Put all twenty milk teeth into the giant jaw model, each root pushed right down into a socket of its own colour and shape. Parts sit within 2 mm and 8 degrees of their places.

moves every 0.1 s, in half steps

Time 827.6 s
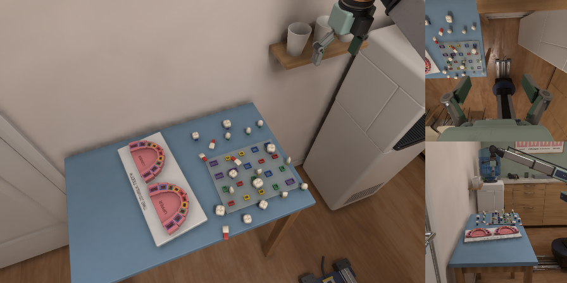C555 R573607387500600500593500536096e585559366

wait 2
R501500498 B501500500
R503500495 B503500500
R503500490 B504500500
R504500488 B505500500
R505500485 B506500500
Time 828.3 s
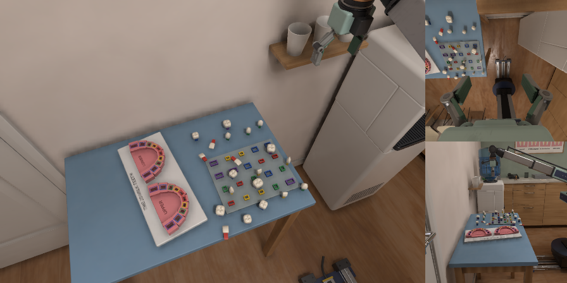C555 R573607387500600500593500536096e584559366

R506500483 B508500500
R508502479 B509500500
R509500478 B510500500
R511500474 B510500500
R512500472 B511500500
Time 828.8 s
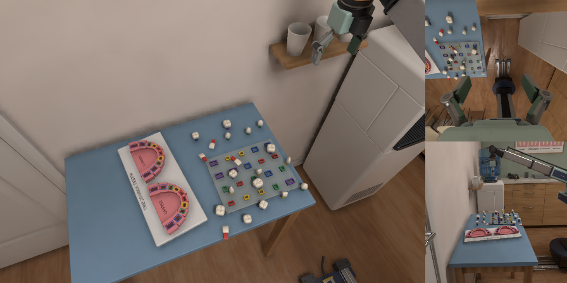C555 R573607387500600500593500536096e584559367

R511500470 B512500500
R512500468 B514500500
R512500466 B514500500
R513500464 B515500500
R515500461 B515500500
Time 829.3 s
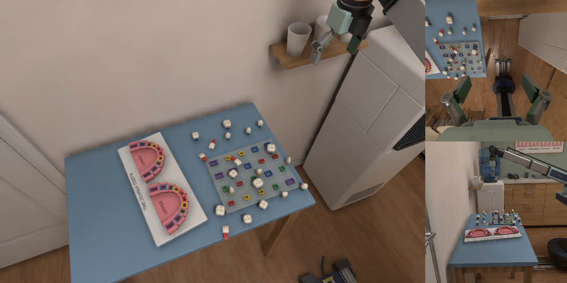C555 R573607388500600500593500536096e584559367

R515500461 B516500500
R516500459 B516500500
R516500459 B517500500
R516500459 B517500500
R516500459 B517500500
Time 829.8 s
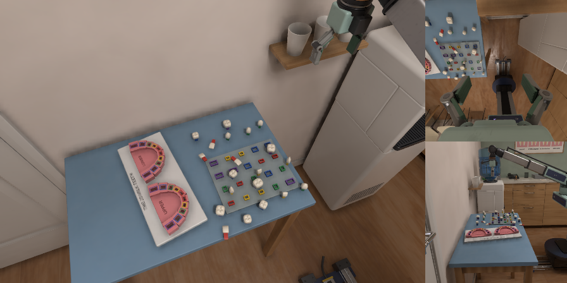C555 R573607388500600500593500536096e584560367

R516500459 B516500500
R516500459 B516500500
R516500459 B517500500
R514500458 B517500500
R514500458 B516500500
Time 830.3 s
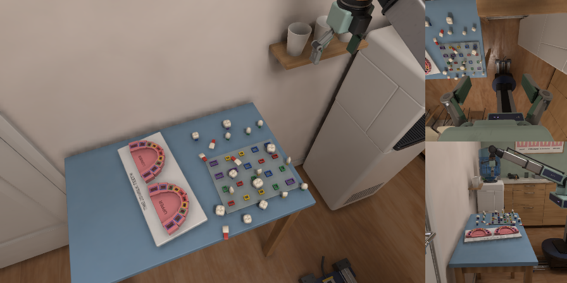C555 R573607388500600500593500536096e584560368

R514500458 B515500500
R515500461 B515500500
R513500464 B514500500
R512500466 B514500500
R512500466 B513500500
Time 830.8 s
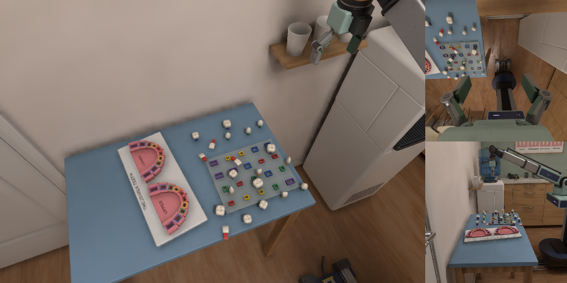C555 R573607388500600500593500536096e584560368

R512502470 B512500500
R512500472 B511500500
R511500474 B510500500
R509500478 B509500500
R509500478 B508500500
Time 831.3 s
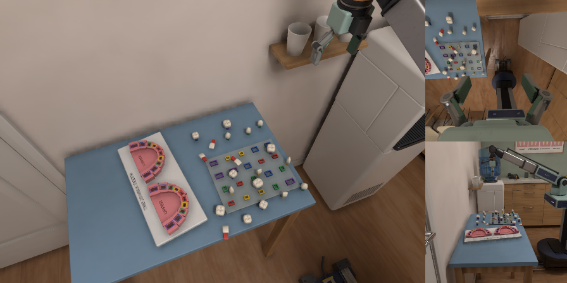C555 R573607388500600500593500536096e585561368

R507498481 B506500500
R505500485 B505500500
R504500487 B504500500
R504500491 B503500500
R503500495 B502500500
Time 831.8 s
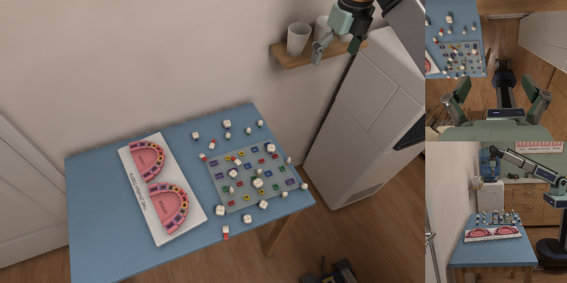C555 R573607387500600500593500536096e585561367

hold
hold
hold
R491520496500502500460
R480544490500506500460
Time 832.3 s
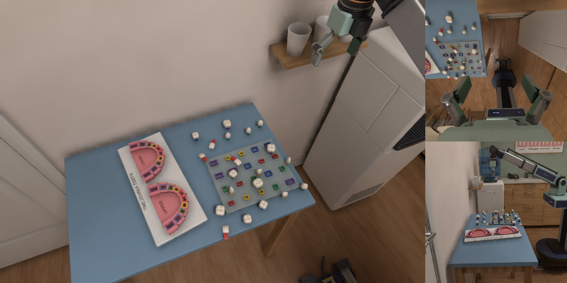C555 R573609386500600500594500535095e585561367

R465580480500512500460
R453610474500518500460
R440634468500526500472
R435646465500530500500
R434650463500534500500
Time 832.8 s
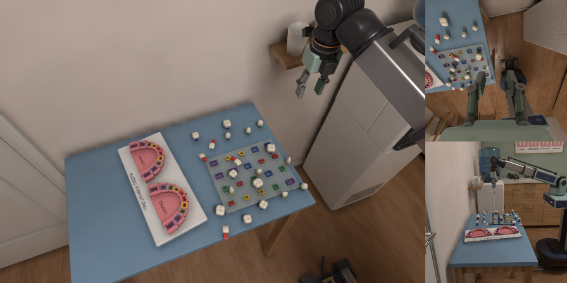C555 R562633381501600500598500520040e577580362

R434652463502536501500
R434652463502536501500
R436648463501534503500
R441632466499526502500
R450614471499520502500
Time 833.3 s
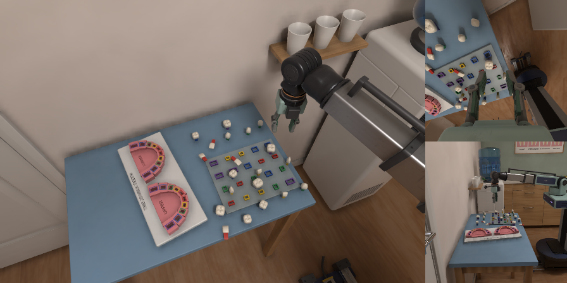C555 R549662374500600500600500498040e566607355

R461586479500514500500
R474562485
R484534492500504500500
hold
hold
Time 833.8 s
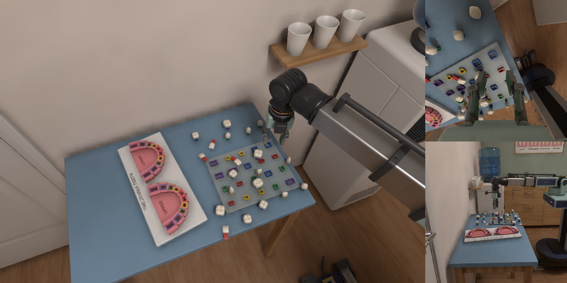C555 R545673371500600500600500493040e561617352

R500502500
hold
hold
R485500495500508500500
R467500486500514500500
R446502478500524500500
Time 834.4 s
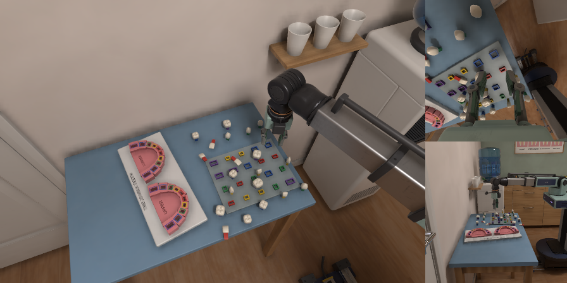C555 R544673371500600500600500490040e559618352

R436506475500530500500
R444512479500526500500
R461518485500518500500
R479516492
hold
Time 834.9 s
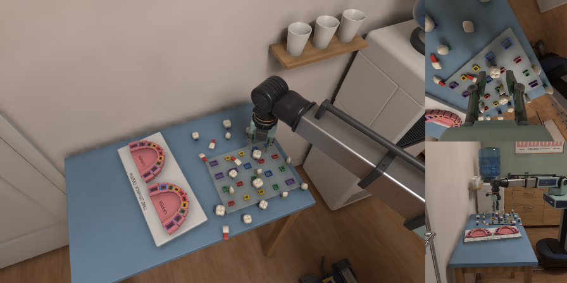C555 R533675366501600500597499474040e551619349

hold
hold
hold
R498512499499502502500
R498522499
R498532499
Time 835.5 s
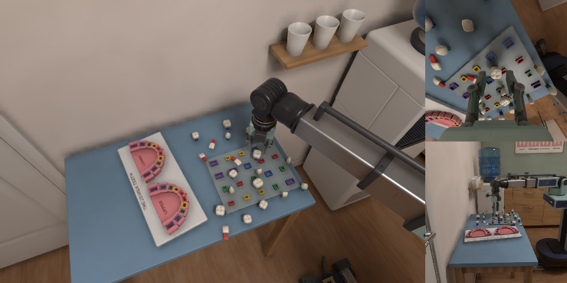C555 R533677366500600500596500473040e550621349

R500532500
R500526500
R500518500
hold
hold
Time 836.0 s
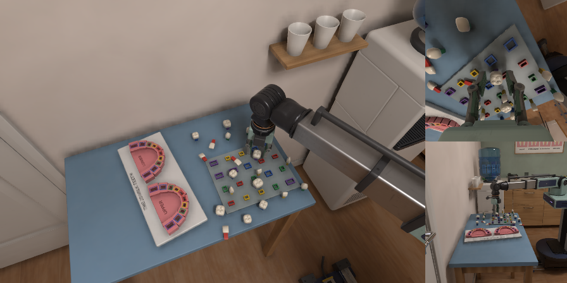C555 R533682366500600500596500473040e551625349

hold
R500500500500500500460
hold
hold
hold
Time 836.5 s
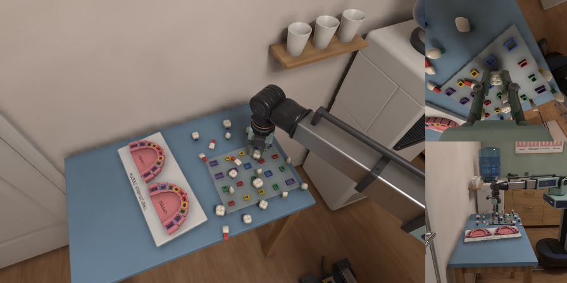C555 R533682366500600500596500473024e550625349

hold
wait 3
R500456500
R498416499
R489410490500502500500
R476432477500506500500
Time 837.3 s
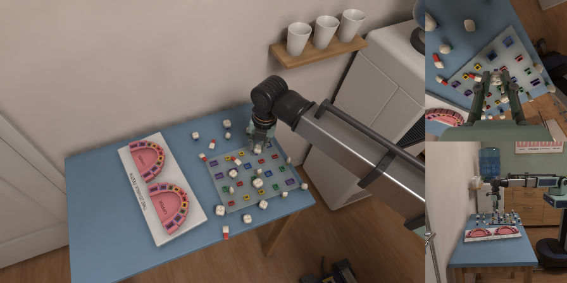C555 R532672366500600500596500473025e550617349

R444460450500512500500
R416474422500518500500
R394484403500526500500
R384490396500532500500
R382494392500536500500
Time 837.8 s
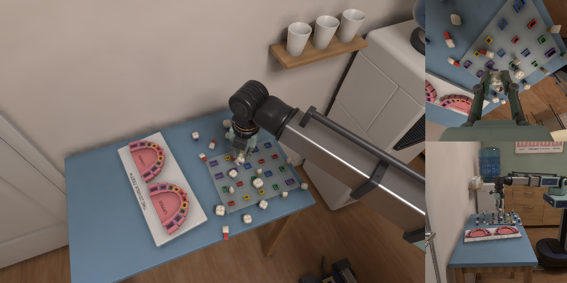C555 R519667353500600500593500462025e536612336

R382496392499540502500
R382498392499540502500
R382500392499540502500
R382502392499540502500
R382504392499538502500
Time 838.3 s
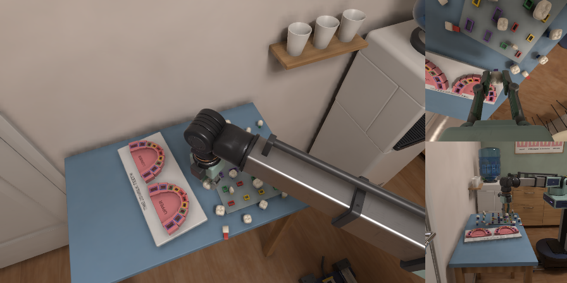C555 R492666329500600500577500436025e514612318

R384506396499536502500
R389510400499530502500
R405518413498524499500
R424526429498516499500
R451532455500510500500
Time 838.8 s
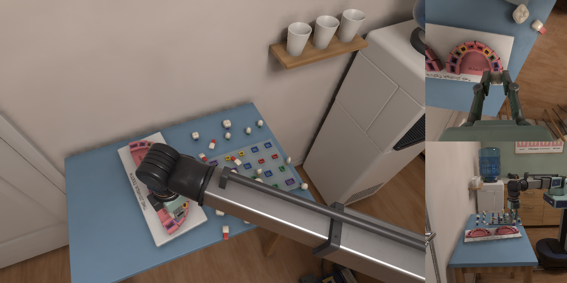C555 R471669310500600500562500422025e494614302

R476532477
R490524493499502502500
hold
hold
hold
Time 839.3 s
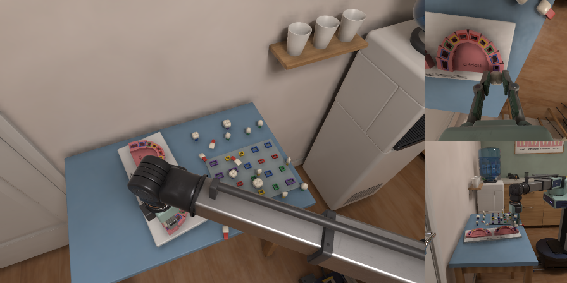C555 R468673307499600500561500420025e492618299

hold
R503502499
hold
R501506498
R500510500
R500512500
R500512500
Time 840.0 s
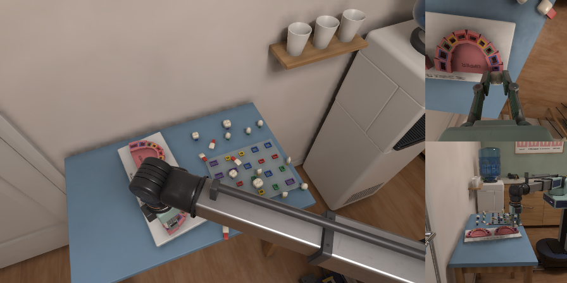C555 R468675307499600500561500421025e492619299

R500512500
R500514500
R500514500
R500514500
R500514500
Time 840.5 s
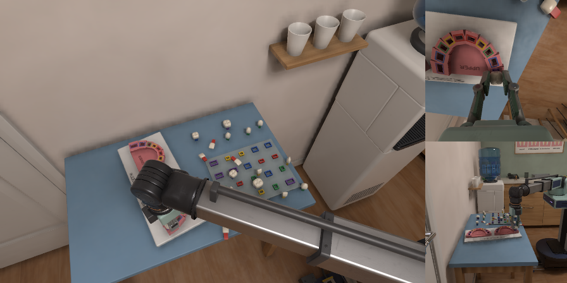C555 R468677307499600500561500421025e492621299

R500514500
R500514500
R500514500
R500512500
hold
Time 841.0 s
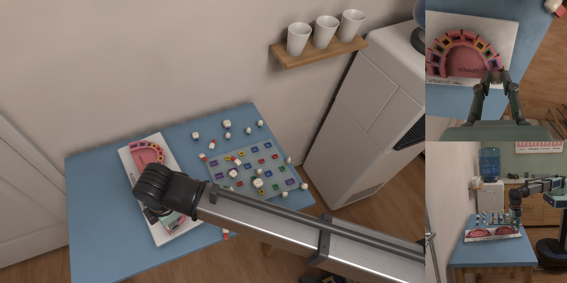C555 R468680307499600500561500421025e492623299

hold
R500500500
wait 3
R500500500500500500510
R500500500500500500508
hold
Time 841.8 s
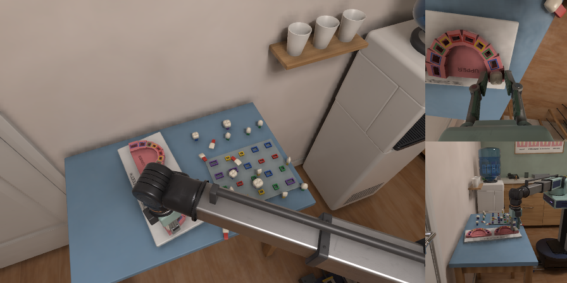C555 R468680307499600500561500421035e492623299

hold
hold
R500482500
R500458500500498500500
R508446520506478496500
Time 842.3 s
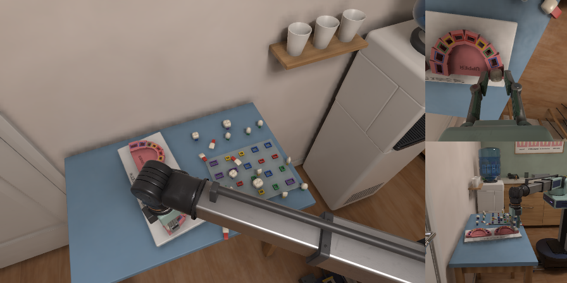C555 R468676307499600500561500421033e492621299

R517450546514452494494
R526464569521424488500
R532478579526404484500
R532488580528392476500
R531492578528388471500
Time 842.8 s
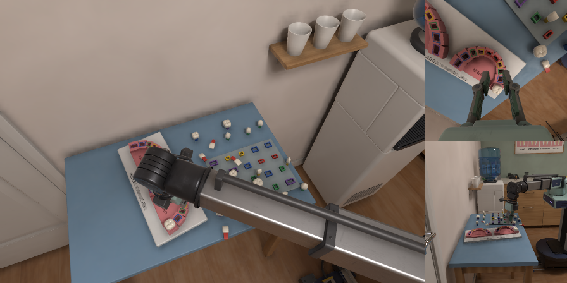C555 R473670321505599517595501468027e494616303

R527494571527386464500
R527494567525388459500
R526496564523390453500
R524496563520392450500
R523498561519392444500
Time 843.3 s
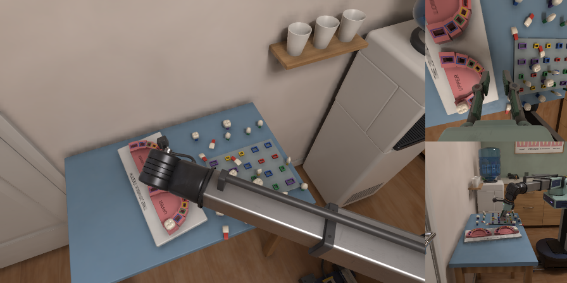C555 R479669335511591539587472541027e495618304

R523498561519394440500
R523498558518398433500
R523498558517402430500
R523498558515406425500
R523500561513408419500
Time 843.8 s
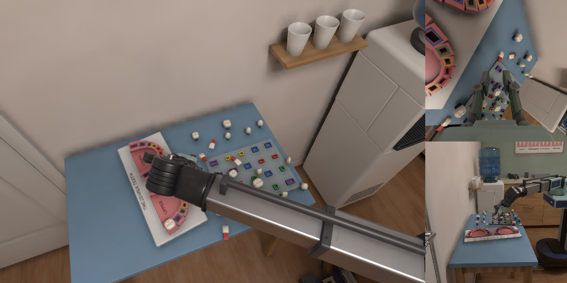C555 R483669347517579559520438576027e497624304

R523502561512412417500
R525502562510416411500
R526504564510420409500
R527506567510424404500
R528508570508430403500
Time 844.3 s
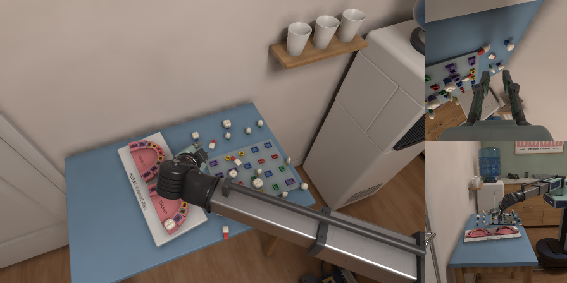C555 R488670360522561576439447560027e499633307

R529512572506436402500
R527516571505446409500
R527518567504454419500
R522522555503468436500
R517522542502478456500
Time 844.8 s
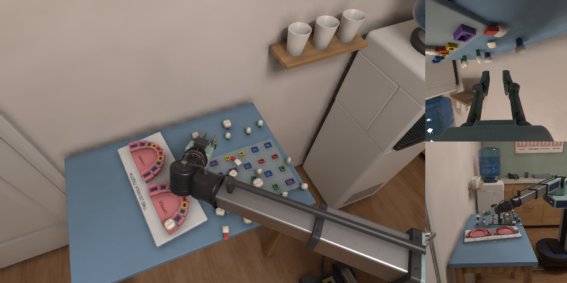C555 R493673373525546585406489533027e502644314

R510518525502488474500
hold
R502504505500498496500
hold
hold
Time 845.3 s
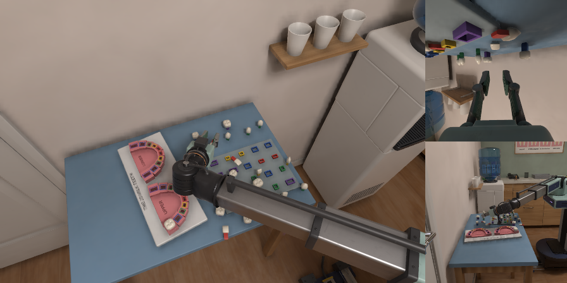C555 R494675376525542587404500528027e503648316

hold
R500516500500498500500
R500532500500496500500
R500546500
R500552500
R500554500
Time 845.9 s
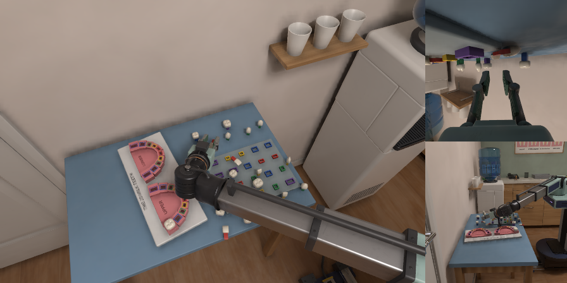C555 R495681376524542587404500526027e503653316

R500550500
R500538500
R500524500
hold
hold
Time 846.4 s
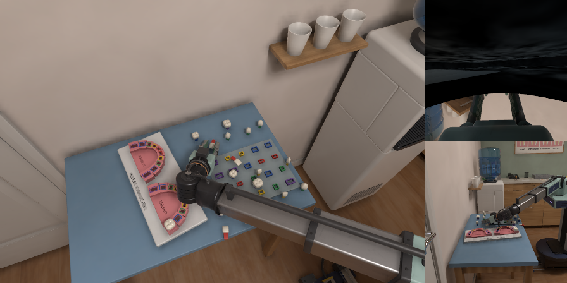C555 R494688376524542588403500526027e503660316

hold
R500502500500500500473
hold
hold
hold
hold
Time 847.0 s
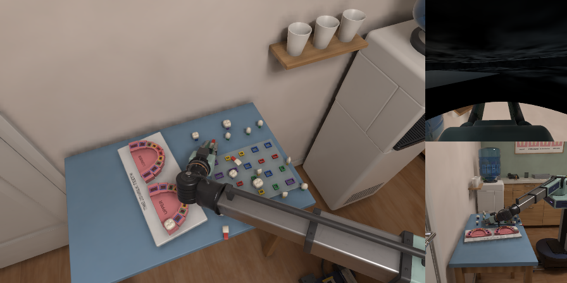C555 R494688376524542587403500526017e503660316

hold
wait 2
R500448500
R500402500
R501392498
R496416500496500503500
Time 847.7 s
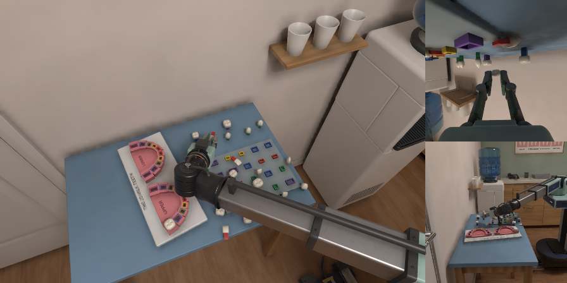C555 R495676376524543587403500526017e503650316

R469428500480502517500
R437428500458506535500
R417440497434512552500
R408462497418516562500
R407482494409522566500
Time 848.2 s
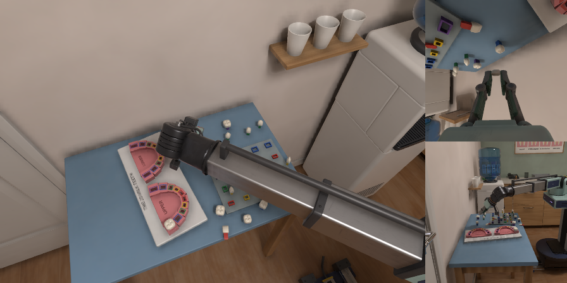C555 R482665376512576564408484536017e497625325

R410492493404524564500
R409498490400528562500
R409500490398530557500
R406504491396530551500
R405506493400528544500
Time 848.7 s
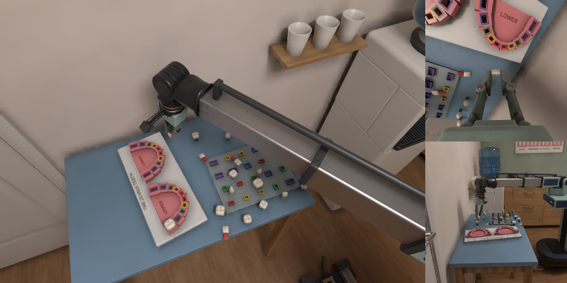C555 R463665374482598501426486565017e494611355

R418516495419522533500
R436526497442516523500
R462542497467508513500
R480554499484504505500
R494546499
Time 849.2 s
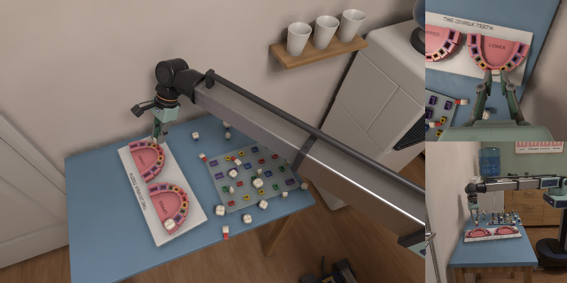C555 R453671373469591472433500574017e490620373

hold
hold
hold
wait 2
R499502502
R499504502
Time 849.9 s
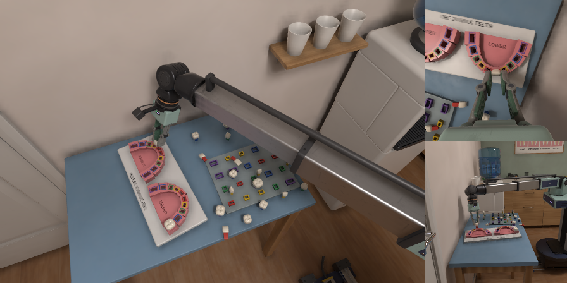C555 R453674373469591472433500574017e490623374

R499506502
R499506502
R499506502
R500506500
R500506500
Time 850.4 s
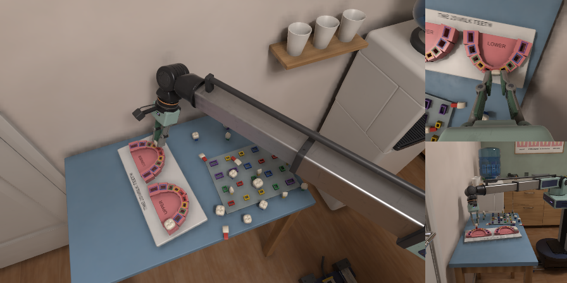C555 R452675373469591472433500574017e490624374

R500506500
R500508500
R500510500
R500512500
R500514500
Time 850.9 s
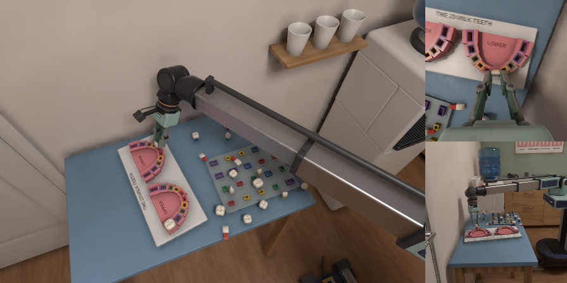C555 R452677373469591472433500574017e490625374

R500514500
R500514500
R500514500
R500514500
R499512502
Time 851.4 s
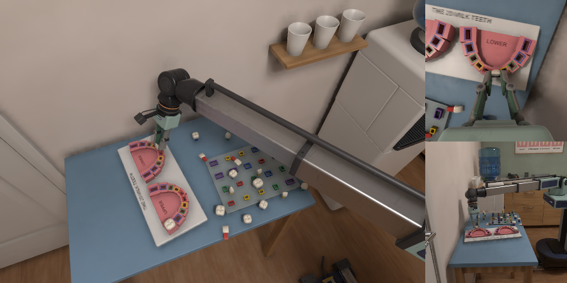C555 R452679373469591472433500574017e490628374

hold
hold
R500506500500500500510
R500506500500500500508
hold
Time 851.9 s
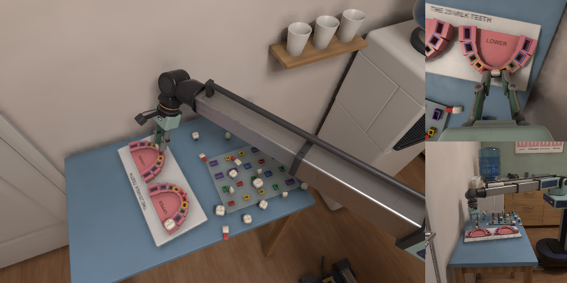C555 R452680373469591471433500574027e490628374

R500502500
R500482500
R500456500
R513440491498508495500
R537440474496522489500
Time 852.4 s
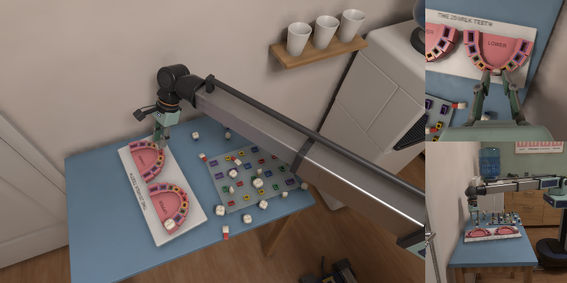C555 R453674373469591472434501575025e490624374

R568454453493546479500
R595470435491570469500
R605482427488590461500
R607490428489602459500
R604496431492608458500
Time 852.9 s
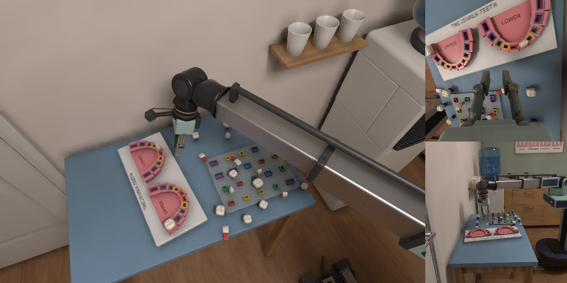C555 R470669361476595479477516596025e504616358

R598500433495612462500
R597502434498612463500
R597504434501614467500
R600508434503612468500
R602514430505610471500
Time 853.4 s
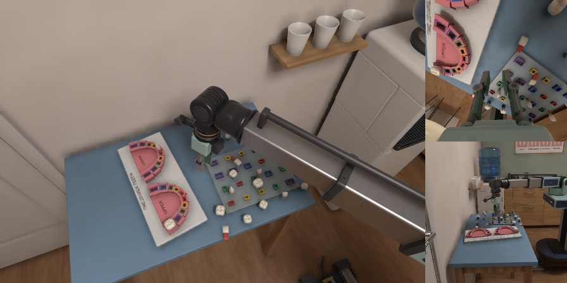C555 R492669346491599492562512578025e517615339

R601520432507600477500
R594524437509584482500
R578526447508562488500
R554526462506542492500
R534522477503524495500
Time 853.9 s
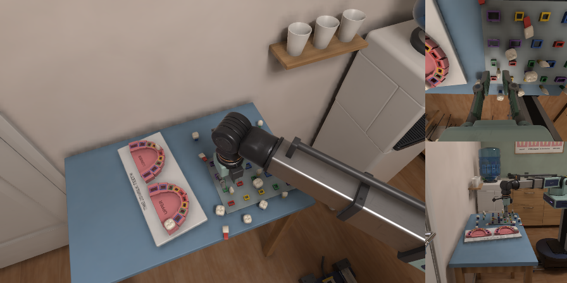C555 R509674335499600500592501539025e530618323

hold
hold
hold
hold
R500512500500504500500
R502524501499506502500
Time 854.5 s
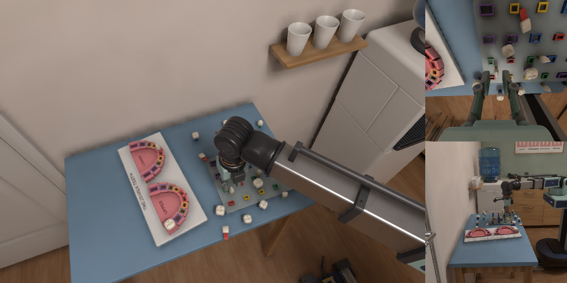C555 R510676334500600500593500536025e531620321

R502534501
R503536499500504500500
R500528500
R500520500
hold
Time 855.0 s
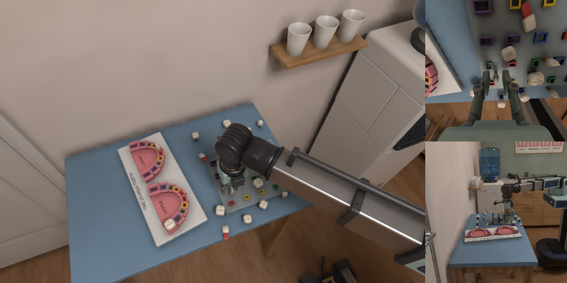C555 R510682334500600500594500533025e531625321

hold
hold
R500500500500500500475
hold
hold
hold
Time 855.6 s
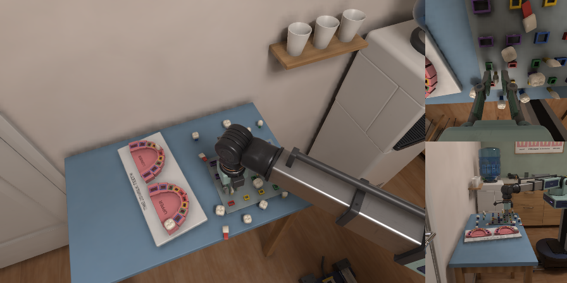C555 R510682334500600500594500533020e531626321

hold
hold
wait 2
R500456500
R497416501
R487404507500498500500
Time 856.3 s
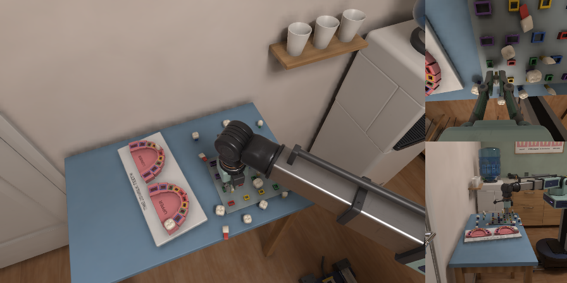C555 R510677335500600500594500533011e531621321

R471422519500492500500
R432448542500482500500
R397464563500470500500
R371476579500460500500
R361486587500452500500
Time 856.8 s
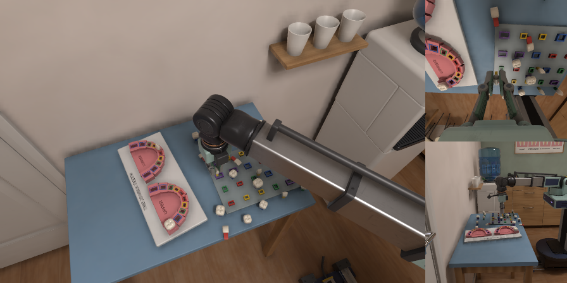C555 R496665343500600500589500546011e517611330

R358492588500446500500
R357498590500442500500
R355500589502442501500
R357504590501444503500
R359508586501450503500
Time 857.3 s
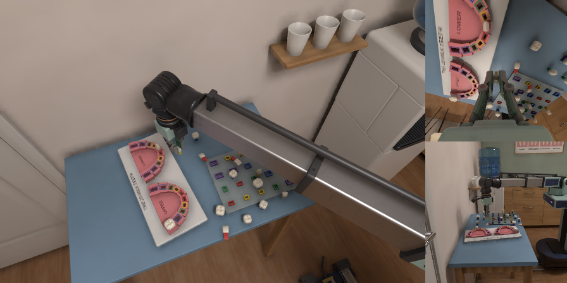C555 R467664361500600500564500576011e488610348

R367512584500456500500
R391520566500468500500
R420528549500478500500
R454542529
R478552513
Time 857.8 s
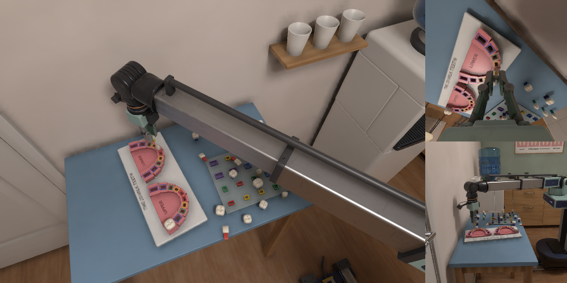C555 R446669374501600500546500589011e467614361

R494544504
hold
hold
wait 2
R499500502
R499502502
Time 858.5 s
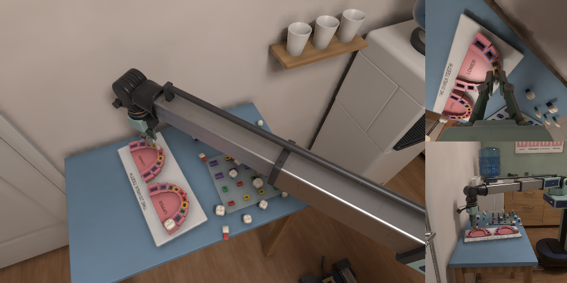C555 R445674374500600500545500589011e466619361

R499506502
R499510502
R500512500
R500514500
R500514500
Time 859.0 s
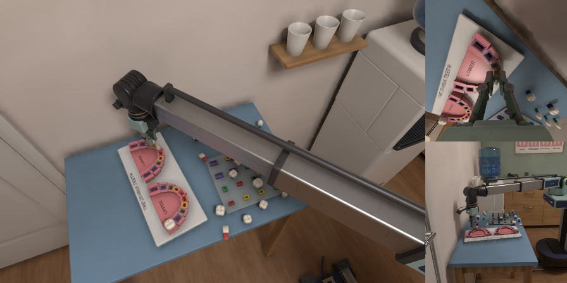C555 R445676375500600500545500589011e466620362

R500516500
R500516500
R500516500
R500514500
R500514500
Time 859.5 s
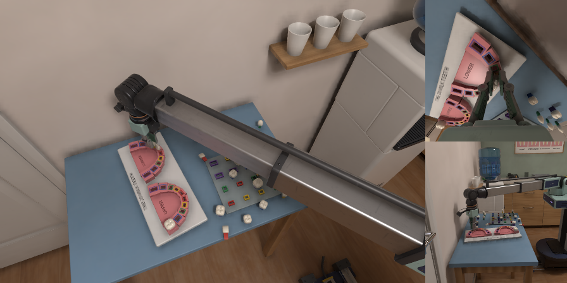C555 R445679375500600500545500589011e466623362

R500512500
hold
hold
R500504500500500500510
R500504500500500500508
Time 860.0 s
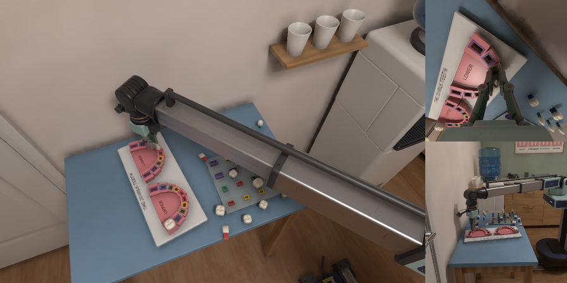C555 R445680375500600500545500589011e466624362

hold
hold
R500496500
R500474500
R504448500500498500500
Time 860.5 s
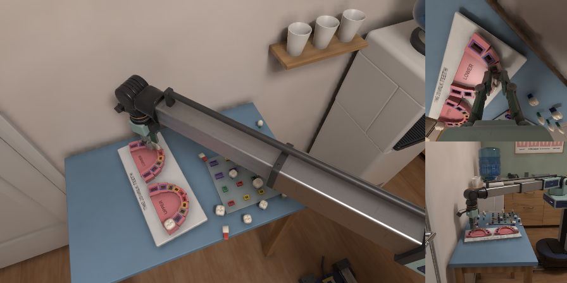C555 R445679375500600500545500589019e466623362

R531438504500484500500
R566446511500466500511
R605464519500438500500
R630476522500412500500
R639488522500394500500
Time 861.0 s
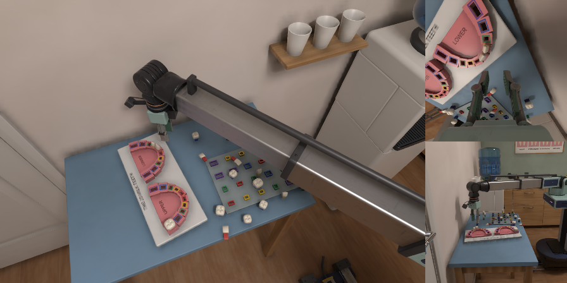C555 R459670377500600500518500598029e480615363

R637494521500386500500
R632500521500384500500
R632504523500382500500
R634510522500384500500
R634516522501390498500
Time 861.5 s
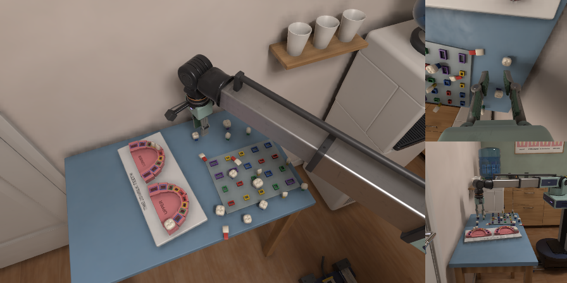C555 R489670382499600500435500576030e506615366

R624520519501406498500
R607524518501426498500
R581526513500450500500
R555524510500470500500
R530516506500484500500
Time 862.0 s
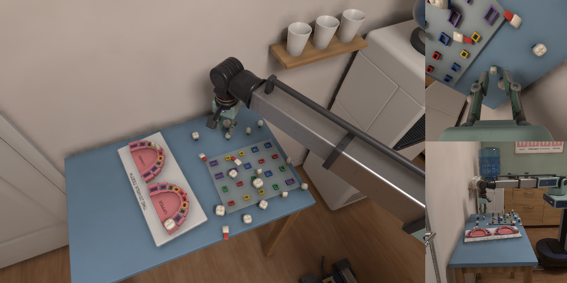C555 R508675385500600500409500542030e525619368

hold
hold
hold
hold
R500516496500486500500
R500532496500474500500
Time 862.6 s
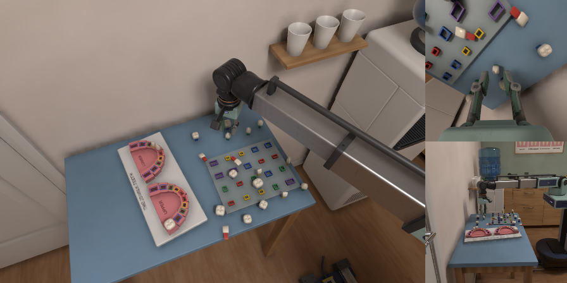C555 R509677385500600500407500537030e527620368

R500544496500474500500
R501546498
R501536498
R500524500
hold
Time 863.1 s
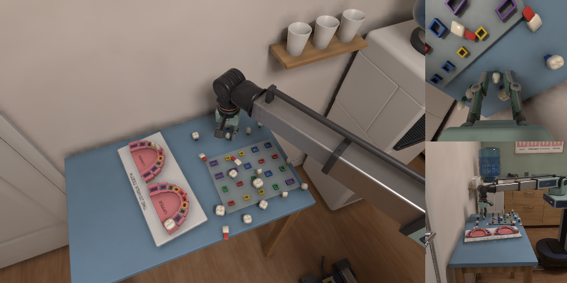C555 R509684385500600500404500528030e527627368

hold
hold
R500500500500500500470
hold
hold
hold
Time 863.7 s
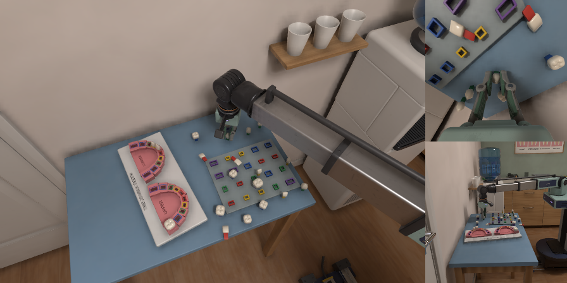C555 R509684385500600500404500528015e527627368

hold
hold
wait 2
R500448500
R500402500
R496394498500502500500
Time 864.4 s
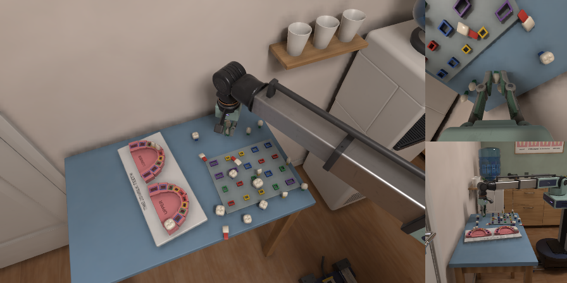C555 R509675385500600500404500528015e527622368

R486420497500506500500
R444448492500526500500
R399460488500550500500
R364470482500576500500
R347480480500594500500
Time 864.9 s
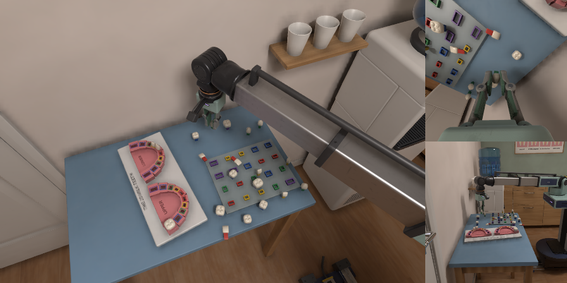C555 R496665383500600500413500549015e515611367

R345490479500606500500
R343496478500612500500
R343500478499614502500
R343504478499614502500
R345508479499604502500
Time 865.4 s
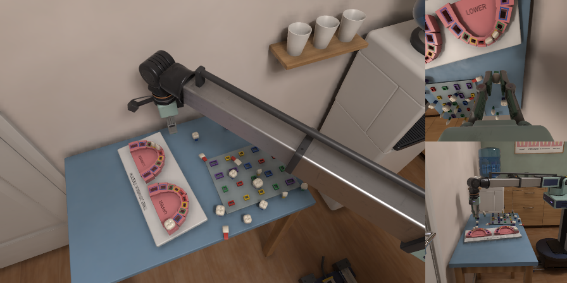C555 R461664378500600500479500598015e485609364

R354512479500590500500
R383520484500566500500
R417528488500542500500
R453542495499522502500
R477552497
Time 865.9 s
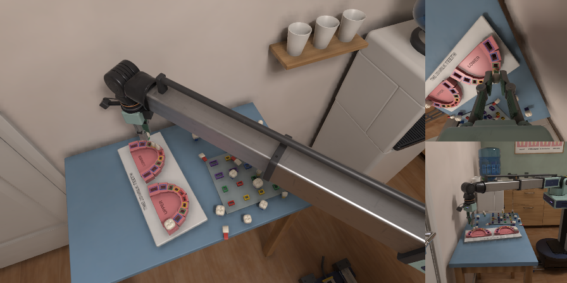C555 R442669376500600500516500599015e463613363

R492544498
hold
hold
hold
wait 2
R500502500503500499500
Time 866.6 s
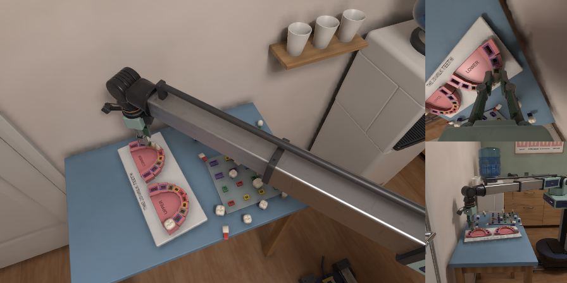C555 R441674376500600500517500598015e462618363

R500506500
R500510500
R500514500
R500514500
R500516500
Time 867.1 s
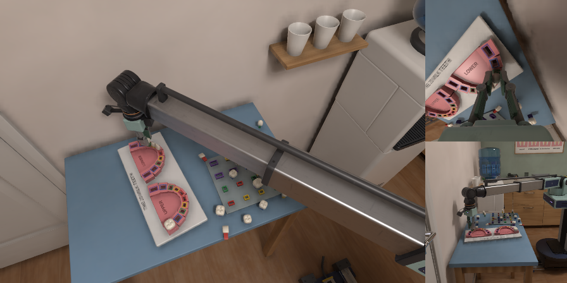C555 R441676376500600501517499598015e462620362

R500514500
R500518500
R500522500
R502516501
R500514500
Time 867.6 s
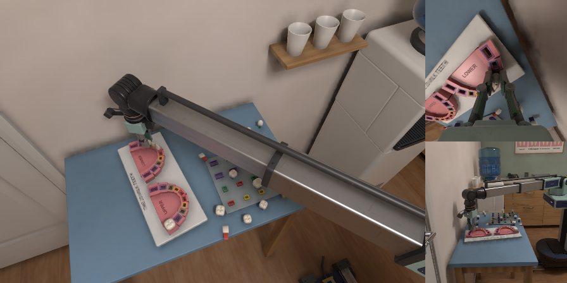C555 R441680376500600501517499598015e462623362

R499512502
hold
hold
R500504500500500500510
R500504500500500500508
hold
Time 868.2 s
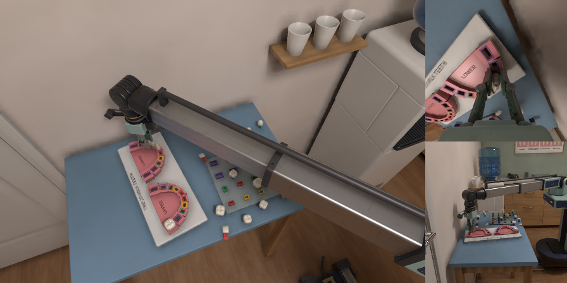C555 R441681376500600501517499598022e462624362

hold
hold
hold
R500486500
R500460500
R518440504500512500500
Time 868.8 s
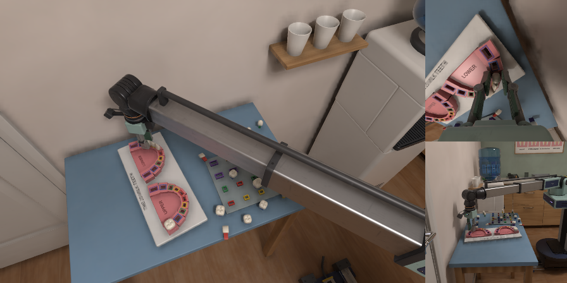C555 R441679376500600501517499598023e462622362

R551438514500532500500
R585452522500560500513
R611468528500586500500
R623486532499606502500
R626500534499614502500
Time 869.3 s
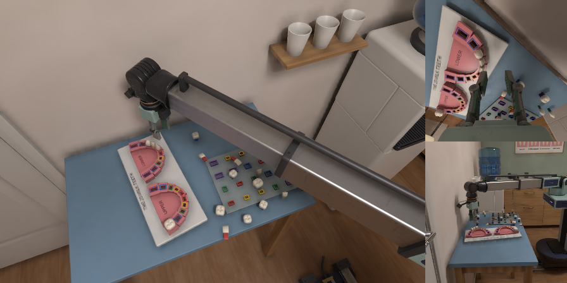C555 R457669380500600501557499582036e478614365

R621512531500608500500
R611522528498594499500
R591530523498570499500
R565532517500546500500
R539526511500526500500
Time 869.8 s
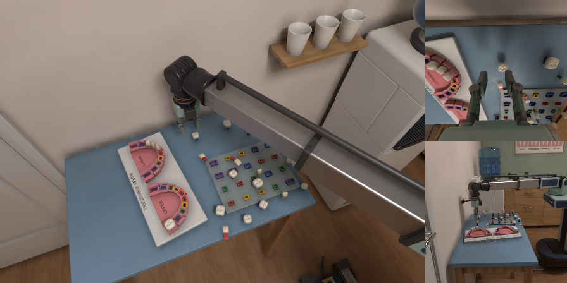C555 R478674385500600500594500535036e498618370

R520516505
hold
hold
hold
R501516503500498500500
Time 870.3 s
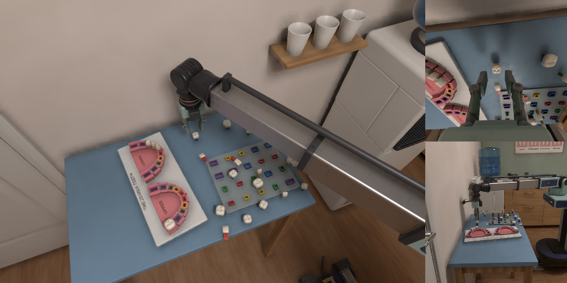C555 R481676386500600500595500530036e500620370

R501530503
R501544503
R502546501500498500500
R502536501
R500522500
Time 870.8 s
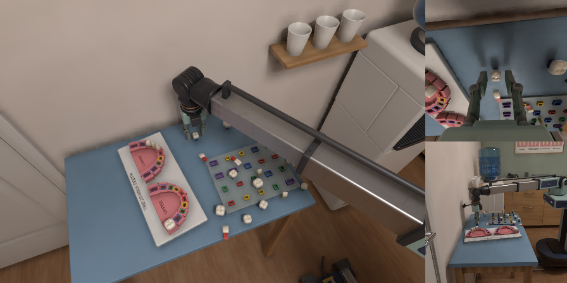C555 R481683387500600500595500531036e500626371

R500510500
hold
hold
R500500500500500500464
hold
hold
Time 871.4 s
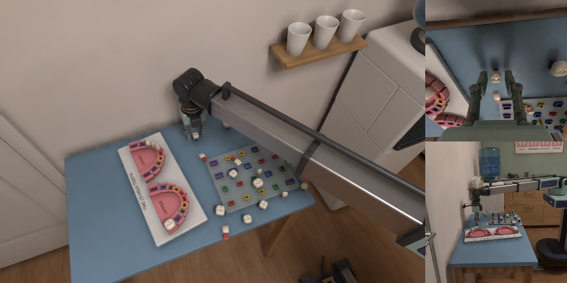C555 R481684387500600500595500531030e500627371

hold
hold
hold
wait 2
R500448500
R500402500
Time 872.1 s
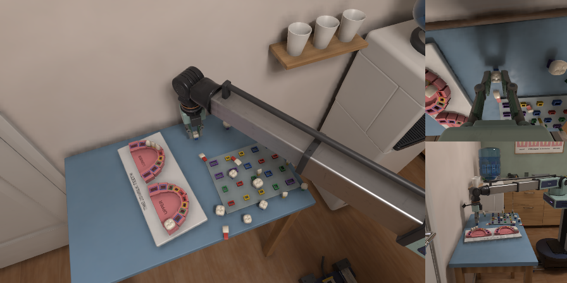C555 R481681387500600500595500531021e500626371

R496392498500498500500
R488418496501492498500
R450446489501464498500
R410458480500434500500
R385470472500408500500
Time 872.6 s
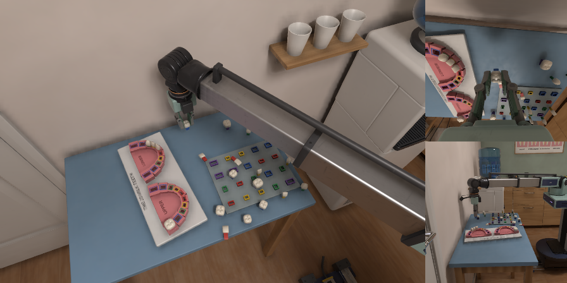C555 R472666384500600500586500552021e494611369

R380482472498392499500
R385492472498386499500
R385500474500384500500
R382506473499386502500
R382512473499394502500
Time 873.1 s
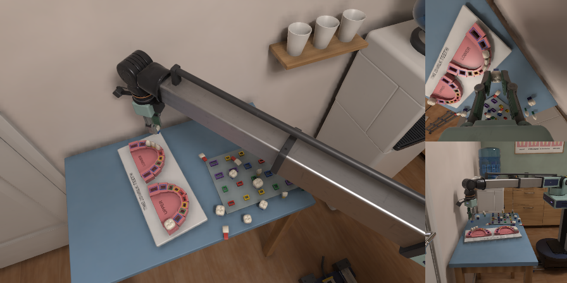C555 R448665379500600500523500597021e471609366

R401520475499416502500
R425530481499444502500
R458544490502470501500
R479554494
R492544498
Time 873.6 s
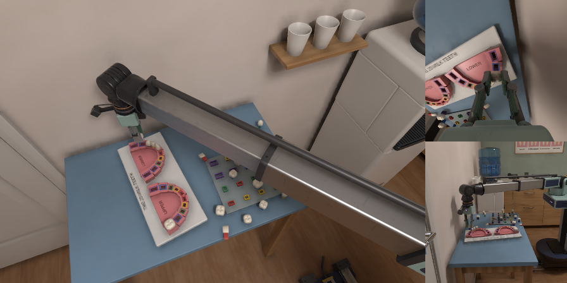C555 R436672376500600500491500600021e457615363

R498526499
hold
hold
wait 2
R500500500498500499500
R501502503
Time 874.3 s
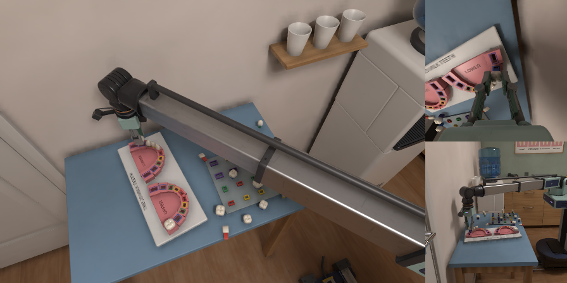C555 R436674376500600500491500600021e457618363

R501506503
R500510500
R500512500
R500514500
R500514500
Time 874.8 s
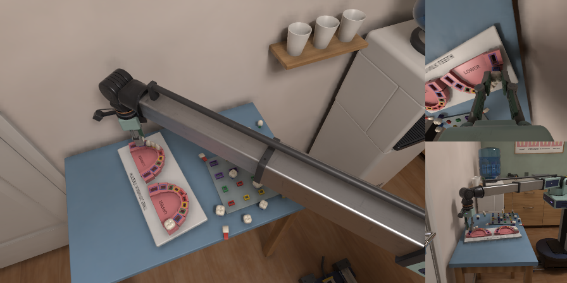C555 R436676376500600500491501600021e457620363

R500514500
R500514500
R500516500
R500514500
R500514500
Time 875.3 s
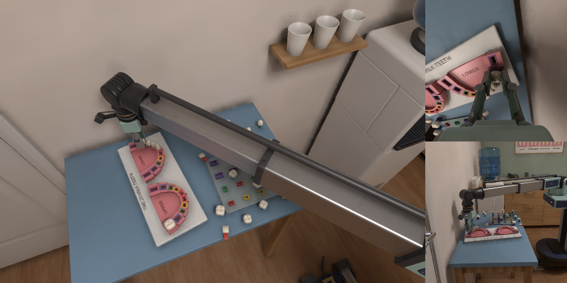C555 R436679376500600499491501600021e457623363

R500512500
hold
hold
R500504500500500500510
R500504500500500500508
hold
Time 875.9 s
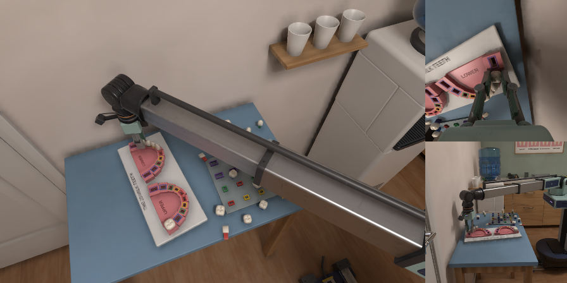C555 R436680376500600500491500600023e457624363

hold
R500494500
R500472500
R505448498
R529440490500496500500
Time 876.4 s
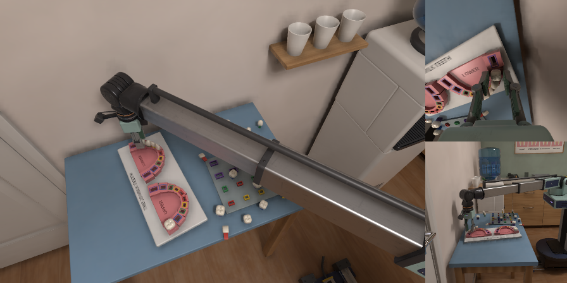C555 R436677376500600500491500600029e457621363

R560448478500490500507
R598464464500480500500
R624476452500472500500
R640488447500466500500
R647494446500462500500
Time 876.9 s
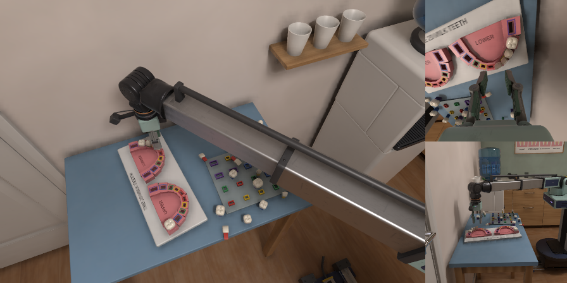C555 R455670369500600500477500597036e476614356

R650496445500458500500
R650498445500456500500
R650502445500454500500
R648508444500456500500
R646514445501460498500
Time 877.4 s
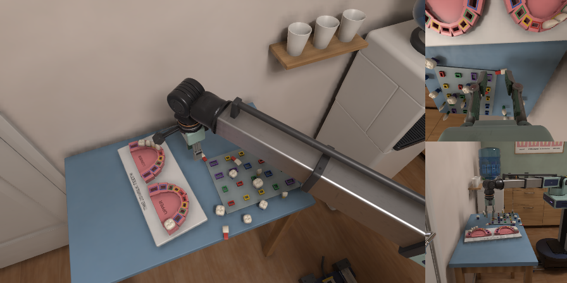C555 R485670358499600500449500586036e506614344

R638518448501464498500
R622520456501472498500
R602522461498478499500
R574522472498486499500
R550522480498490499500
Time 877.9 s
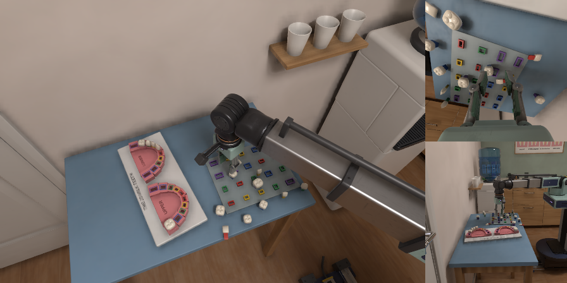C555 R509673349500600500433500574036e530618334

R528514489
R513508495
hold
hold
hold
R500512500
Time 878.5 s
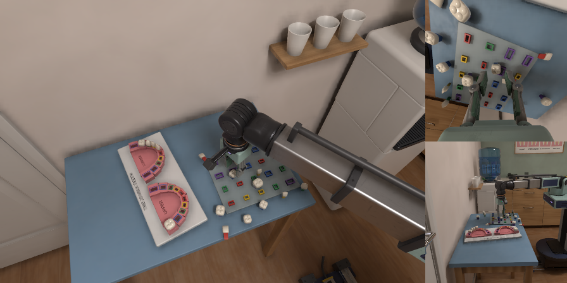C555 R513675348500600500431500573036e533620333

R500524500500502500500
R500534500
R500536500
R500530500
R500520500
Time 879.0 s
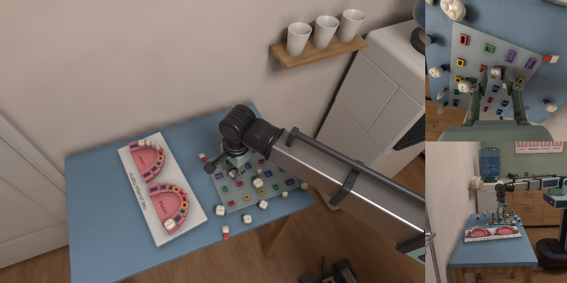C555 R513681348500600500432500573036e533625333

hold
hold
R500500500500500500464
hold
hold
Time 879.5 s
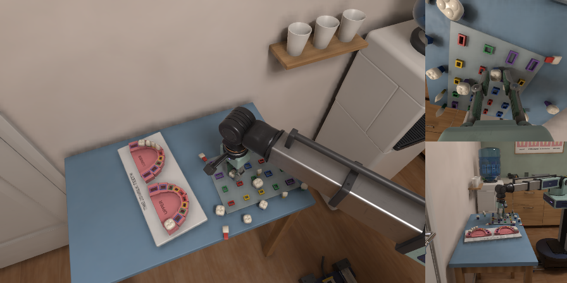C555 R513682348500600500432500573021e533626333

hold
hold
hold
R500456500
R500416500
R496406496
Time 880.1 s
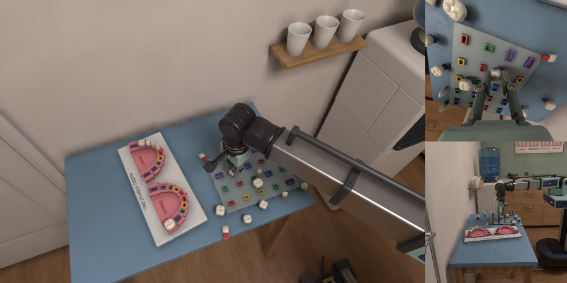C555 R513677348500600500432500573021e533621333

R487426487500498500500
R456450463500496500500
R424460433500492500500
R399474412500488500500
R388484402500486500500
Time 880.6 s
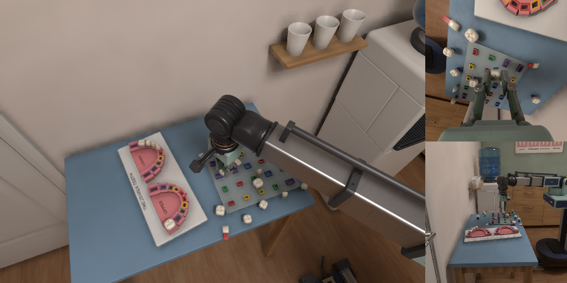C555 R503665339500600500429500571021e524611326

R384494400500484500500
R383500397500484500500
R386506401500484500500
R394512407498486499500
R418520428497490501500
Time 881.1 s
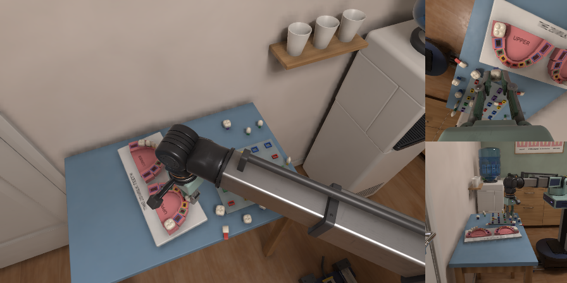C555 R480665319501600500422500562021e502611309

R444530450
R470544471
R486552488
R496542496
hold
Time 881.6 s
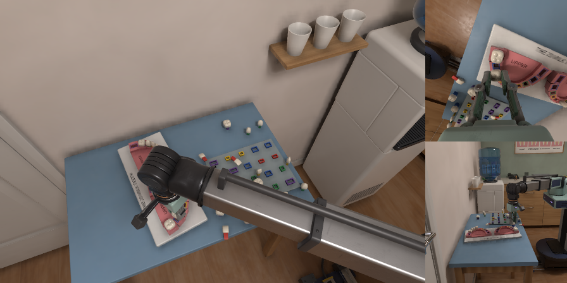C555 R472673312500600499420501561021e495618304

hold
hold
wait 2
R500502500
R498504499
R498508499
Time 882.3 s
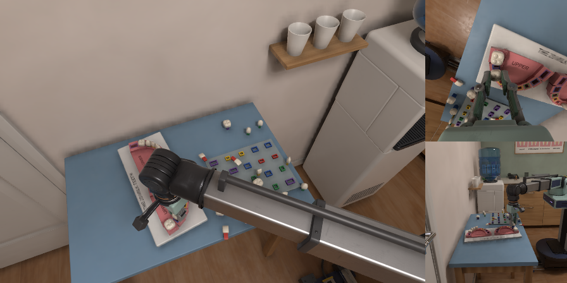C555 R472675312500600499420501561021e496619304

R498512499
R500514500
R500514500
R500514500
R500514500
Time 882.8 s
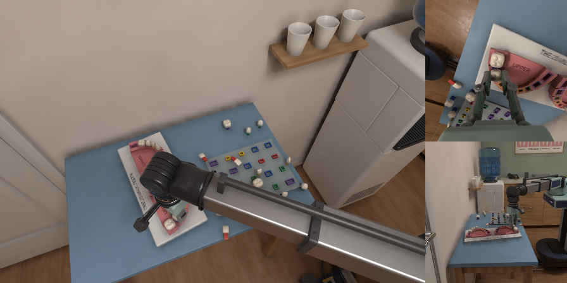C555 R472677312500600499420501561021e495621304

R500514500
R500514500
R500514500
R500514500
R500510500
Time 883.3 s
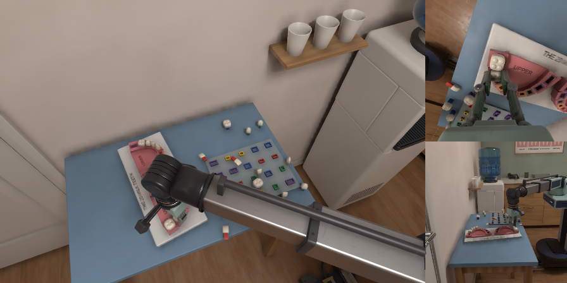C555 R472680312500600499420501561021e495624304

hold
hold
R500504500501498498510
R500504500500498500508
hold
R500500500500500500500
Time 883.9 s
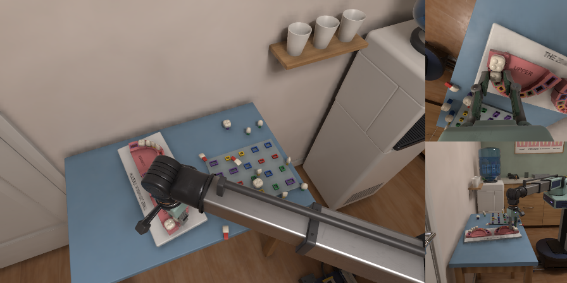C555 R472681312500600500420500560029e495624304

R500486500
R500460500
R511442514
R529444541500496500500
R550456574500492500500
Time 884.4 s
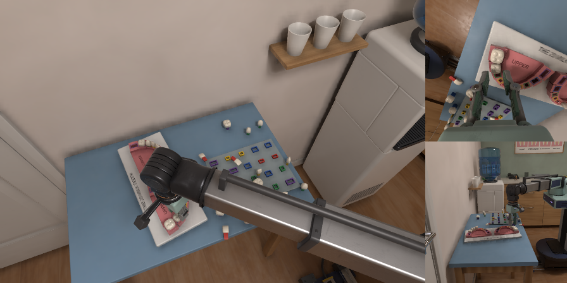C555 R473675313500600500420501560029e497618305

R572472603500488500500
R585482621500486500500
R592490630500484500500
R592494633500480500500
R594496634502478501500
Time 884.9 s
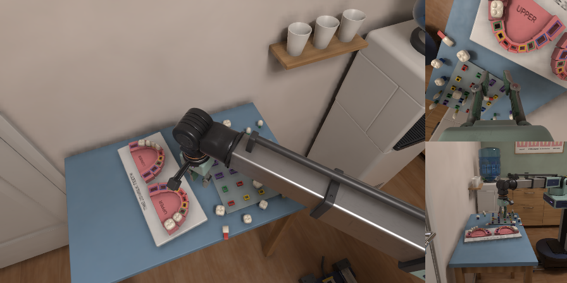C555 R490669338500600499414501551029e511615326

R594498634502478501500
R594500634503478499500
R594504634501478498500
R592508633501478498500
R592512633500480500500
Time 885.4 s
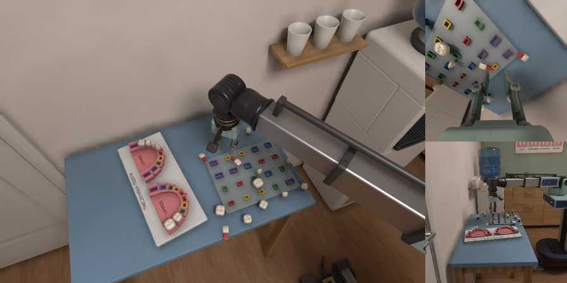C555 R509670365500600500407500537029e528615349

R590514629500482500500
R582518619502484501500
R572520603503488499500
R557520579503492499500
R540520558501494498500
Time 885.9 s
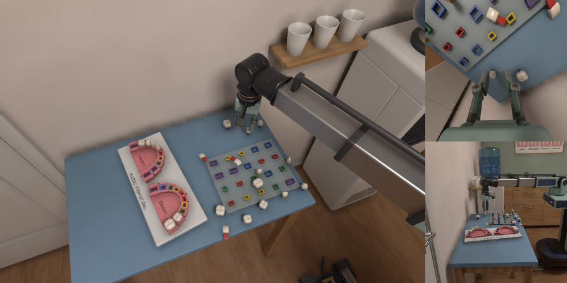C555 R525673388500600500404500527029e541618370

R527516536
R513510518
hold
hold
hold
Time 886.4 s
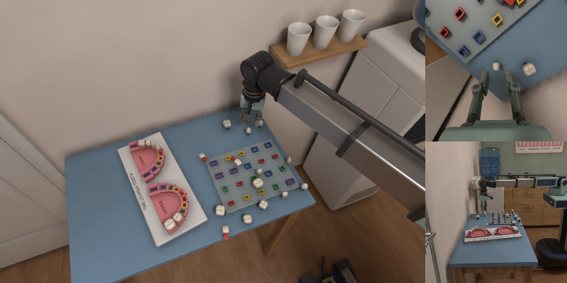C555 R528675393500600500403500525029e544620374

R500516500500496500500
R498532499500492500500
R498546499
R498548499
R500538500
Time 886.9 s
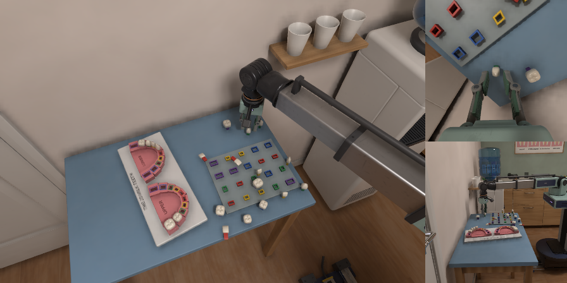C555 R528681393501600500402500522029e544625374

R500524500
hold
hold
R500502500
R500502500500500500471
hold
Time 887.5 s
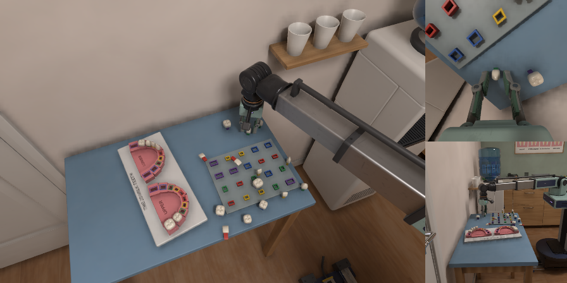C555 R528684393501600500402500522029e544627374

hold
hold
hold
hold
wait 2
R500448500
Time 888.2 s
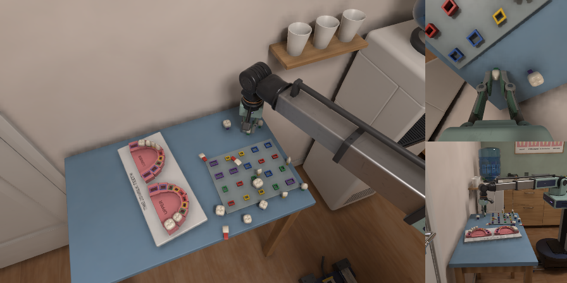C555 R528684393501600500402501522015e544628374

R498402499
R496392491
R485416477
R458446441500502500500
R431462405500504500500
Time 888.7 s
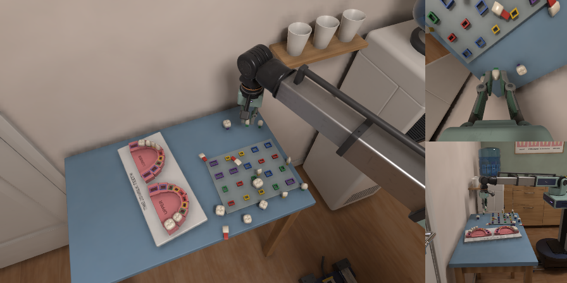C555 R524667387500600500403500523015e542613371

R412474376500506500500
R404484365500508500500
R404492361500508500500
R402494360499510502500
R402498360499510502500
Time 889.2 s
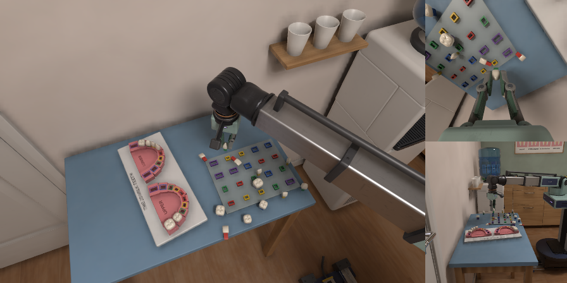C555 R507664363501600501404500527015e526610347

R400500359497510501500
R400502359498510499500
R400504359498510499500
R401508362500508500500
R407512369500508500500
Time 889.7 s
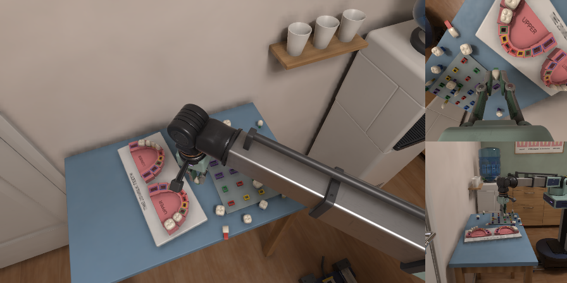C555 R484665331501600501406501534015e508610322

R423520390
R444528419
R468544453
R484552479
R495542493
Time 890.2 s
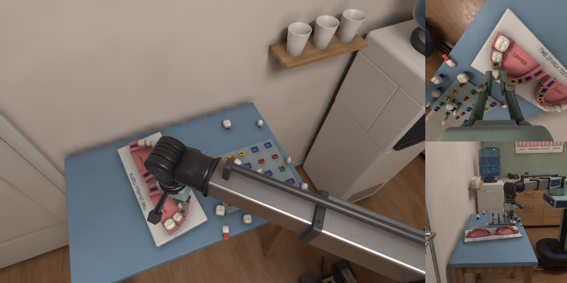C555 R475671318501600501407501536015e498616309

R499524497
hold
hold
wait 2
R498502499
R498504499
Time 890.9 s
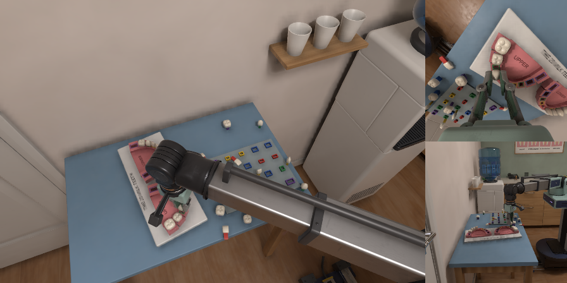C555 R475675318501600500407501536015e498619308

R498508499
R500512500
R500514500
R500514500
R500514500
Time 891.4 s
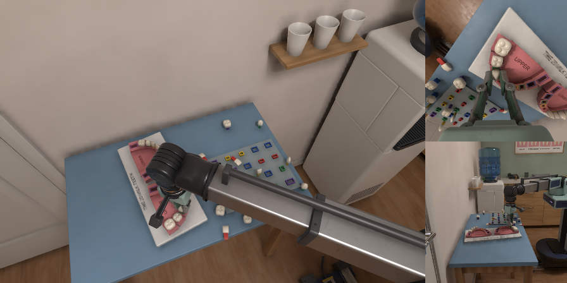C555 R475677318501600500407501536015e498621308

R500514500
R500514500
R500514500
R500514500
R500514500
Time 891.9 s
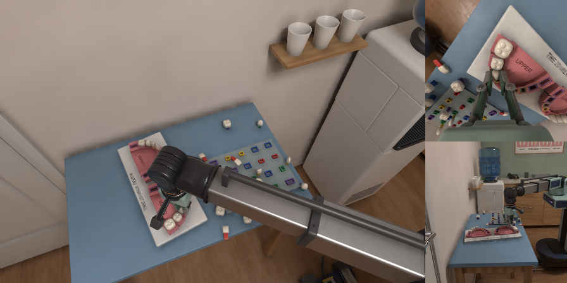C555 R475680318501600500407501536015e498623308

R500510500
hold
hold
R500500500
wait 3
R500500500500500500510
R500500500500500500508
hold
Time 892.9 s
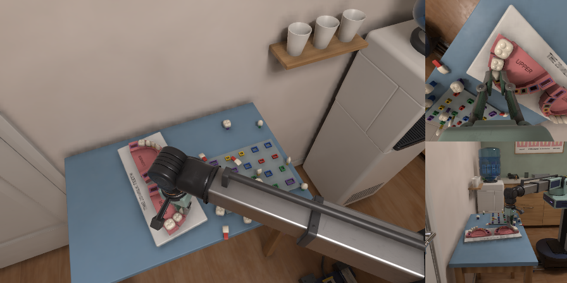C555 R475680318501600500407501536019e498624308

hold
hold
hold
R500492500
R500468500
R513448506
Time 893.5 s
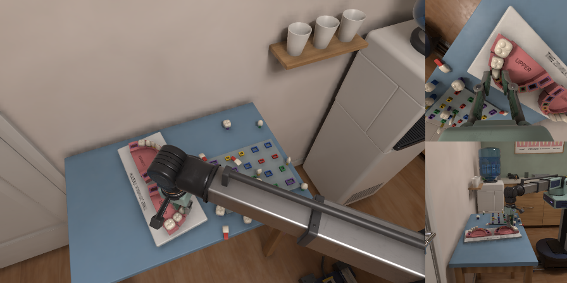C555 R475679318501600500407501536023e498623308

R545444522
R584452542500500500503
R620468560499498502500
R641482572
R651490577500496500500
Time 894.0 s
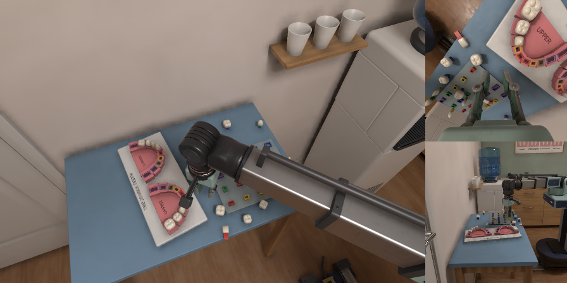C555 R495670328500600500406500535026e514615315

R655494579500496500500
R656496577500496500500
R656500577500496500500
R656504577501496498500
R655510579501496498500
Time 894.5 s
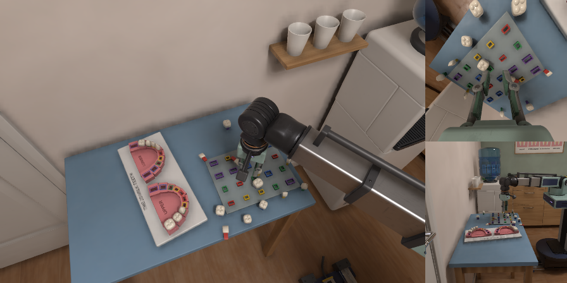C555 R526670344500600500405500533026e543615328

R653514578501496498500
R645518572
R629522564500496500500
R606522552
R576522540
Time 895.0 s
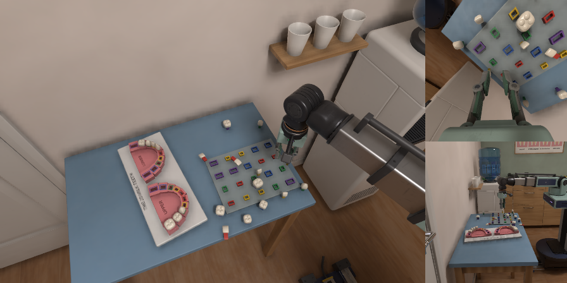C555 R551673357499600499405500530026e569618339

R549518527
R527512513
hold
hold
hold
hold
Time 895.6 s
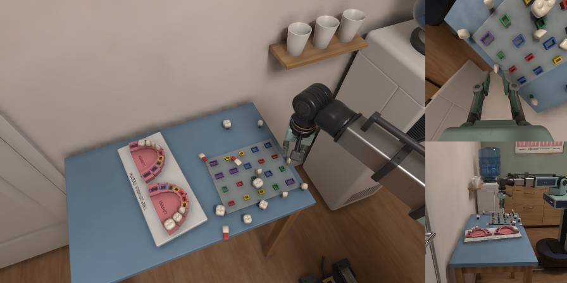C555 R558675360500600500405500530026e574620341

R498512499501510498500
R498524499501518498500
R498534499
R498536499500510500500
R500528500
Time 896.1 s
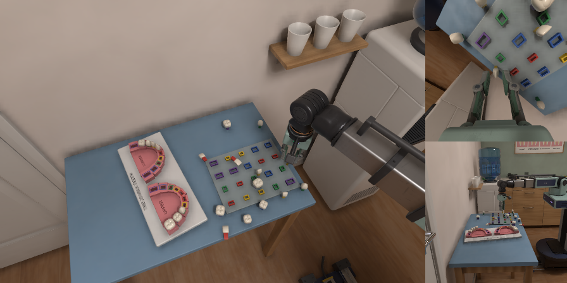C555 R558681360500600500407500538026e574624341

R500520500
hold
hold
hold
R500500500500500500474
hold
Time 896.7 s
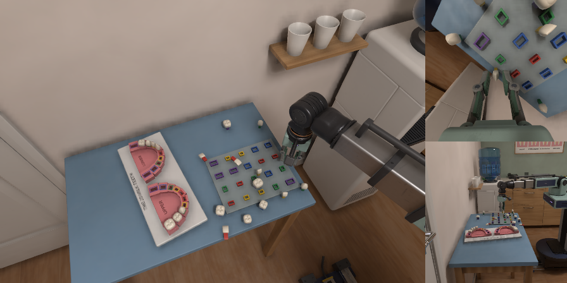C555 R558682360500600500408500538026e574626341

hold
hold
hold
hold
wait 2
R500456500
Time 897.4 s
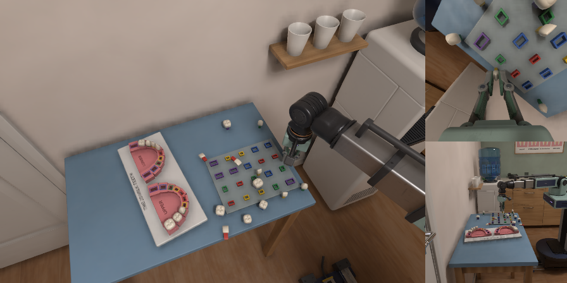C555 R558682360500600500408500538011e574626341

R496416498
R486404493
R466424483500498500500
R427448466500494500500
R391466450500490500500
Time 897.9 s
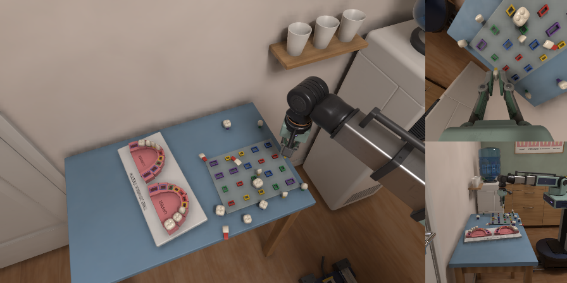C555 R551667357500600500407500536011e569614339

R363476439500486500500
R352486433500484500500
R349492432500482500500
R347496431499482502500
R347498431499480502500
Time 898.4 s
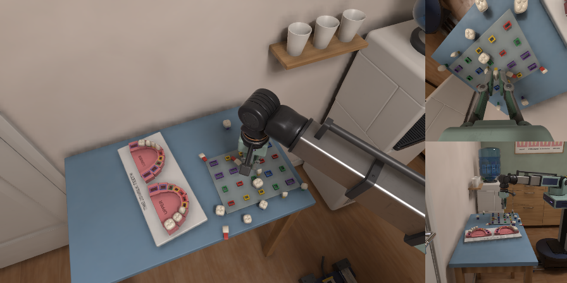C555 R524664345501600501404500526011e543610329

R347500431499480502500
R347502431500480500500
R347506431500482500500
R349508432500484500500
R359512434499486502500
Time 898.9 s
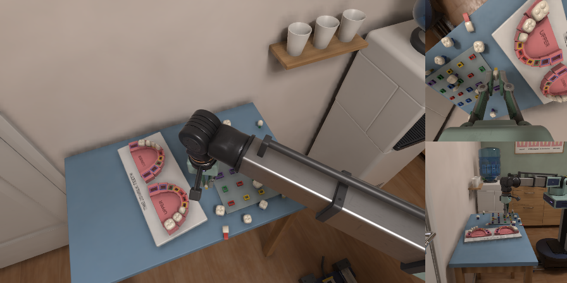C555 R493665331501600501401501513011e514611319

R384518447499490502500
R417528461499492502500
R451542478
R477552488
R491542496
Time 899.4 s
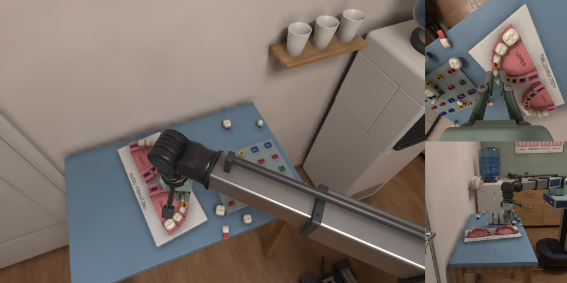C555 R476673323500600501400500508011e499616313

hold
R500510500
hold
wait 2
R502500501
R503502499
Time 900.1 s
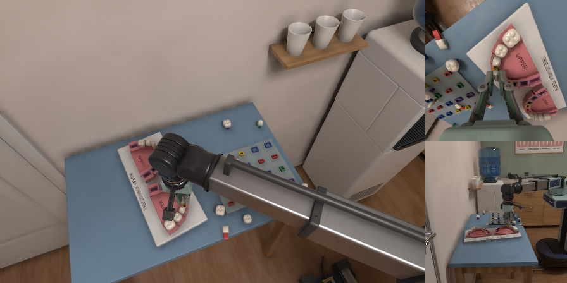C555 R476675323500600501400500508011e498619312

R503506499
R503510499
R500512500
R500514500
R500514500
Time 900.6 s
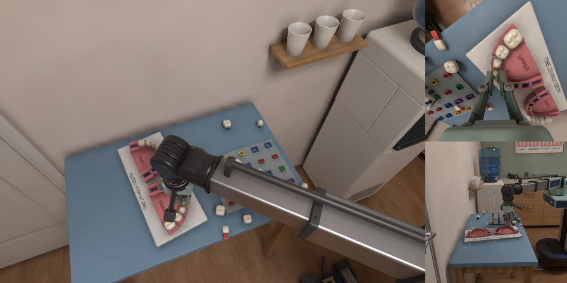C555 R476677323500600500400500508011e499621312

R500514500
R500514500
R500514500
R500514500
R500514500
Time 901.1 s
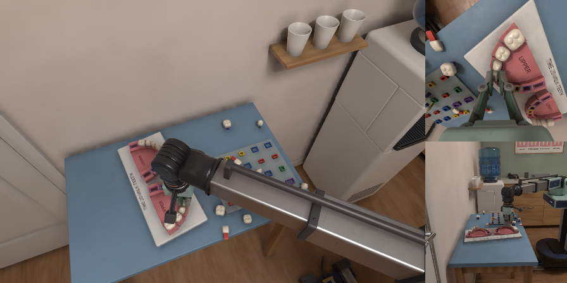C555 R476680323500600500400500508011e499623312

R500512500
hold
hold
R500504500498500499510
R500504500498500499508
hold
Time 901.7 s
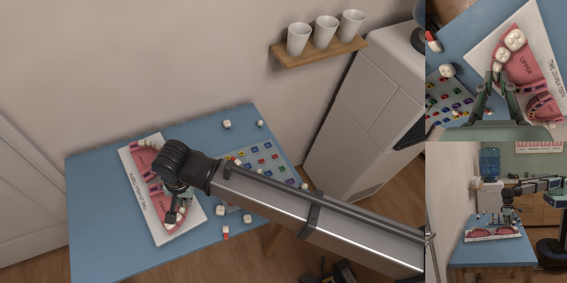C555 R476681323500600500400500508020e499624313

hold
R500496500
R500474500
R505448498498500499500
R531436482485498499500
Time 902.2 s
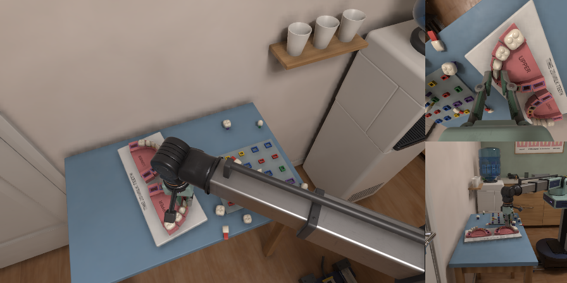C555 R476677323500600500400500508019e499621313

R564440465467494499513
R600460442442488500500
R622480429421484501500
R621502431420484503500
R606516439431486504500
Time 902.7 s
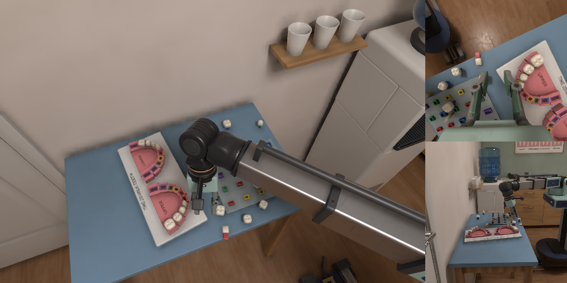C555 R494670312502593463400502500032e515619321

R579524454452490503500
R554526469469494500500
R530520484
hold
hold
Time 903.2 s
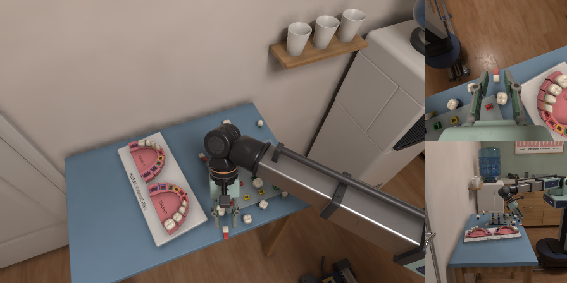C555 R505674306503582443400500496032e525627325

hold
hold
R501518498499500502500
R501534498
R501548498
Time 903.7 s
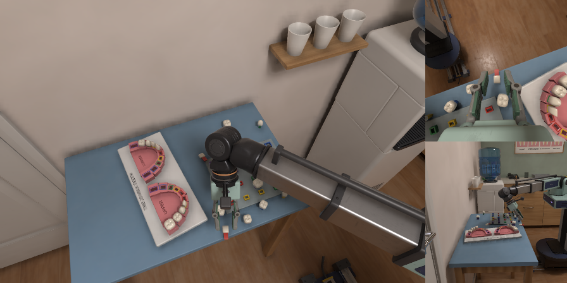C555 R506678306503582442400500495032e525630325

R500552500
R500554500
R500552500
R500540500
R500524500
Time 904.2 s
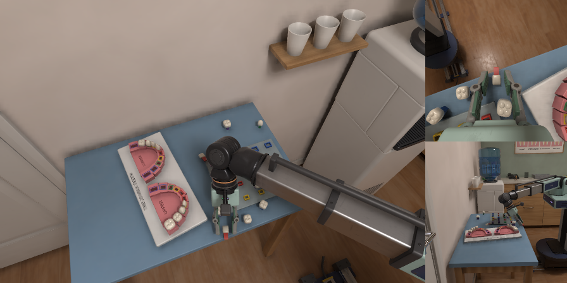C555 R506687305502582442400500495032e526639325

R500512500
hold
hold
R500500500500498500468
hold
hold
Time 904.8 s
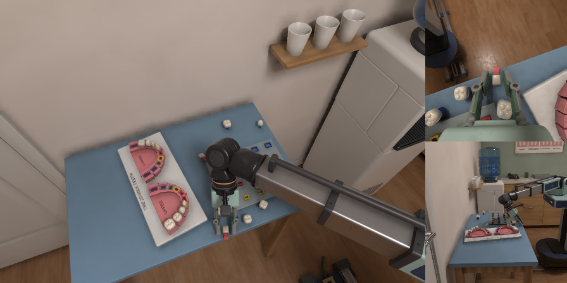C555 R506688305503582442400500495029e525640325

hold
hold
hold
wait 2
R500448500
R499402502
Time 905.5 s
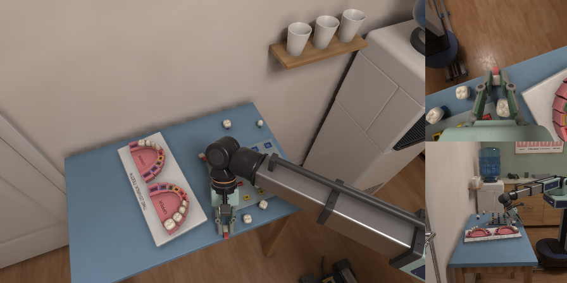C555 R506685306503582442400500495017e525639325

R505394507504500500500
R517420520510500503500
R542452554532496512500
R571468591557492520500
R591480619583488526500
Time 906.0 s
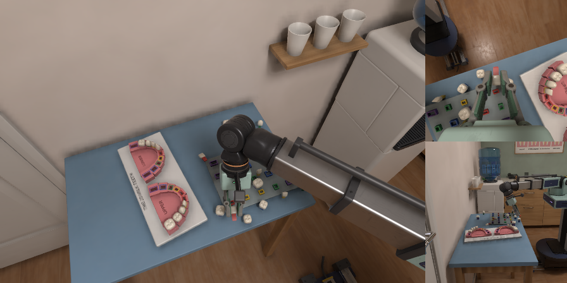C555 R513671315498592460401494492017e532621325

R599488629602486528500
R600494632614484527500
R600496632621484527500
R601496633623484523500
R601496633622484520500
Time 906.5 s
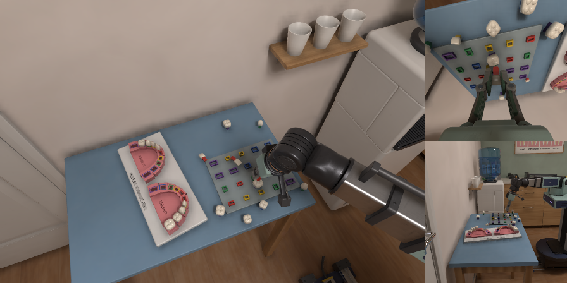C555 R533670342480592534404489474017e561618310

R601498633613486516500
R596502621599488511500
R574510590572492507500
R548522555545494504500
R522548527
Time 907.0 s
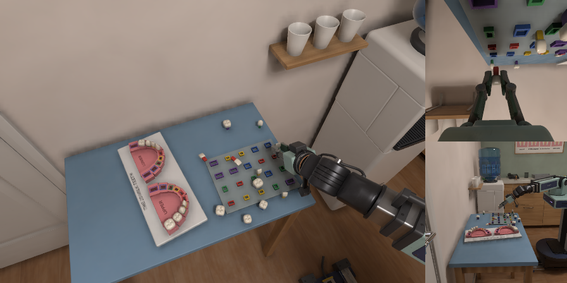C555 R548672362472561574406499465017e583635303

R510568512
R503560504
R502536501
hold
hold
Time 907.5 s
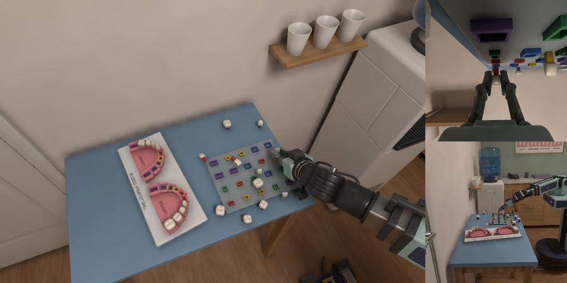C555 R549681363471558576407500464017e585644304

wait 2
R500502500
R500506500
R500508500
R500508500
R498506499
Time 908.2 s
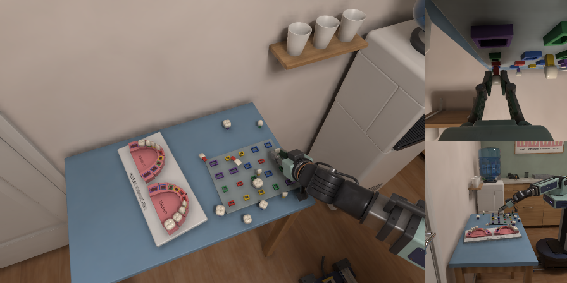C555 R549682363471558576407500464017e585645304

R498506499
R500506500
R500508500
R500508500
R500510500
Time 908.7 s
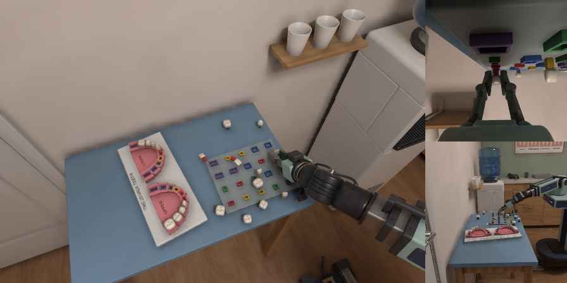C555 R549683363471558576407500464017e585646304

R500508500
hold
hold
hold
R500502500500500500510
R500502500500500500508
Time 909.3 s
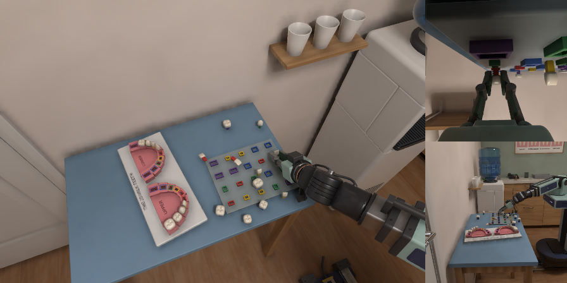C555 R549684363471558576407500464018e585647304

hold
hold
R500480500
R500446500
R500428500491506504500
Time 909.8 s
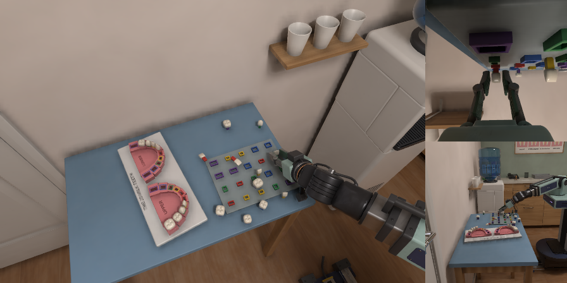C555 R549682363471558576407500464025e585645304

R498436504478516513500
R497460505458532526500
R494478508440550535500
R493490505428566538500
R493496505421576537500
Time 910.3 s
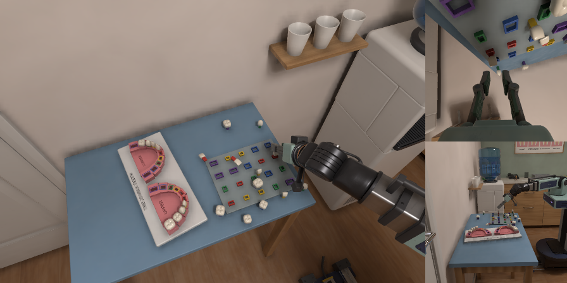C555 R549673364477574563403477492025e581630312

R494500504421584532500
R495500502424590527500
R496502503428594518500
R496506504432594511500
R496508504438590503500
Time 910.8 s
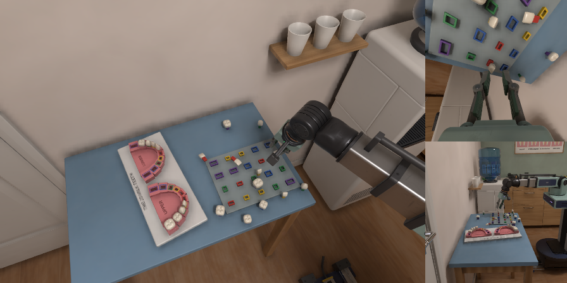C555 R548673365490596528426474562025e571620331

R496510504446580496500
R496510504459566493500
R497510505470550492500
R498508504480532495500
hold
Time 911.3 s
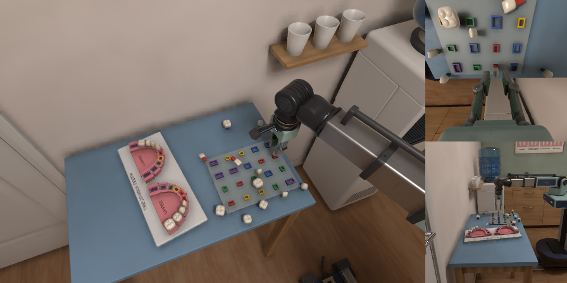C555 R547675366499600502461498592025e564620346

hold
hold
hold
R500512500500502500500
R498524499
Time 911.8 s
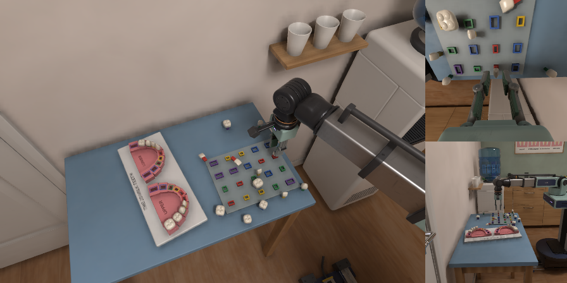C555 R547676366500600500464500593025e564620347

R498534499
R498534499500502500500
R500526500
R500518500
hold
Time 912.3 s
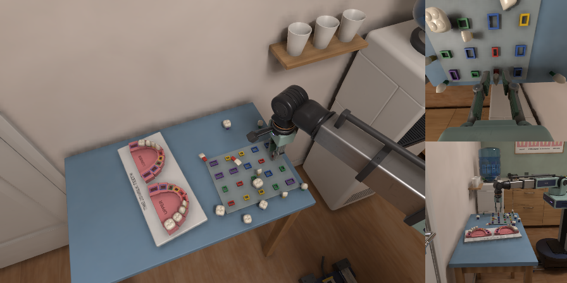C555 R547682366500600500465500594025e563625347

hold
hold
R500500500500500500475
hold
hold
hold
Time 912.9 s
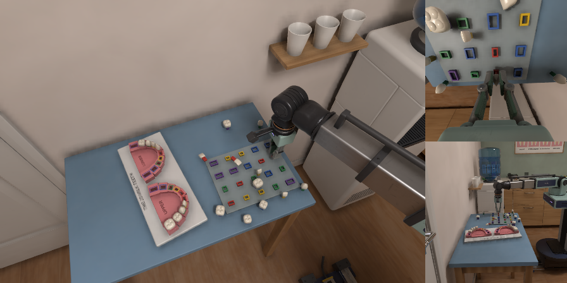C555 R547682366500600500465500594012e563626347

hold
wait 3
R500456500
R498416499
R485402490500506500500
R461420479500516500500
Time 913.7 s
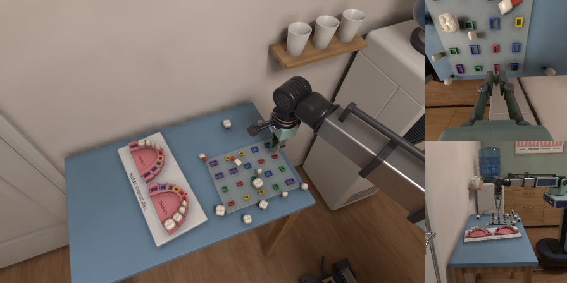C555 R546672365500600500466500594012e563617347

R422446459500538500500
R384464440500562500500
R359478428500588500500
R350486421500604500500
R346494419499616502500
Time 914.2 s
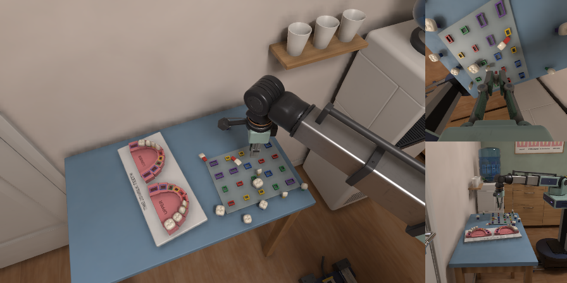C555 R524664354500600501510499600012e543610338

R347498417499622502500
R345502416499622502500
R344504418499620502500
R346506419499610502500
R353510423499598502500
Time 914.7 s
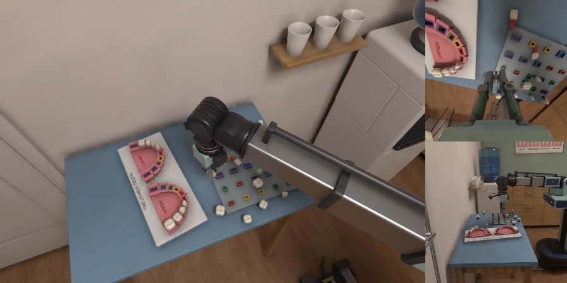C555 R493665337500600500580500560012e514610325

R378520435499574502500
R409530450499550502500
R445544471499528502500
R474552485
R491542496
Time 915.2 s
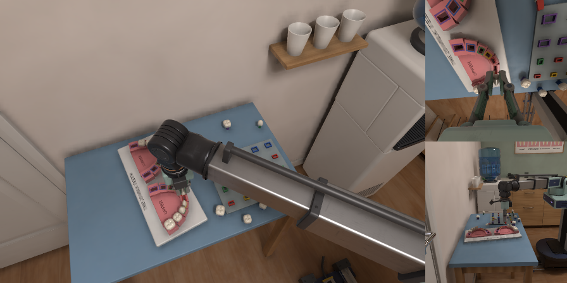C555 R475670328500600500596500529012e498616317

hold
R500510500
hold
hold
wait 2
R500502500
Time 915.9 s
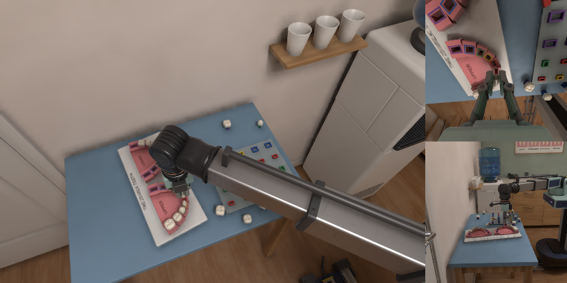C555 R475674328499600500596501527012e498619317

R502506501
R502510501
R500512500
R500514500
R500514500
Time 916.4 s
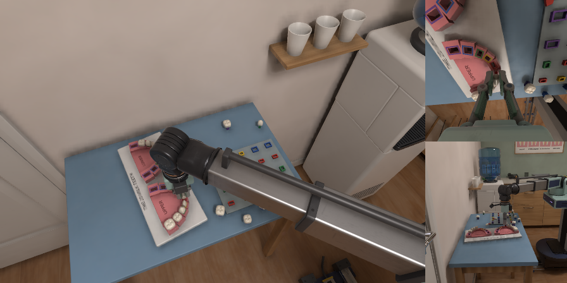C555 R475676328500600500596500527012e498620317

R500514500
R500514500
R500514500
R500516500
R500516500
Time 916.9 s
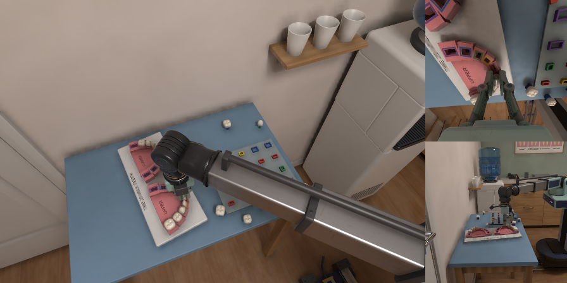C555 R475679328499600500596501527012e498623317

R500512500
hold
R500504500
hold
hold
R500500500
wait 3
R500500500500500500510
R500500500500500500508
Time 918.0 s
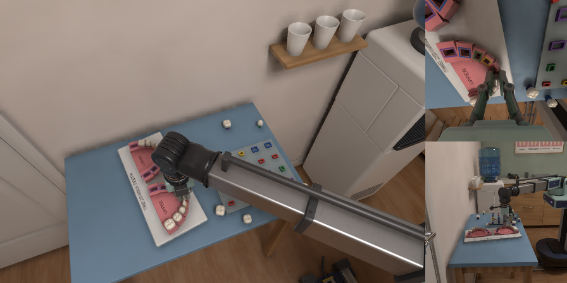C555 R475680328499600500596500527013e498624317

hold
hold
R500490500
R500468500
R508448506502498501500
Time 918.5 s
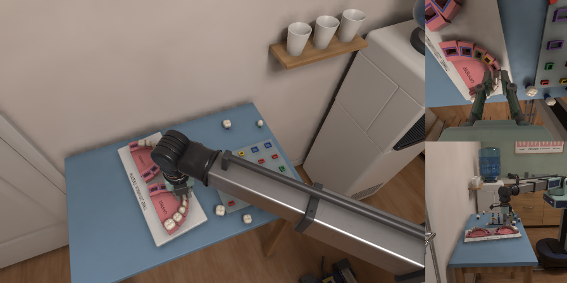C555 R475677328499600500596500528020e498622317

R527444522505494503500
R553452542511486510504
R583466566521474517500
R604480583529464523500
R615490593539456526500
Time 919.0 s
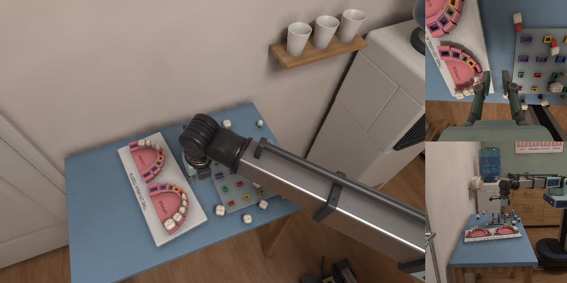C555 R489670339489599511591506542024e513615320

R618498594543452526500
R616506591546454525500
R608512585543460521500
R593518573535470515500
R575522560526478511500
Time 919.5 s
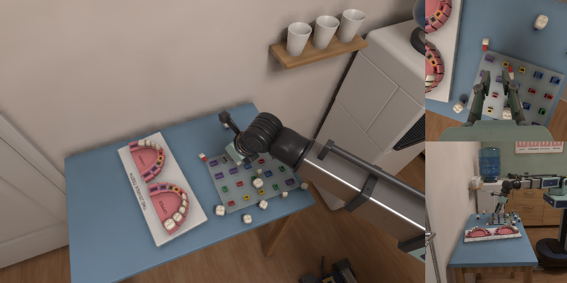C555 R510671356468590531574503567024e546621323

R553522542517486506500
R536518527512492504500
hold
hold
hold
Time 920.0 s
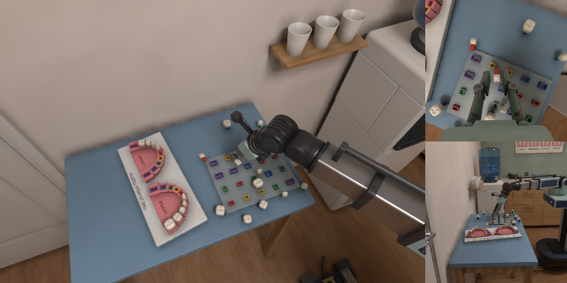C555 R516674361465587535570500571024e556625325

hold
R499516502493502492500
R499530502487502487500
R498542504
R499544502
R502544501
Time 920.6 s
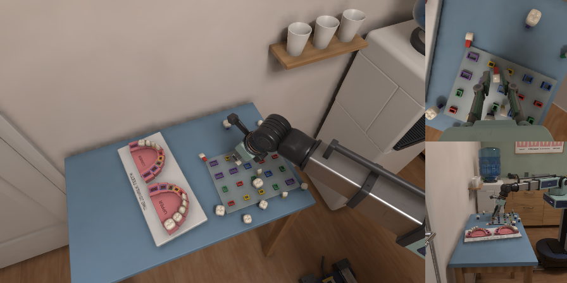C555 R516680361470590531571500570024e553628328

R502542501498500499500
R502532501
R500520500
R500512500
hold
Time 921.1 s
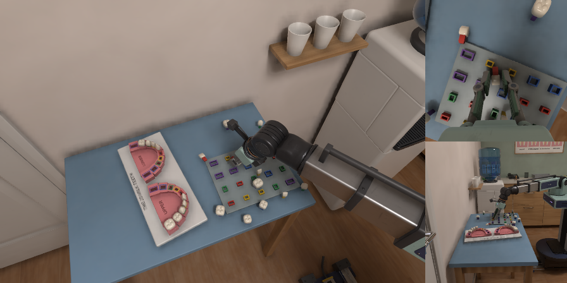C555 R516686361470591530571500570024e553633328

R500502500
R500500500500500500476
hold
hold
hold
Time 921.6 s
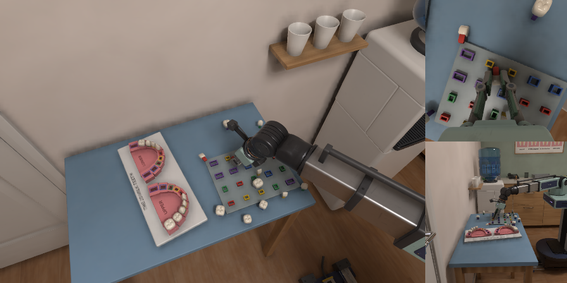C555 R516686361470591530571500570017e552633328

hold
hold
R500456500
R499416497501498498500
R499408488506490496500
R497430479515478492500
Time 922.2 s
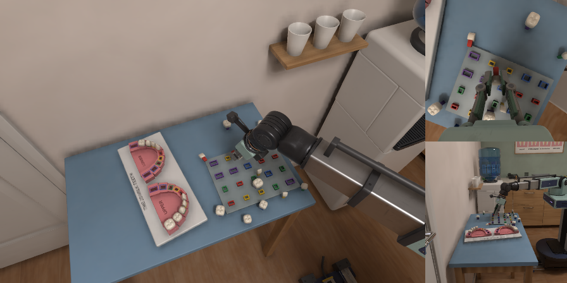C555 R516675360470590531569498572017e552625328

R495458462533452483500
R493474447547430472500
R493484443558414464500
R493490443563410458500
R494494448566410452500
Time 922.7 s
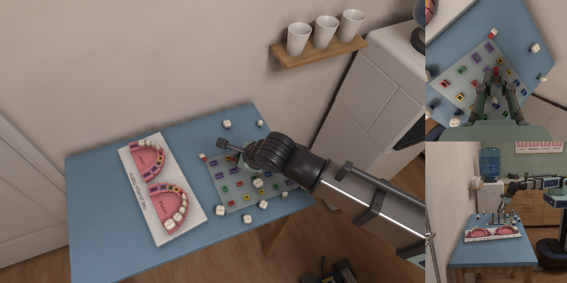C555 R515670350470583546521459589017e553623312

R494496450566412448500
R495496453566414443500
R494496454566416439500
R494496454566420435500
R494498454568424431500
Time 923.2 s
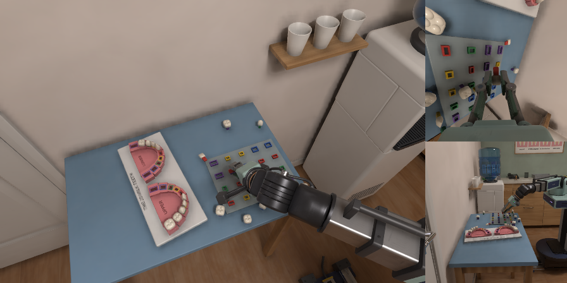C555 R514669341469570564451430553017e554629295

R495500453567428428500
R495500453566430426500
R494502450566434421500
R494502445565438418500
R492506440566444417500
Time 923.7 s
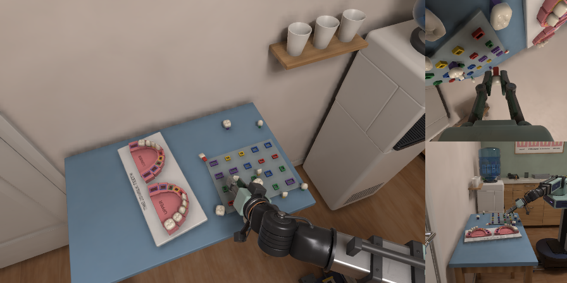C555 R512670330468553578409461490017e554636279

R493510438561450421500
R494518450546464438500
R495526464529478461500
R498550481514488480500
R500568491
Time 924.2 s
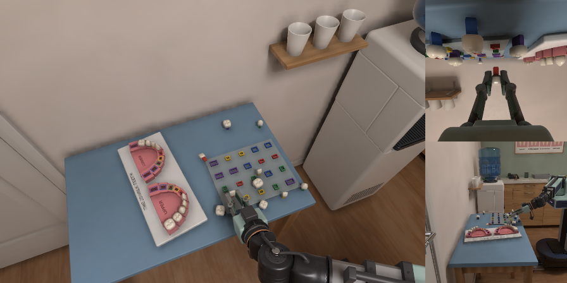C555 R512676322468543585406499465017e554646268

R499560497502498496500
hold
hold
hold
hold
hold
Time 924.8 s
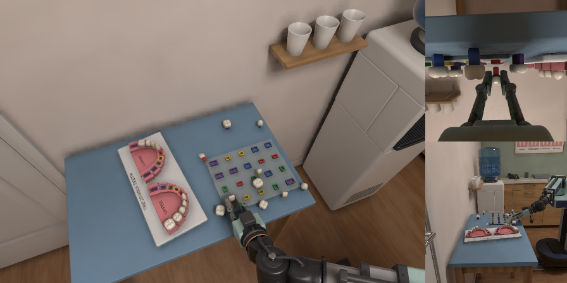C555 R511682322468543585407500464017e553652268

R501502498
R501506498
R502508496
R501508498
R501508498
R500506500
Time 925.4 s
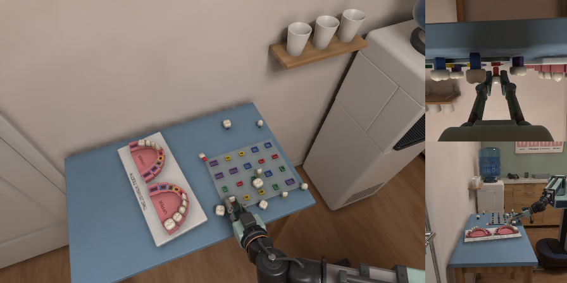C555 R512683322468543585407500464017e554653268

R500506500
R500508500
R500510500
R500510500
R500508500
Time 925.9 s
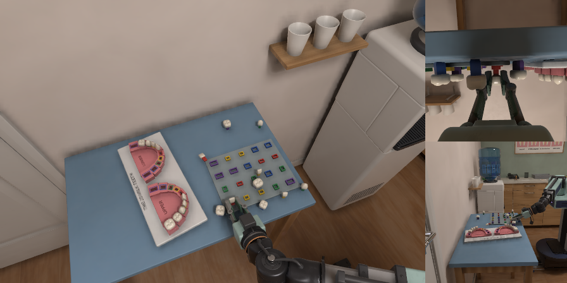C555 R512685322468543585407500464017e554654268

hold
hold
R500502500500500500510
R500502500500500500505
hold
hold
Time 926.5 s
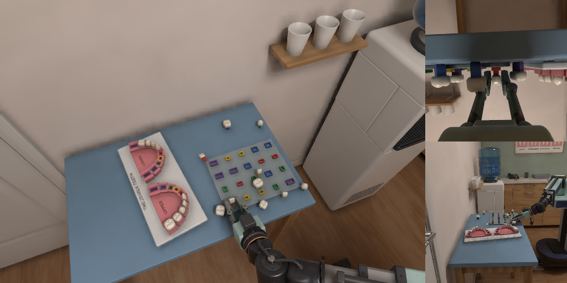C555 R512685322468542585407500464022e554655268

R500494500
R500462500
R500430500497502501500
R499424502481510511500
R497442505462520522505
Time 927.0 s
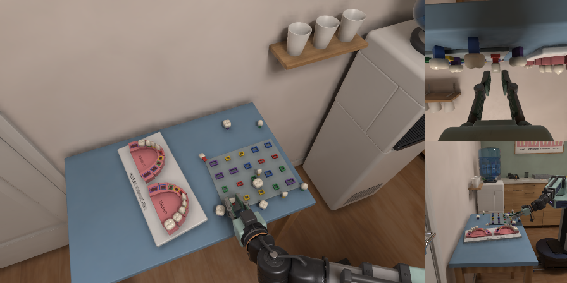C555 R512677322468544584406498466022e553647268

R494466508438534534500
R494482508421550541500
R493492505413562544500
R494496504411572540500
R495500502412580534500
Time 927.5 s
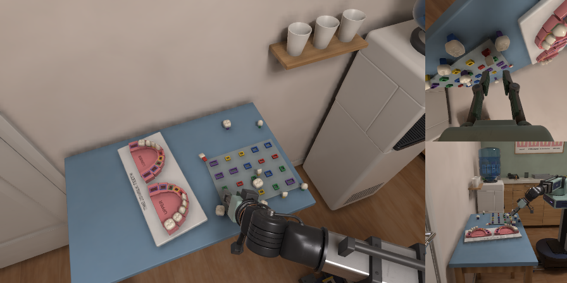C555 R511673323478575562407465509027e547629280

R495502502413586526500
R495506502418590517500
R495508502422590508500
R494510504431584499500
R496510504443574494500
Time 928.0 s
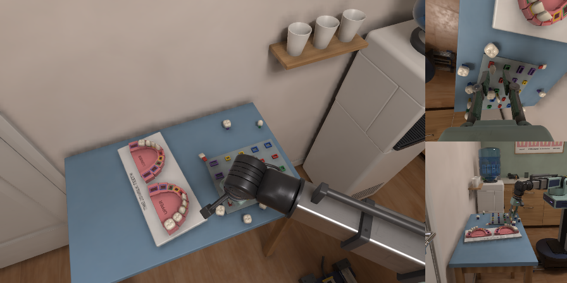C555 R510674324493598520439479577027e536620301

R496510504457558492500
R498510504470542492500
R499508502482524496500
hold
hold
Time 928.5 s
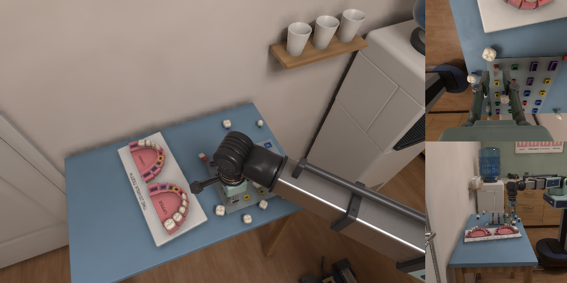C555 R509675324500600500464500593027e531620312

hold
hold
R499512502500502500500
R499524502500504500500
R499534502
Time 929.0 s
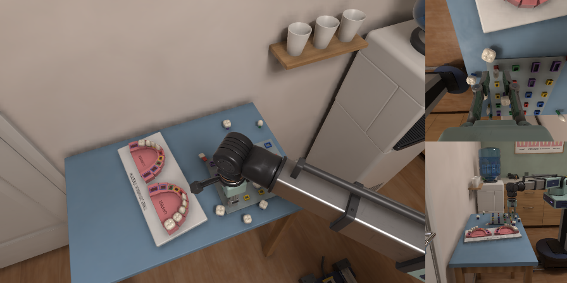C555 R509678325500600500465500594027e531621313

R500534500
R500526500
R500518500
hold
R500504500
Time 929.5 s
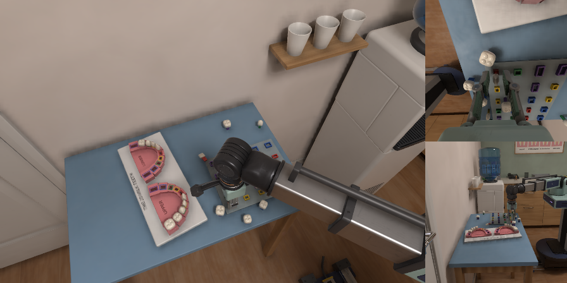C555 R509682325500600500466500594027e531626313

hold
R500500500500500500473
hold
hold
hold
hold
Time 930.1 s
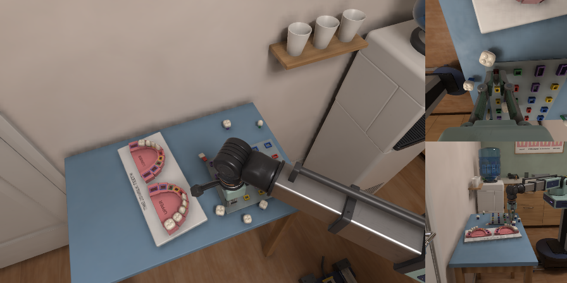C555 R509682325500600500466500594012e531626313

hold
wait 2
R500456500
R497416501500502500500
R487400503500508500500
R470416505500520500500
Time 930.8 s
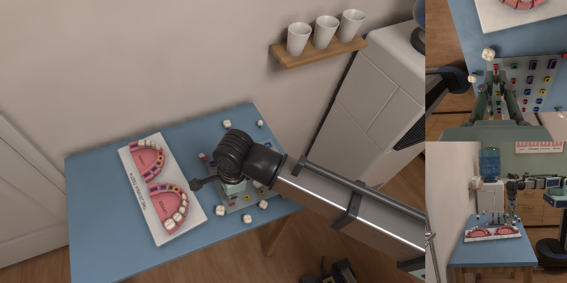C555 R509674325500600500467500594012e531617313

R436444513500550500500
R406462518500582500500
R388480523500606500500
R384490523500616500500
R384500523500620500500
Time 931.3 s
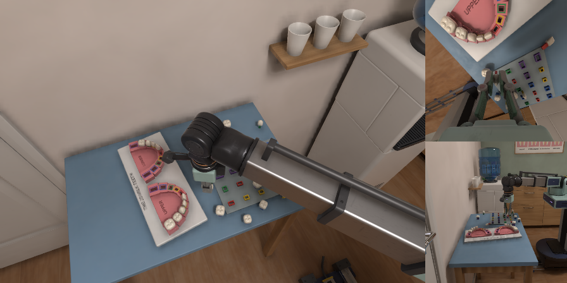C555 R491664328500600500521500598012e513610317

R386508522500614500500
R401520520500592500500
R423532515499564502500
R454548508499536502500
R478556505
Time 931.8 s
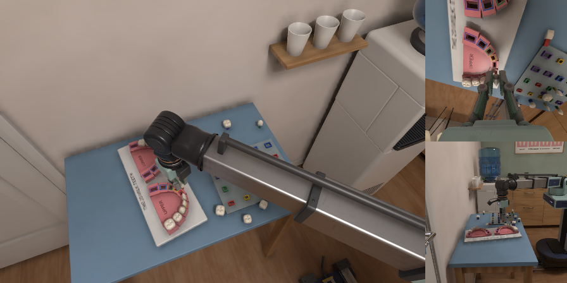C555 R474668332500600500571500571012e495614321

R493544501
R498524499502502501500
hold
R500502500
hold
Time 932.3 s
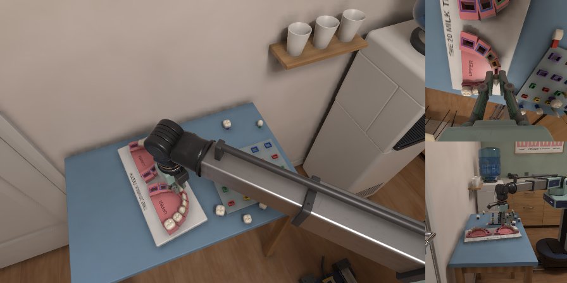C555 R472674332500600500574500567012e494619321

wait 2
R502502501
R502506501
R500510500
R500512500
R500514500
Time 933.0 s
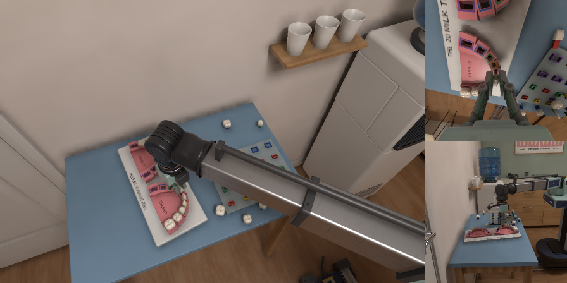C555 R472676332500600500574500567012e495620321

R500514500
R500514500
R499514502
R499514502
R500516500
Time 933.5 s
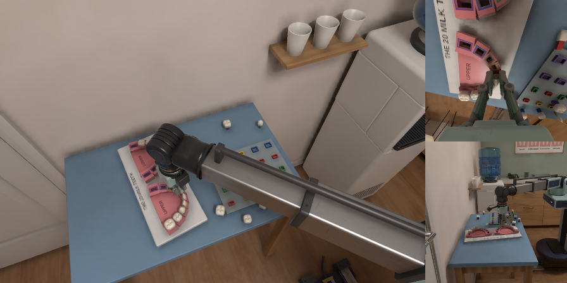C555 R472678332500600500574500567012e495622321

R500516500
R500514500
hold
hold
R500504500500500500510
R500504500500500500508
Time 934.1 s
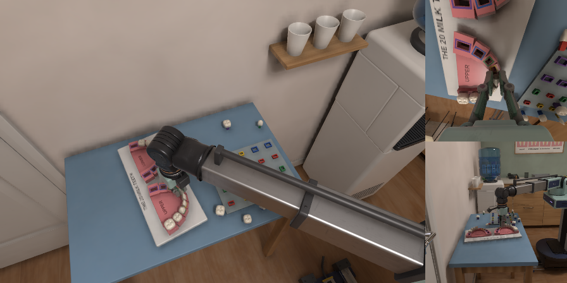C555 R472680332500600500574500567012e494624321

hold
hold
R500496500
R500474500
R506448501
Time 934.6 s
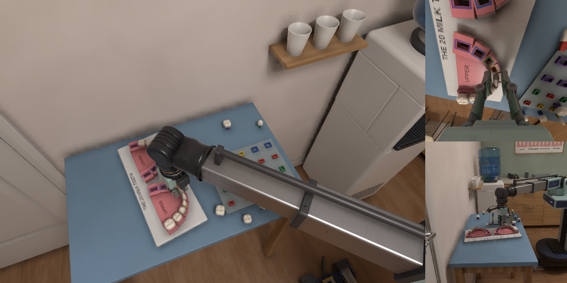C555 R472680332500600500574500567020e495623321

R540438500500492500500
R579446499500482500506
R622462498500466500500
R649478496498454499500
R665488497500444500500
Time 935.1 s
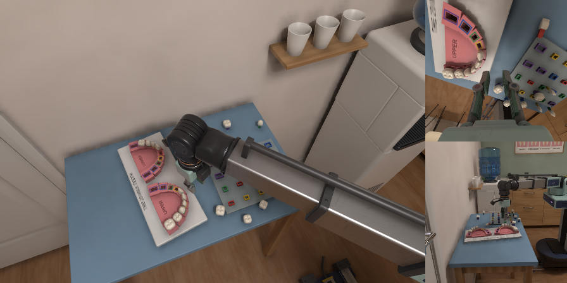C555 R488670332500600500563500578026e510615320

R670494495500438500500
R673498494501432498500
R672504496501432498500
R671510498501434498500
R665516497501440498500
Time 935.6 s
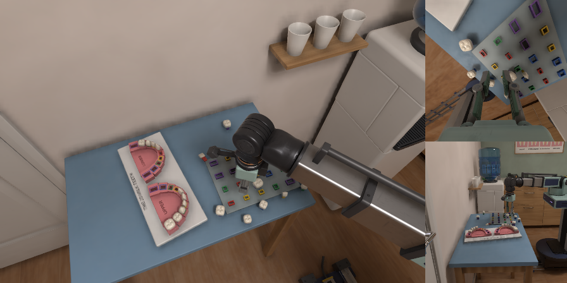C555 R523670331499600500522500598026e544615317

R648522495499450497500
R624524497499462497500
R591524496500476500500
R561522499500486500500
R534514499
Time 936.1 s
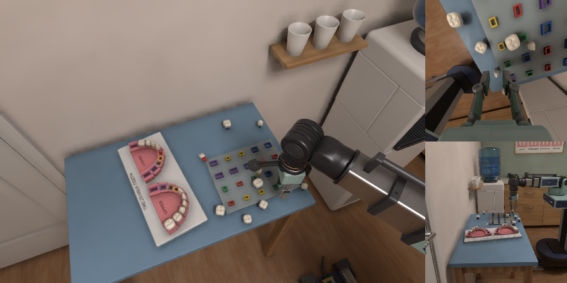C555 R547674331500600500496500600026e567619315

R515508501501496498500
hold
hold
hold
R500516500500510500500
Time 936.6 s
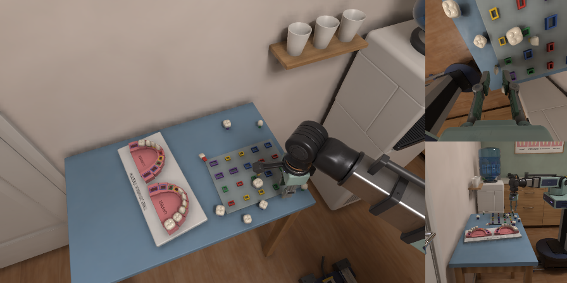C555 R549675331500600500495500600026e568620315

R500532500500520500500
R500546500500520500500
R500548500
R500536500
R500524500
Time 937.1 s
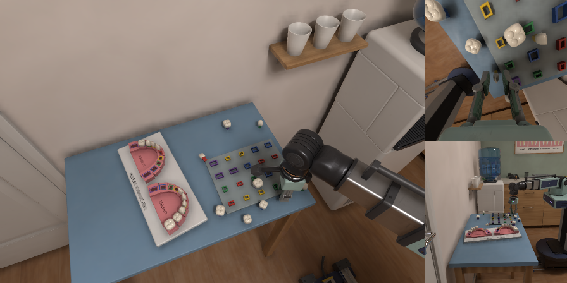C555 R549683331500600500504500600026e568626315

hold
hold
hold
R500500500500500500474
hold
hold
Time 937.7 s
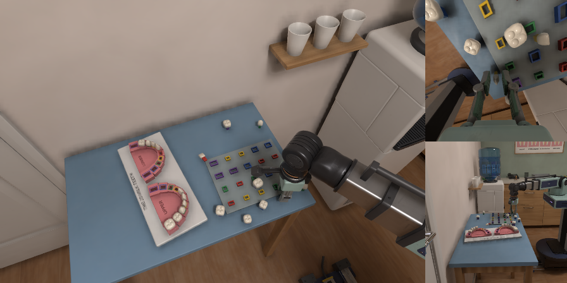C555 R549684331500600500504500600016e568627315

hold
hold
hold
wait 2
R500448500
R500402500
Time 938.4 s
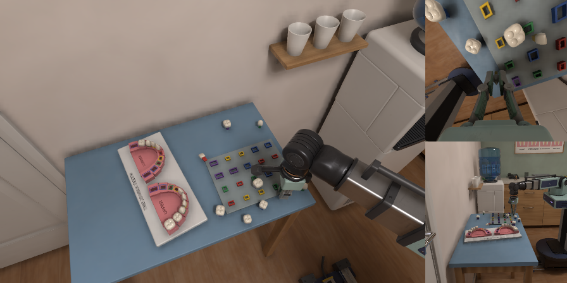C555 R549681331500600500504500600011e568626315

R497396501
R487424500
R445450502498506499500
R402462505500512500500
R365470507500518500500
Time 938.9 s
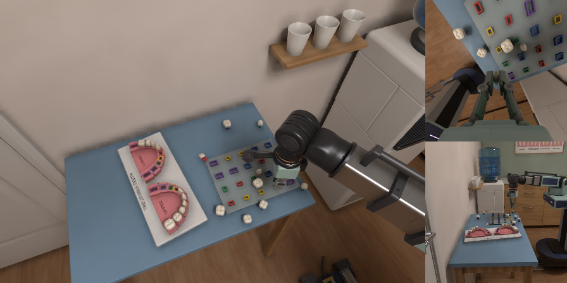C555 R542667331500600500507500600011e562613316

R348480509500522500500
R342488508500526500500
R340494508499528502500
R340498508499528502500
R341500506499530502500
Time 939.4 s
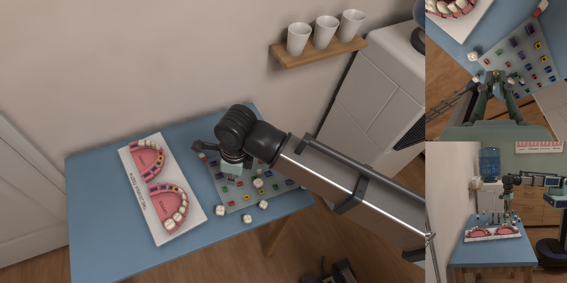C555 R507664333501600500526500596011e531610320

R339502505500528500500
R341504506500528500500
R343508507500524500500
R353512508500522500500
R384520505
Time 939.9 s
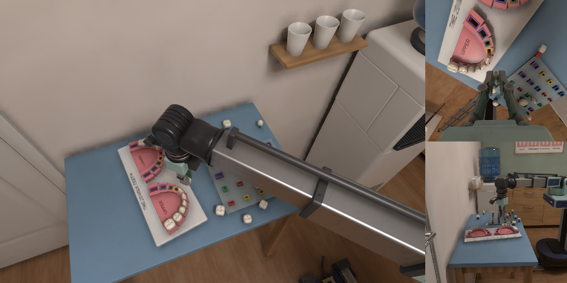C555 R478665334501600500542500591011e500611323

R418528504501510503500
R456542503
R479552501
R494542499500500500500
hold
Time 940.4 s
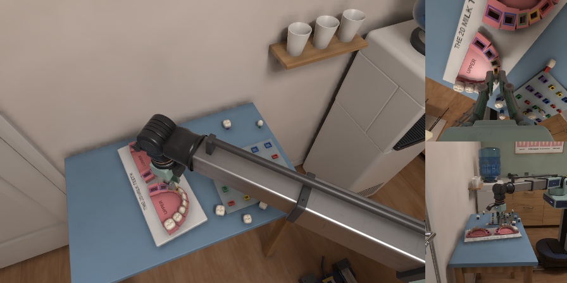C555 R468674334500600500546500589011e490618324

hold
R500502500
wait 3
R499502502
R499506502
R499510502
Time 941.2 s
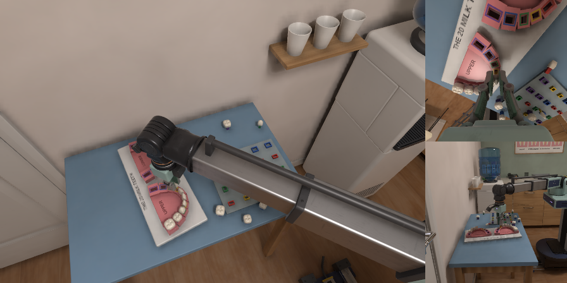C555 R468675335501600500546500589011e490619324

R500512500
R500514500
R500514500
R500514500
R500514500
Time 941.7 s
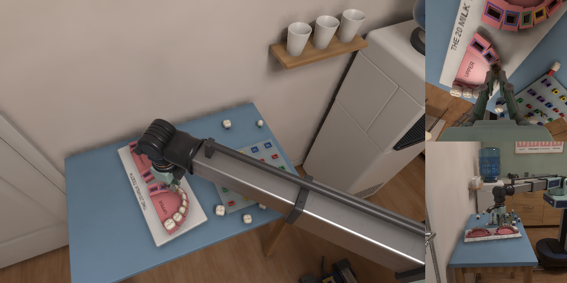C555 R468678334501600500546500589011e490621324

R500514500
R500516500
R500516500
R500512500
hold
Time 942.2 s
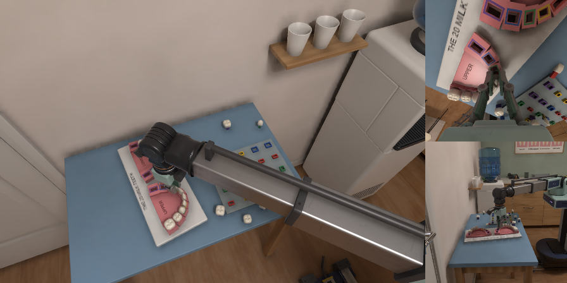C555 R468680334501600500546500589011e490624324

R500504500
hold
hold
R500500500
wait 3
R500500500500500500510
R500500500500500500508
hold
hold
R500490500
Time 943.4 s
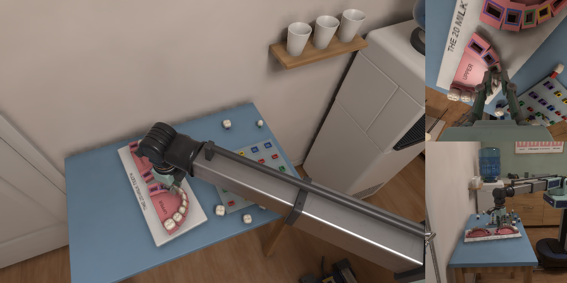C555 R468680334501600500546500589019e490624324

R500468500
R513448502
R542446501500498500500
R580454502500494500511
R617468502500490500500
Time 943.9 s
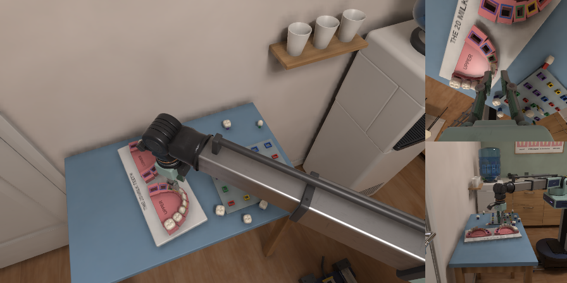C555 R473672335501600500545500589019e495617324

R643482504500486500500
R658490505500484500500
R661494504500482500500
R663496505500480500500
R664498503500480500500
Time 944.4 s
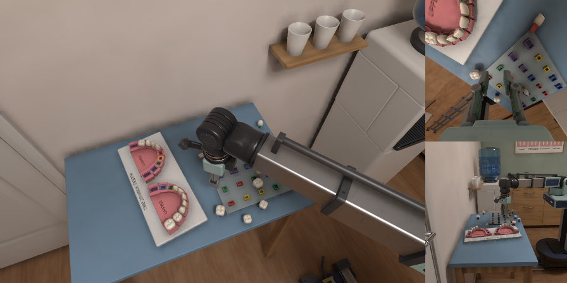C555 R504669336500600500534500594030e525615323

R664500503500480500500
R664502503500480500500
R661506504501480498500
R661512504501480498500
R657516504501482498500
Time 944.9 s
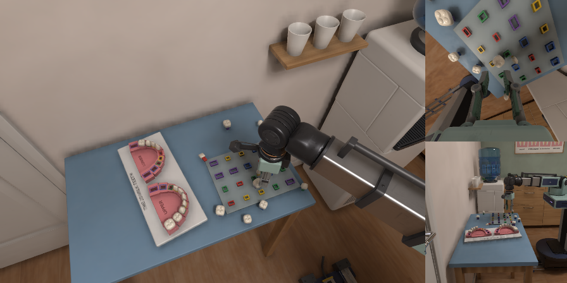C555 R537670337500600500520500598030e557615321

R648518504500484500500
R629520501500488500500
R605520501499490497500
R575520502
R548518502
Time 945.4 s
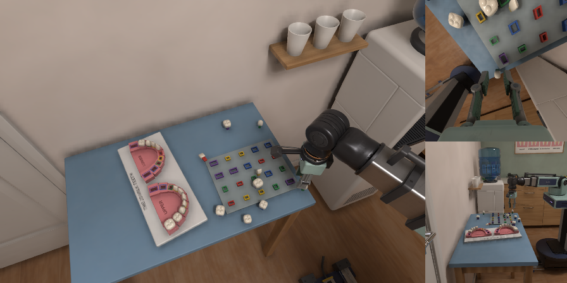C555 R561674337500600500512500599030e580619320

R526512502
R511506501500500500500
hold
R500500500
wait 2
R500512500500504500500
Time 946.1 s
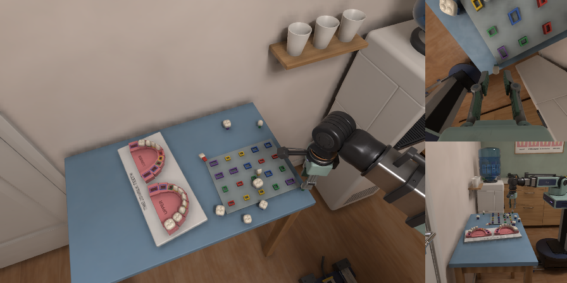C555 R565675337500600500511500599030e583620320

R501528498500508500500
R501542498500508500500
R501548498
R500538500
R500526500
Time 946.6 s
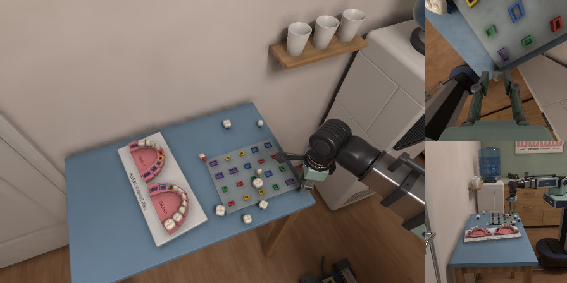C555 R565683337500600500515500599030e583626320

hold
hold
hold
R500500500500500500470
hold
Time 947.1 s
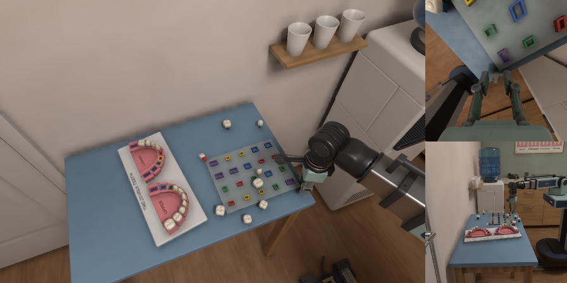C555 R565684337500600500515500599029e583627320

hold
hold
hold
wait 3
R500448500
R497402501
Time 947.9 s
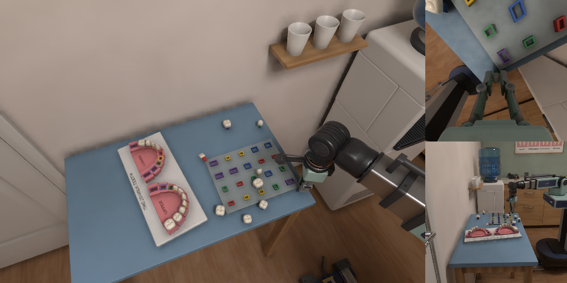C555 R565684337500600500515500599015e583626320

R491392500
R479420498
R436448499
R389464499500502500500
R353474499
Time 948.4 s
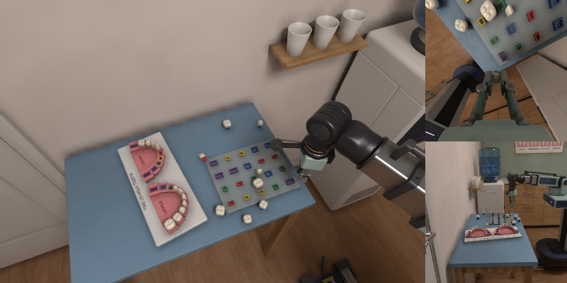C555 R557666337500600500515500599015e575613320

R338482498
R334488498
R332492497
R332496497
R332498497499502502500
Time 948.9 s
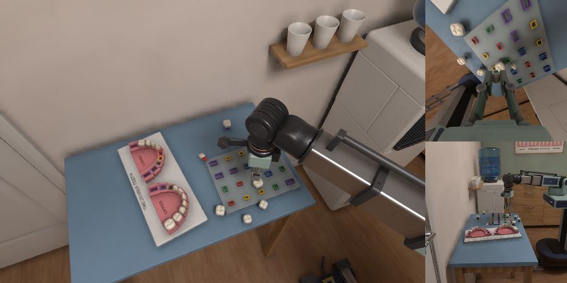C555 R523664337501600500516500599015e544610323

R332502497
R332502497
R332504497
R332504497500502500500
R335508496
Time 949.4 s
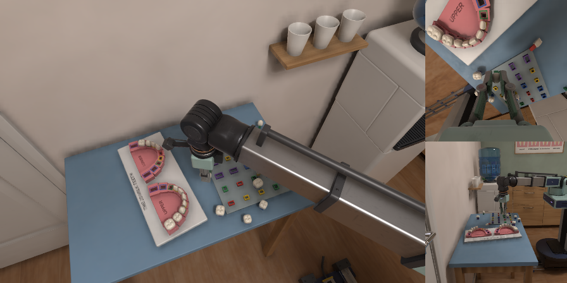C555 R489664336500600500517500599015e511610324

R343512496
R372518497
R407528498
R446542500
R474552498
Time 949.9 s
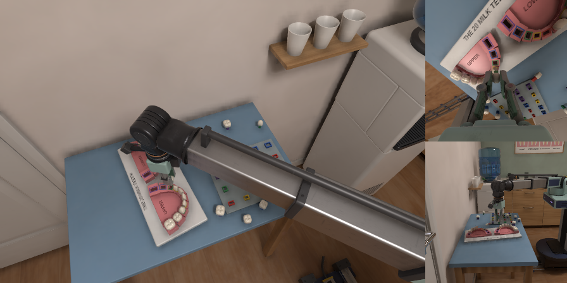C555 R465669336501600500518500598015e487614325

R491542500
hold
hold
hold
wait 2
R500502500
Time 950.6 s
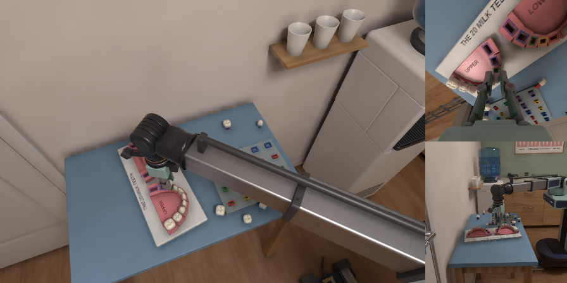C555 R464674336500600500518500598015e486618325

R500506500
R500510500
R500514500
R500514500
R500514500
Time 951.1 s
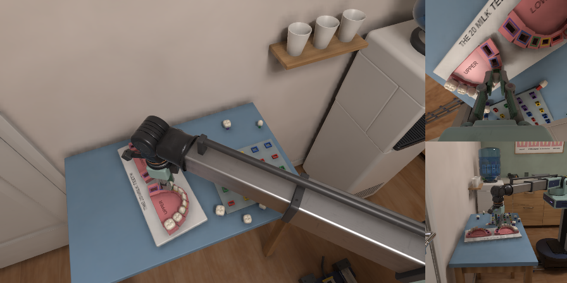C555 R464676336500600500518500598015e486620325

R500514500
R500516500
R500516500
R500516500
R500516500
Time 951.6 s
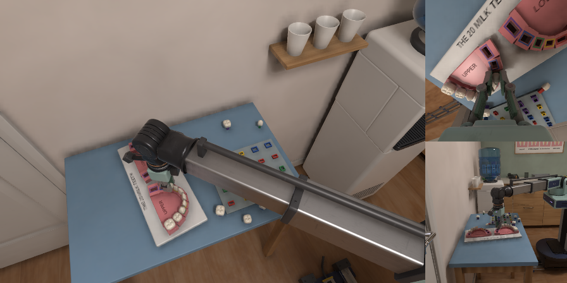C555 R464679336500600500518500598015e486623325

R500512500
hold
hold
R500504500500500500510
R500504500500500500508
hold
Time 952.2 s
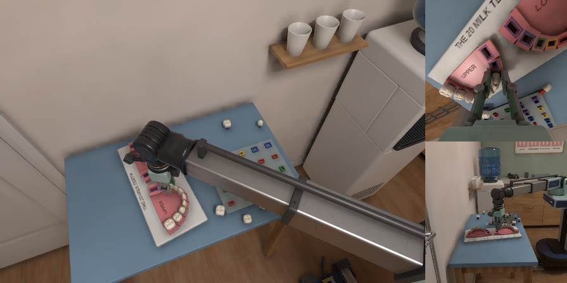C555 R464681336500600500518500598025e486624325

hold
R500486500
R500460500
R520442492500508500500
R552440477500522500500
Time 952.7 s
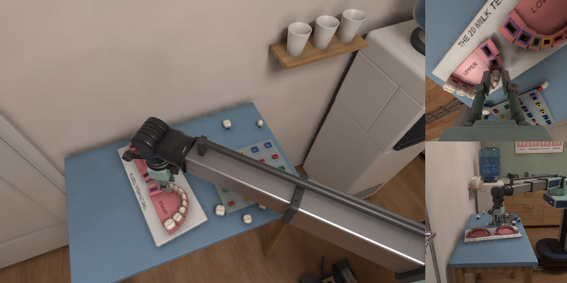C555 R464676335500600500519500598023e487620325

R593454461500546500513
R624468448500570500500
R644484440500592500500
R654492433500606500500
R656502432500612500500
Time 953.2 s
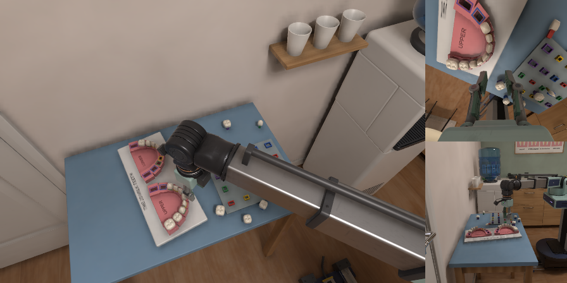C555 R488669325500600500562500578036e510614314

R655510434500610500500
R644518440500596500500
R624524448498578499500
R598528459498556499500
R568528471498536499500
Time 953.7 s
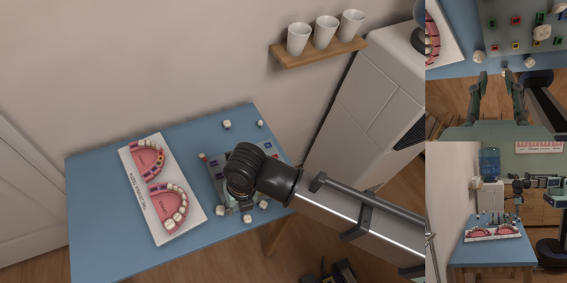C555 R516673314499600500597501526036e538618303

R542522483
R522512491501508498500
hold
R503502499
hold
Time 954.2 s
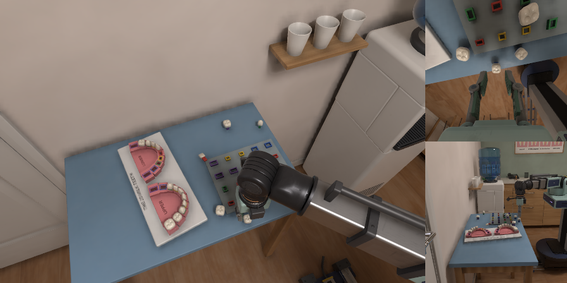C555 R521675311500600500598500517036e543620300

hold
R499516502500502500500
R501532503
R501544503
R502546501500502500500
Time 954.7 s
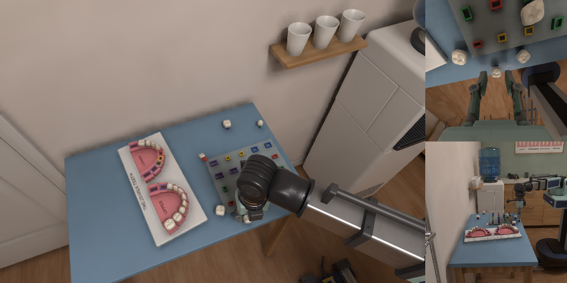C555 R521680312500600500599500517036e543623300

R500536500
R500524500
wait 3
R500500500500500500464
hold
hold
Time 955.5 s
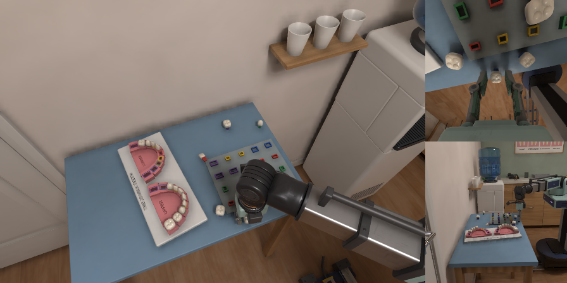C555 R521684312500600500599500516036e543628300

hold
hold
hold
hold
hold
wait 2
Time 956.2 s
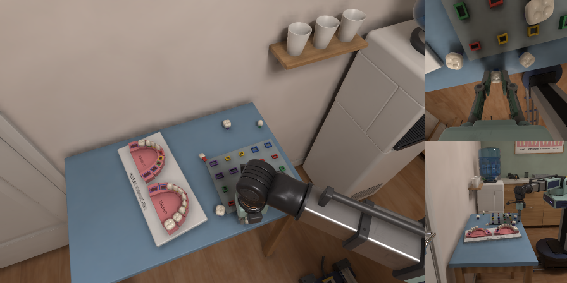C555 R521684312500600500599500516021e543628300

R500448500
R500402500
R497394501500498500500
R487422505500494500500
R447448521500472500500
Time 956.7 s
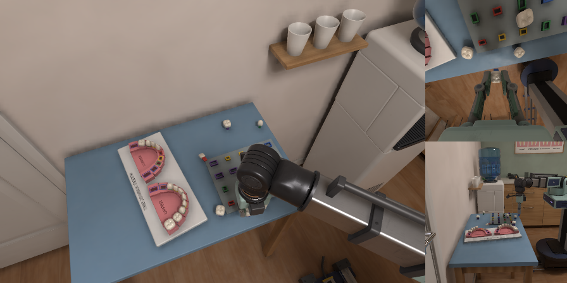C555 R520669312500600500598500518021e543616301

R405460538500448500500
R370470550500422500500
R357480554500402500500
R357490554500392500500
R360496553500386500500
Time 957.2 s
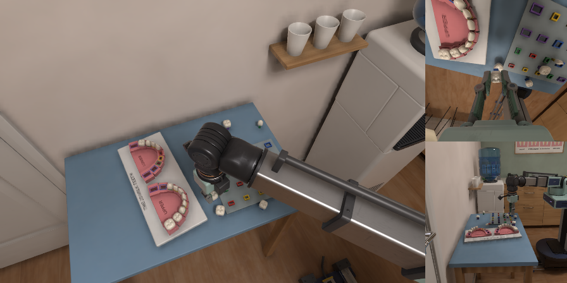C555 R497664321500600500577500564021e519610310

R360500553500384500500
R358504552500384500500
R357508554499394502500
R362512552499406502500
R389520543501432503500
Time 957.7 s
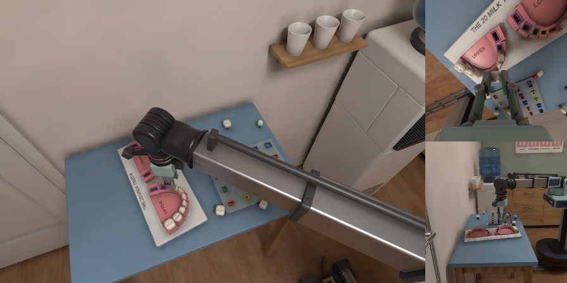C555 R469665332500600500511500599021e491611321

R422528531502456501500
R458542517502478501500
R480552508
R492542503
R497526501
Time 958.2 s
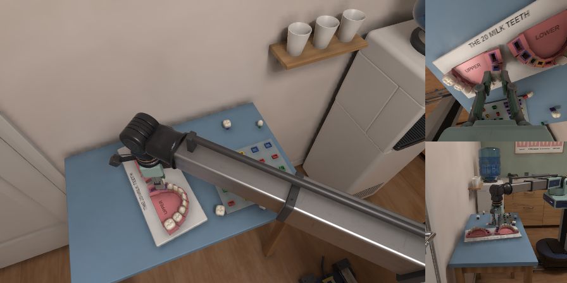C555 R458673336500600500491500600021e481618325

hold
hold
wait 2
R503502499
R503504499
R503508499
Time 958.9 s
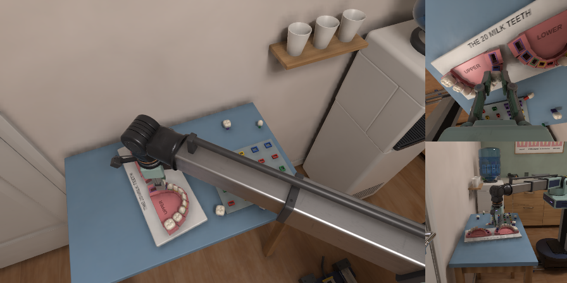C555 R458675336500600500491500600021e481619325

R500510500
R500512500
R500514500
R500514500
R500514500
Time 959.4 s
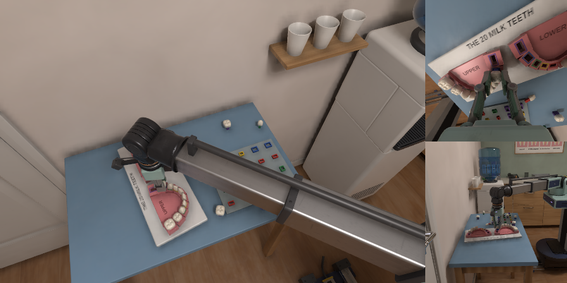C555 R458677336500600500491500600021e481621325

R500514500
R500514500
R500514500
R500514500
R500510500
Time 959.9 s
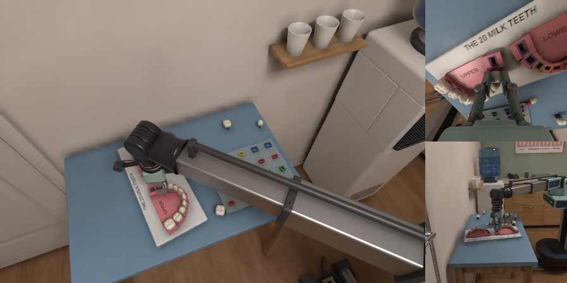C555 R458680336500600500491500600021e481624325

hold
hold
R500504500500500500510
R500504500500500500508
hold
hold
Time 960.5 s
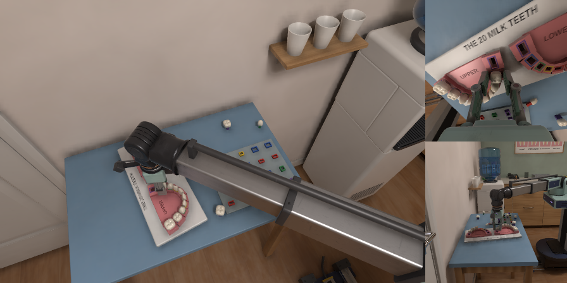C555 R458681336500600500491500600029e481624325

R500486500
R500458500
R518440500500496500500
R550440503500494500500
R591456505500488500511
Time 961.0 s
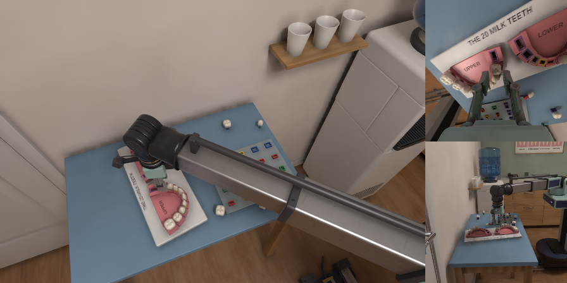C555 R461673336500600500489500599029e484618325

R627470505500482500500
R651484506500474500500
R660490506500470500500
R666496507500466500500
R665500506498466499500
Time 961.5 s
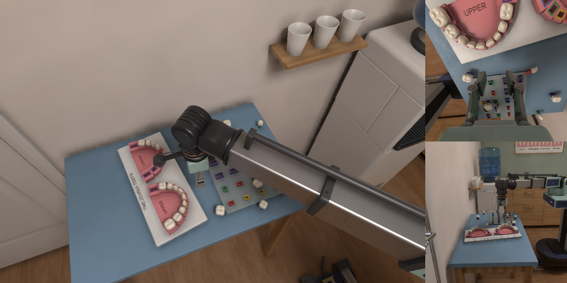C555 R490669337499600500473500596040e512614325

R665508506499466497500
R660514506501468498500
R647520506501472498500
R629524506501478498500
R600524505500486500500
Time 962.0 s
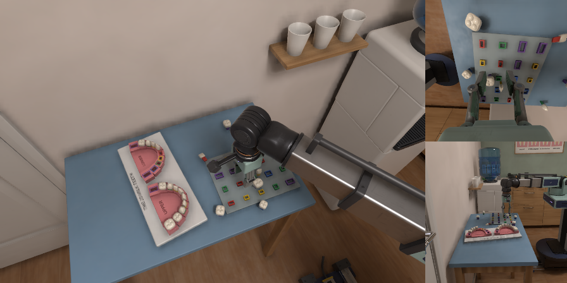C555 R521672339500600500453500588040e542617324

R571524502500492500500
R544518502500496500500
hold
R509506500
hold
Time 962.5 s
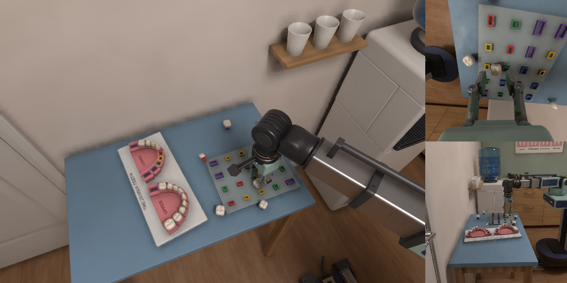C555 R531675339499600500449500586040e551620324

hold
hold
R500512500501502498500
R499524502501504498500
R497534501
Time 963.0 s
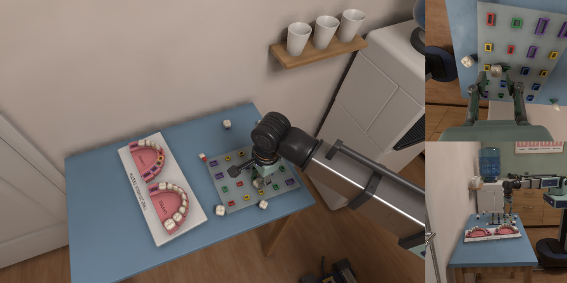C555 R531678339500600500450500587040e551621324

R497536501500504500500
R500528500
R500518500
R500510500
R500504500
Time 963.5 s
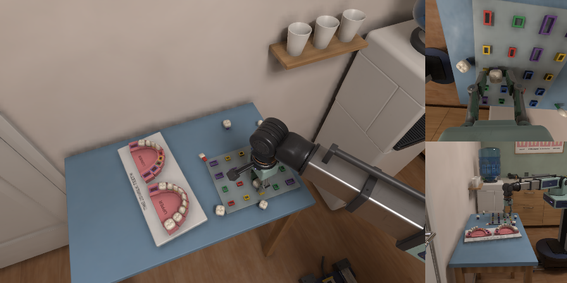C555 R531682339500600500452500588040e551626324

hold
R500500500500500500460
hold
hold
hold
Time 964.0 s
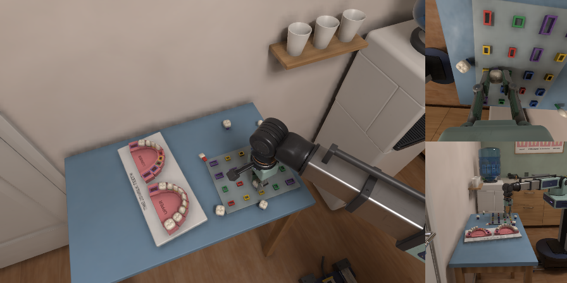C555 R531682339500600500452500588025e550626324

hold
hold
R500456500
R498416499
R483404498
R459422497
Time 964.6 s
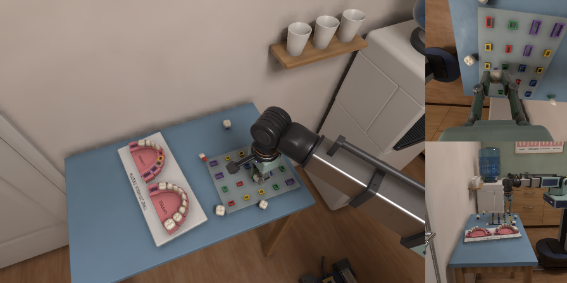C555 R530673339500600500452500588024e550618324

R413446495500502500500
R374464493498506499500
R343478491500508500500
R331486490500510500500
R329492489500510500500
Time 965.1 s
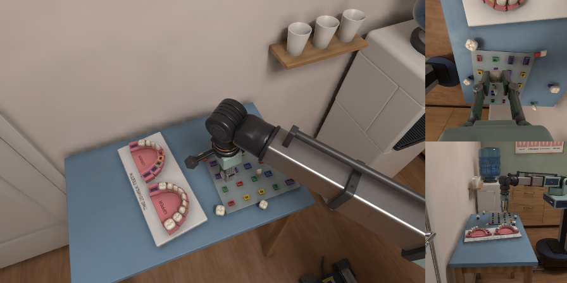C555 R506665338501600500455500589024e527611324

R329496489500510500500
R327500488499510502500
R327504488499510502500
R331508490499510502500
R338512489500508500500
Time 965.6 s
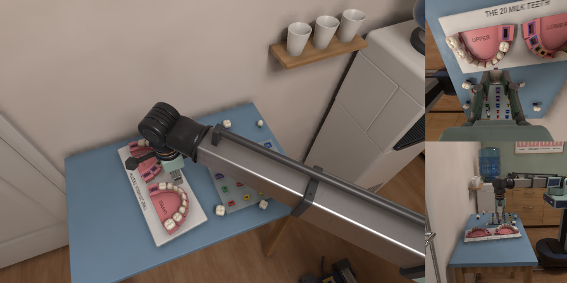C555 R468665335501600500462500593024e493610324

R366520491500506500500
R401530493
R441544497
R472552497
R490542497
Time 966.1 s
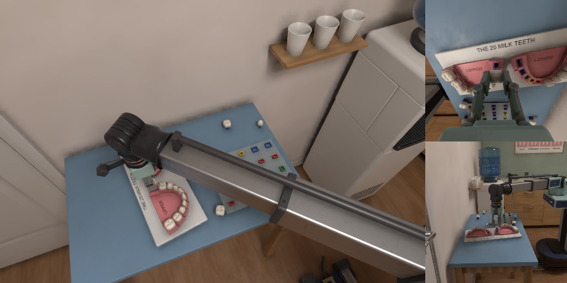C555 R451673334501600500464501593024e474616324

R498526499
hold
hold
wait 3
R499502502
R501504503
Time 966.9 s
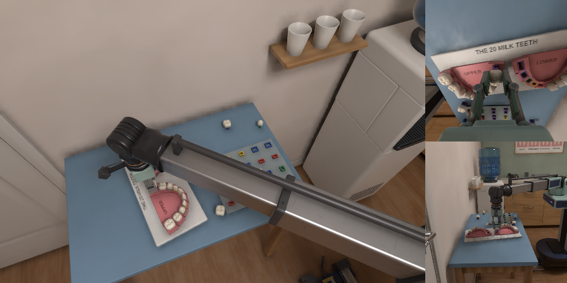C555 R451675334501600500464500593024e474619324

R501508503
R500512500
R500514500
R500514500
R500514500
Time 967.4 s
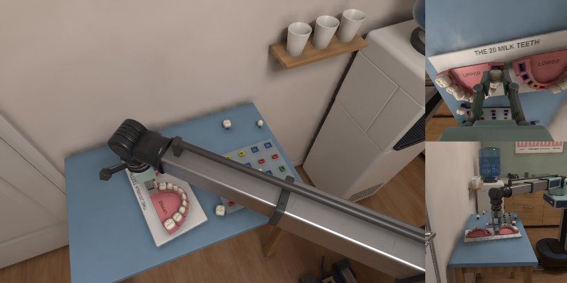C555 R451677334501600500464501593024e474621324

R500514500502502501500
R500514500
R500514500
R499514502
R499512502
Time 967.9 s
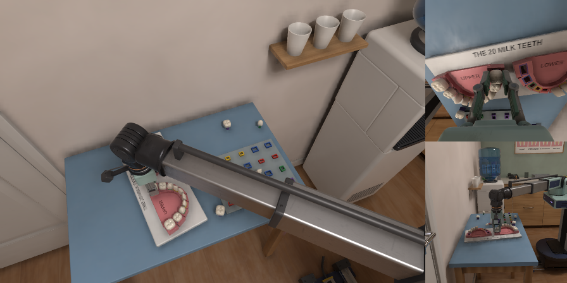C555 R451680334500600500465500594024e474623324

hold
hold
hold
R500502500500498500510
R500502500500498500508
R500502500
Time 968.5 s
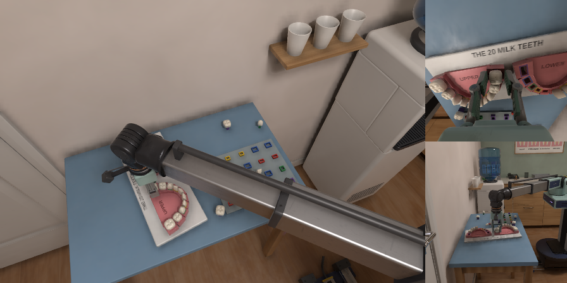C555 R451681334501600500464500593034e474624324

hold
R500492500
R500480500
R500462500
R500448500
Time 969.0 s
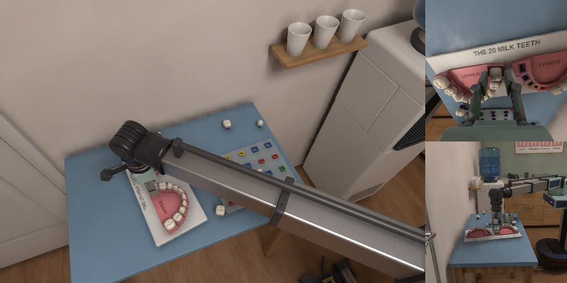C555 R451677334501600500464500593033e474622324

R500446500
R500454500
R500468500
hold
hold
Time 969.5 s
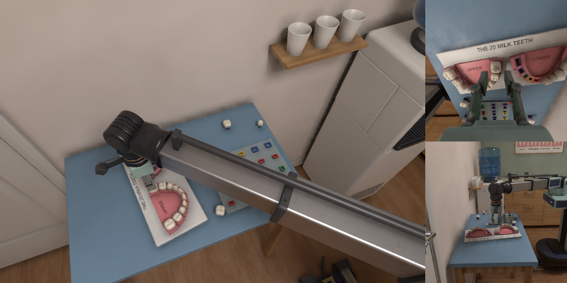C555 R451670334501600500464500593033e474614324

R500498500
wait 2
B504500500
B516500500
B528500500
B533500500
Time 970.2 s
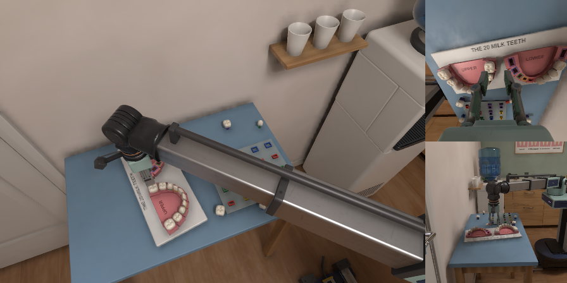C555 R449669340500600500464500593033e472614330

B525500500
R501498498
hold
hold
hold
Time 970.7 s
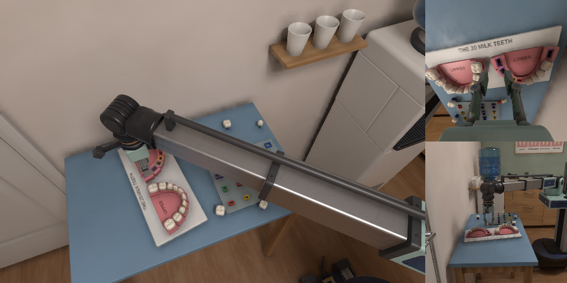C555 R447669346501600500464500593033e469614336

hold
hold
R515500492500494500507
R536502482500486500500
R569500465500470500500
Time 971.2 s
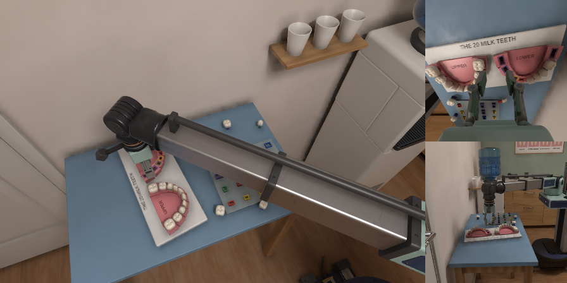C555 R450669344501600500460500592040e472614335

R596500451500452500500
R619500441500432500500
R631498433500418500500
R638500430500408500500
R640500429500406500500
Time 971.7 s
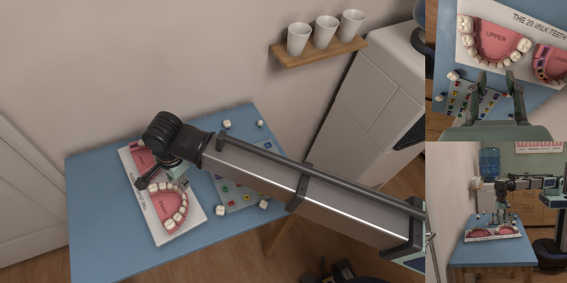C555 R475669332500600501420500560040e495614323

R637506432498410499500
R629510434498418499500
R613516442498434499500
R593522452500452500500
R563528467500470500500
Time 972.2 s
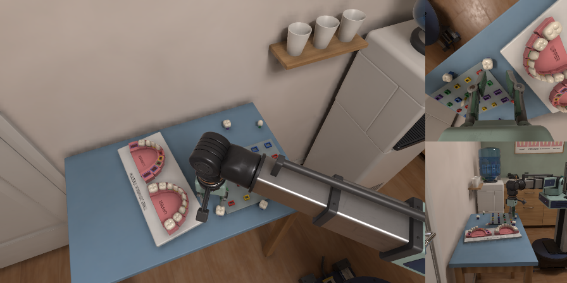C555 R498672320500600500401500515040e520617311

R538530481500484500500
R518522491
hold
hold
hold
hold
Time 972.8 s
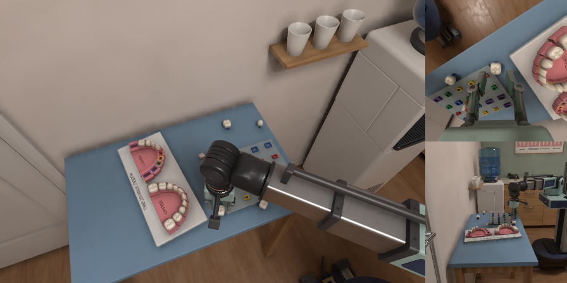C555 R502675318500600500401500510040e525620308

R501516498
R501532498500504500500
R501544498
R500546500
R500536500
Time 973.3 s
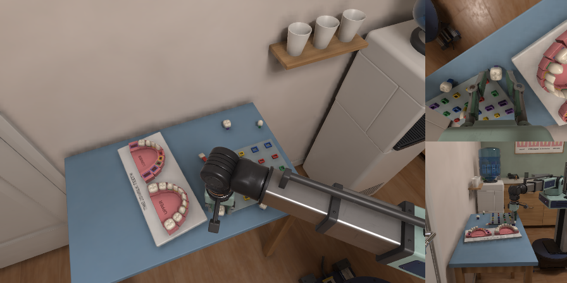C555 R502682318500600500401500512040e525625308

R500524500
hold
hold
hold
R500500500500500500460
hold
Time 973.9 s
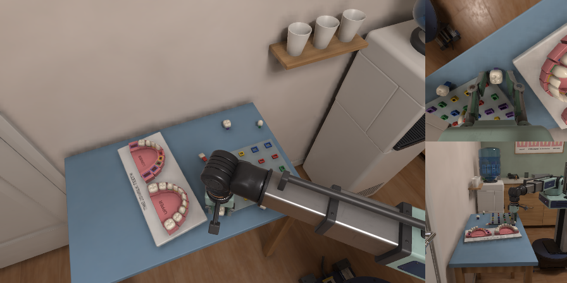C555 R502684318500600500401500512040e525627308

hold
hold
hold
hold
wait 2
R500448500
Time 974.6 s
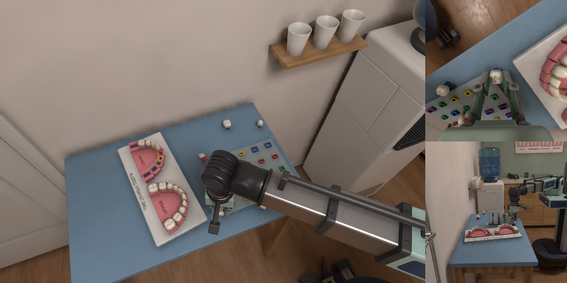C555 R502684318500600500401500512024e525627308

R497402501
R492392507500502500500
R479418516501506498500
R442446545499518497500
R406462572498530499500
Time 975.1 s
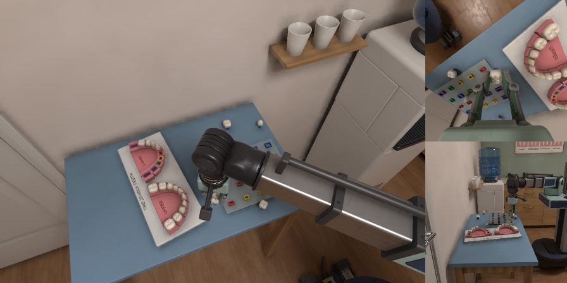C555 R497667322500600500402500518024e521613310

R380474594500544500500
R369484602500554500500
R363490604502562501500
R363496606502568501500
R363498606502570501500
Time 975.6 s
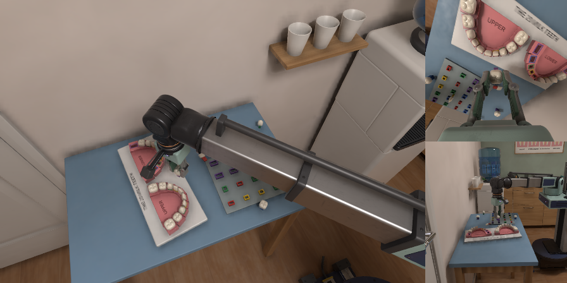C555 R470664342500600500416500555024e495610330

R364500607502572501500
R363502606500570500500
R363504606500566500500
R365508605501560503500
R372512600501552503500
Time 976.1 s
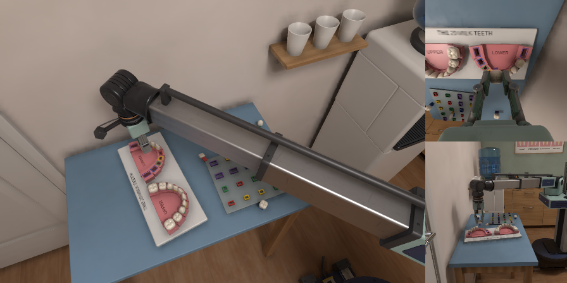C555 R442665364500600500450500587024e466610350

R394520583502538501500
R421528561500526500500
R451542536
R477552515
R493544505
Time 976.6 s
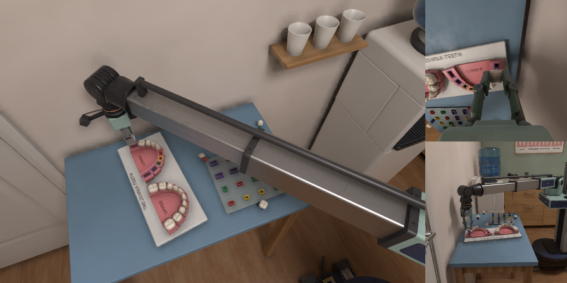C555 R429672374500600500464500593024e451616362

hold
hold
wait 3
R499502502
R499506502
R499510502
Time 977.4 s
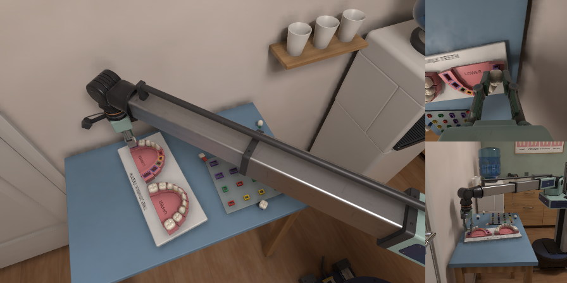C555 R429675374500600500464500593024e451619362

R499512502
R500514500
R500514500
R500516500
R500514500
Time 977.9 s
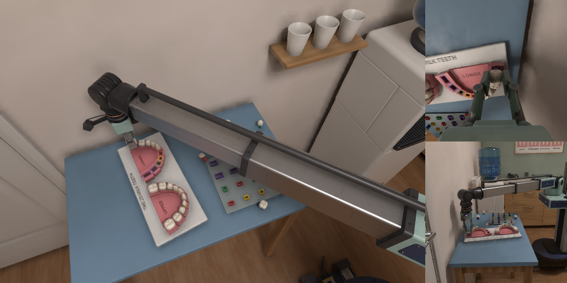C555 R429677374500600500464500593024e451621362

R500514500
R500514500
R500514500
R500512500
hold
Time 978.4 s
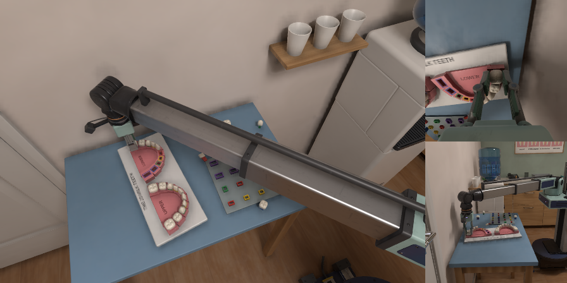C555 R429680374500600500464500593024e451624362

hold
R500504500500500500510
R500504500500500500508
hold
hold
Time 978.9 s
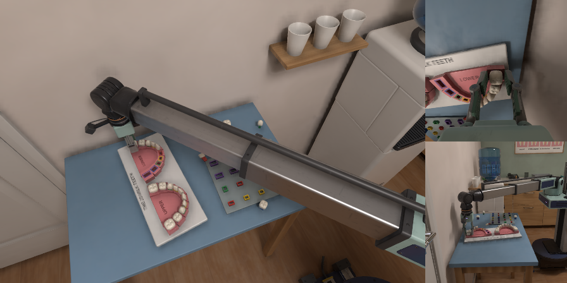C555 R429681374500600500464500593033e451624362

R500486500
R500460500
R519442498502490501500
R551440496504470502500
R586454494505442503500
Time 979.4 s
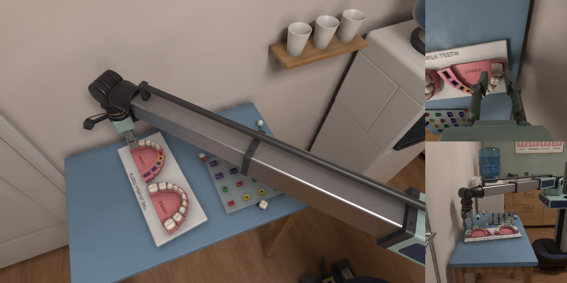C555 R431674374500600501459499591033e454618362

R610470490508414502500
R620482488511394501500
R617492489513384500500
R614498490514382498500
R610500490515380496500
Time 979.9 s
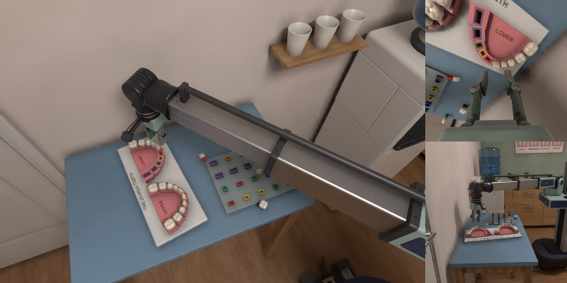C555 R452669372496600506414494550033e478614356

R610506490516382495500
R614510490516384495500
R612516491514394494500
R607522491514408494500
R589524491512428495500
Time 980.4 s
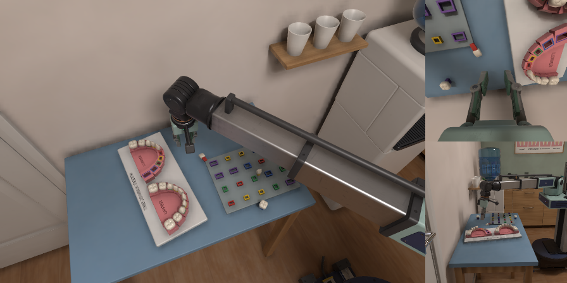C555 R475671370492599512404496473033e503617349

R568524494509452496500
R543518495504472496500
R521512497
hold
hold
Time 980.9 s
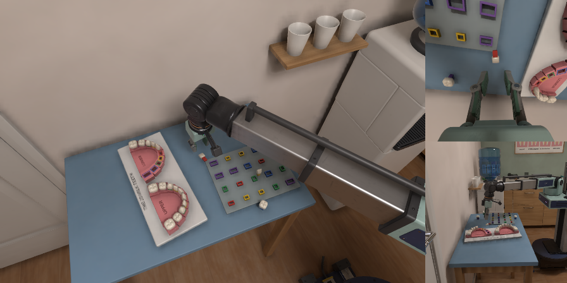C555 R486675369491599514415500447033e512620347

hold
R501516498500498500500
R501534498498496499500
R501548498
R500552500
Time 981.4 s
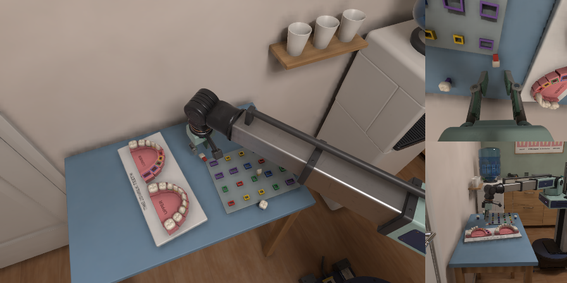C555 R486679369491599514416500445033e512624347

R500554500
R500550500
R501538498
R500524500
hold
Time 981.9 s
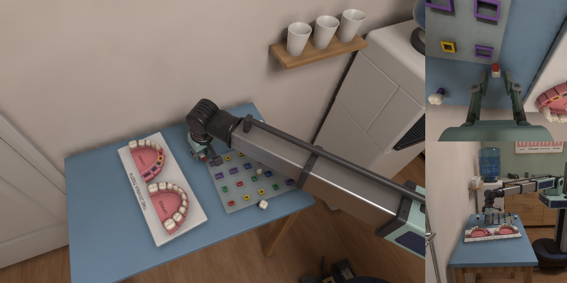C555 R486688369491599513416500445033e512631347

R500504500
hold
R500502500500500500467
hold
R500500500
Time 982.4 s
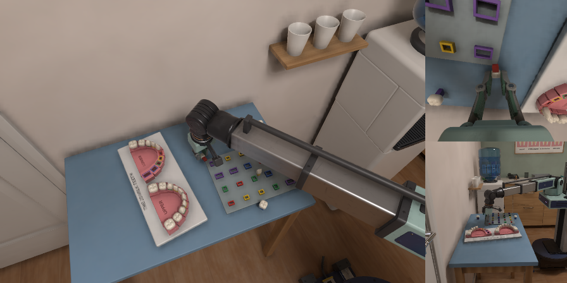C555 R486689369491599513416500445017e512632347

hold
hold
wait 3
R500448500
R500402500
R500400500498508499500
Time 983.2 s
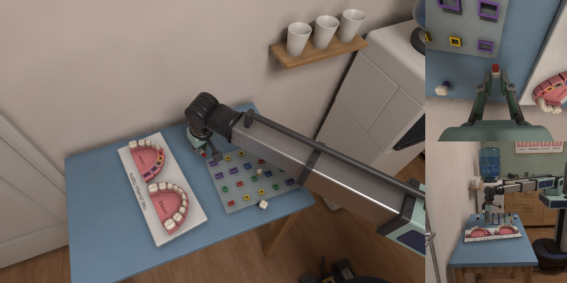C555 R486680369491599514416500445017e512626347

R498436499496522500500
R494472499489552499500
R492488498486582497500
R490494497483604494500
R490498497484614492500
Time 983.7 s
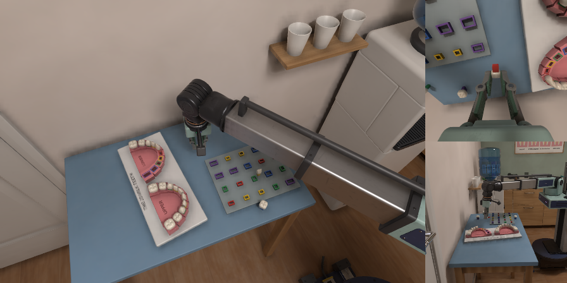C555 R485674369498600508401499489017e508619350

R492498498487618491500
R493500496490620488500
R493500496492620485500
R493500496495620484500
R494500499498618481500
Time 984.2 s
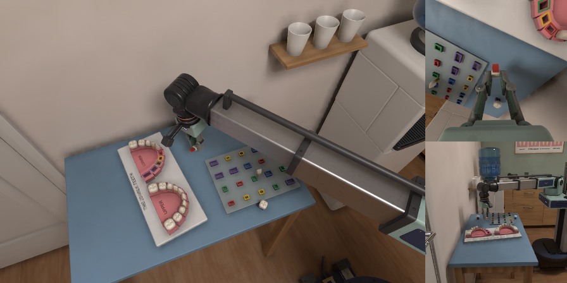C555 R483674368510600498426508566017e500618355

R494500499499618479500
R492500498503618477500
R492500498504618473500
R493500496508616470500
R493500496511616470500
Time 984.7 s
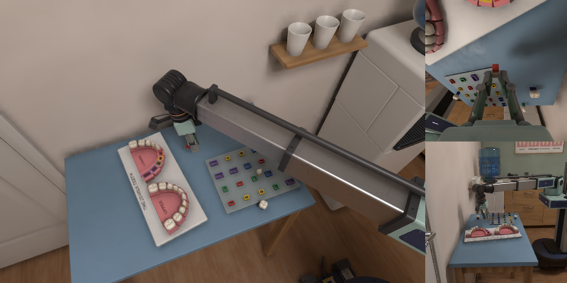C555 R482674368520597489492513599017e492619360

R490504497513612469500
R490512497513604469500
R492538498512574477500
R496564500
R498570499503516495500
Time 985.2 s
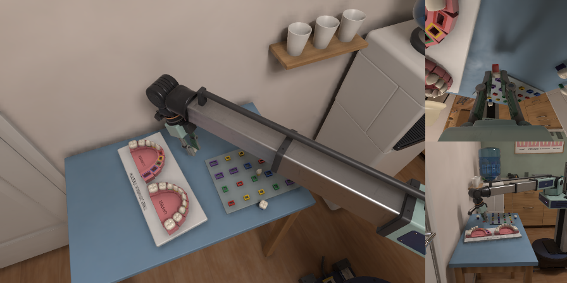C555 R481679367528594481553501585017e485625364

R500560500
R500536500
R500518500
hold
hold
hold
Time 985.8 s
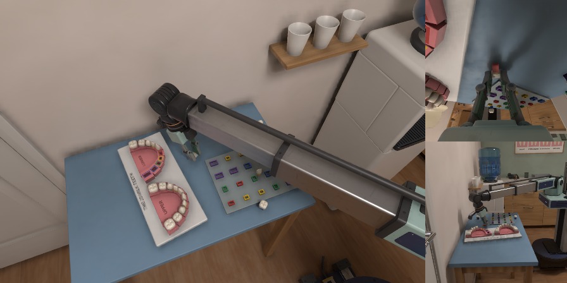C555 R481687367529594481555500584017e485632364

hold
R500502500
R498504499
R498506499
R500508500
R500510500
R500510500
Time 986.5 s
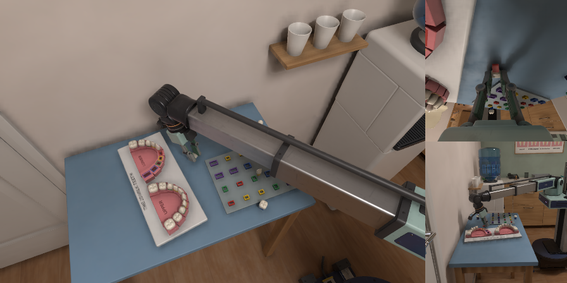C555 R480688367529594481555500584017e485634364

hold
hold
hold
R500502500501500498510
R500502500501500498508
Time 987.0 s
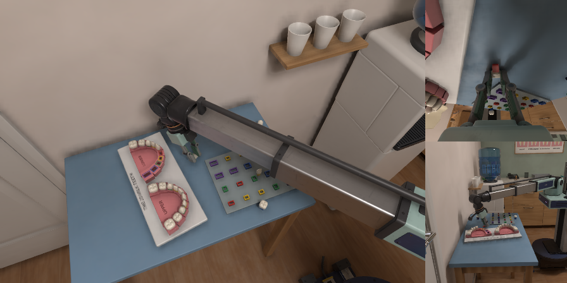C555 R480688367529594481555500584020e485634364

hold
hold
R500492500
R500450500
R500406500501500503500
R500406500507500513500
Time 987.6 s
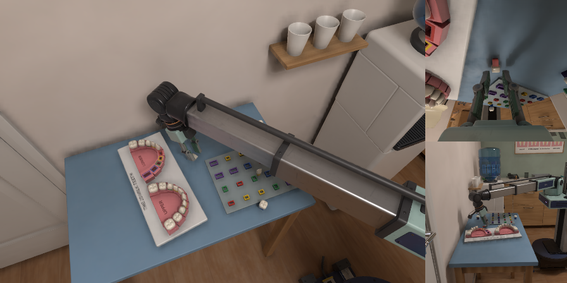C555 R480685367529594481555499584025e485629364

R500438500516500526507
R500476500532500552500
R499494502547500572500
R499496502554500580500
R497494501551500577500
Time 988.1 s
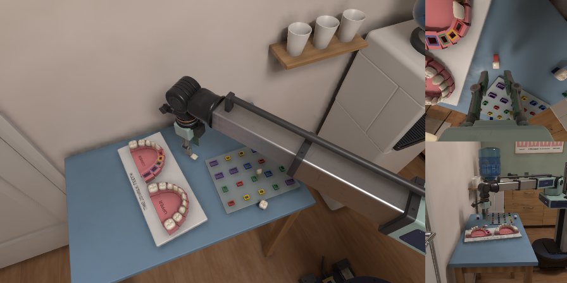C555 R480675367495600503555500584032e504620352

R497494501540500563500
R500496500529500546500
R500498500518500527500
hold
R500500500504500506500
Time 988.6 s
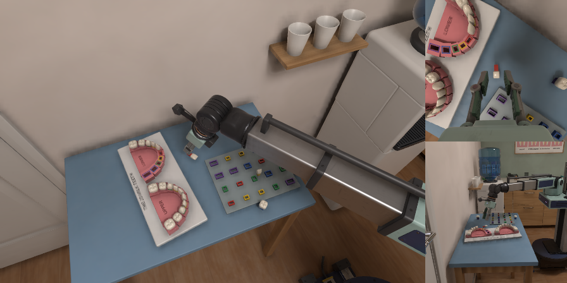C555 R480674367466591523555500584032e520623341

hold
hold
hold
R497518501496500491500
R496536503492500485500
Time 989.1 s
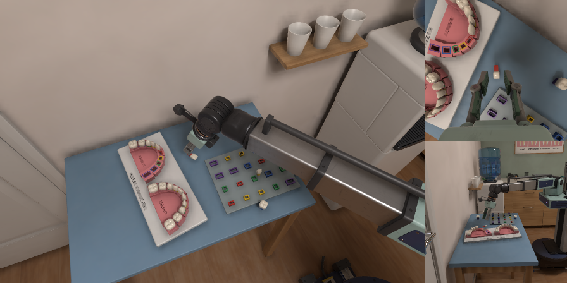C555 R480675367465591522555500584032e521624341

R496550503492500485500
R497552501
R500552500497500496500
R500550500
R500540500
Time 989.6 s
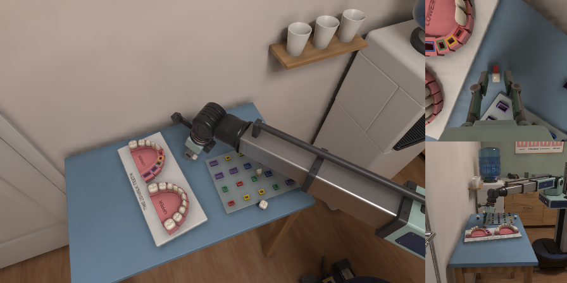C555 R479685368471594519555500584032e517631343

R500524500
hold
hold
hold
R500500500500500500468
hold
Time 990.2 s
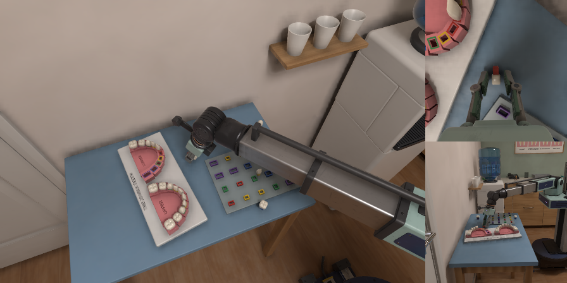C555 R479688368471594519555500584032e517634343

hold
hold
hold
hold
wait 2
R500448500
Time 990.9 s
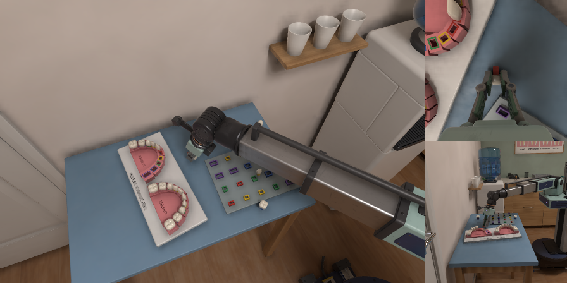C555 R479688368471594519555500584017e517634343

R501402498
R504396496503496499500
R509424487508488497500
R524456465526464493500
R541474440547438486500
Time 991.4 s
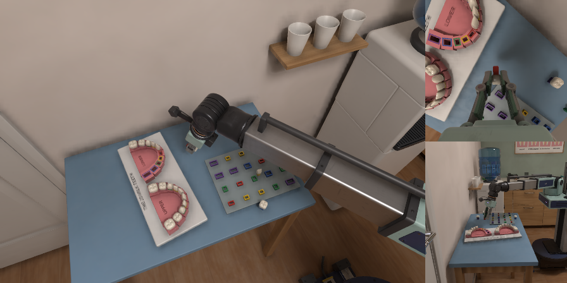C555 R481672365471593523545492589017e518621340

R551482429564418478500
R549488428570412472500
R545492435573412465500
R542494438573414460500
R540494442574416454500
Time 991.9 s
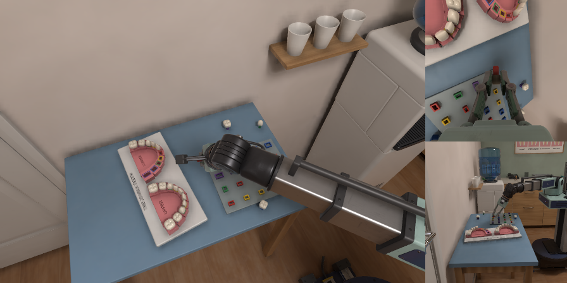C555 R490670352469583546489449585017e531624315

R539496444575418448500
R538496445575422443500
R538496445577426440500
R539498444577432435500
R540500442577436431500
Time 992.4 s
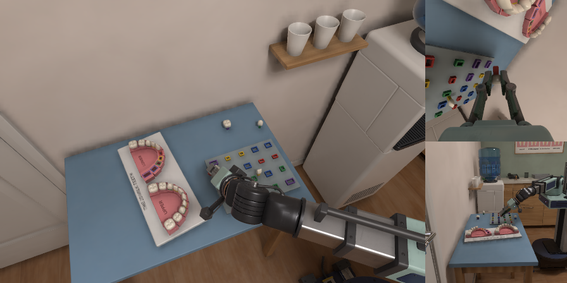C555 R499670340466563570426436521017e541632293

R542500438577442426500
R545502435576448424500
R549506428574454423500
R550510427569460425500
R541516440553472444500
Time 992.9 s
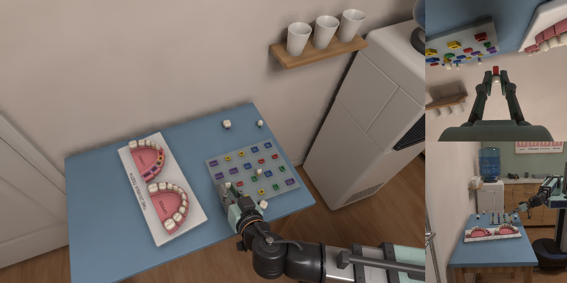C555 R509671326466539586406486469017e551643274

R527524460531484464500
R514548480515492483500
R505566494
R501558498
R500536500
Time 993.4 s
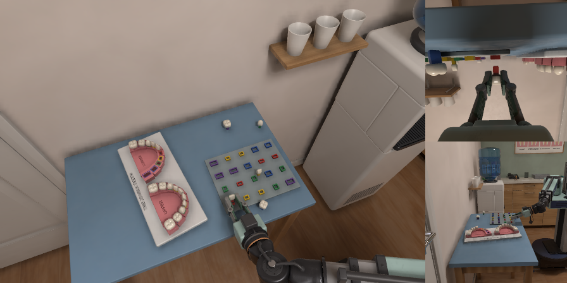C555 R511680322466534588407500463017e555654269

hold
hold
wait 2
R500502500
R499504497
R499506497
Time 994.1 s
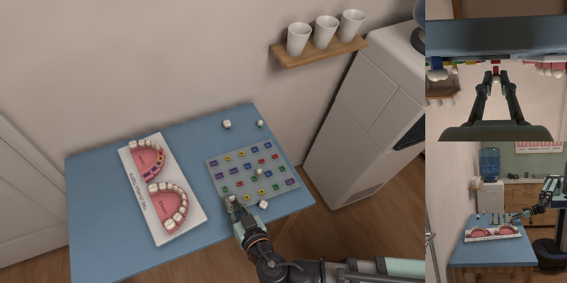C555 R511682322466534587407500464017e555656269

R499506497
R500508500
hold
R500508500
R500508500
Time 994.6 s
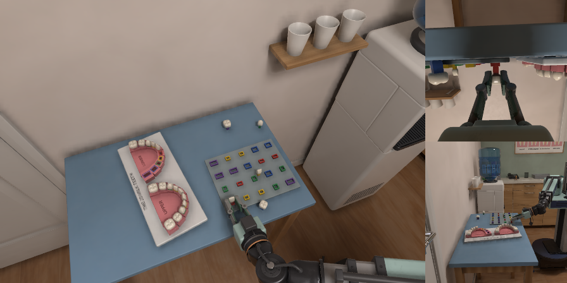C555 R511683322466534588407500464017e555657268

R500510500
R500510500
hold
R501506498
hold
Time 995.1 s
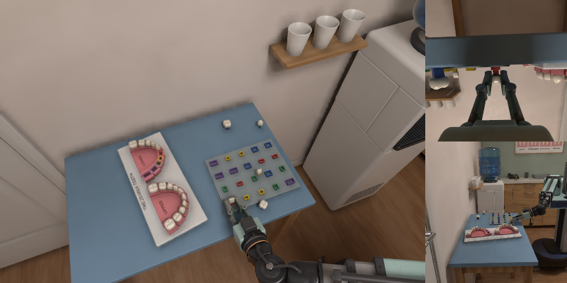C555 R511685322466534588407500464017e554658268

hold
hold
R500500500498502499510
R500500500498502499508
hold
R500500500500500500500
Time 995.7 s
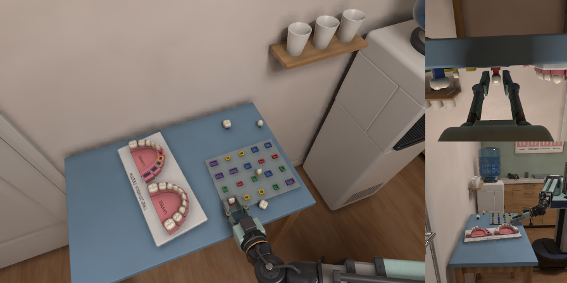C555 R511685322467534588407500464025e554658268

R500478500
R500440500
R500422500494502504500
R499432502481506511500
R499458506462516522500
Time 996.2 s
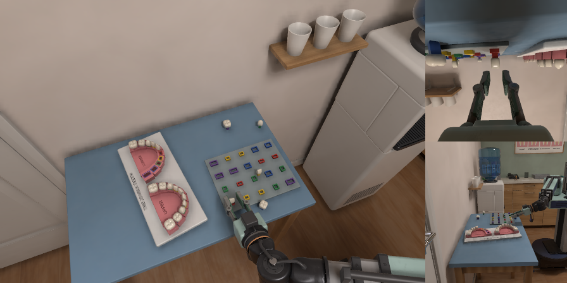C555 R511675322467537587406497465025e554649269

R500478509439528532500
R500488509424540540500
R499494506414550542500
R498496504413558540500
R498500504414564533500
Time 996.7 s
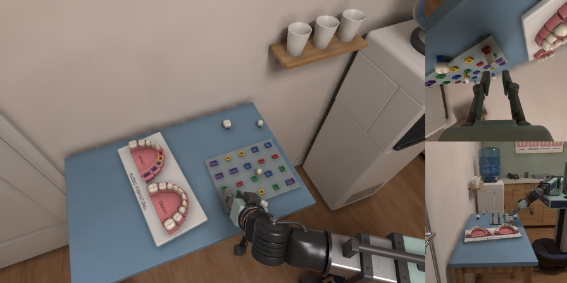C555 R511672324475569568407464503025e550632279

R498502504415570527500
R498504504419576520500
R499506502422578513500
R501508503426580506500
R500508504435576501500
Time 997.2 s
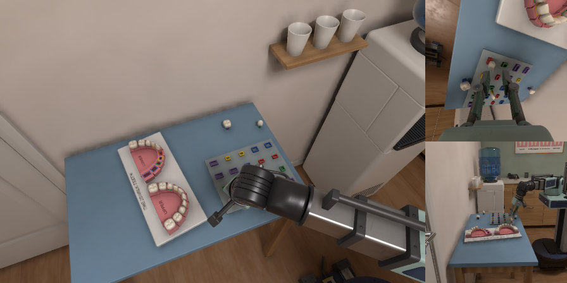C555 R511673324489595530432471567025e541621298

R500510504445568495500
R500510504457554492500
R500510504469540491500
R501508503479526494500
hold
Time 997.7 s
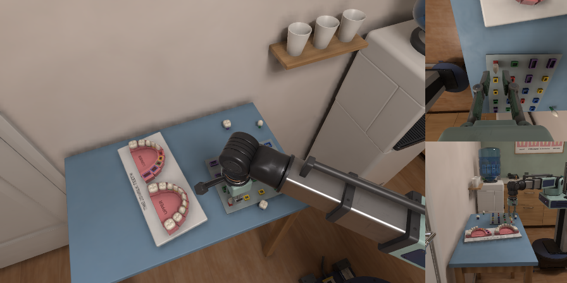C555 R511675325499600504460496592025e534620313

R500502500
R500500500498502499500
hold
hold
R499512502
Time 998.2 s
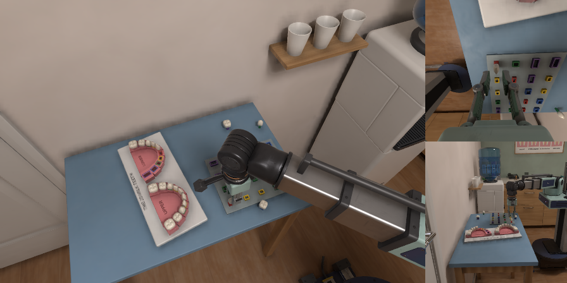C555 R511675325500600500464500593025e534620314

R499524502
R499534502
R499536502
R500528500
R500520500
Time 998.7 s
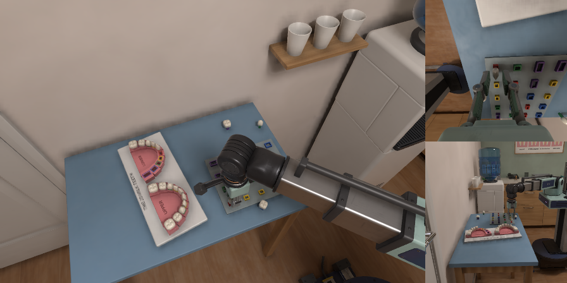C555 R511681325500600500464500593025e534625314

hold
hold
hold
R500500500500500500475
hold
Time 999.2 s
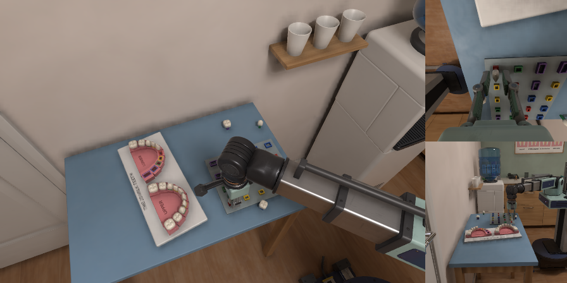C555 R511682325500600500464500593023e534626314

hold
hold
hold
hold
R500456500
R497416501
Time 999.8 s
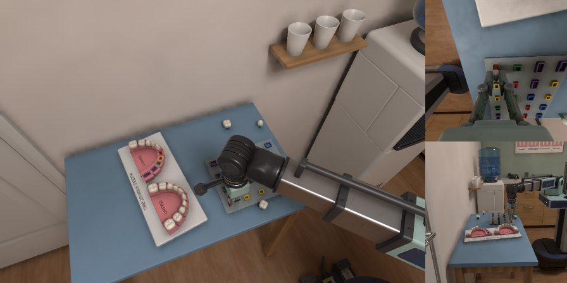C555 R511679325500600500464500593012e534625314

R489404508500504500500
R473422518500514500500
R438446543500540500500
R404462566500566500500
R380476583500592500500
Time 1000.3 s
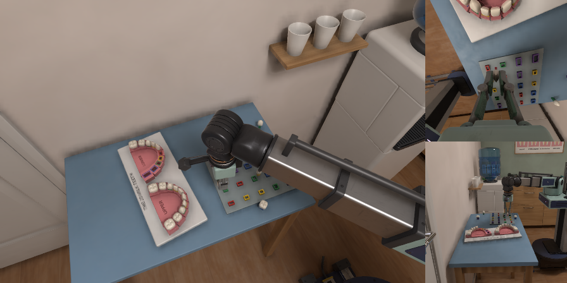C555 R503666331500600500481500598012e526612319

R374486587500606500500
R375492585500614500500
R379496583500618500500
R379500583502620501500
R378504584502620501500
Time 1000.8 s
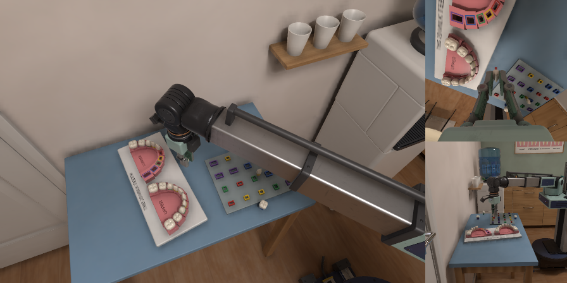C555 R476664350500600500563500578012e500610336

R376508588502612501500
R379512587499600502500
R399520573499574502500
R425530552499550502500
R457544528
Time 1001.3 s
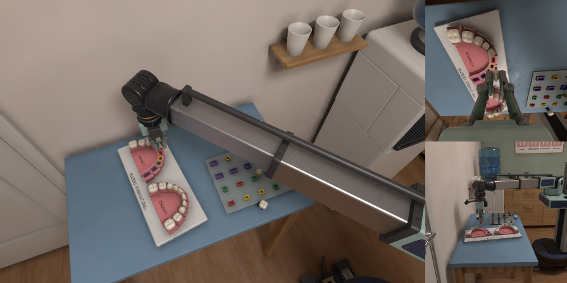C555 R455668364500600500595500531012e477612352

R480552513502512501500
R494542504
hold
R500508500
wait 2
R500502500
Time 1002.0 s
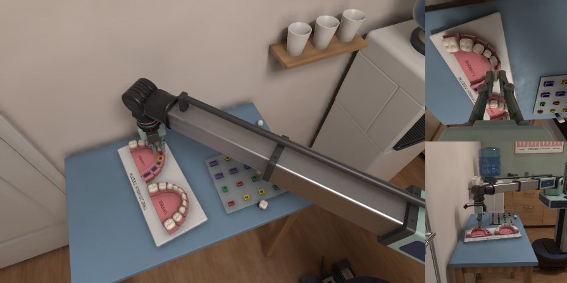C555 R453674365500600500596500528012e475618353

hold
R500506500
R500510500
R500512500
R500514500
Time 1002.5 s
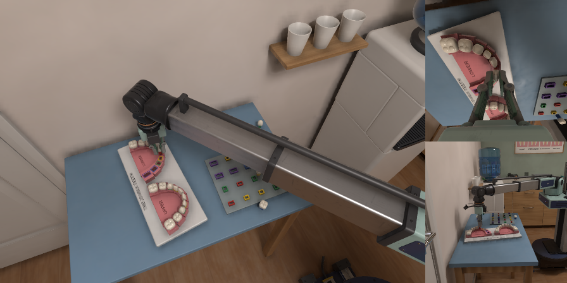C555 R453676365500600500596500528012e475620353

R500514500
R500516500
R500516500
R500516500
R500514500
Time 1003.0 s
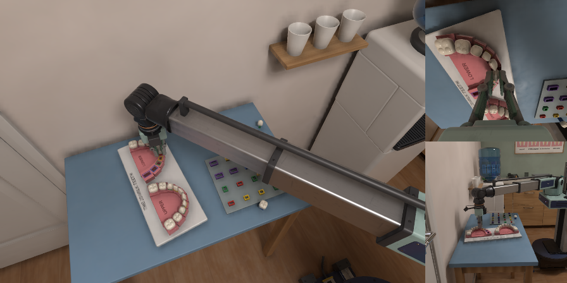C555 R453679365500600500596500528012e475622353

R500514500
R500512500
hold
hold
R502504501500500500510
R500504500500500500508
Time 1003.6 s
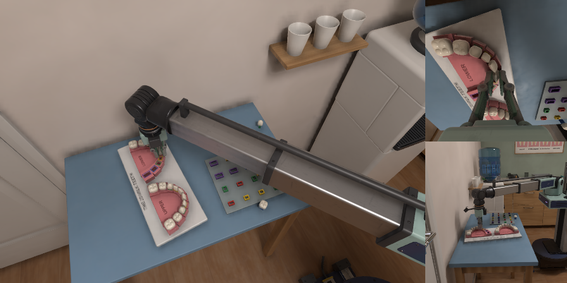C555 R453680365500600500596500528012e475624353

hold
hold
R500496500
R500474500
R504448500500502500500
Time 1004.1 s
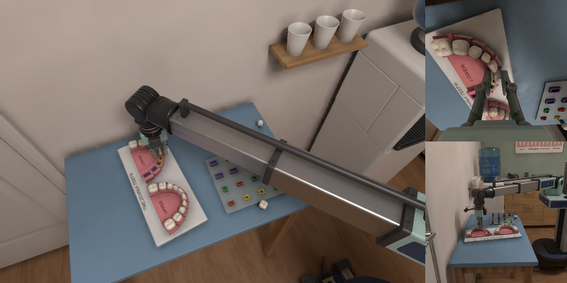C555 R453680365500600500596500528020e475623353

R528440494500510500500
R560448487498520499506
R597464479500536500500
R625476473500554500500
R644488467500568500500
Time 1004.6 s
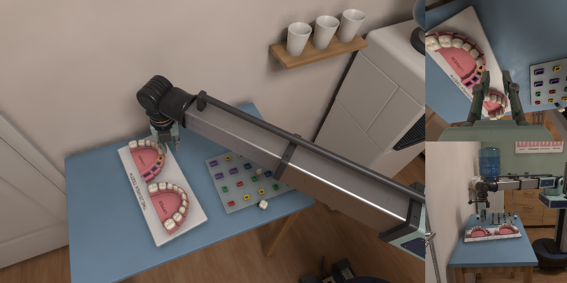C555 R466670363500600500599500511026e488615350

R651492466500580500500
R655496467498588499500
R655498467498592499500
R653504467498592499500
R653508467500590500500
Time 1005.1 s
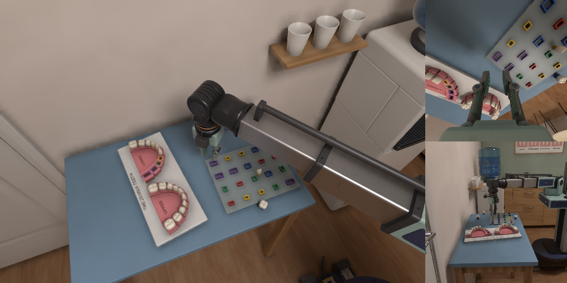C555 R497669356500600500588500453026e518614342

R648514467500584500500
R641518467501574498500
R625520473499558497500
R603522477499544497500
R577522485500530500500
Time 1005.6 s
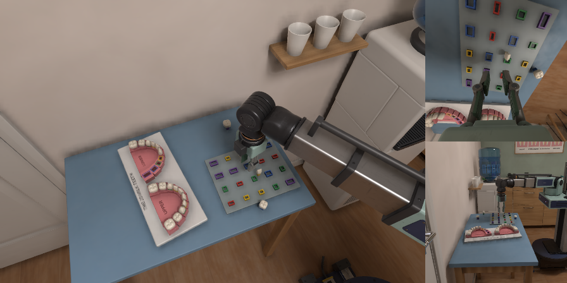C555 R525673350500600500555500417026e545618335

R551520487500518500500
R529514492
hold
R504502500
hold
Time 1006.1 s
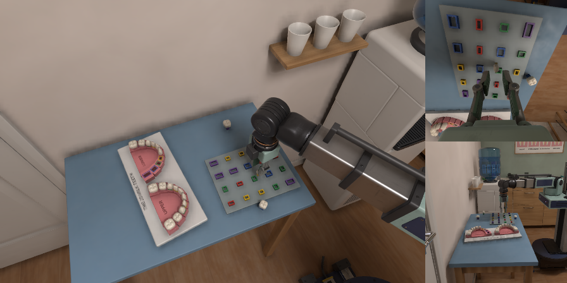C555 R531675348500600500548500412026e551620333

hold
R502512501500508500500
R502526501500514500500
R502536501500514500500
R502536501
R500528500
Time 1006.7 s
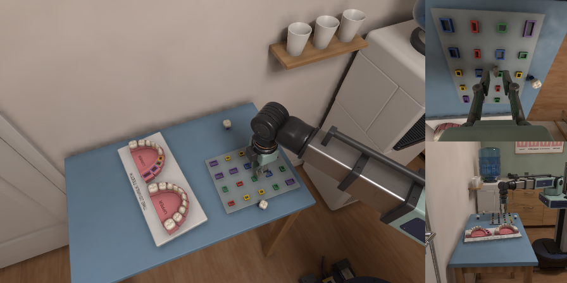C555 R532680349500600500543500409026e552624333

R500518500
hold
hold
hold
R500500500500500500474
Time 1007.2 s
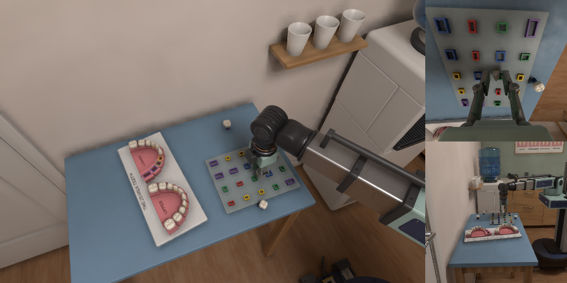C555 R532682349500600500542500409026e552626333

hold
hold
hold
hold
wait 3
R500456500
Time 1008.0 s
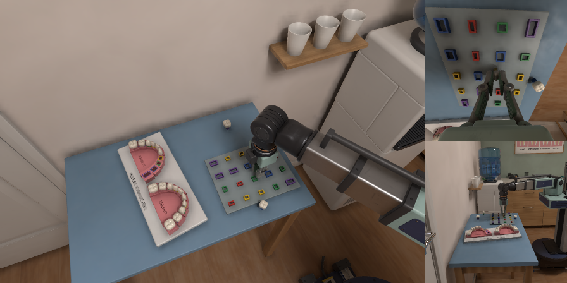C555 R532682349500600500542500409011e552626333

R497416501
R483404503500496500500
R461422507500490500500
R418446513500476500500
R377464519500460500500
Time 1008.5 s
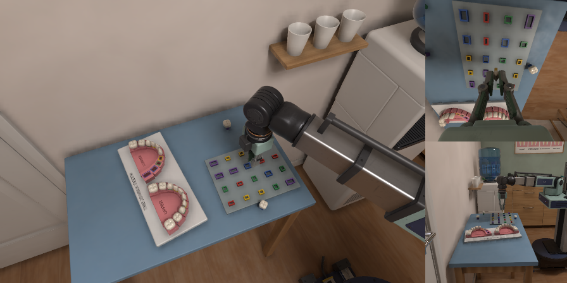C555 R524667350500600500549500413011e546613335

R345476524500444500500
R333486526500434500500
R328492526500426500500
R329498525500422500500
R329500525500420500500
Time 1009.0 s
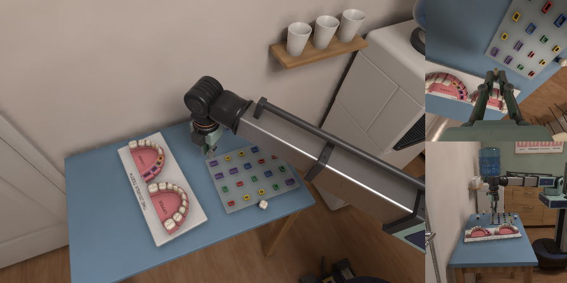C555 R494664355500600500581500441011e514610341

R331504525500422500500
R333508526499430502500
R340512525499438502500
R367520521499454502500
R401528515500470500500
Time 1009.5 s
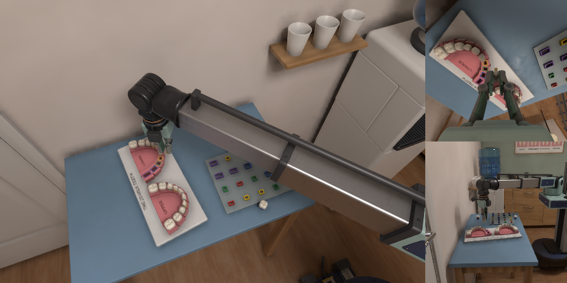C555 R459667360501600500599499487011e482611348

R442544509500484500500
R473552505
R491542500
hold
hold
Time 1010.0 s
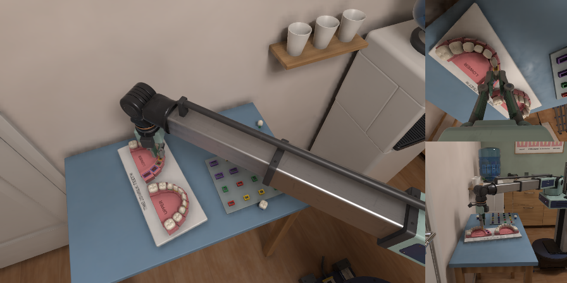C555 R453674361501600500600499492011e475618349

R500502500
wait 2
R500502500
hold
R498506499
R498510499
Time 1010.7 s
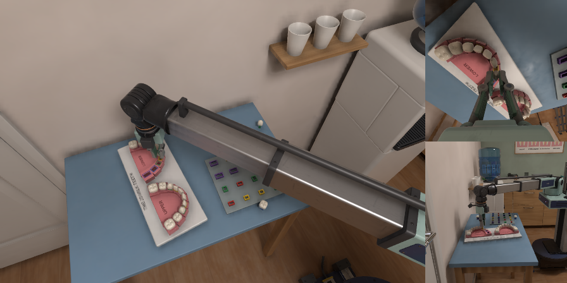C555 R453675361500600500600499492011e475619349

R498512499
R500514500
R500514500
R500516500
R500516500
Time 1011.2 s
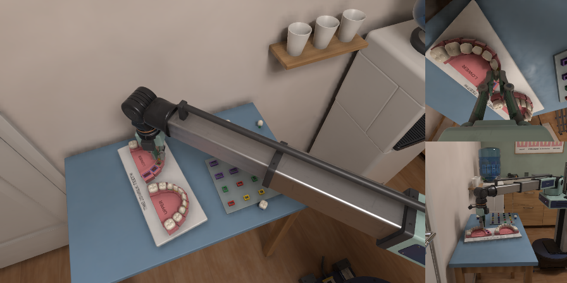C555 R453678361501600500600499492011e475621349

R500516500
R500514500
R500514500
R500512500
hold
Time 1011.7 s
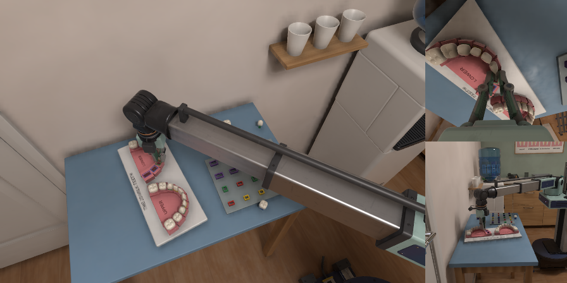C555 R453680361500600500600500492011e475624349

hold
R500500500
hold
hold
hold
R500500500500500500510
R500500500500500500508
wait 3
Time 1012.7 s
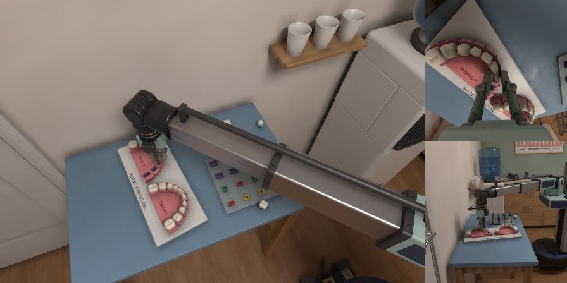C555 R453680361500600500600500492019e475624349

R500480500
R502456501
R530444512500510500500
R566448528500524500511
R607462549500546500500
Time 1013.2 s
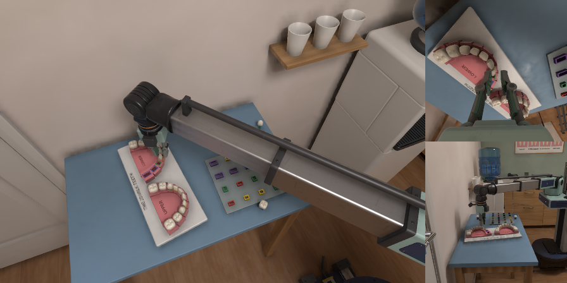C555 R457673362500600500599500487019e479617350

R637474561500566500500
R651486568500582500500
R659492572500594500500
R659496572500602500500
R660498573500608500500
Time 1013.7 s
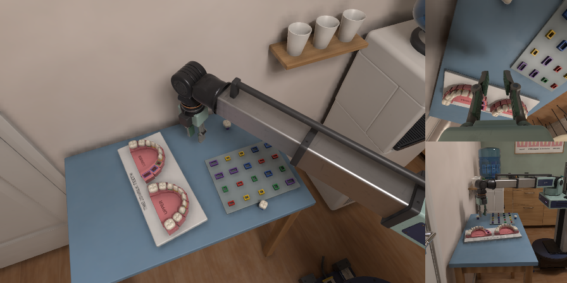C555 R486669376500600499577500436030e507614361

R659502572501610498500
R660506573501608498500
R657512571501602498500
R655516570501594498500
R641520563500578500500
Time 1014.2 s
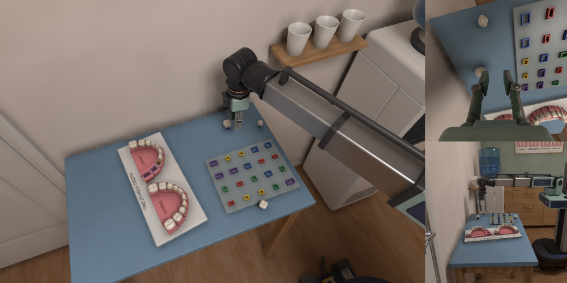C555 R516671389500600500520500402030e536616373

R623522554500560500500
R593522542501540498500
R565522530501526498500
R537516516
R519510507
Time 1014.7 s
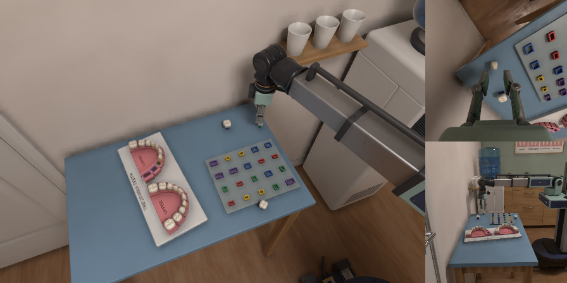C555 R537675399500600500484500401030e553619380

hold
hold
hold
hold
R499516502500502500500
R498532504
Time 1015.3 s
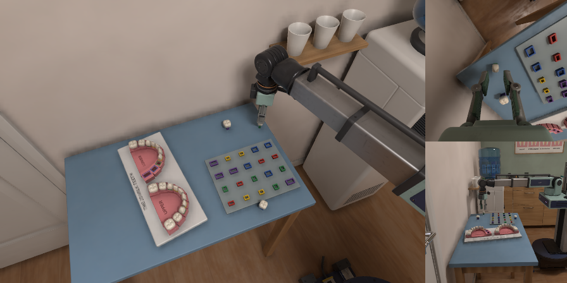C555 R538676399500600500483500401030e554620380

R498544504
R499546502
R500536500
R500522500
hold
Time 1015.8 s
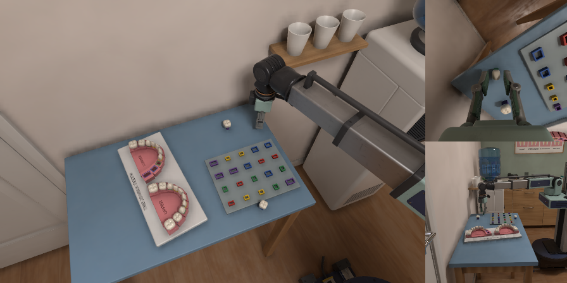C555 R538684400500600500482500402030e553627380

R500504500
hold
R500500500500500500470
R500500500
hold
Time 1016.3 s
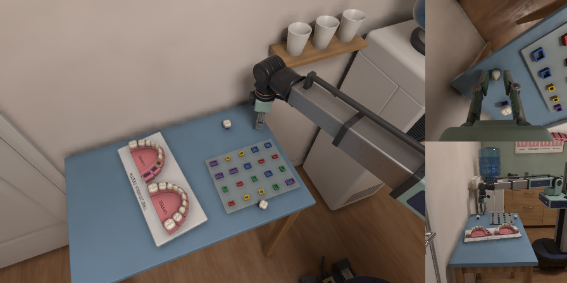C555 R538684400500600500482500402025e553627380

hold
hold
hold
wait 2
R500448500
R500402500
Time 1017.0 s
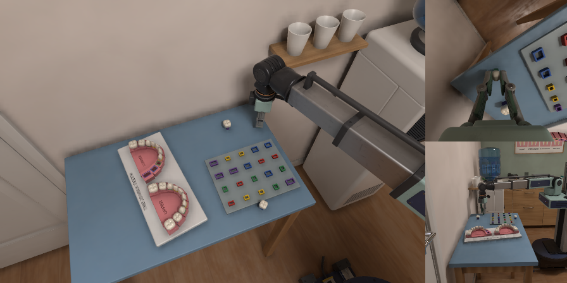C555 R538683400500600500482500402015e553626380

R496394498
R487422491500496500500
R448450474500484500500
R407462454500468500500
R375472438500454500500
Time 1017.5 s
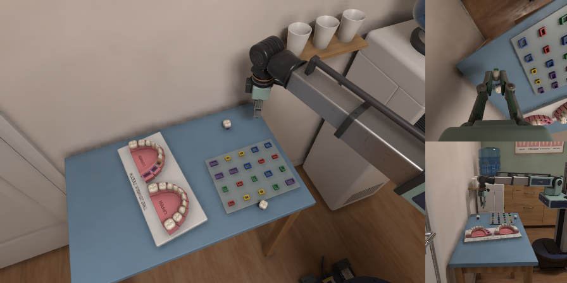C555 R534668398500600500487500401015e548612377

R360482431500442500500
R357488429500434500500
R356492426500426500500
R356496426500422500500
R356498426499420502500
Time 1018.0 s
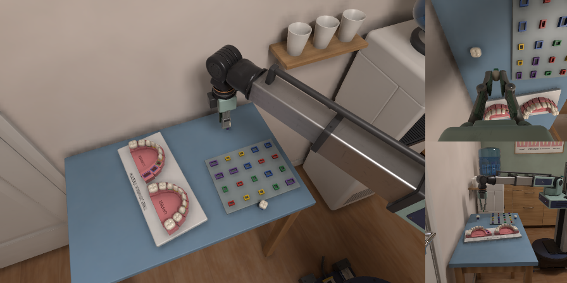C555 R503664382501600501535500406015e521610366

R355500428499420502500
R355502428499420502500
R353504427500422500500
R356506426500428500500
R359508428500436500500
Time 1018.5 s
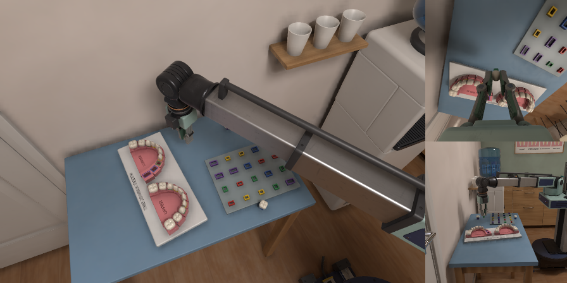C555 R473664367500600500579500439015e494610354

R368512432500446500500
R393518447500460500500
R423528462497474501500
R457542479
R481550488499494502500
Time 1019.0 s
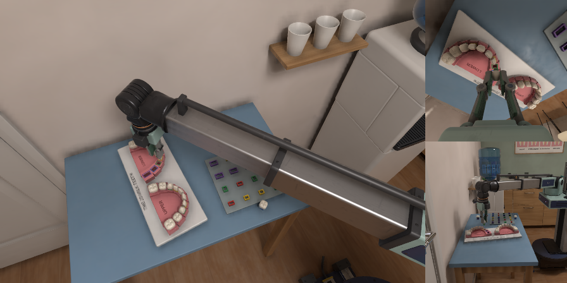C555 R453669357500600500593500463015e475614346

R494542495
hold
hold
hold
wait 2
R500502500
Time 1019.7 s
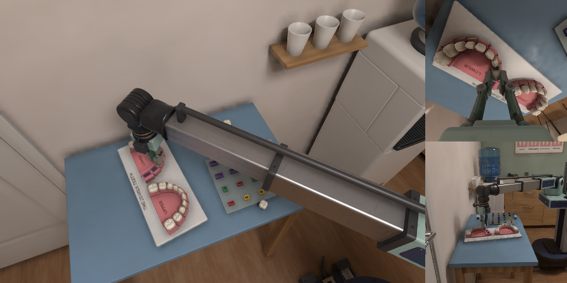C555 R452674356500600500593500464015e474618345

R502506501
R502510501
R500512500
R500514500
R500516500
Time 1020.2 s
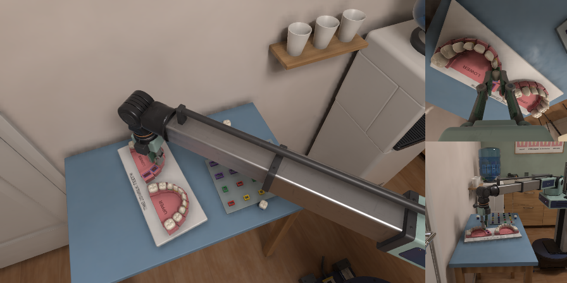C555 R452676356500600500593500464015e474620345

R500516500
R500516500
R500514500
R500514500
R500514500
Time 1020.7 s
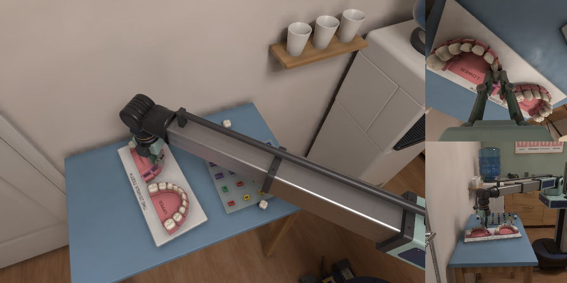C555 R452679356500600500593500464015e474623345

R500512500
R500508500
hold
hold
R500500500
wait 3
R500500500500500500510
R500500500500500500508
hold
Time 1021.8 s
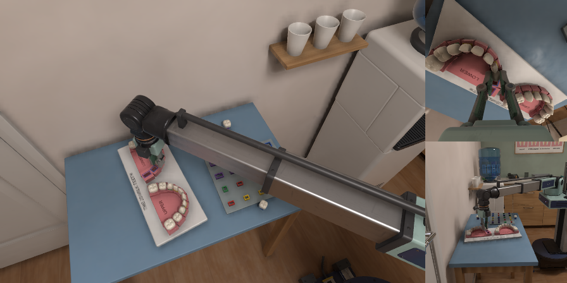C555 R452680356500600500593500464016e474624345

hold
R500492500
R500468500
R512448495
R542444483500502500500
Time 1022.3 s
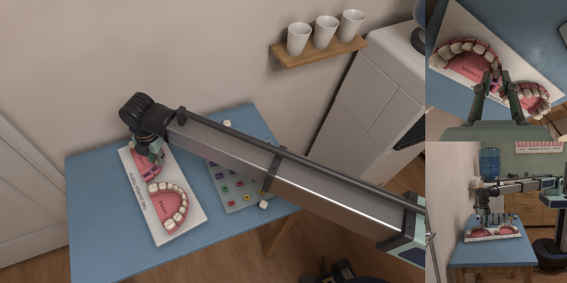C555 R452676356500600500593500464023e475620345

R579454468500504500513
R615468452500506500500
R640482442500508500500
R652490437500508500500
R655494436500510500500
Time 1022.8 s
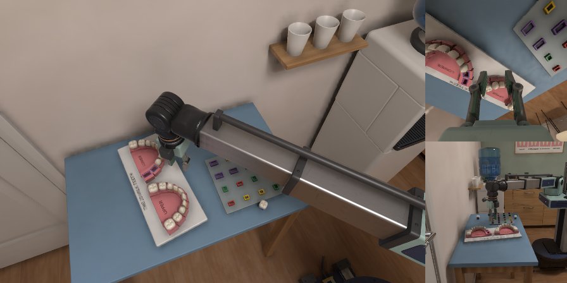C555 R474670347500600500592501460036e497615335

R655496434498510499500
R655500434499512497500
R655504434499512497500
R653510435501510498500
R650516436500510500500
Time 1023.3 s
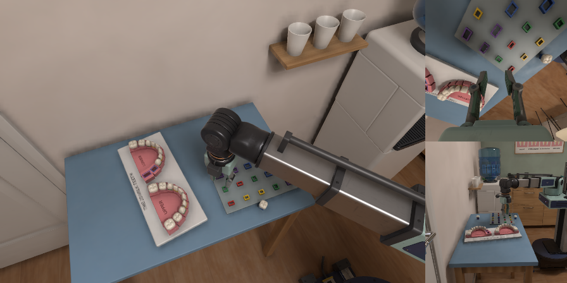C555 R506670334500600500588500453036e528615322

R642520439500508500500
R627522447500508500500
R604522458
R573522469
R547518481
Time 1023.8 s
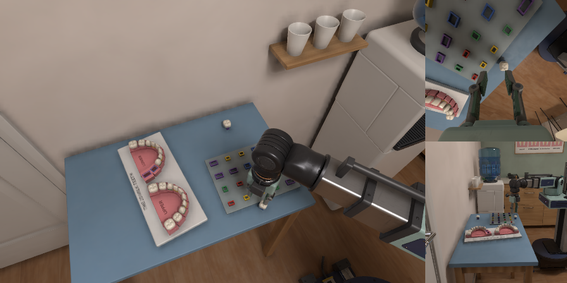C555 R529674324499600500586501449036e552619311

R523512489
hold
hold
hold
R503516499
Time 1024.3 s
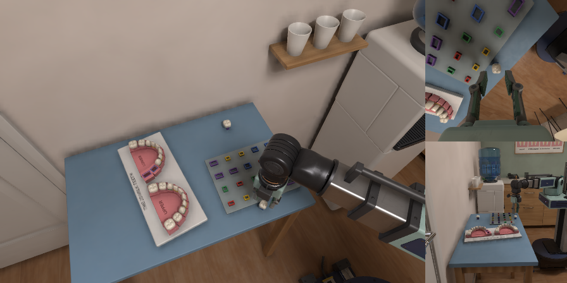C555 R533676322500600500586500449036e555620310

R503532499498498499500
R503544499
R502546501
R500534500
R500522500
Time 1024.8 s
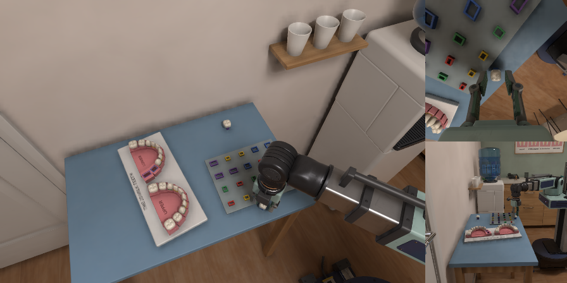C555 R534683322500600500586500450036e555626310

R500510500
hold
hold
R500500500500500500464
hold
hold
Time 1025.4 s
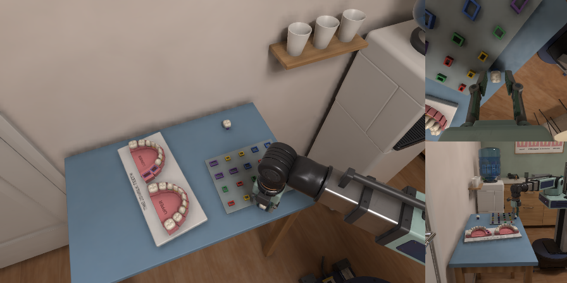C555 R534684322500600500586500450036e555627310

hold
hold
hold
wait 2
R500448500
R499402502
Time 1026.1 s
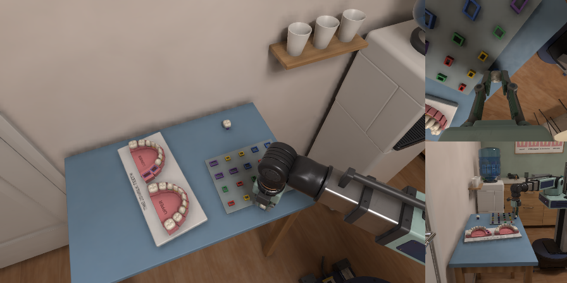C555 R534684322500600500586500450021e555626310

R492392503
R479418507
R436448522500502500500
R394464539500504500500
R360474549500506500500
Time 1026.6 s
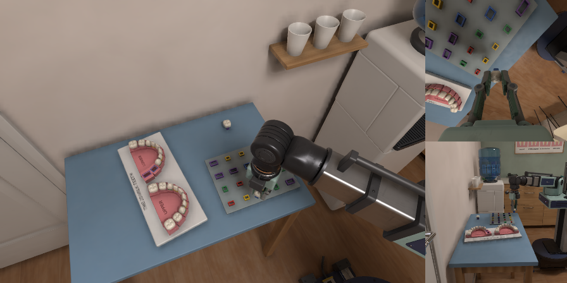C555 R526666325500600500586500449021e547613313

R345482555500506500500
R340490557500506500500
R340494557500508500500
R340498557500508500500
R340500557500508500500
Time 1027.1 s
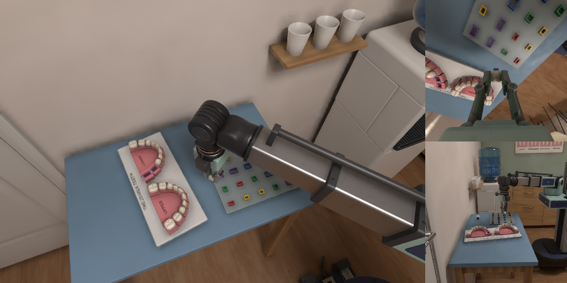C555 R494664337501600500583499445021e515610325

R340502557499508502500
R340504557499508502500
R343508556
R351512553502506501500
R377520541
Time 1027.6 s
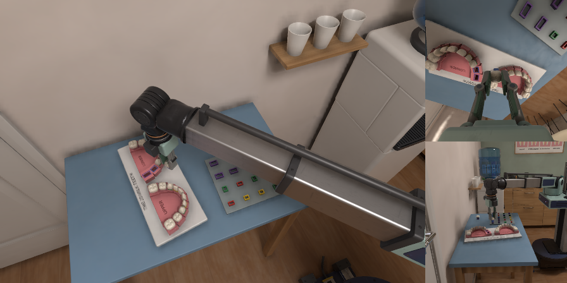C555 R461665348501600499581499441021e483610337

R409528531
R446542518
R475550510
R492542503
hold
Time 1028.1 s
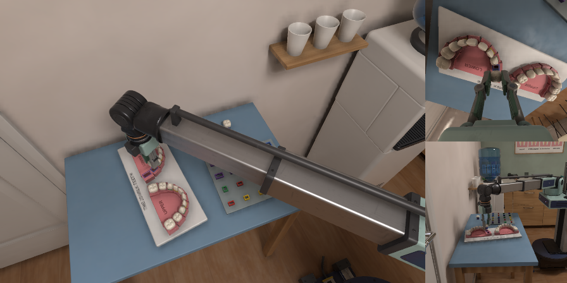C555 R449673352500600500580500440021e472617341

hold
hold
hold
R500502500
R500504500
R500506500
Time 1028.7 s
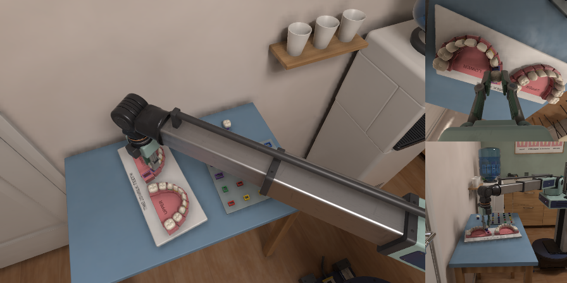C555 R450675352500600500580500440021e472619341

R500510500
R500512500
R500514500
R500514500
R500514500
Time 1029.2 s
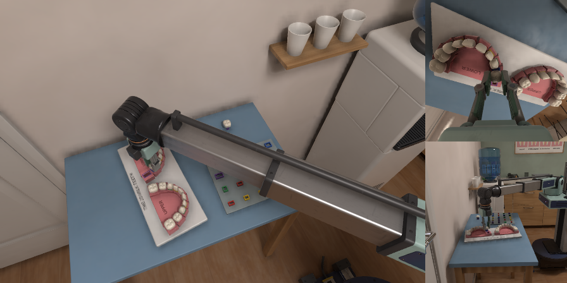C555 R449677352500600500580500440021e472621341

R500514500
R500514500
R500516500
R500516500
R500512500
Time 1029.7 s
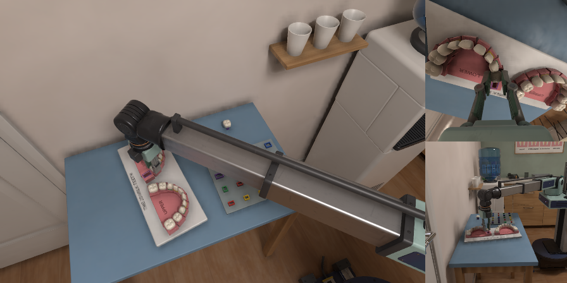C555 R449680352500600500580500440021e472623341

hold
hold
R500504500498502499510
R500504500498502499508
hold
R500502500500500500500
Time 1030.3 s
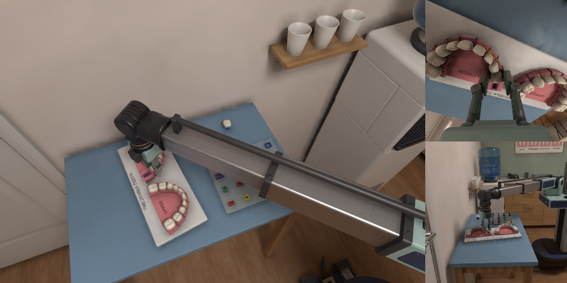C555 R449681352500600499579499439029e472624341

R500486500
R500460500
R516442512500494500500
R546440534500486500500
R579454562500472500511
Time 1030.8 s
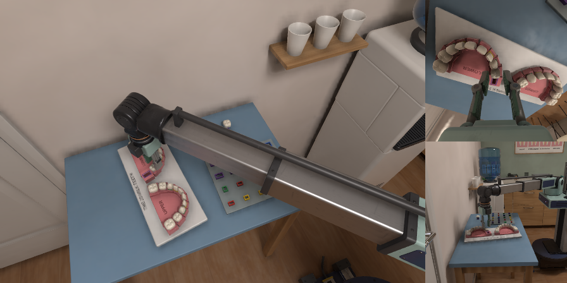C555 R452674354500600500581500442029e474618343

R606470584500458500500
R622484596500444500500
R630492603500434500500
R634496604500428500500
R635500605500426500500
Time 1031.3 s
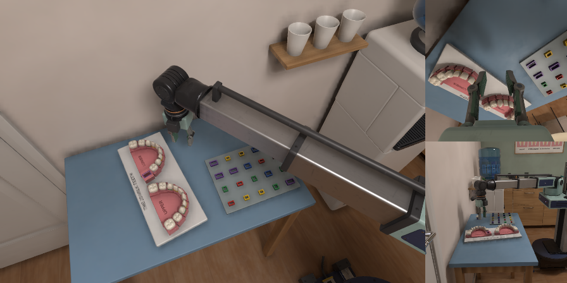C555 R475669372500600499597500476040e496614359

R634508604500428500500
R630514603500432500500
R620520595502440501500
R606524584503452499500
R583524566503466499500
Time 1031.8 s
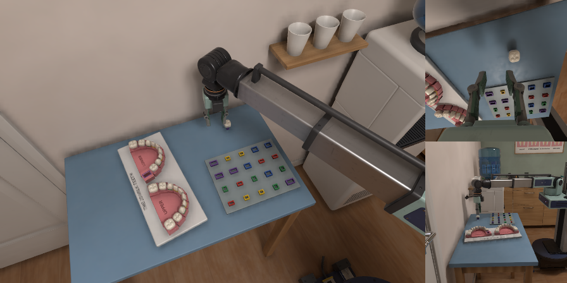C555 R501672393499600499598501521040e520617376

R559524547501478498500
R537520529
hold
R508506506500498500500
hold
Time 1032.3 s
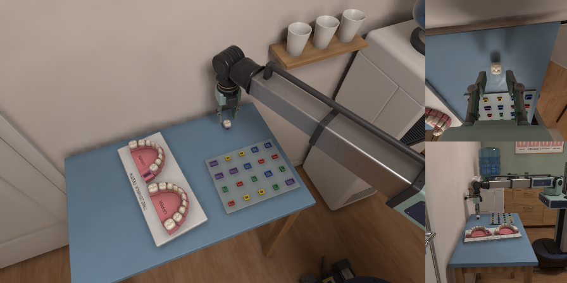C555 R509676399500600500595500531040e526620382

hold
hold
R500514500
R498530499
R497544501
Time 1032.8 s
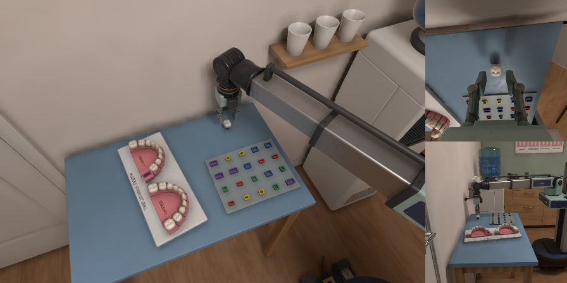C555 R509678399500600500595500531040e527621382

R497546501
R500536500
R500522500
hold
hold
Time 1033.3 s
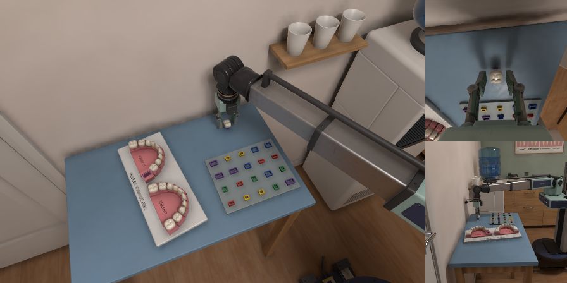C555 R509684399500600500595500531040e526627382

R500502500
R500502500500502500460
hold
R500500500
hold
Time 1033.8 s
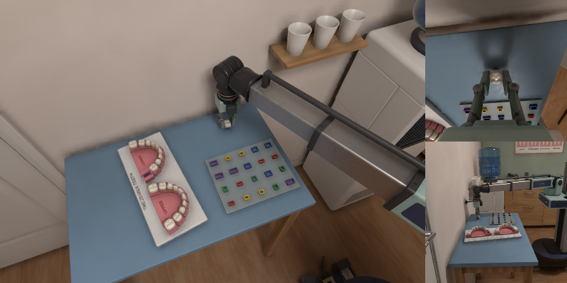C555 R509684399500600500595500530024e526627382

hold
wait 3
R500448500
R500402500
R497394496
R487420489500504500500
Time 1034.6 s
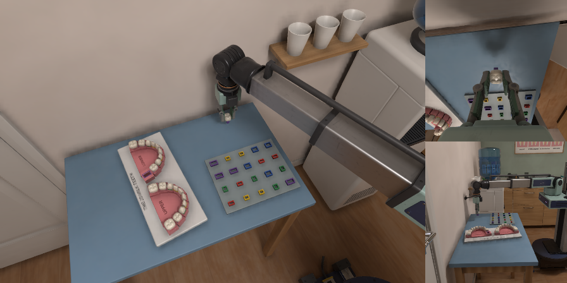C555 R509675399500600500595500530024e526618382

R455450464500516500500
R420462436500532500500
R392472411500550500500
R379480402500562500500
R375490397500572500500
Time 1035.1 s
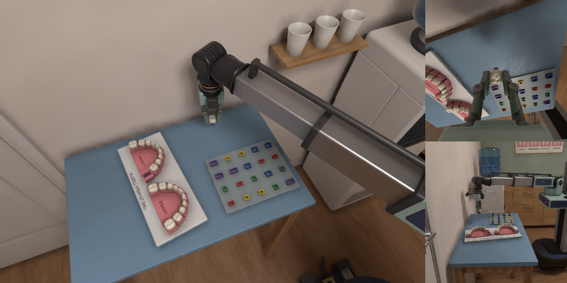C555 R493665387500600500600500506024e513610371

R375494397500578500500
R375498397499584502500
R375500397499584502500
R373502397499582502500
R373504397499578502500
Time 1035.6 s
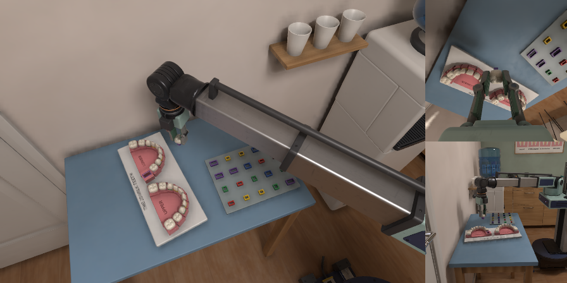C555 R468664366500600500588500452024e489610353

R376508398499570502500
R384512405499560502500
R408520425500544500500
R435528447500530500500
R463542471
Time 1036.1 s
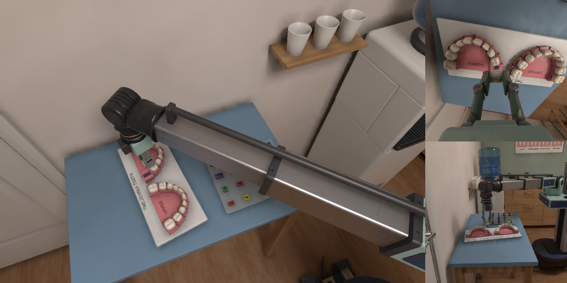C555 R446667349500600500563500422024e469612338

R483550485
R494542495
hold
hold
hold
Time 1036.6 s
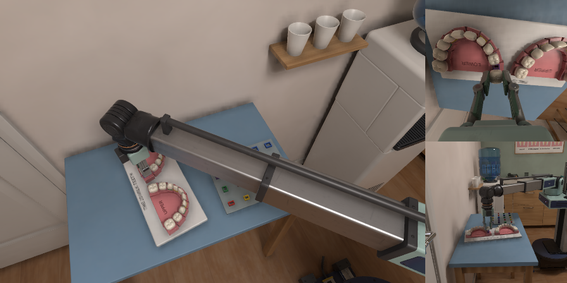C555 R444674347500600500560500420024e467618336

hold
R500502500
hold
R500506500
R500510500
R500512500
R500514500
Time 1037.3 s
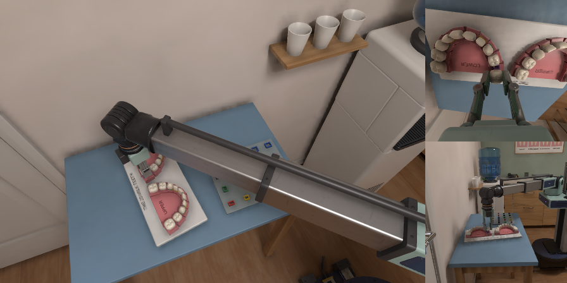C555 R444676347500600500560500420024e467620336

R500514500
R500516500
R500516500
R500516500
R500514500
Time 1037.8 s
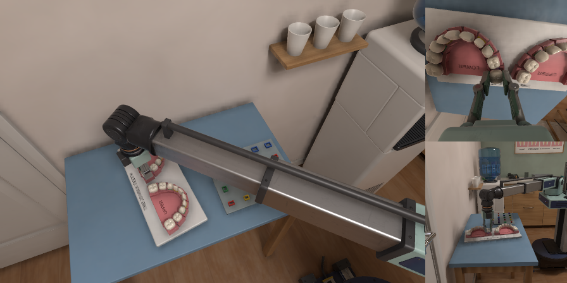C555 R444678347500600500560500420024e467622336

R500514500
R500512500
hold
hold
R500504500498500499510
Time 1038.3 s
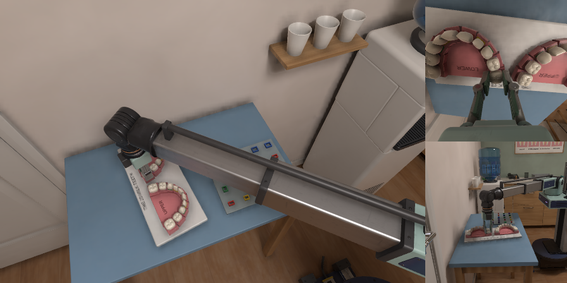C555 R444680347500600500560500420024e467624336

R500504500498500499508
hold
hold
R500496500
R500474500
R504446496
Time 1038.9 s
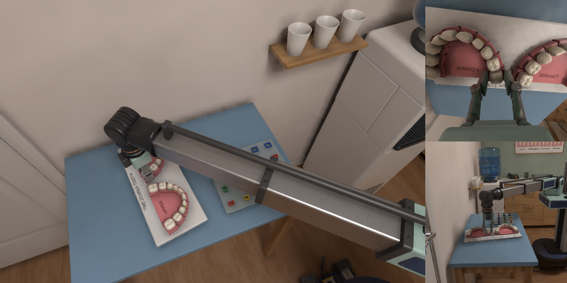C555 R444680347500600500560500420033e467623337

R519418476
R539404452500500500540
R562400426500500500540
R577406409500500500540
R578422405500500500540
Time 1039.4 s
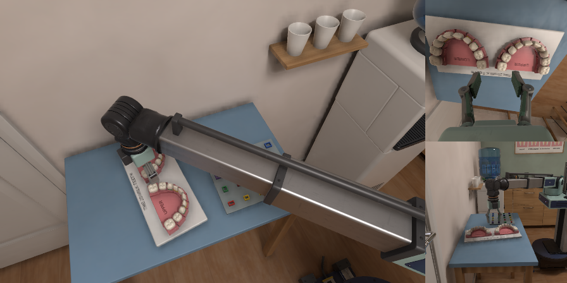C555 R453662337500600500560500420073e476607327

R571442410500500500523
R558462428
R543478450
R524488470
R512496486
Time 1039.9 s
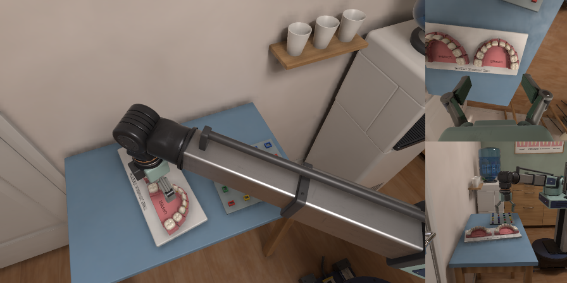C555 R464653323500600500560500420096e487600315

hold
hold
hold
hold
hold
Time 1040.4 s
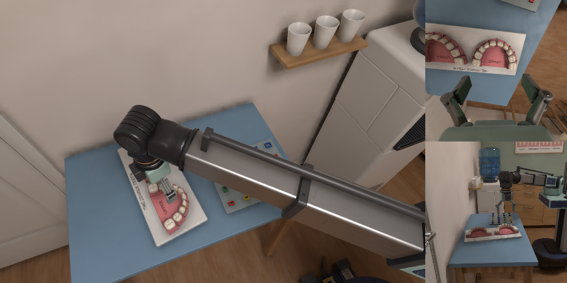C555 R464653322500600500560500420096e488600314

hold
hold
hold
hold
hold
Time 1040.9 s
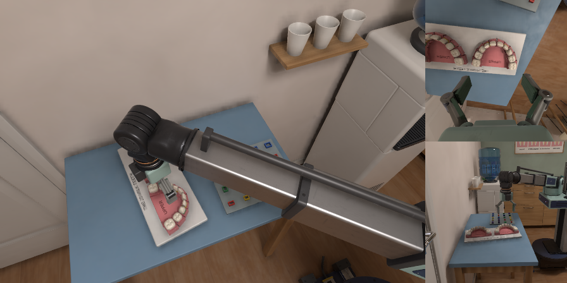C555 R464653322500600500560500420096e488600314

done
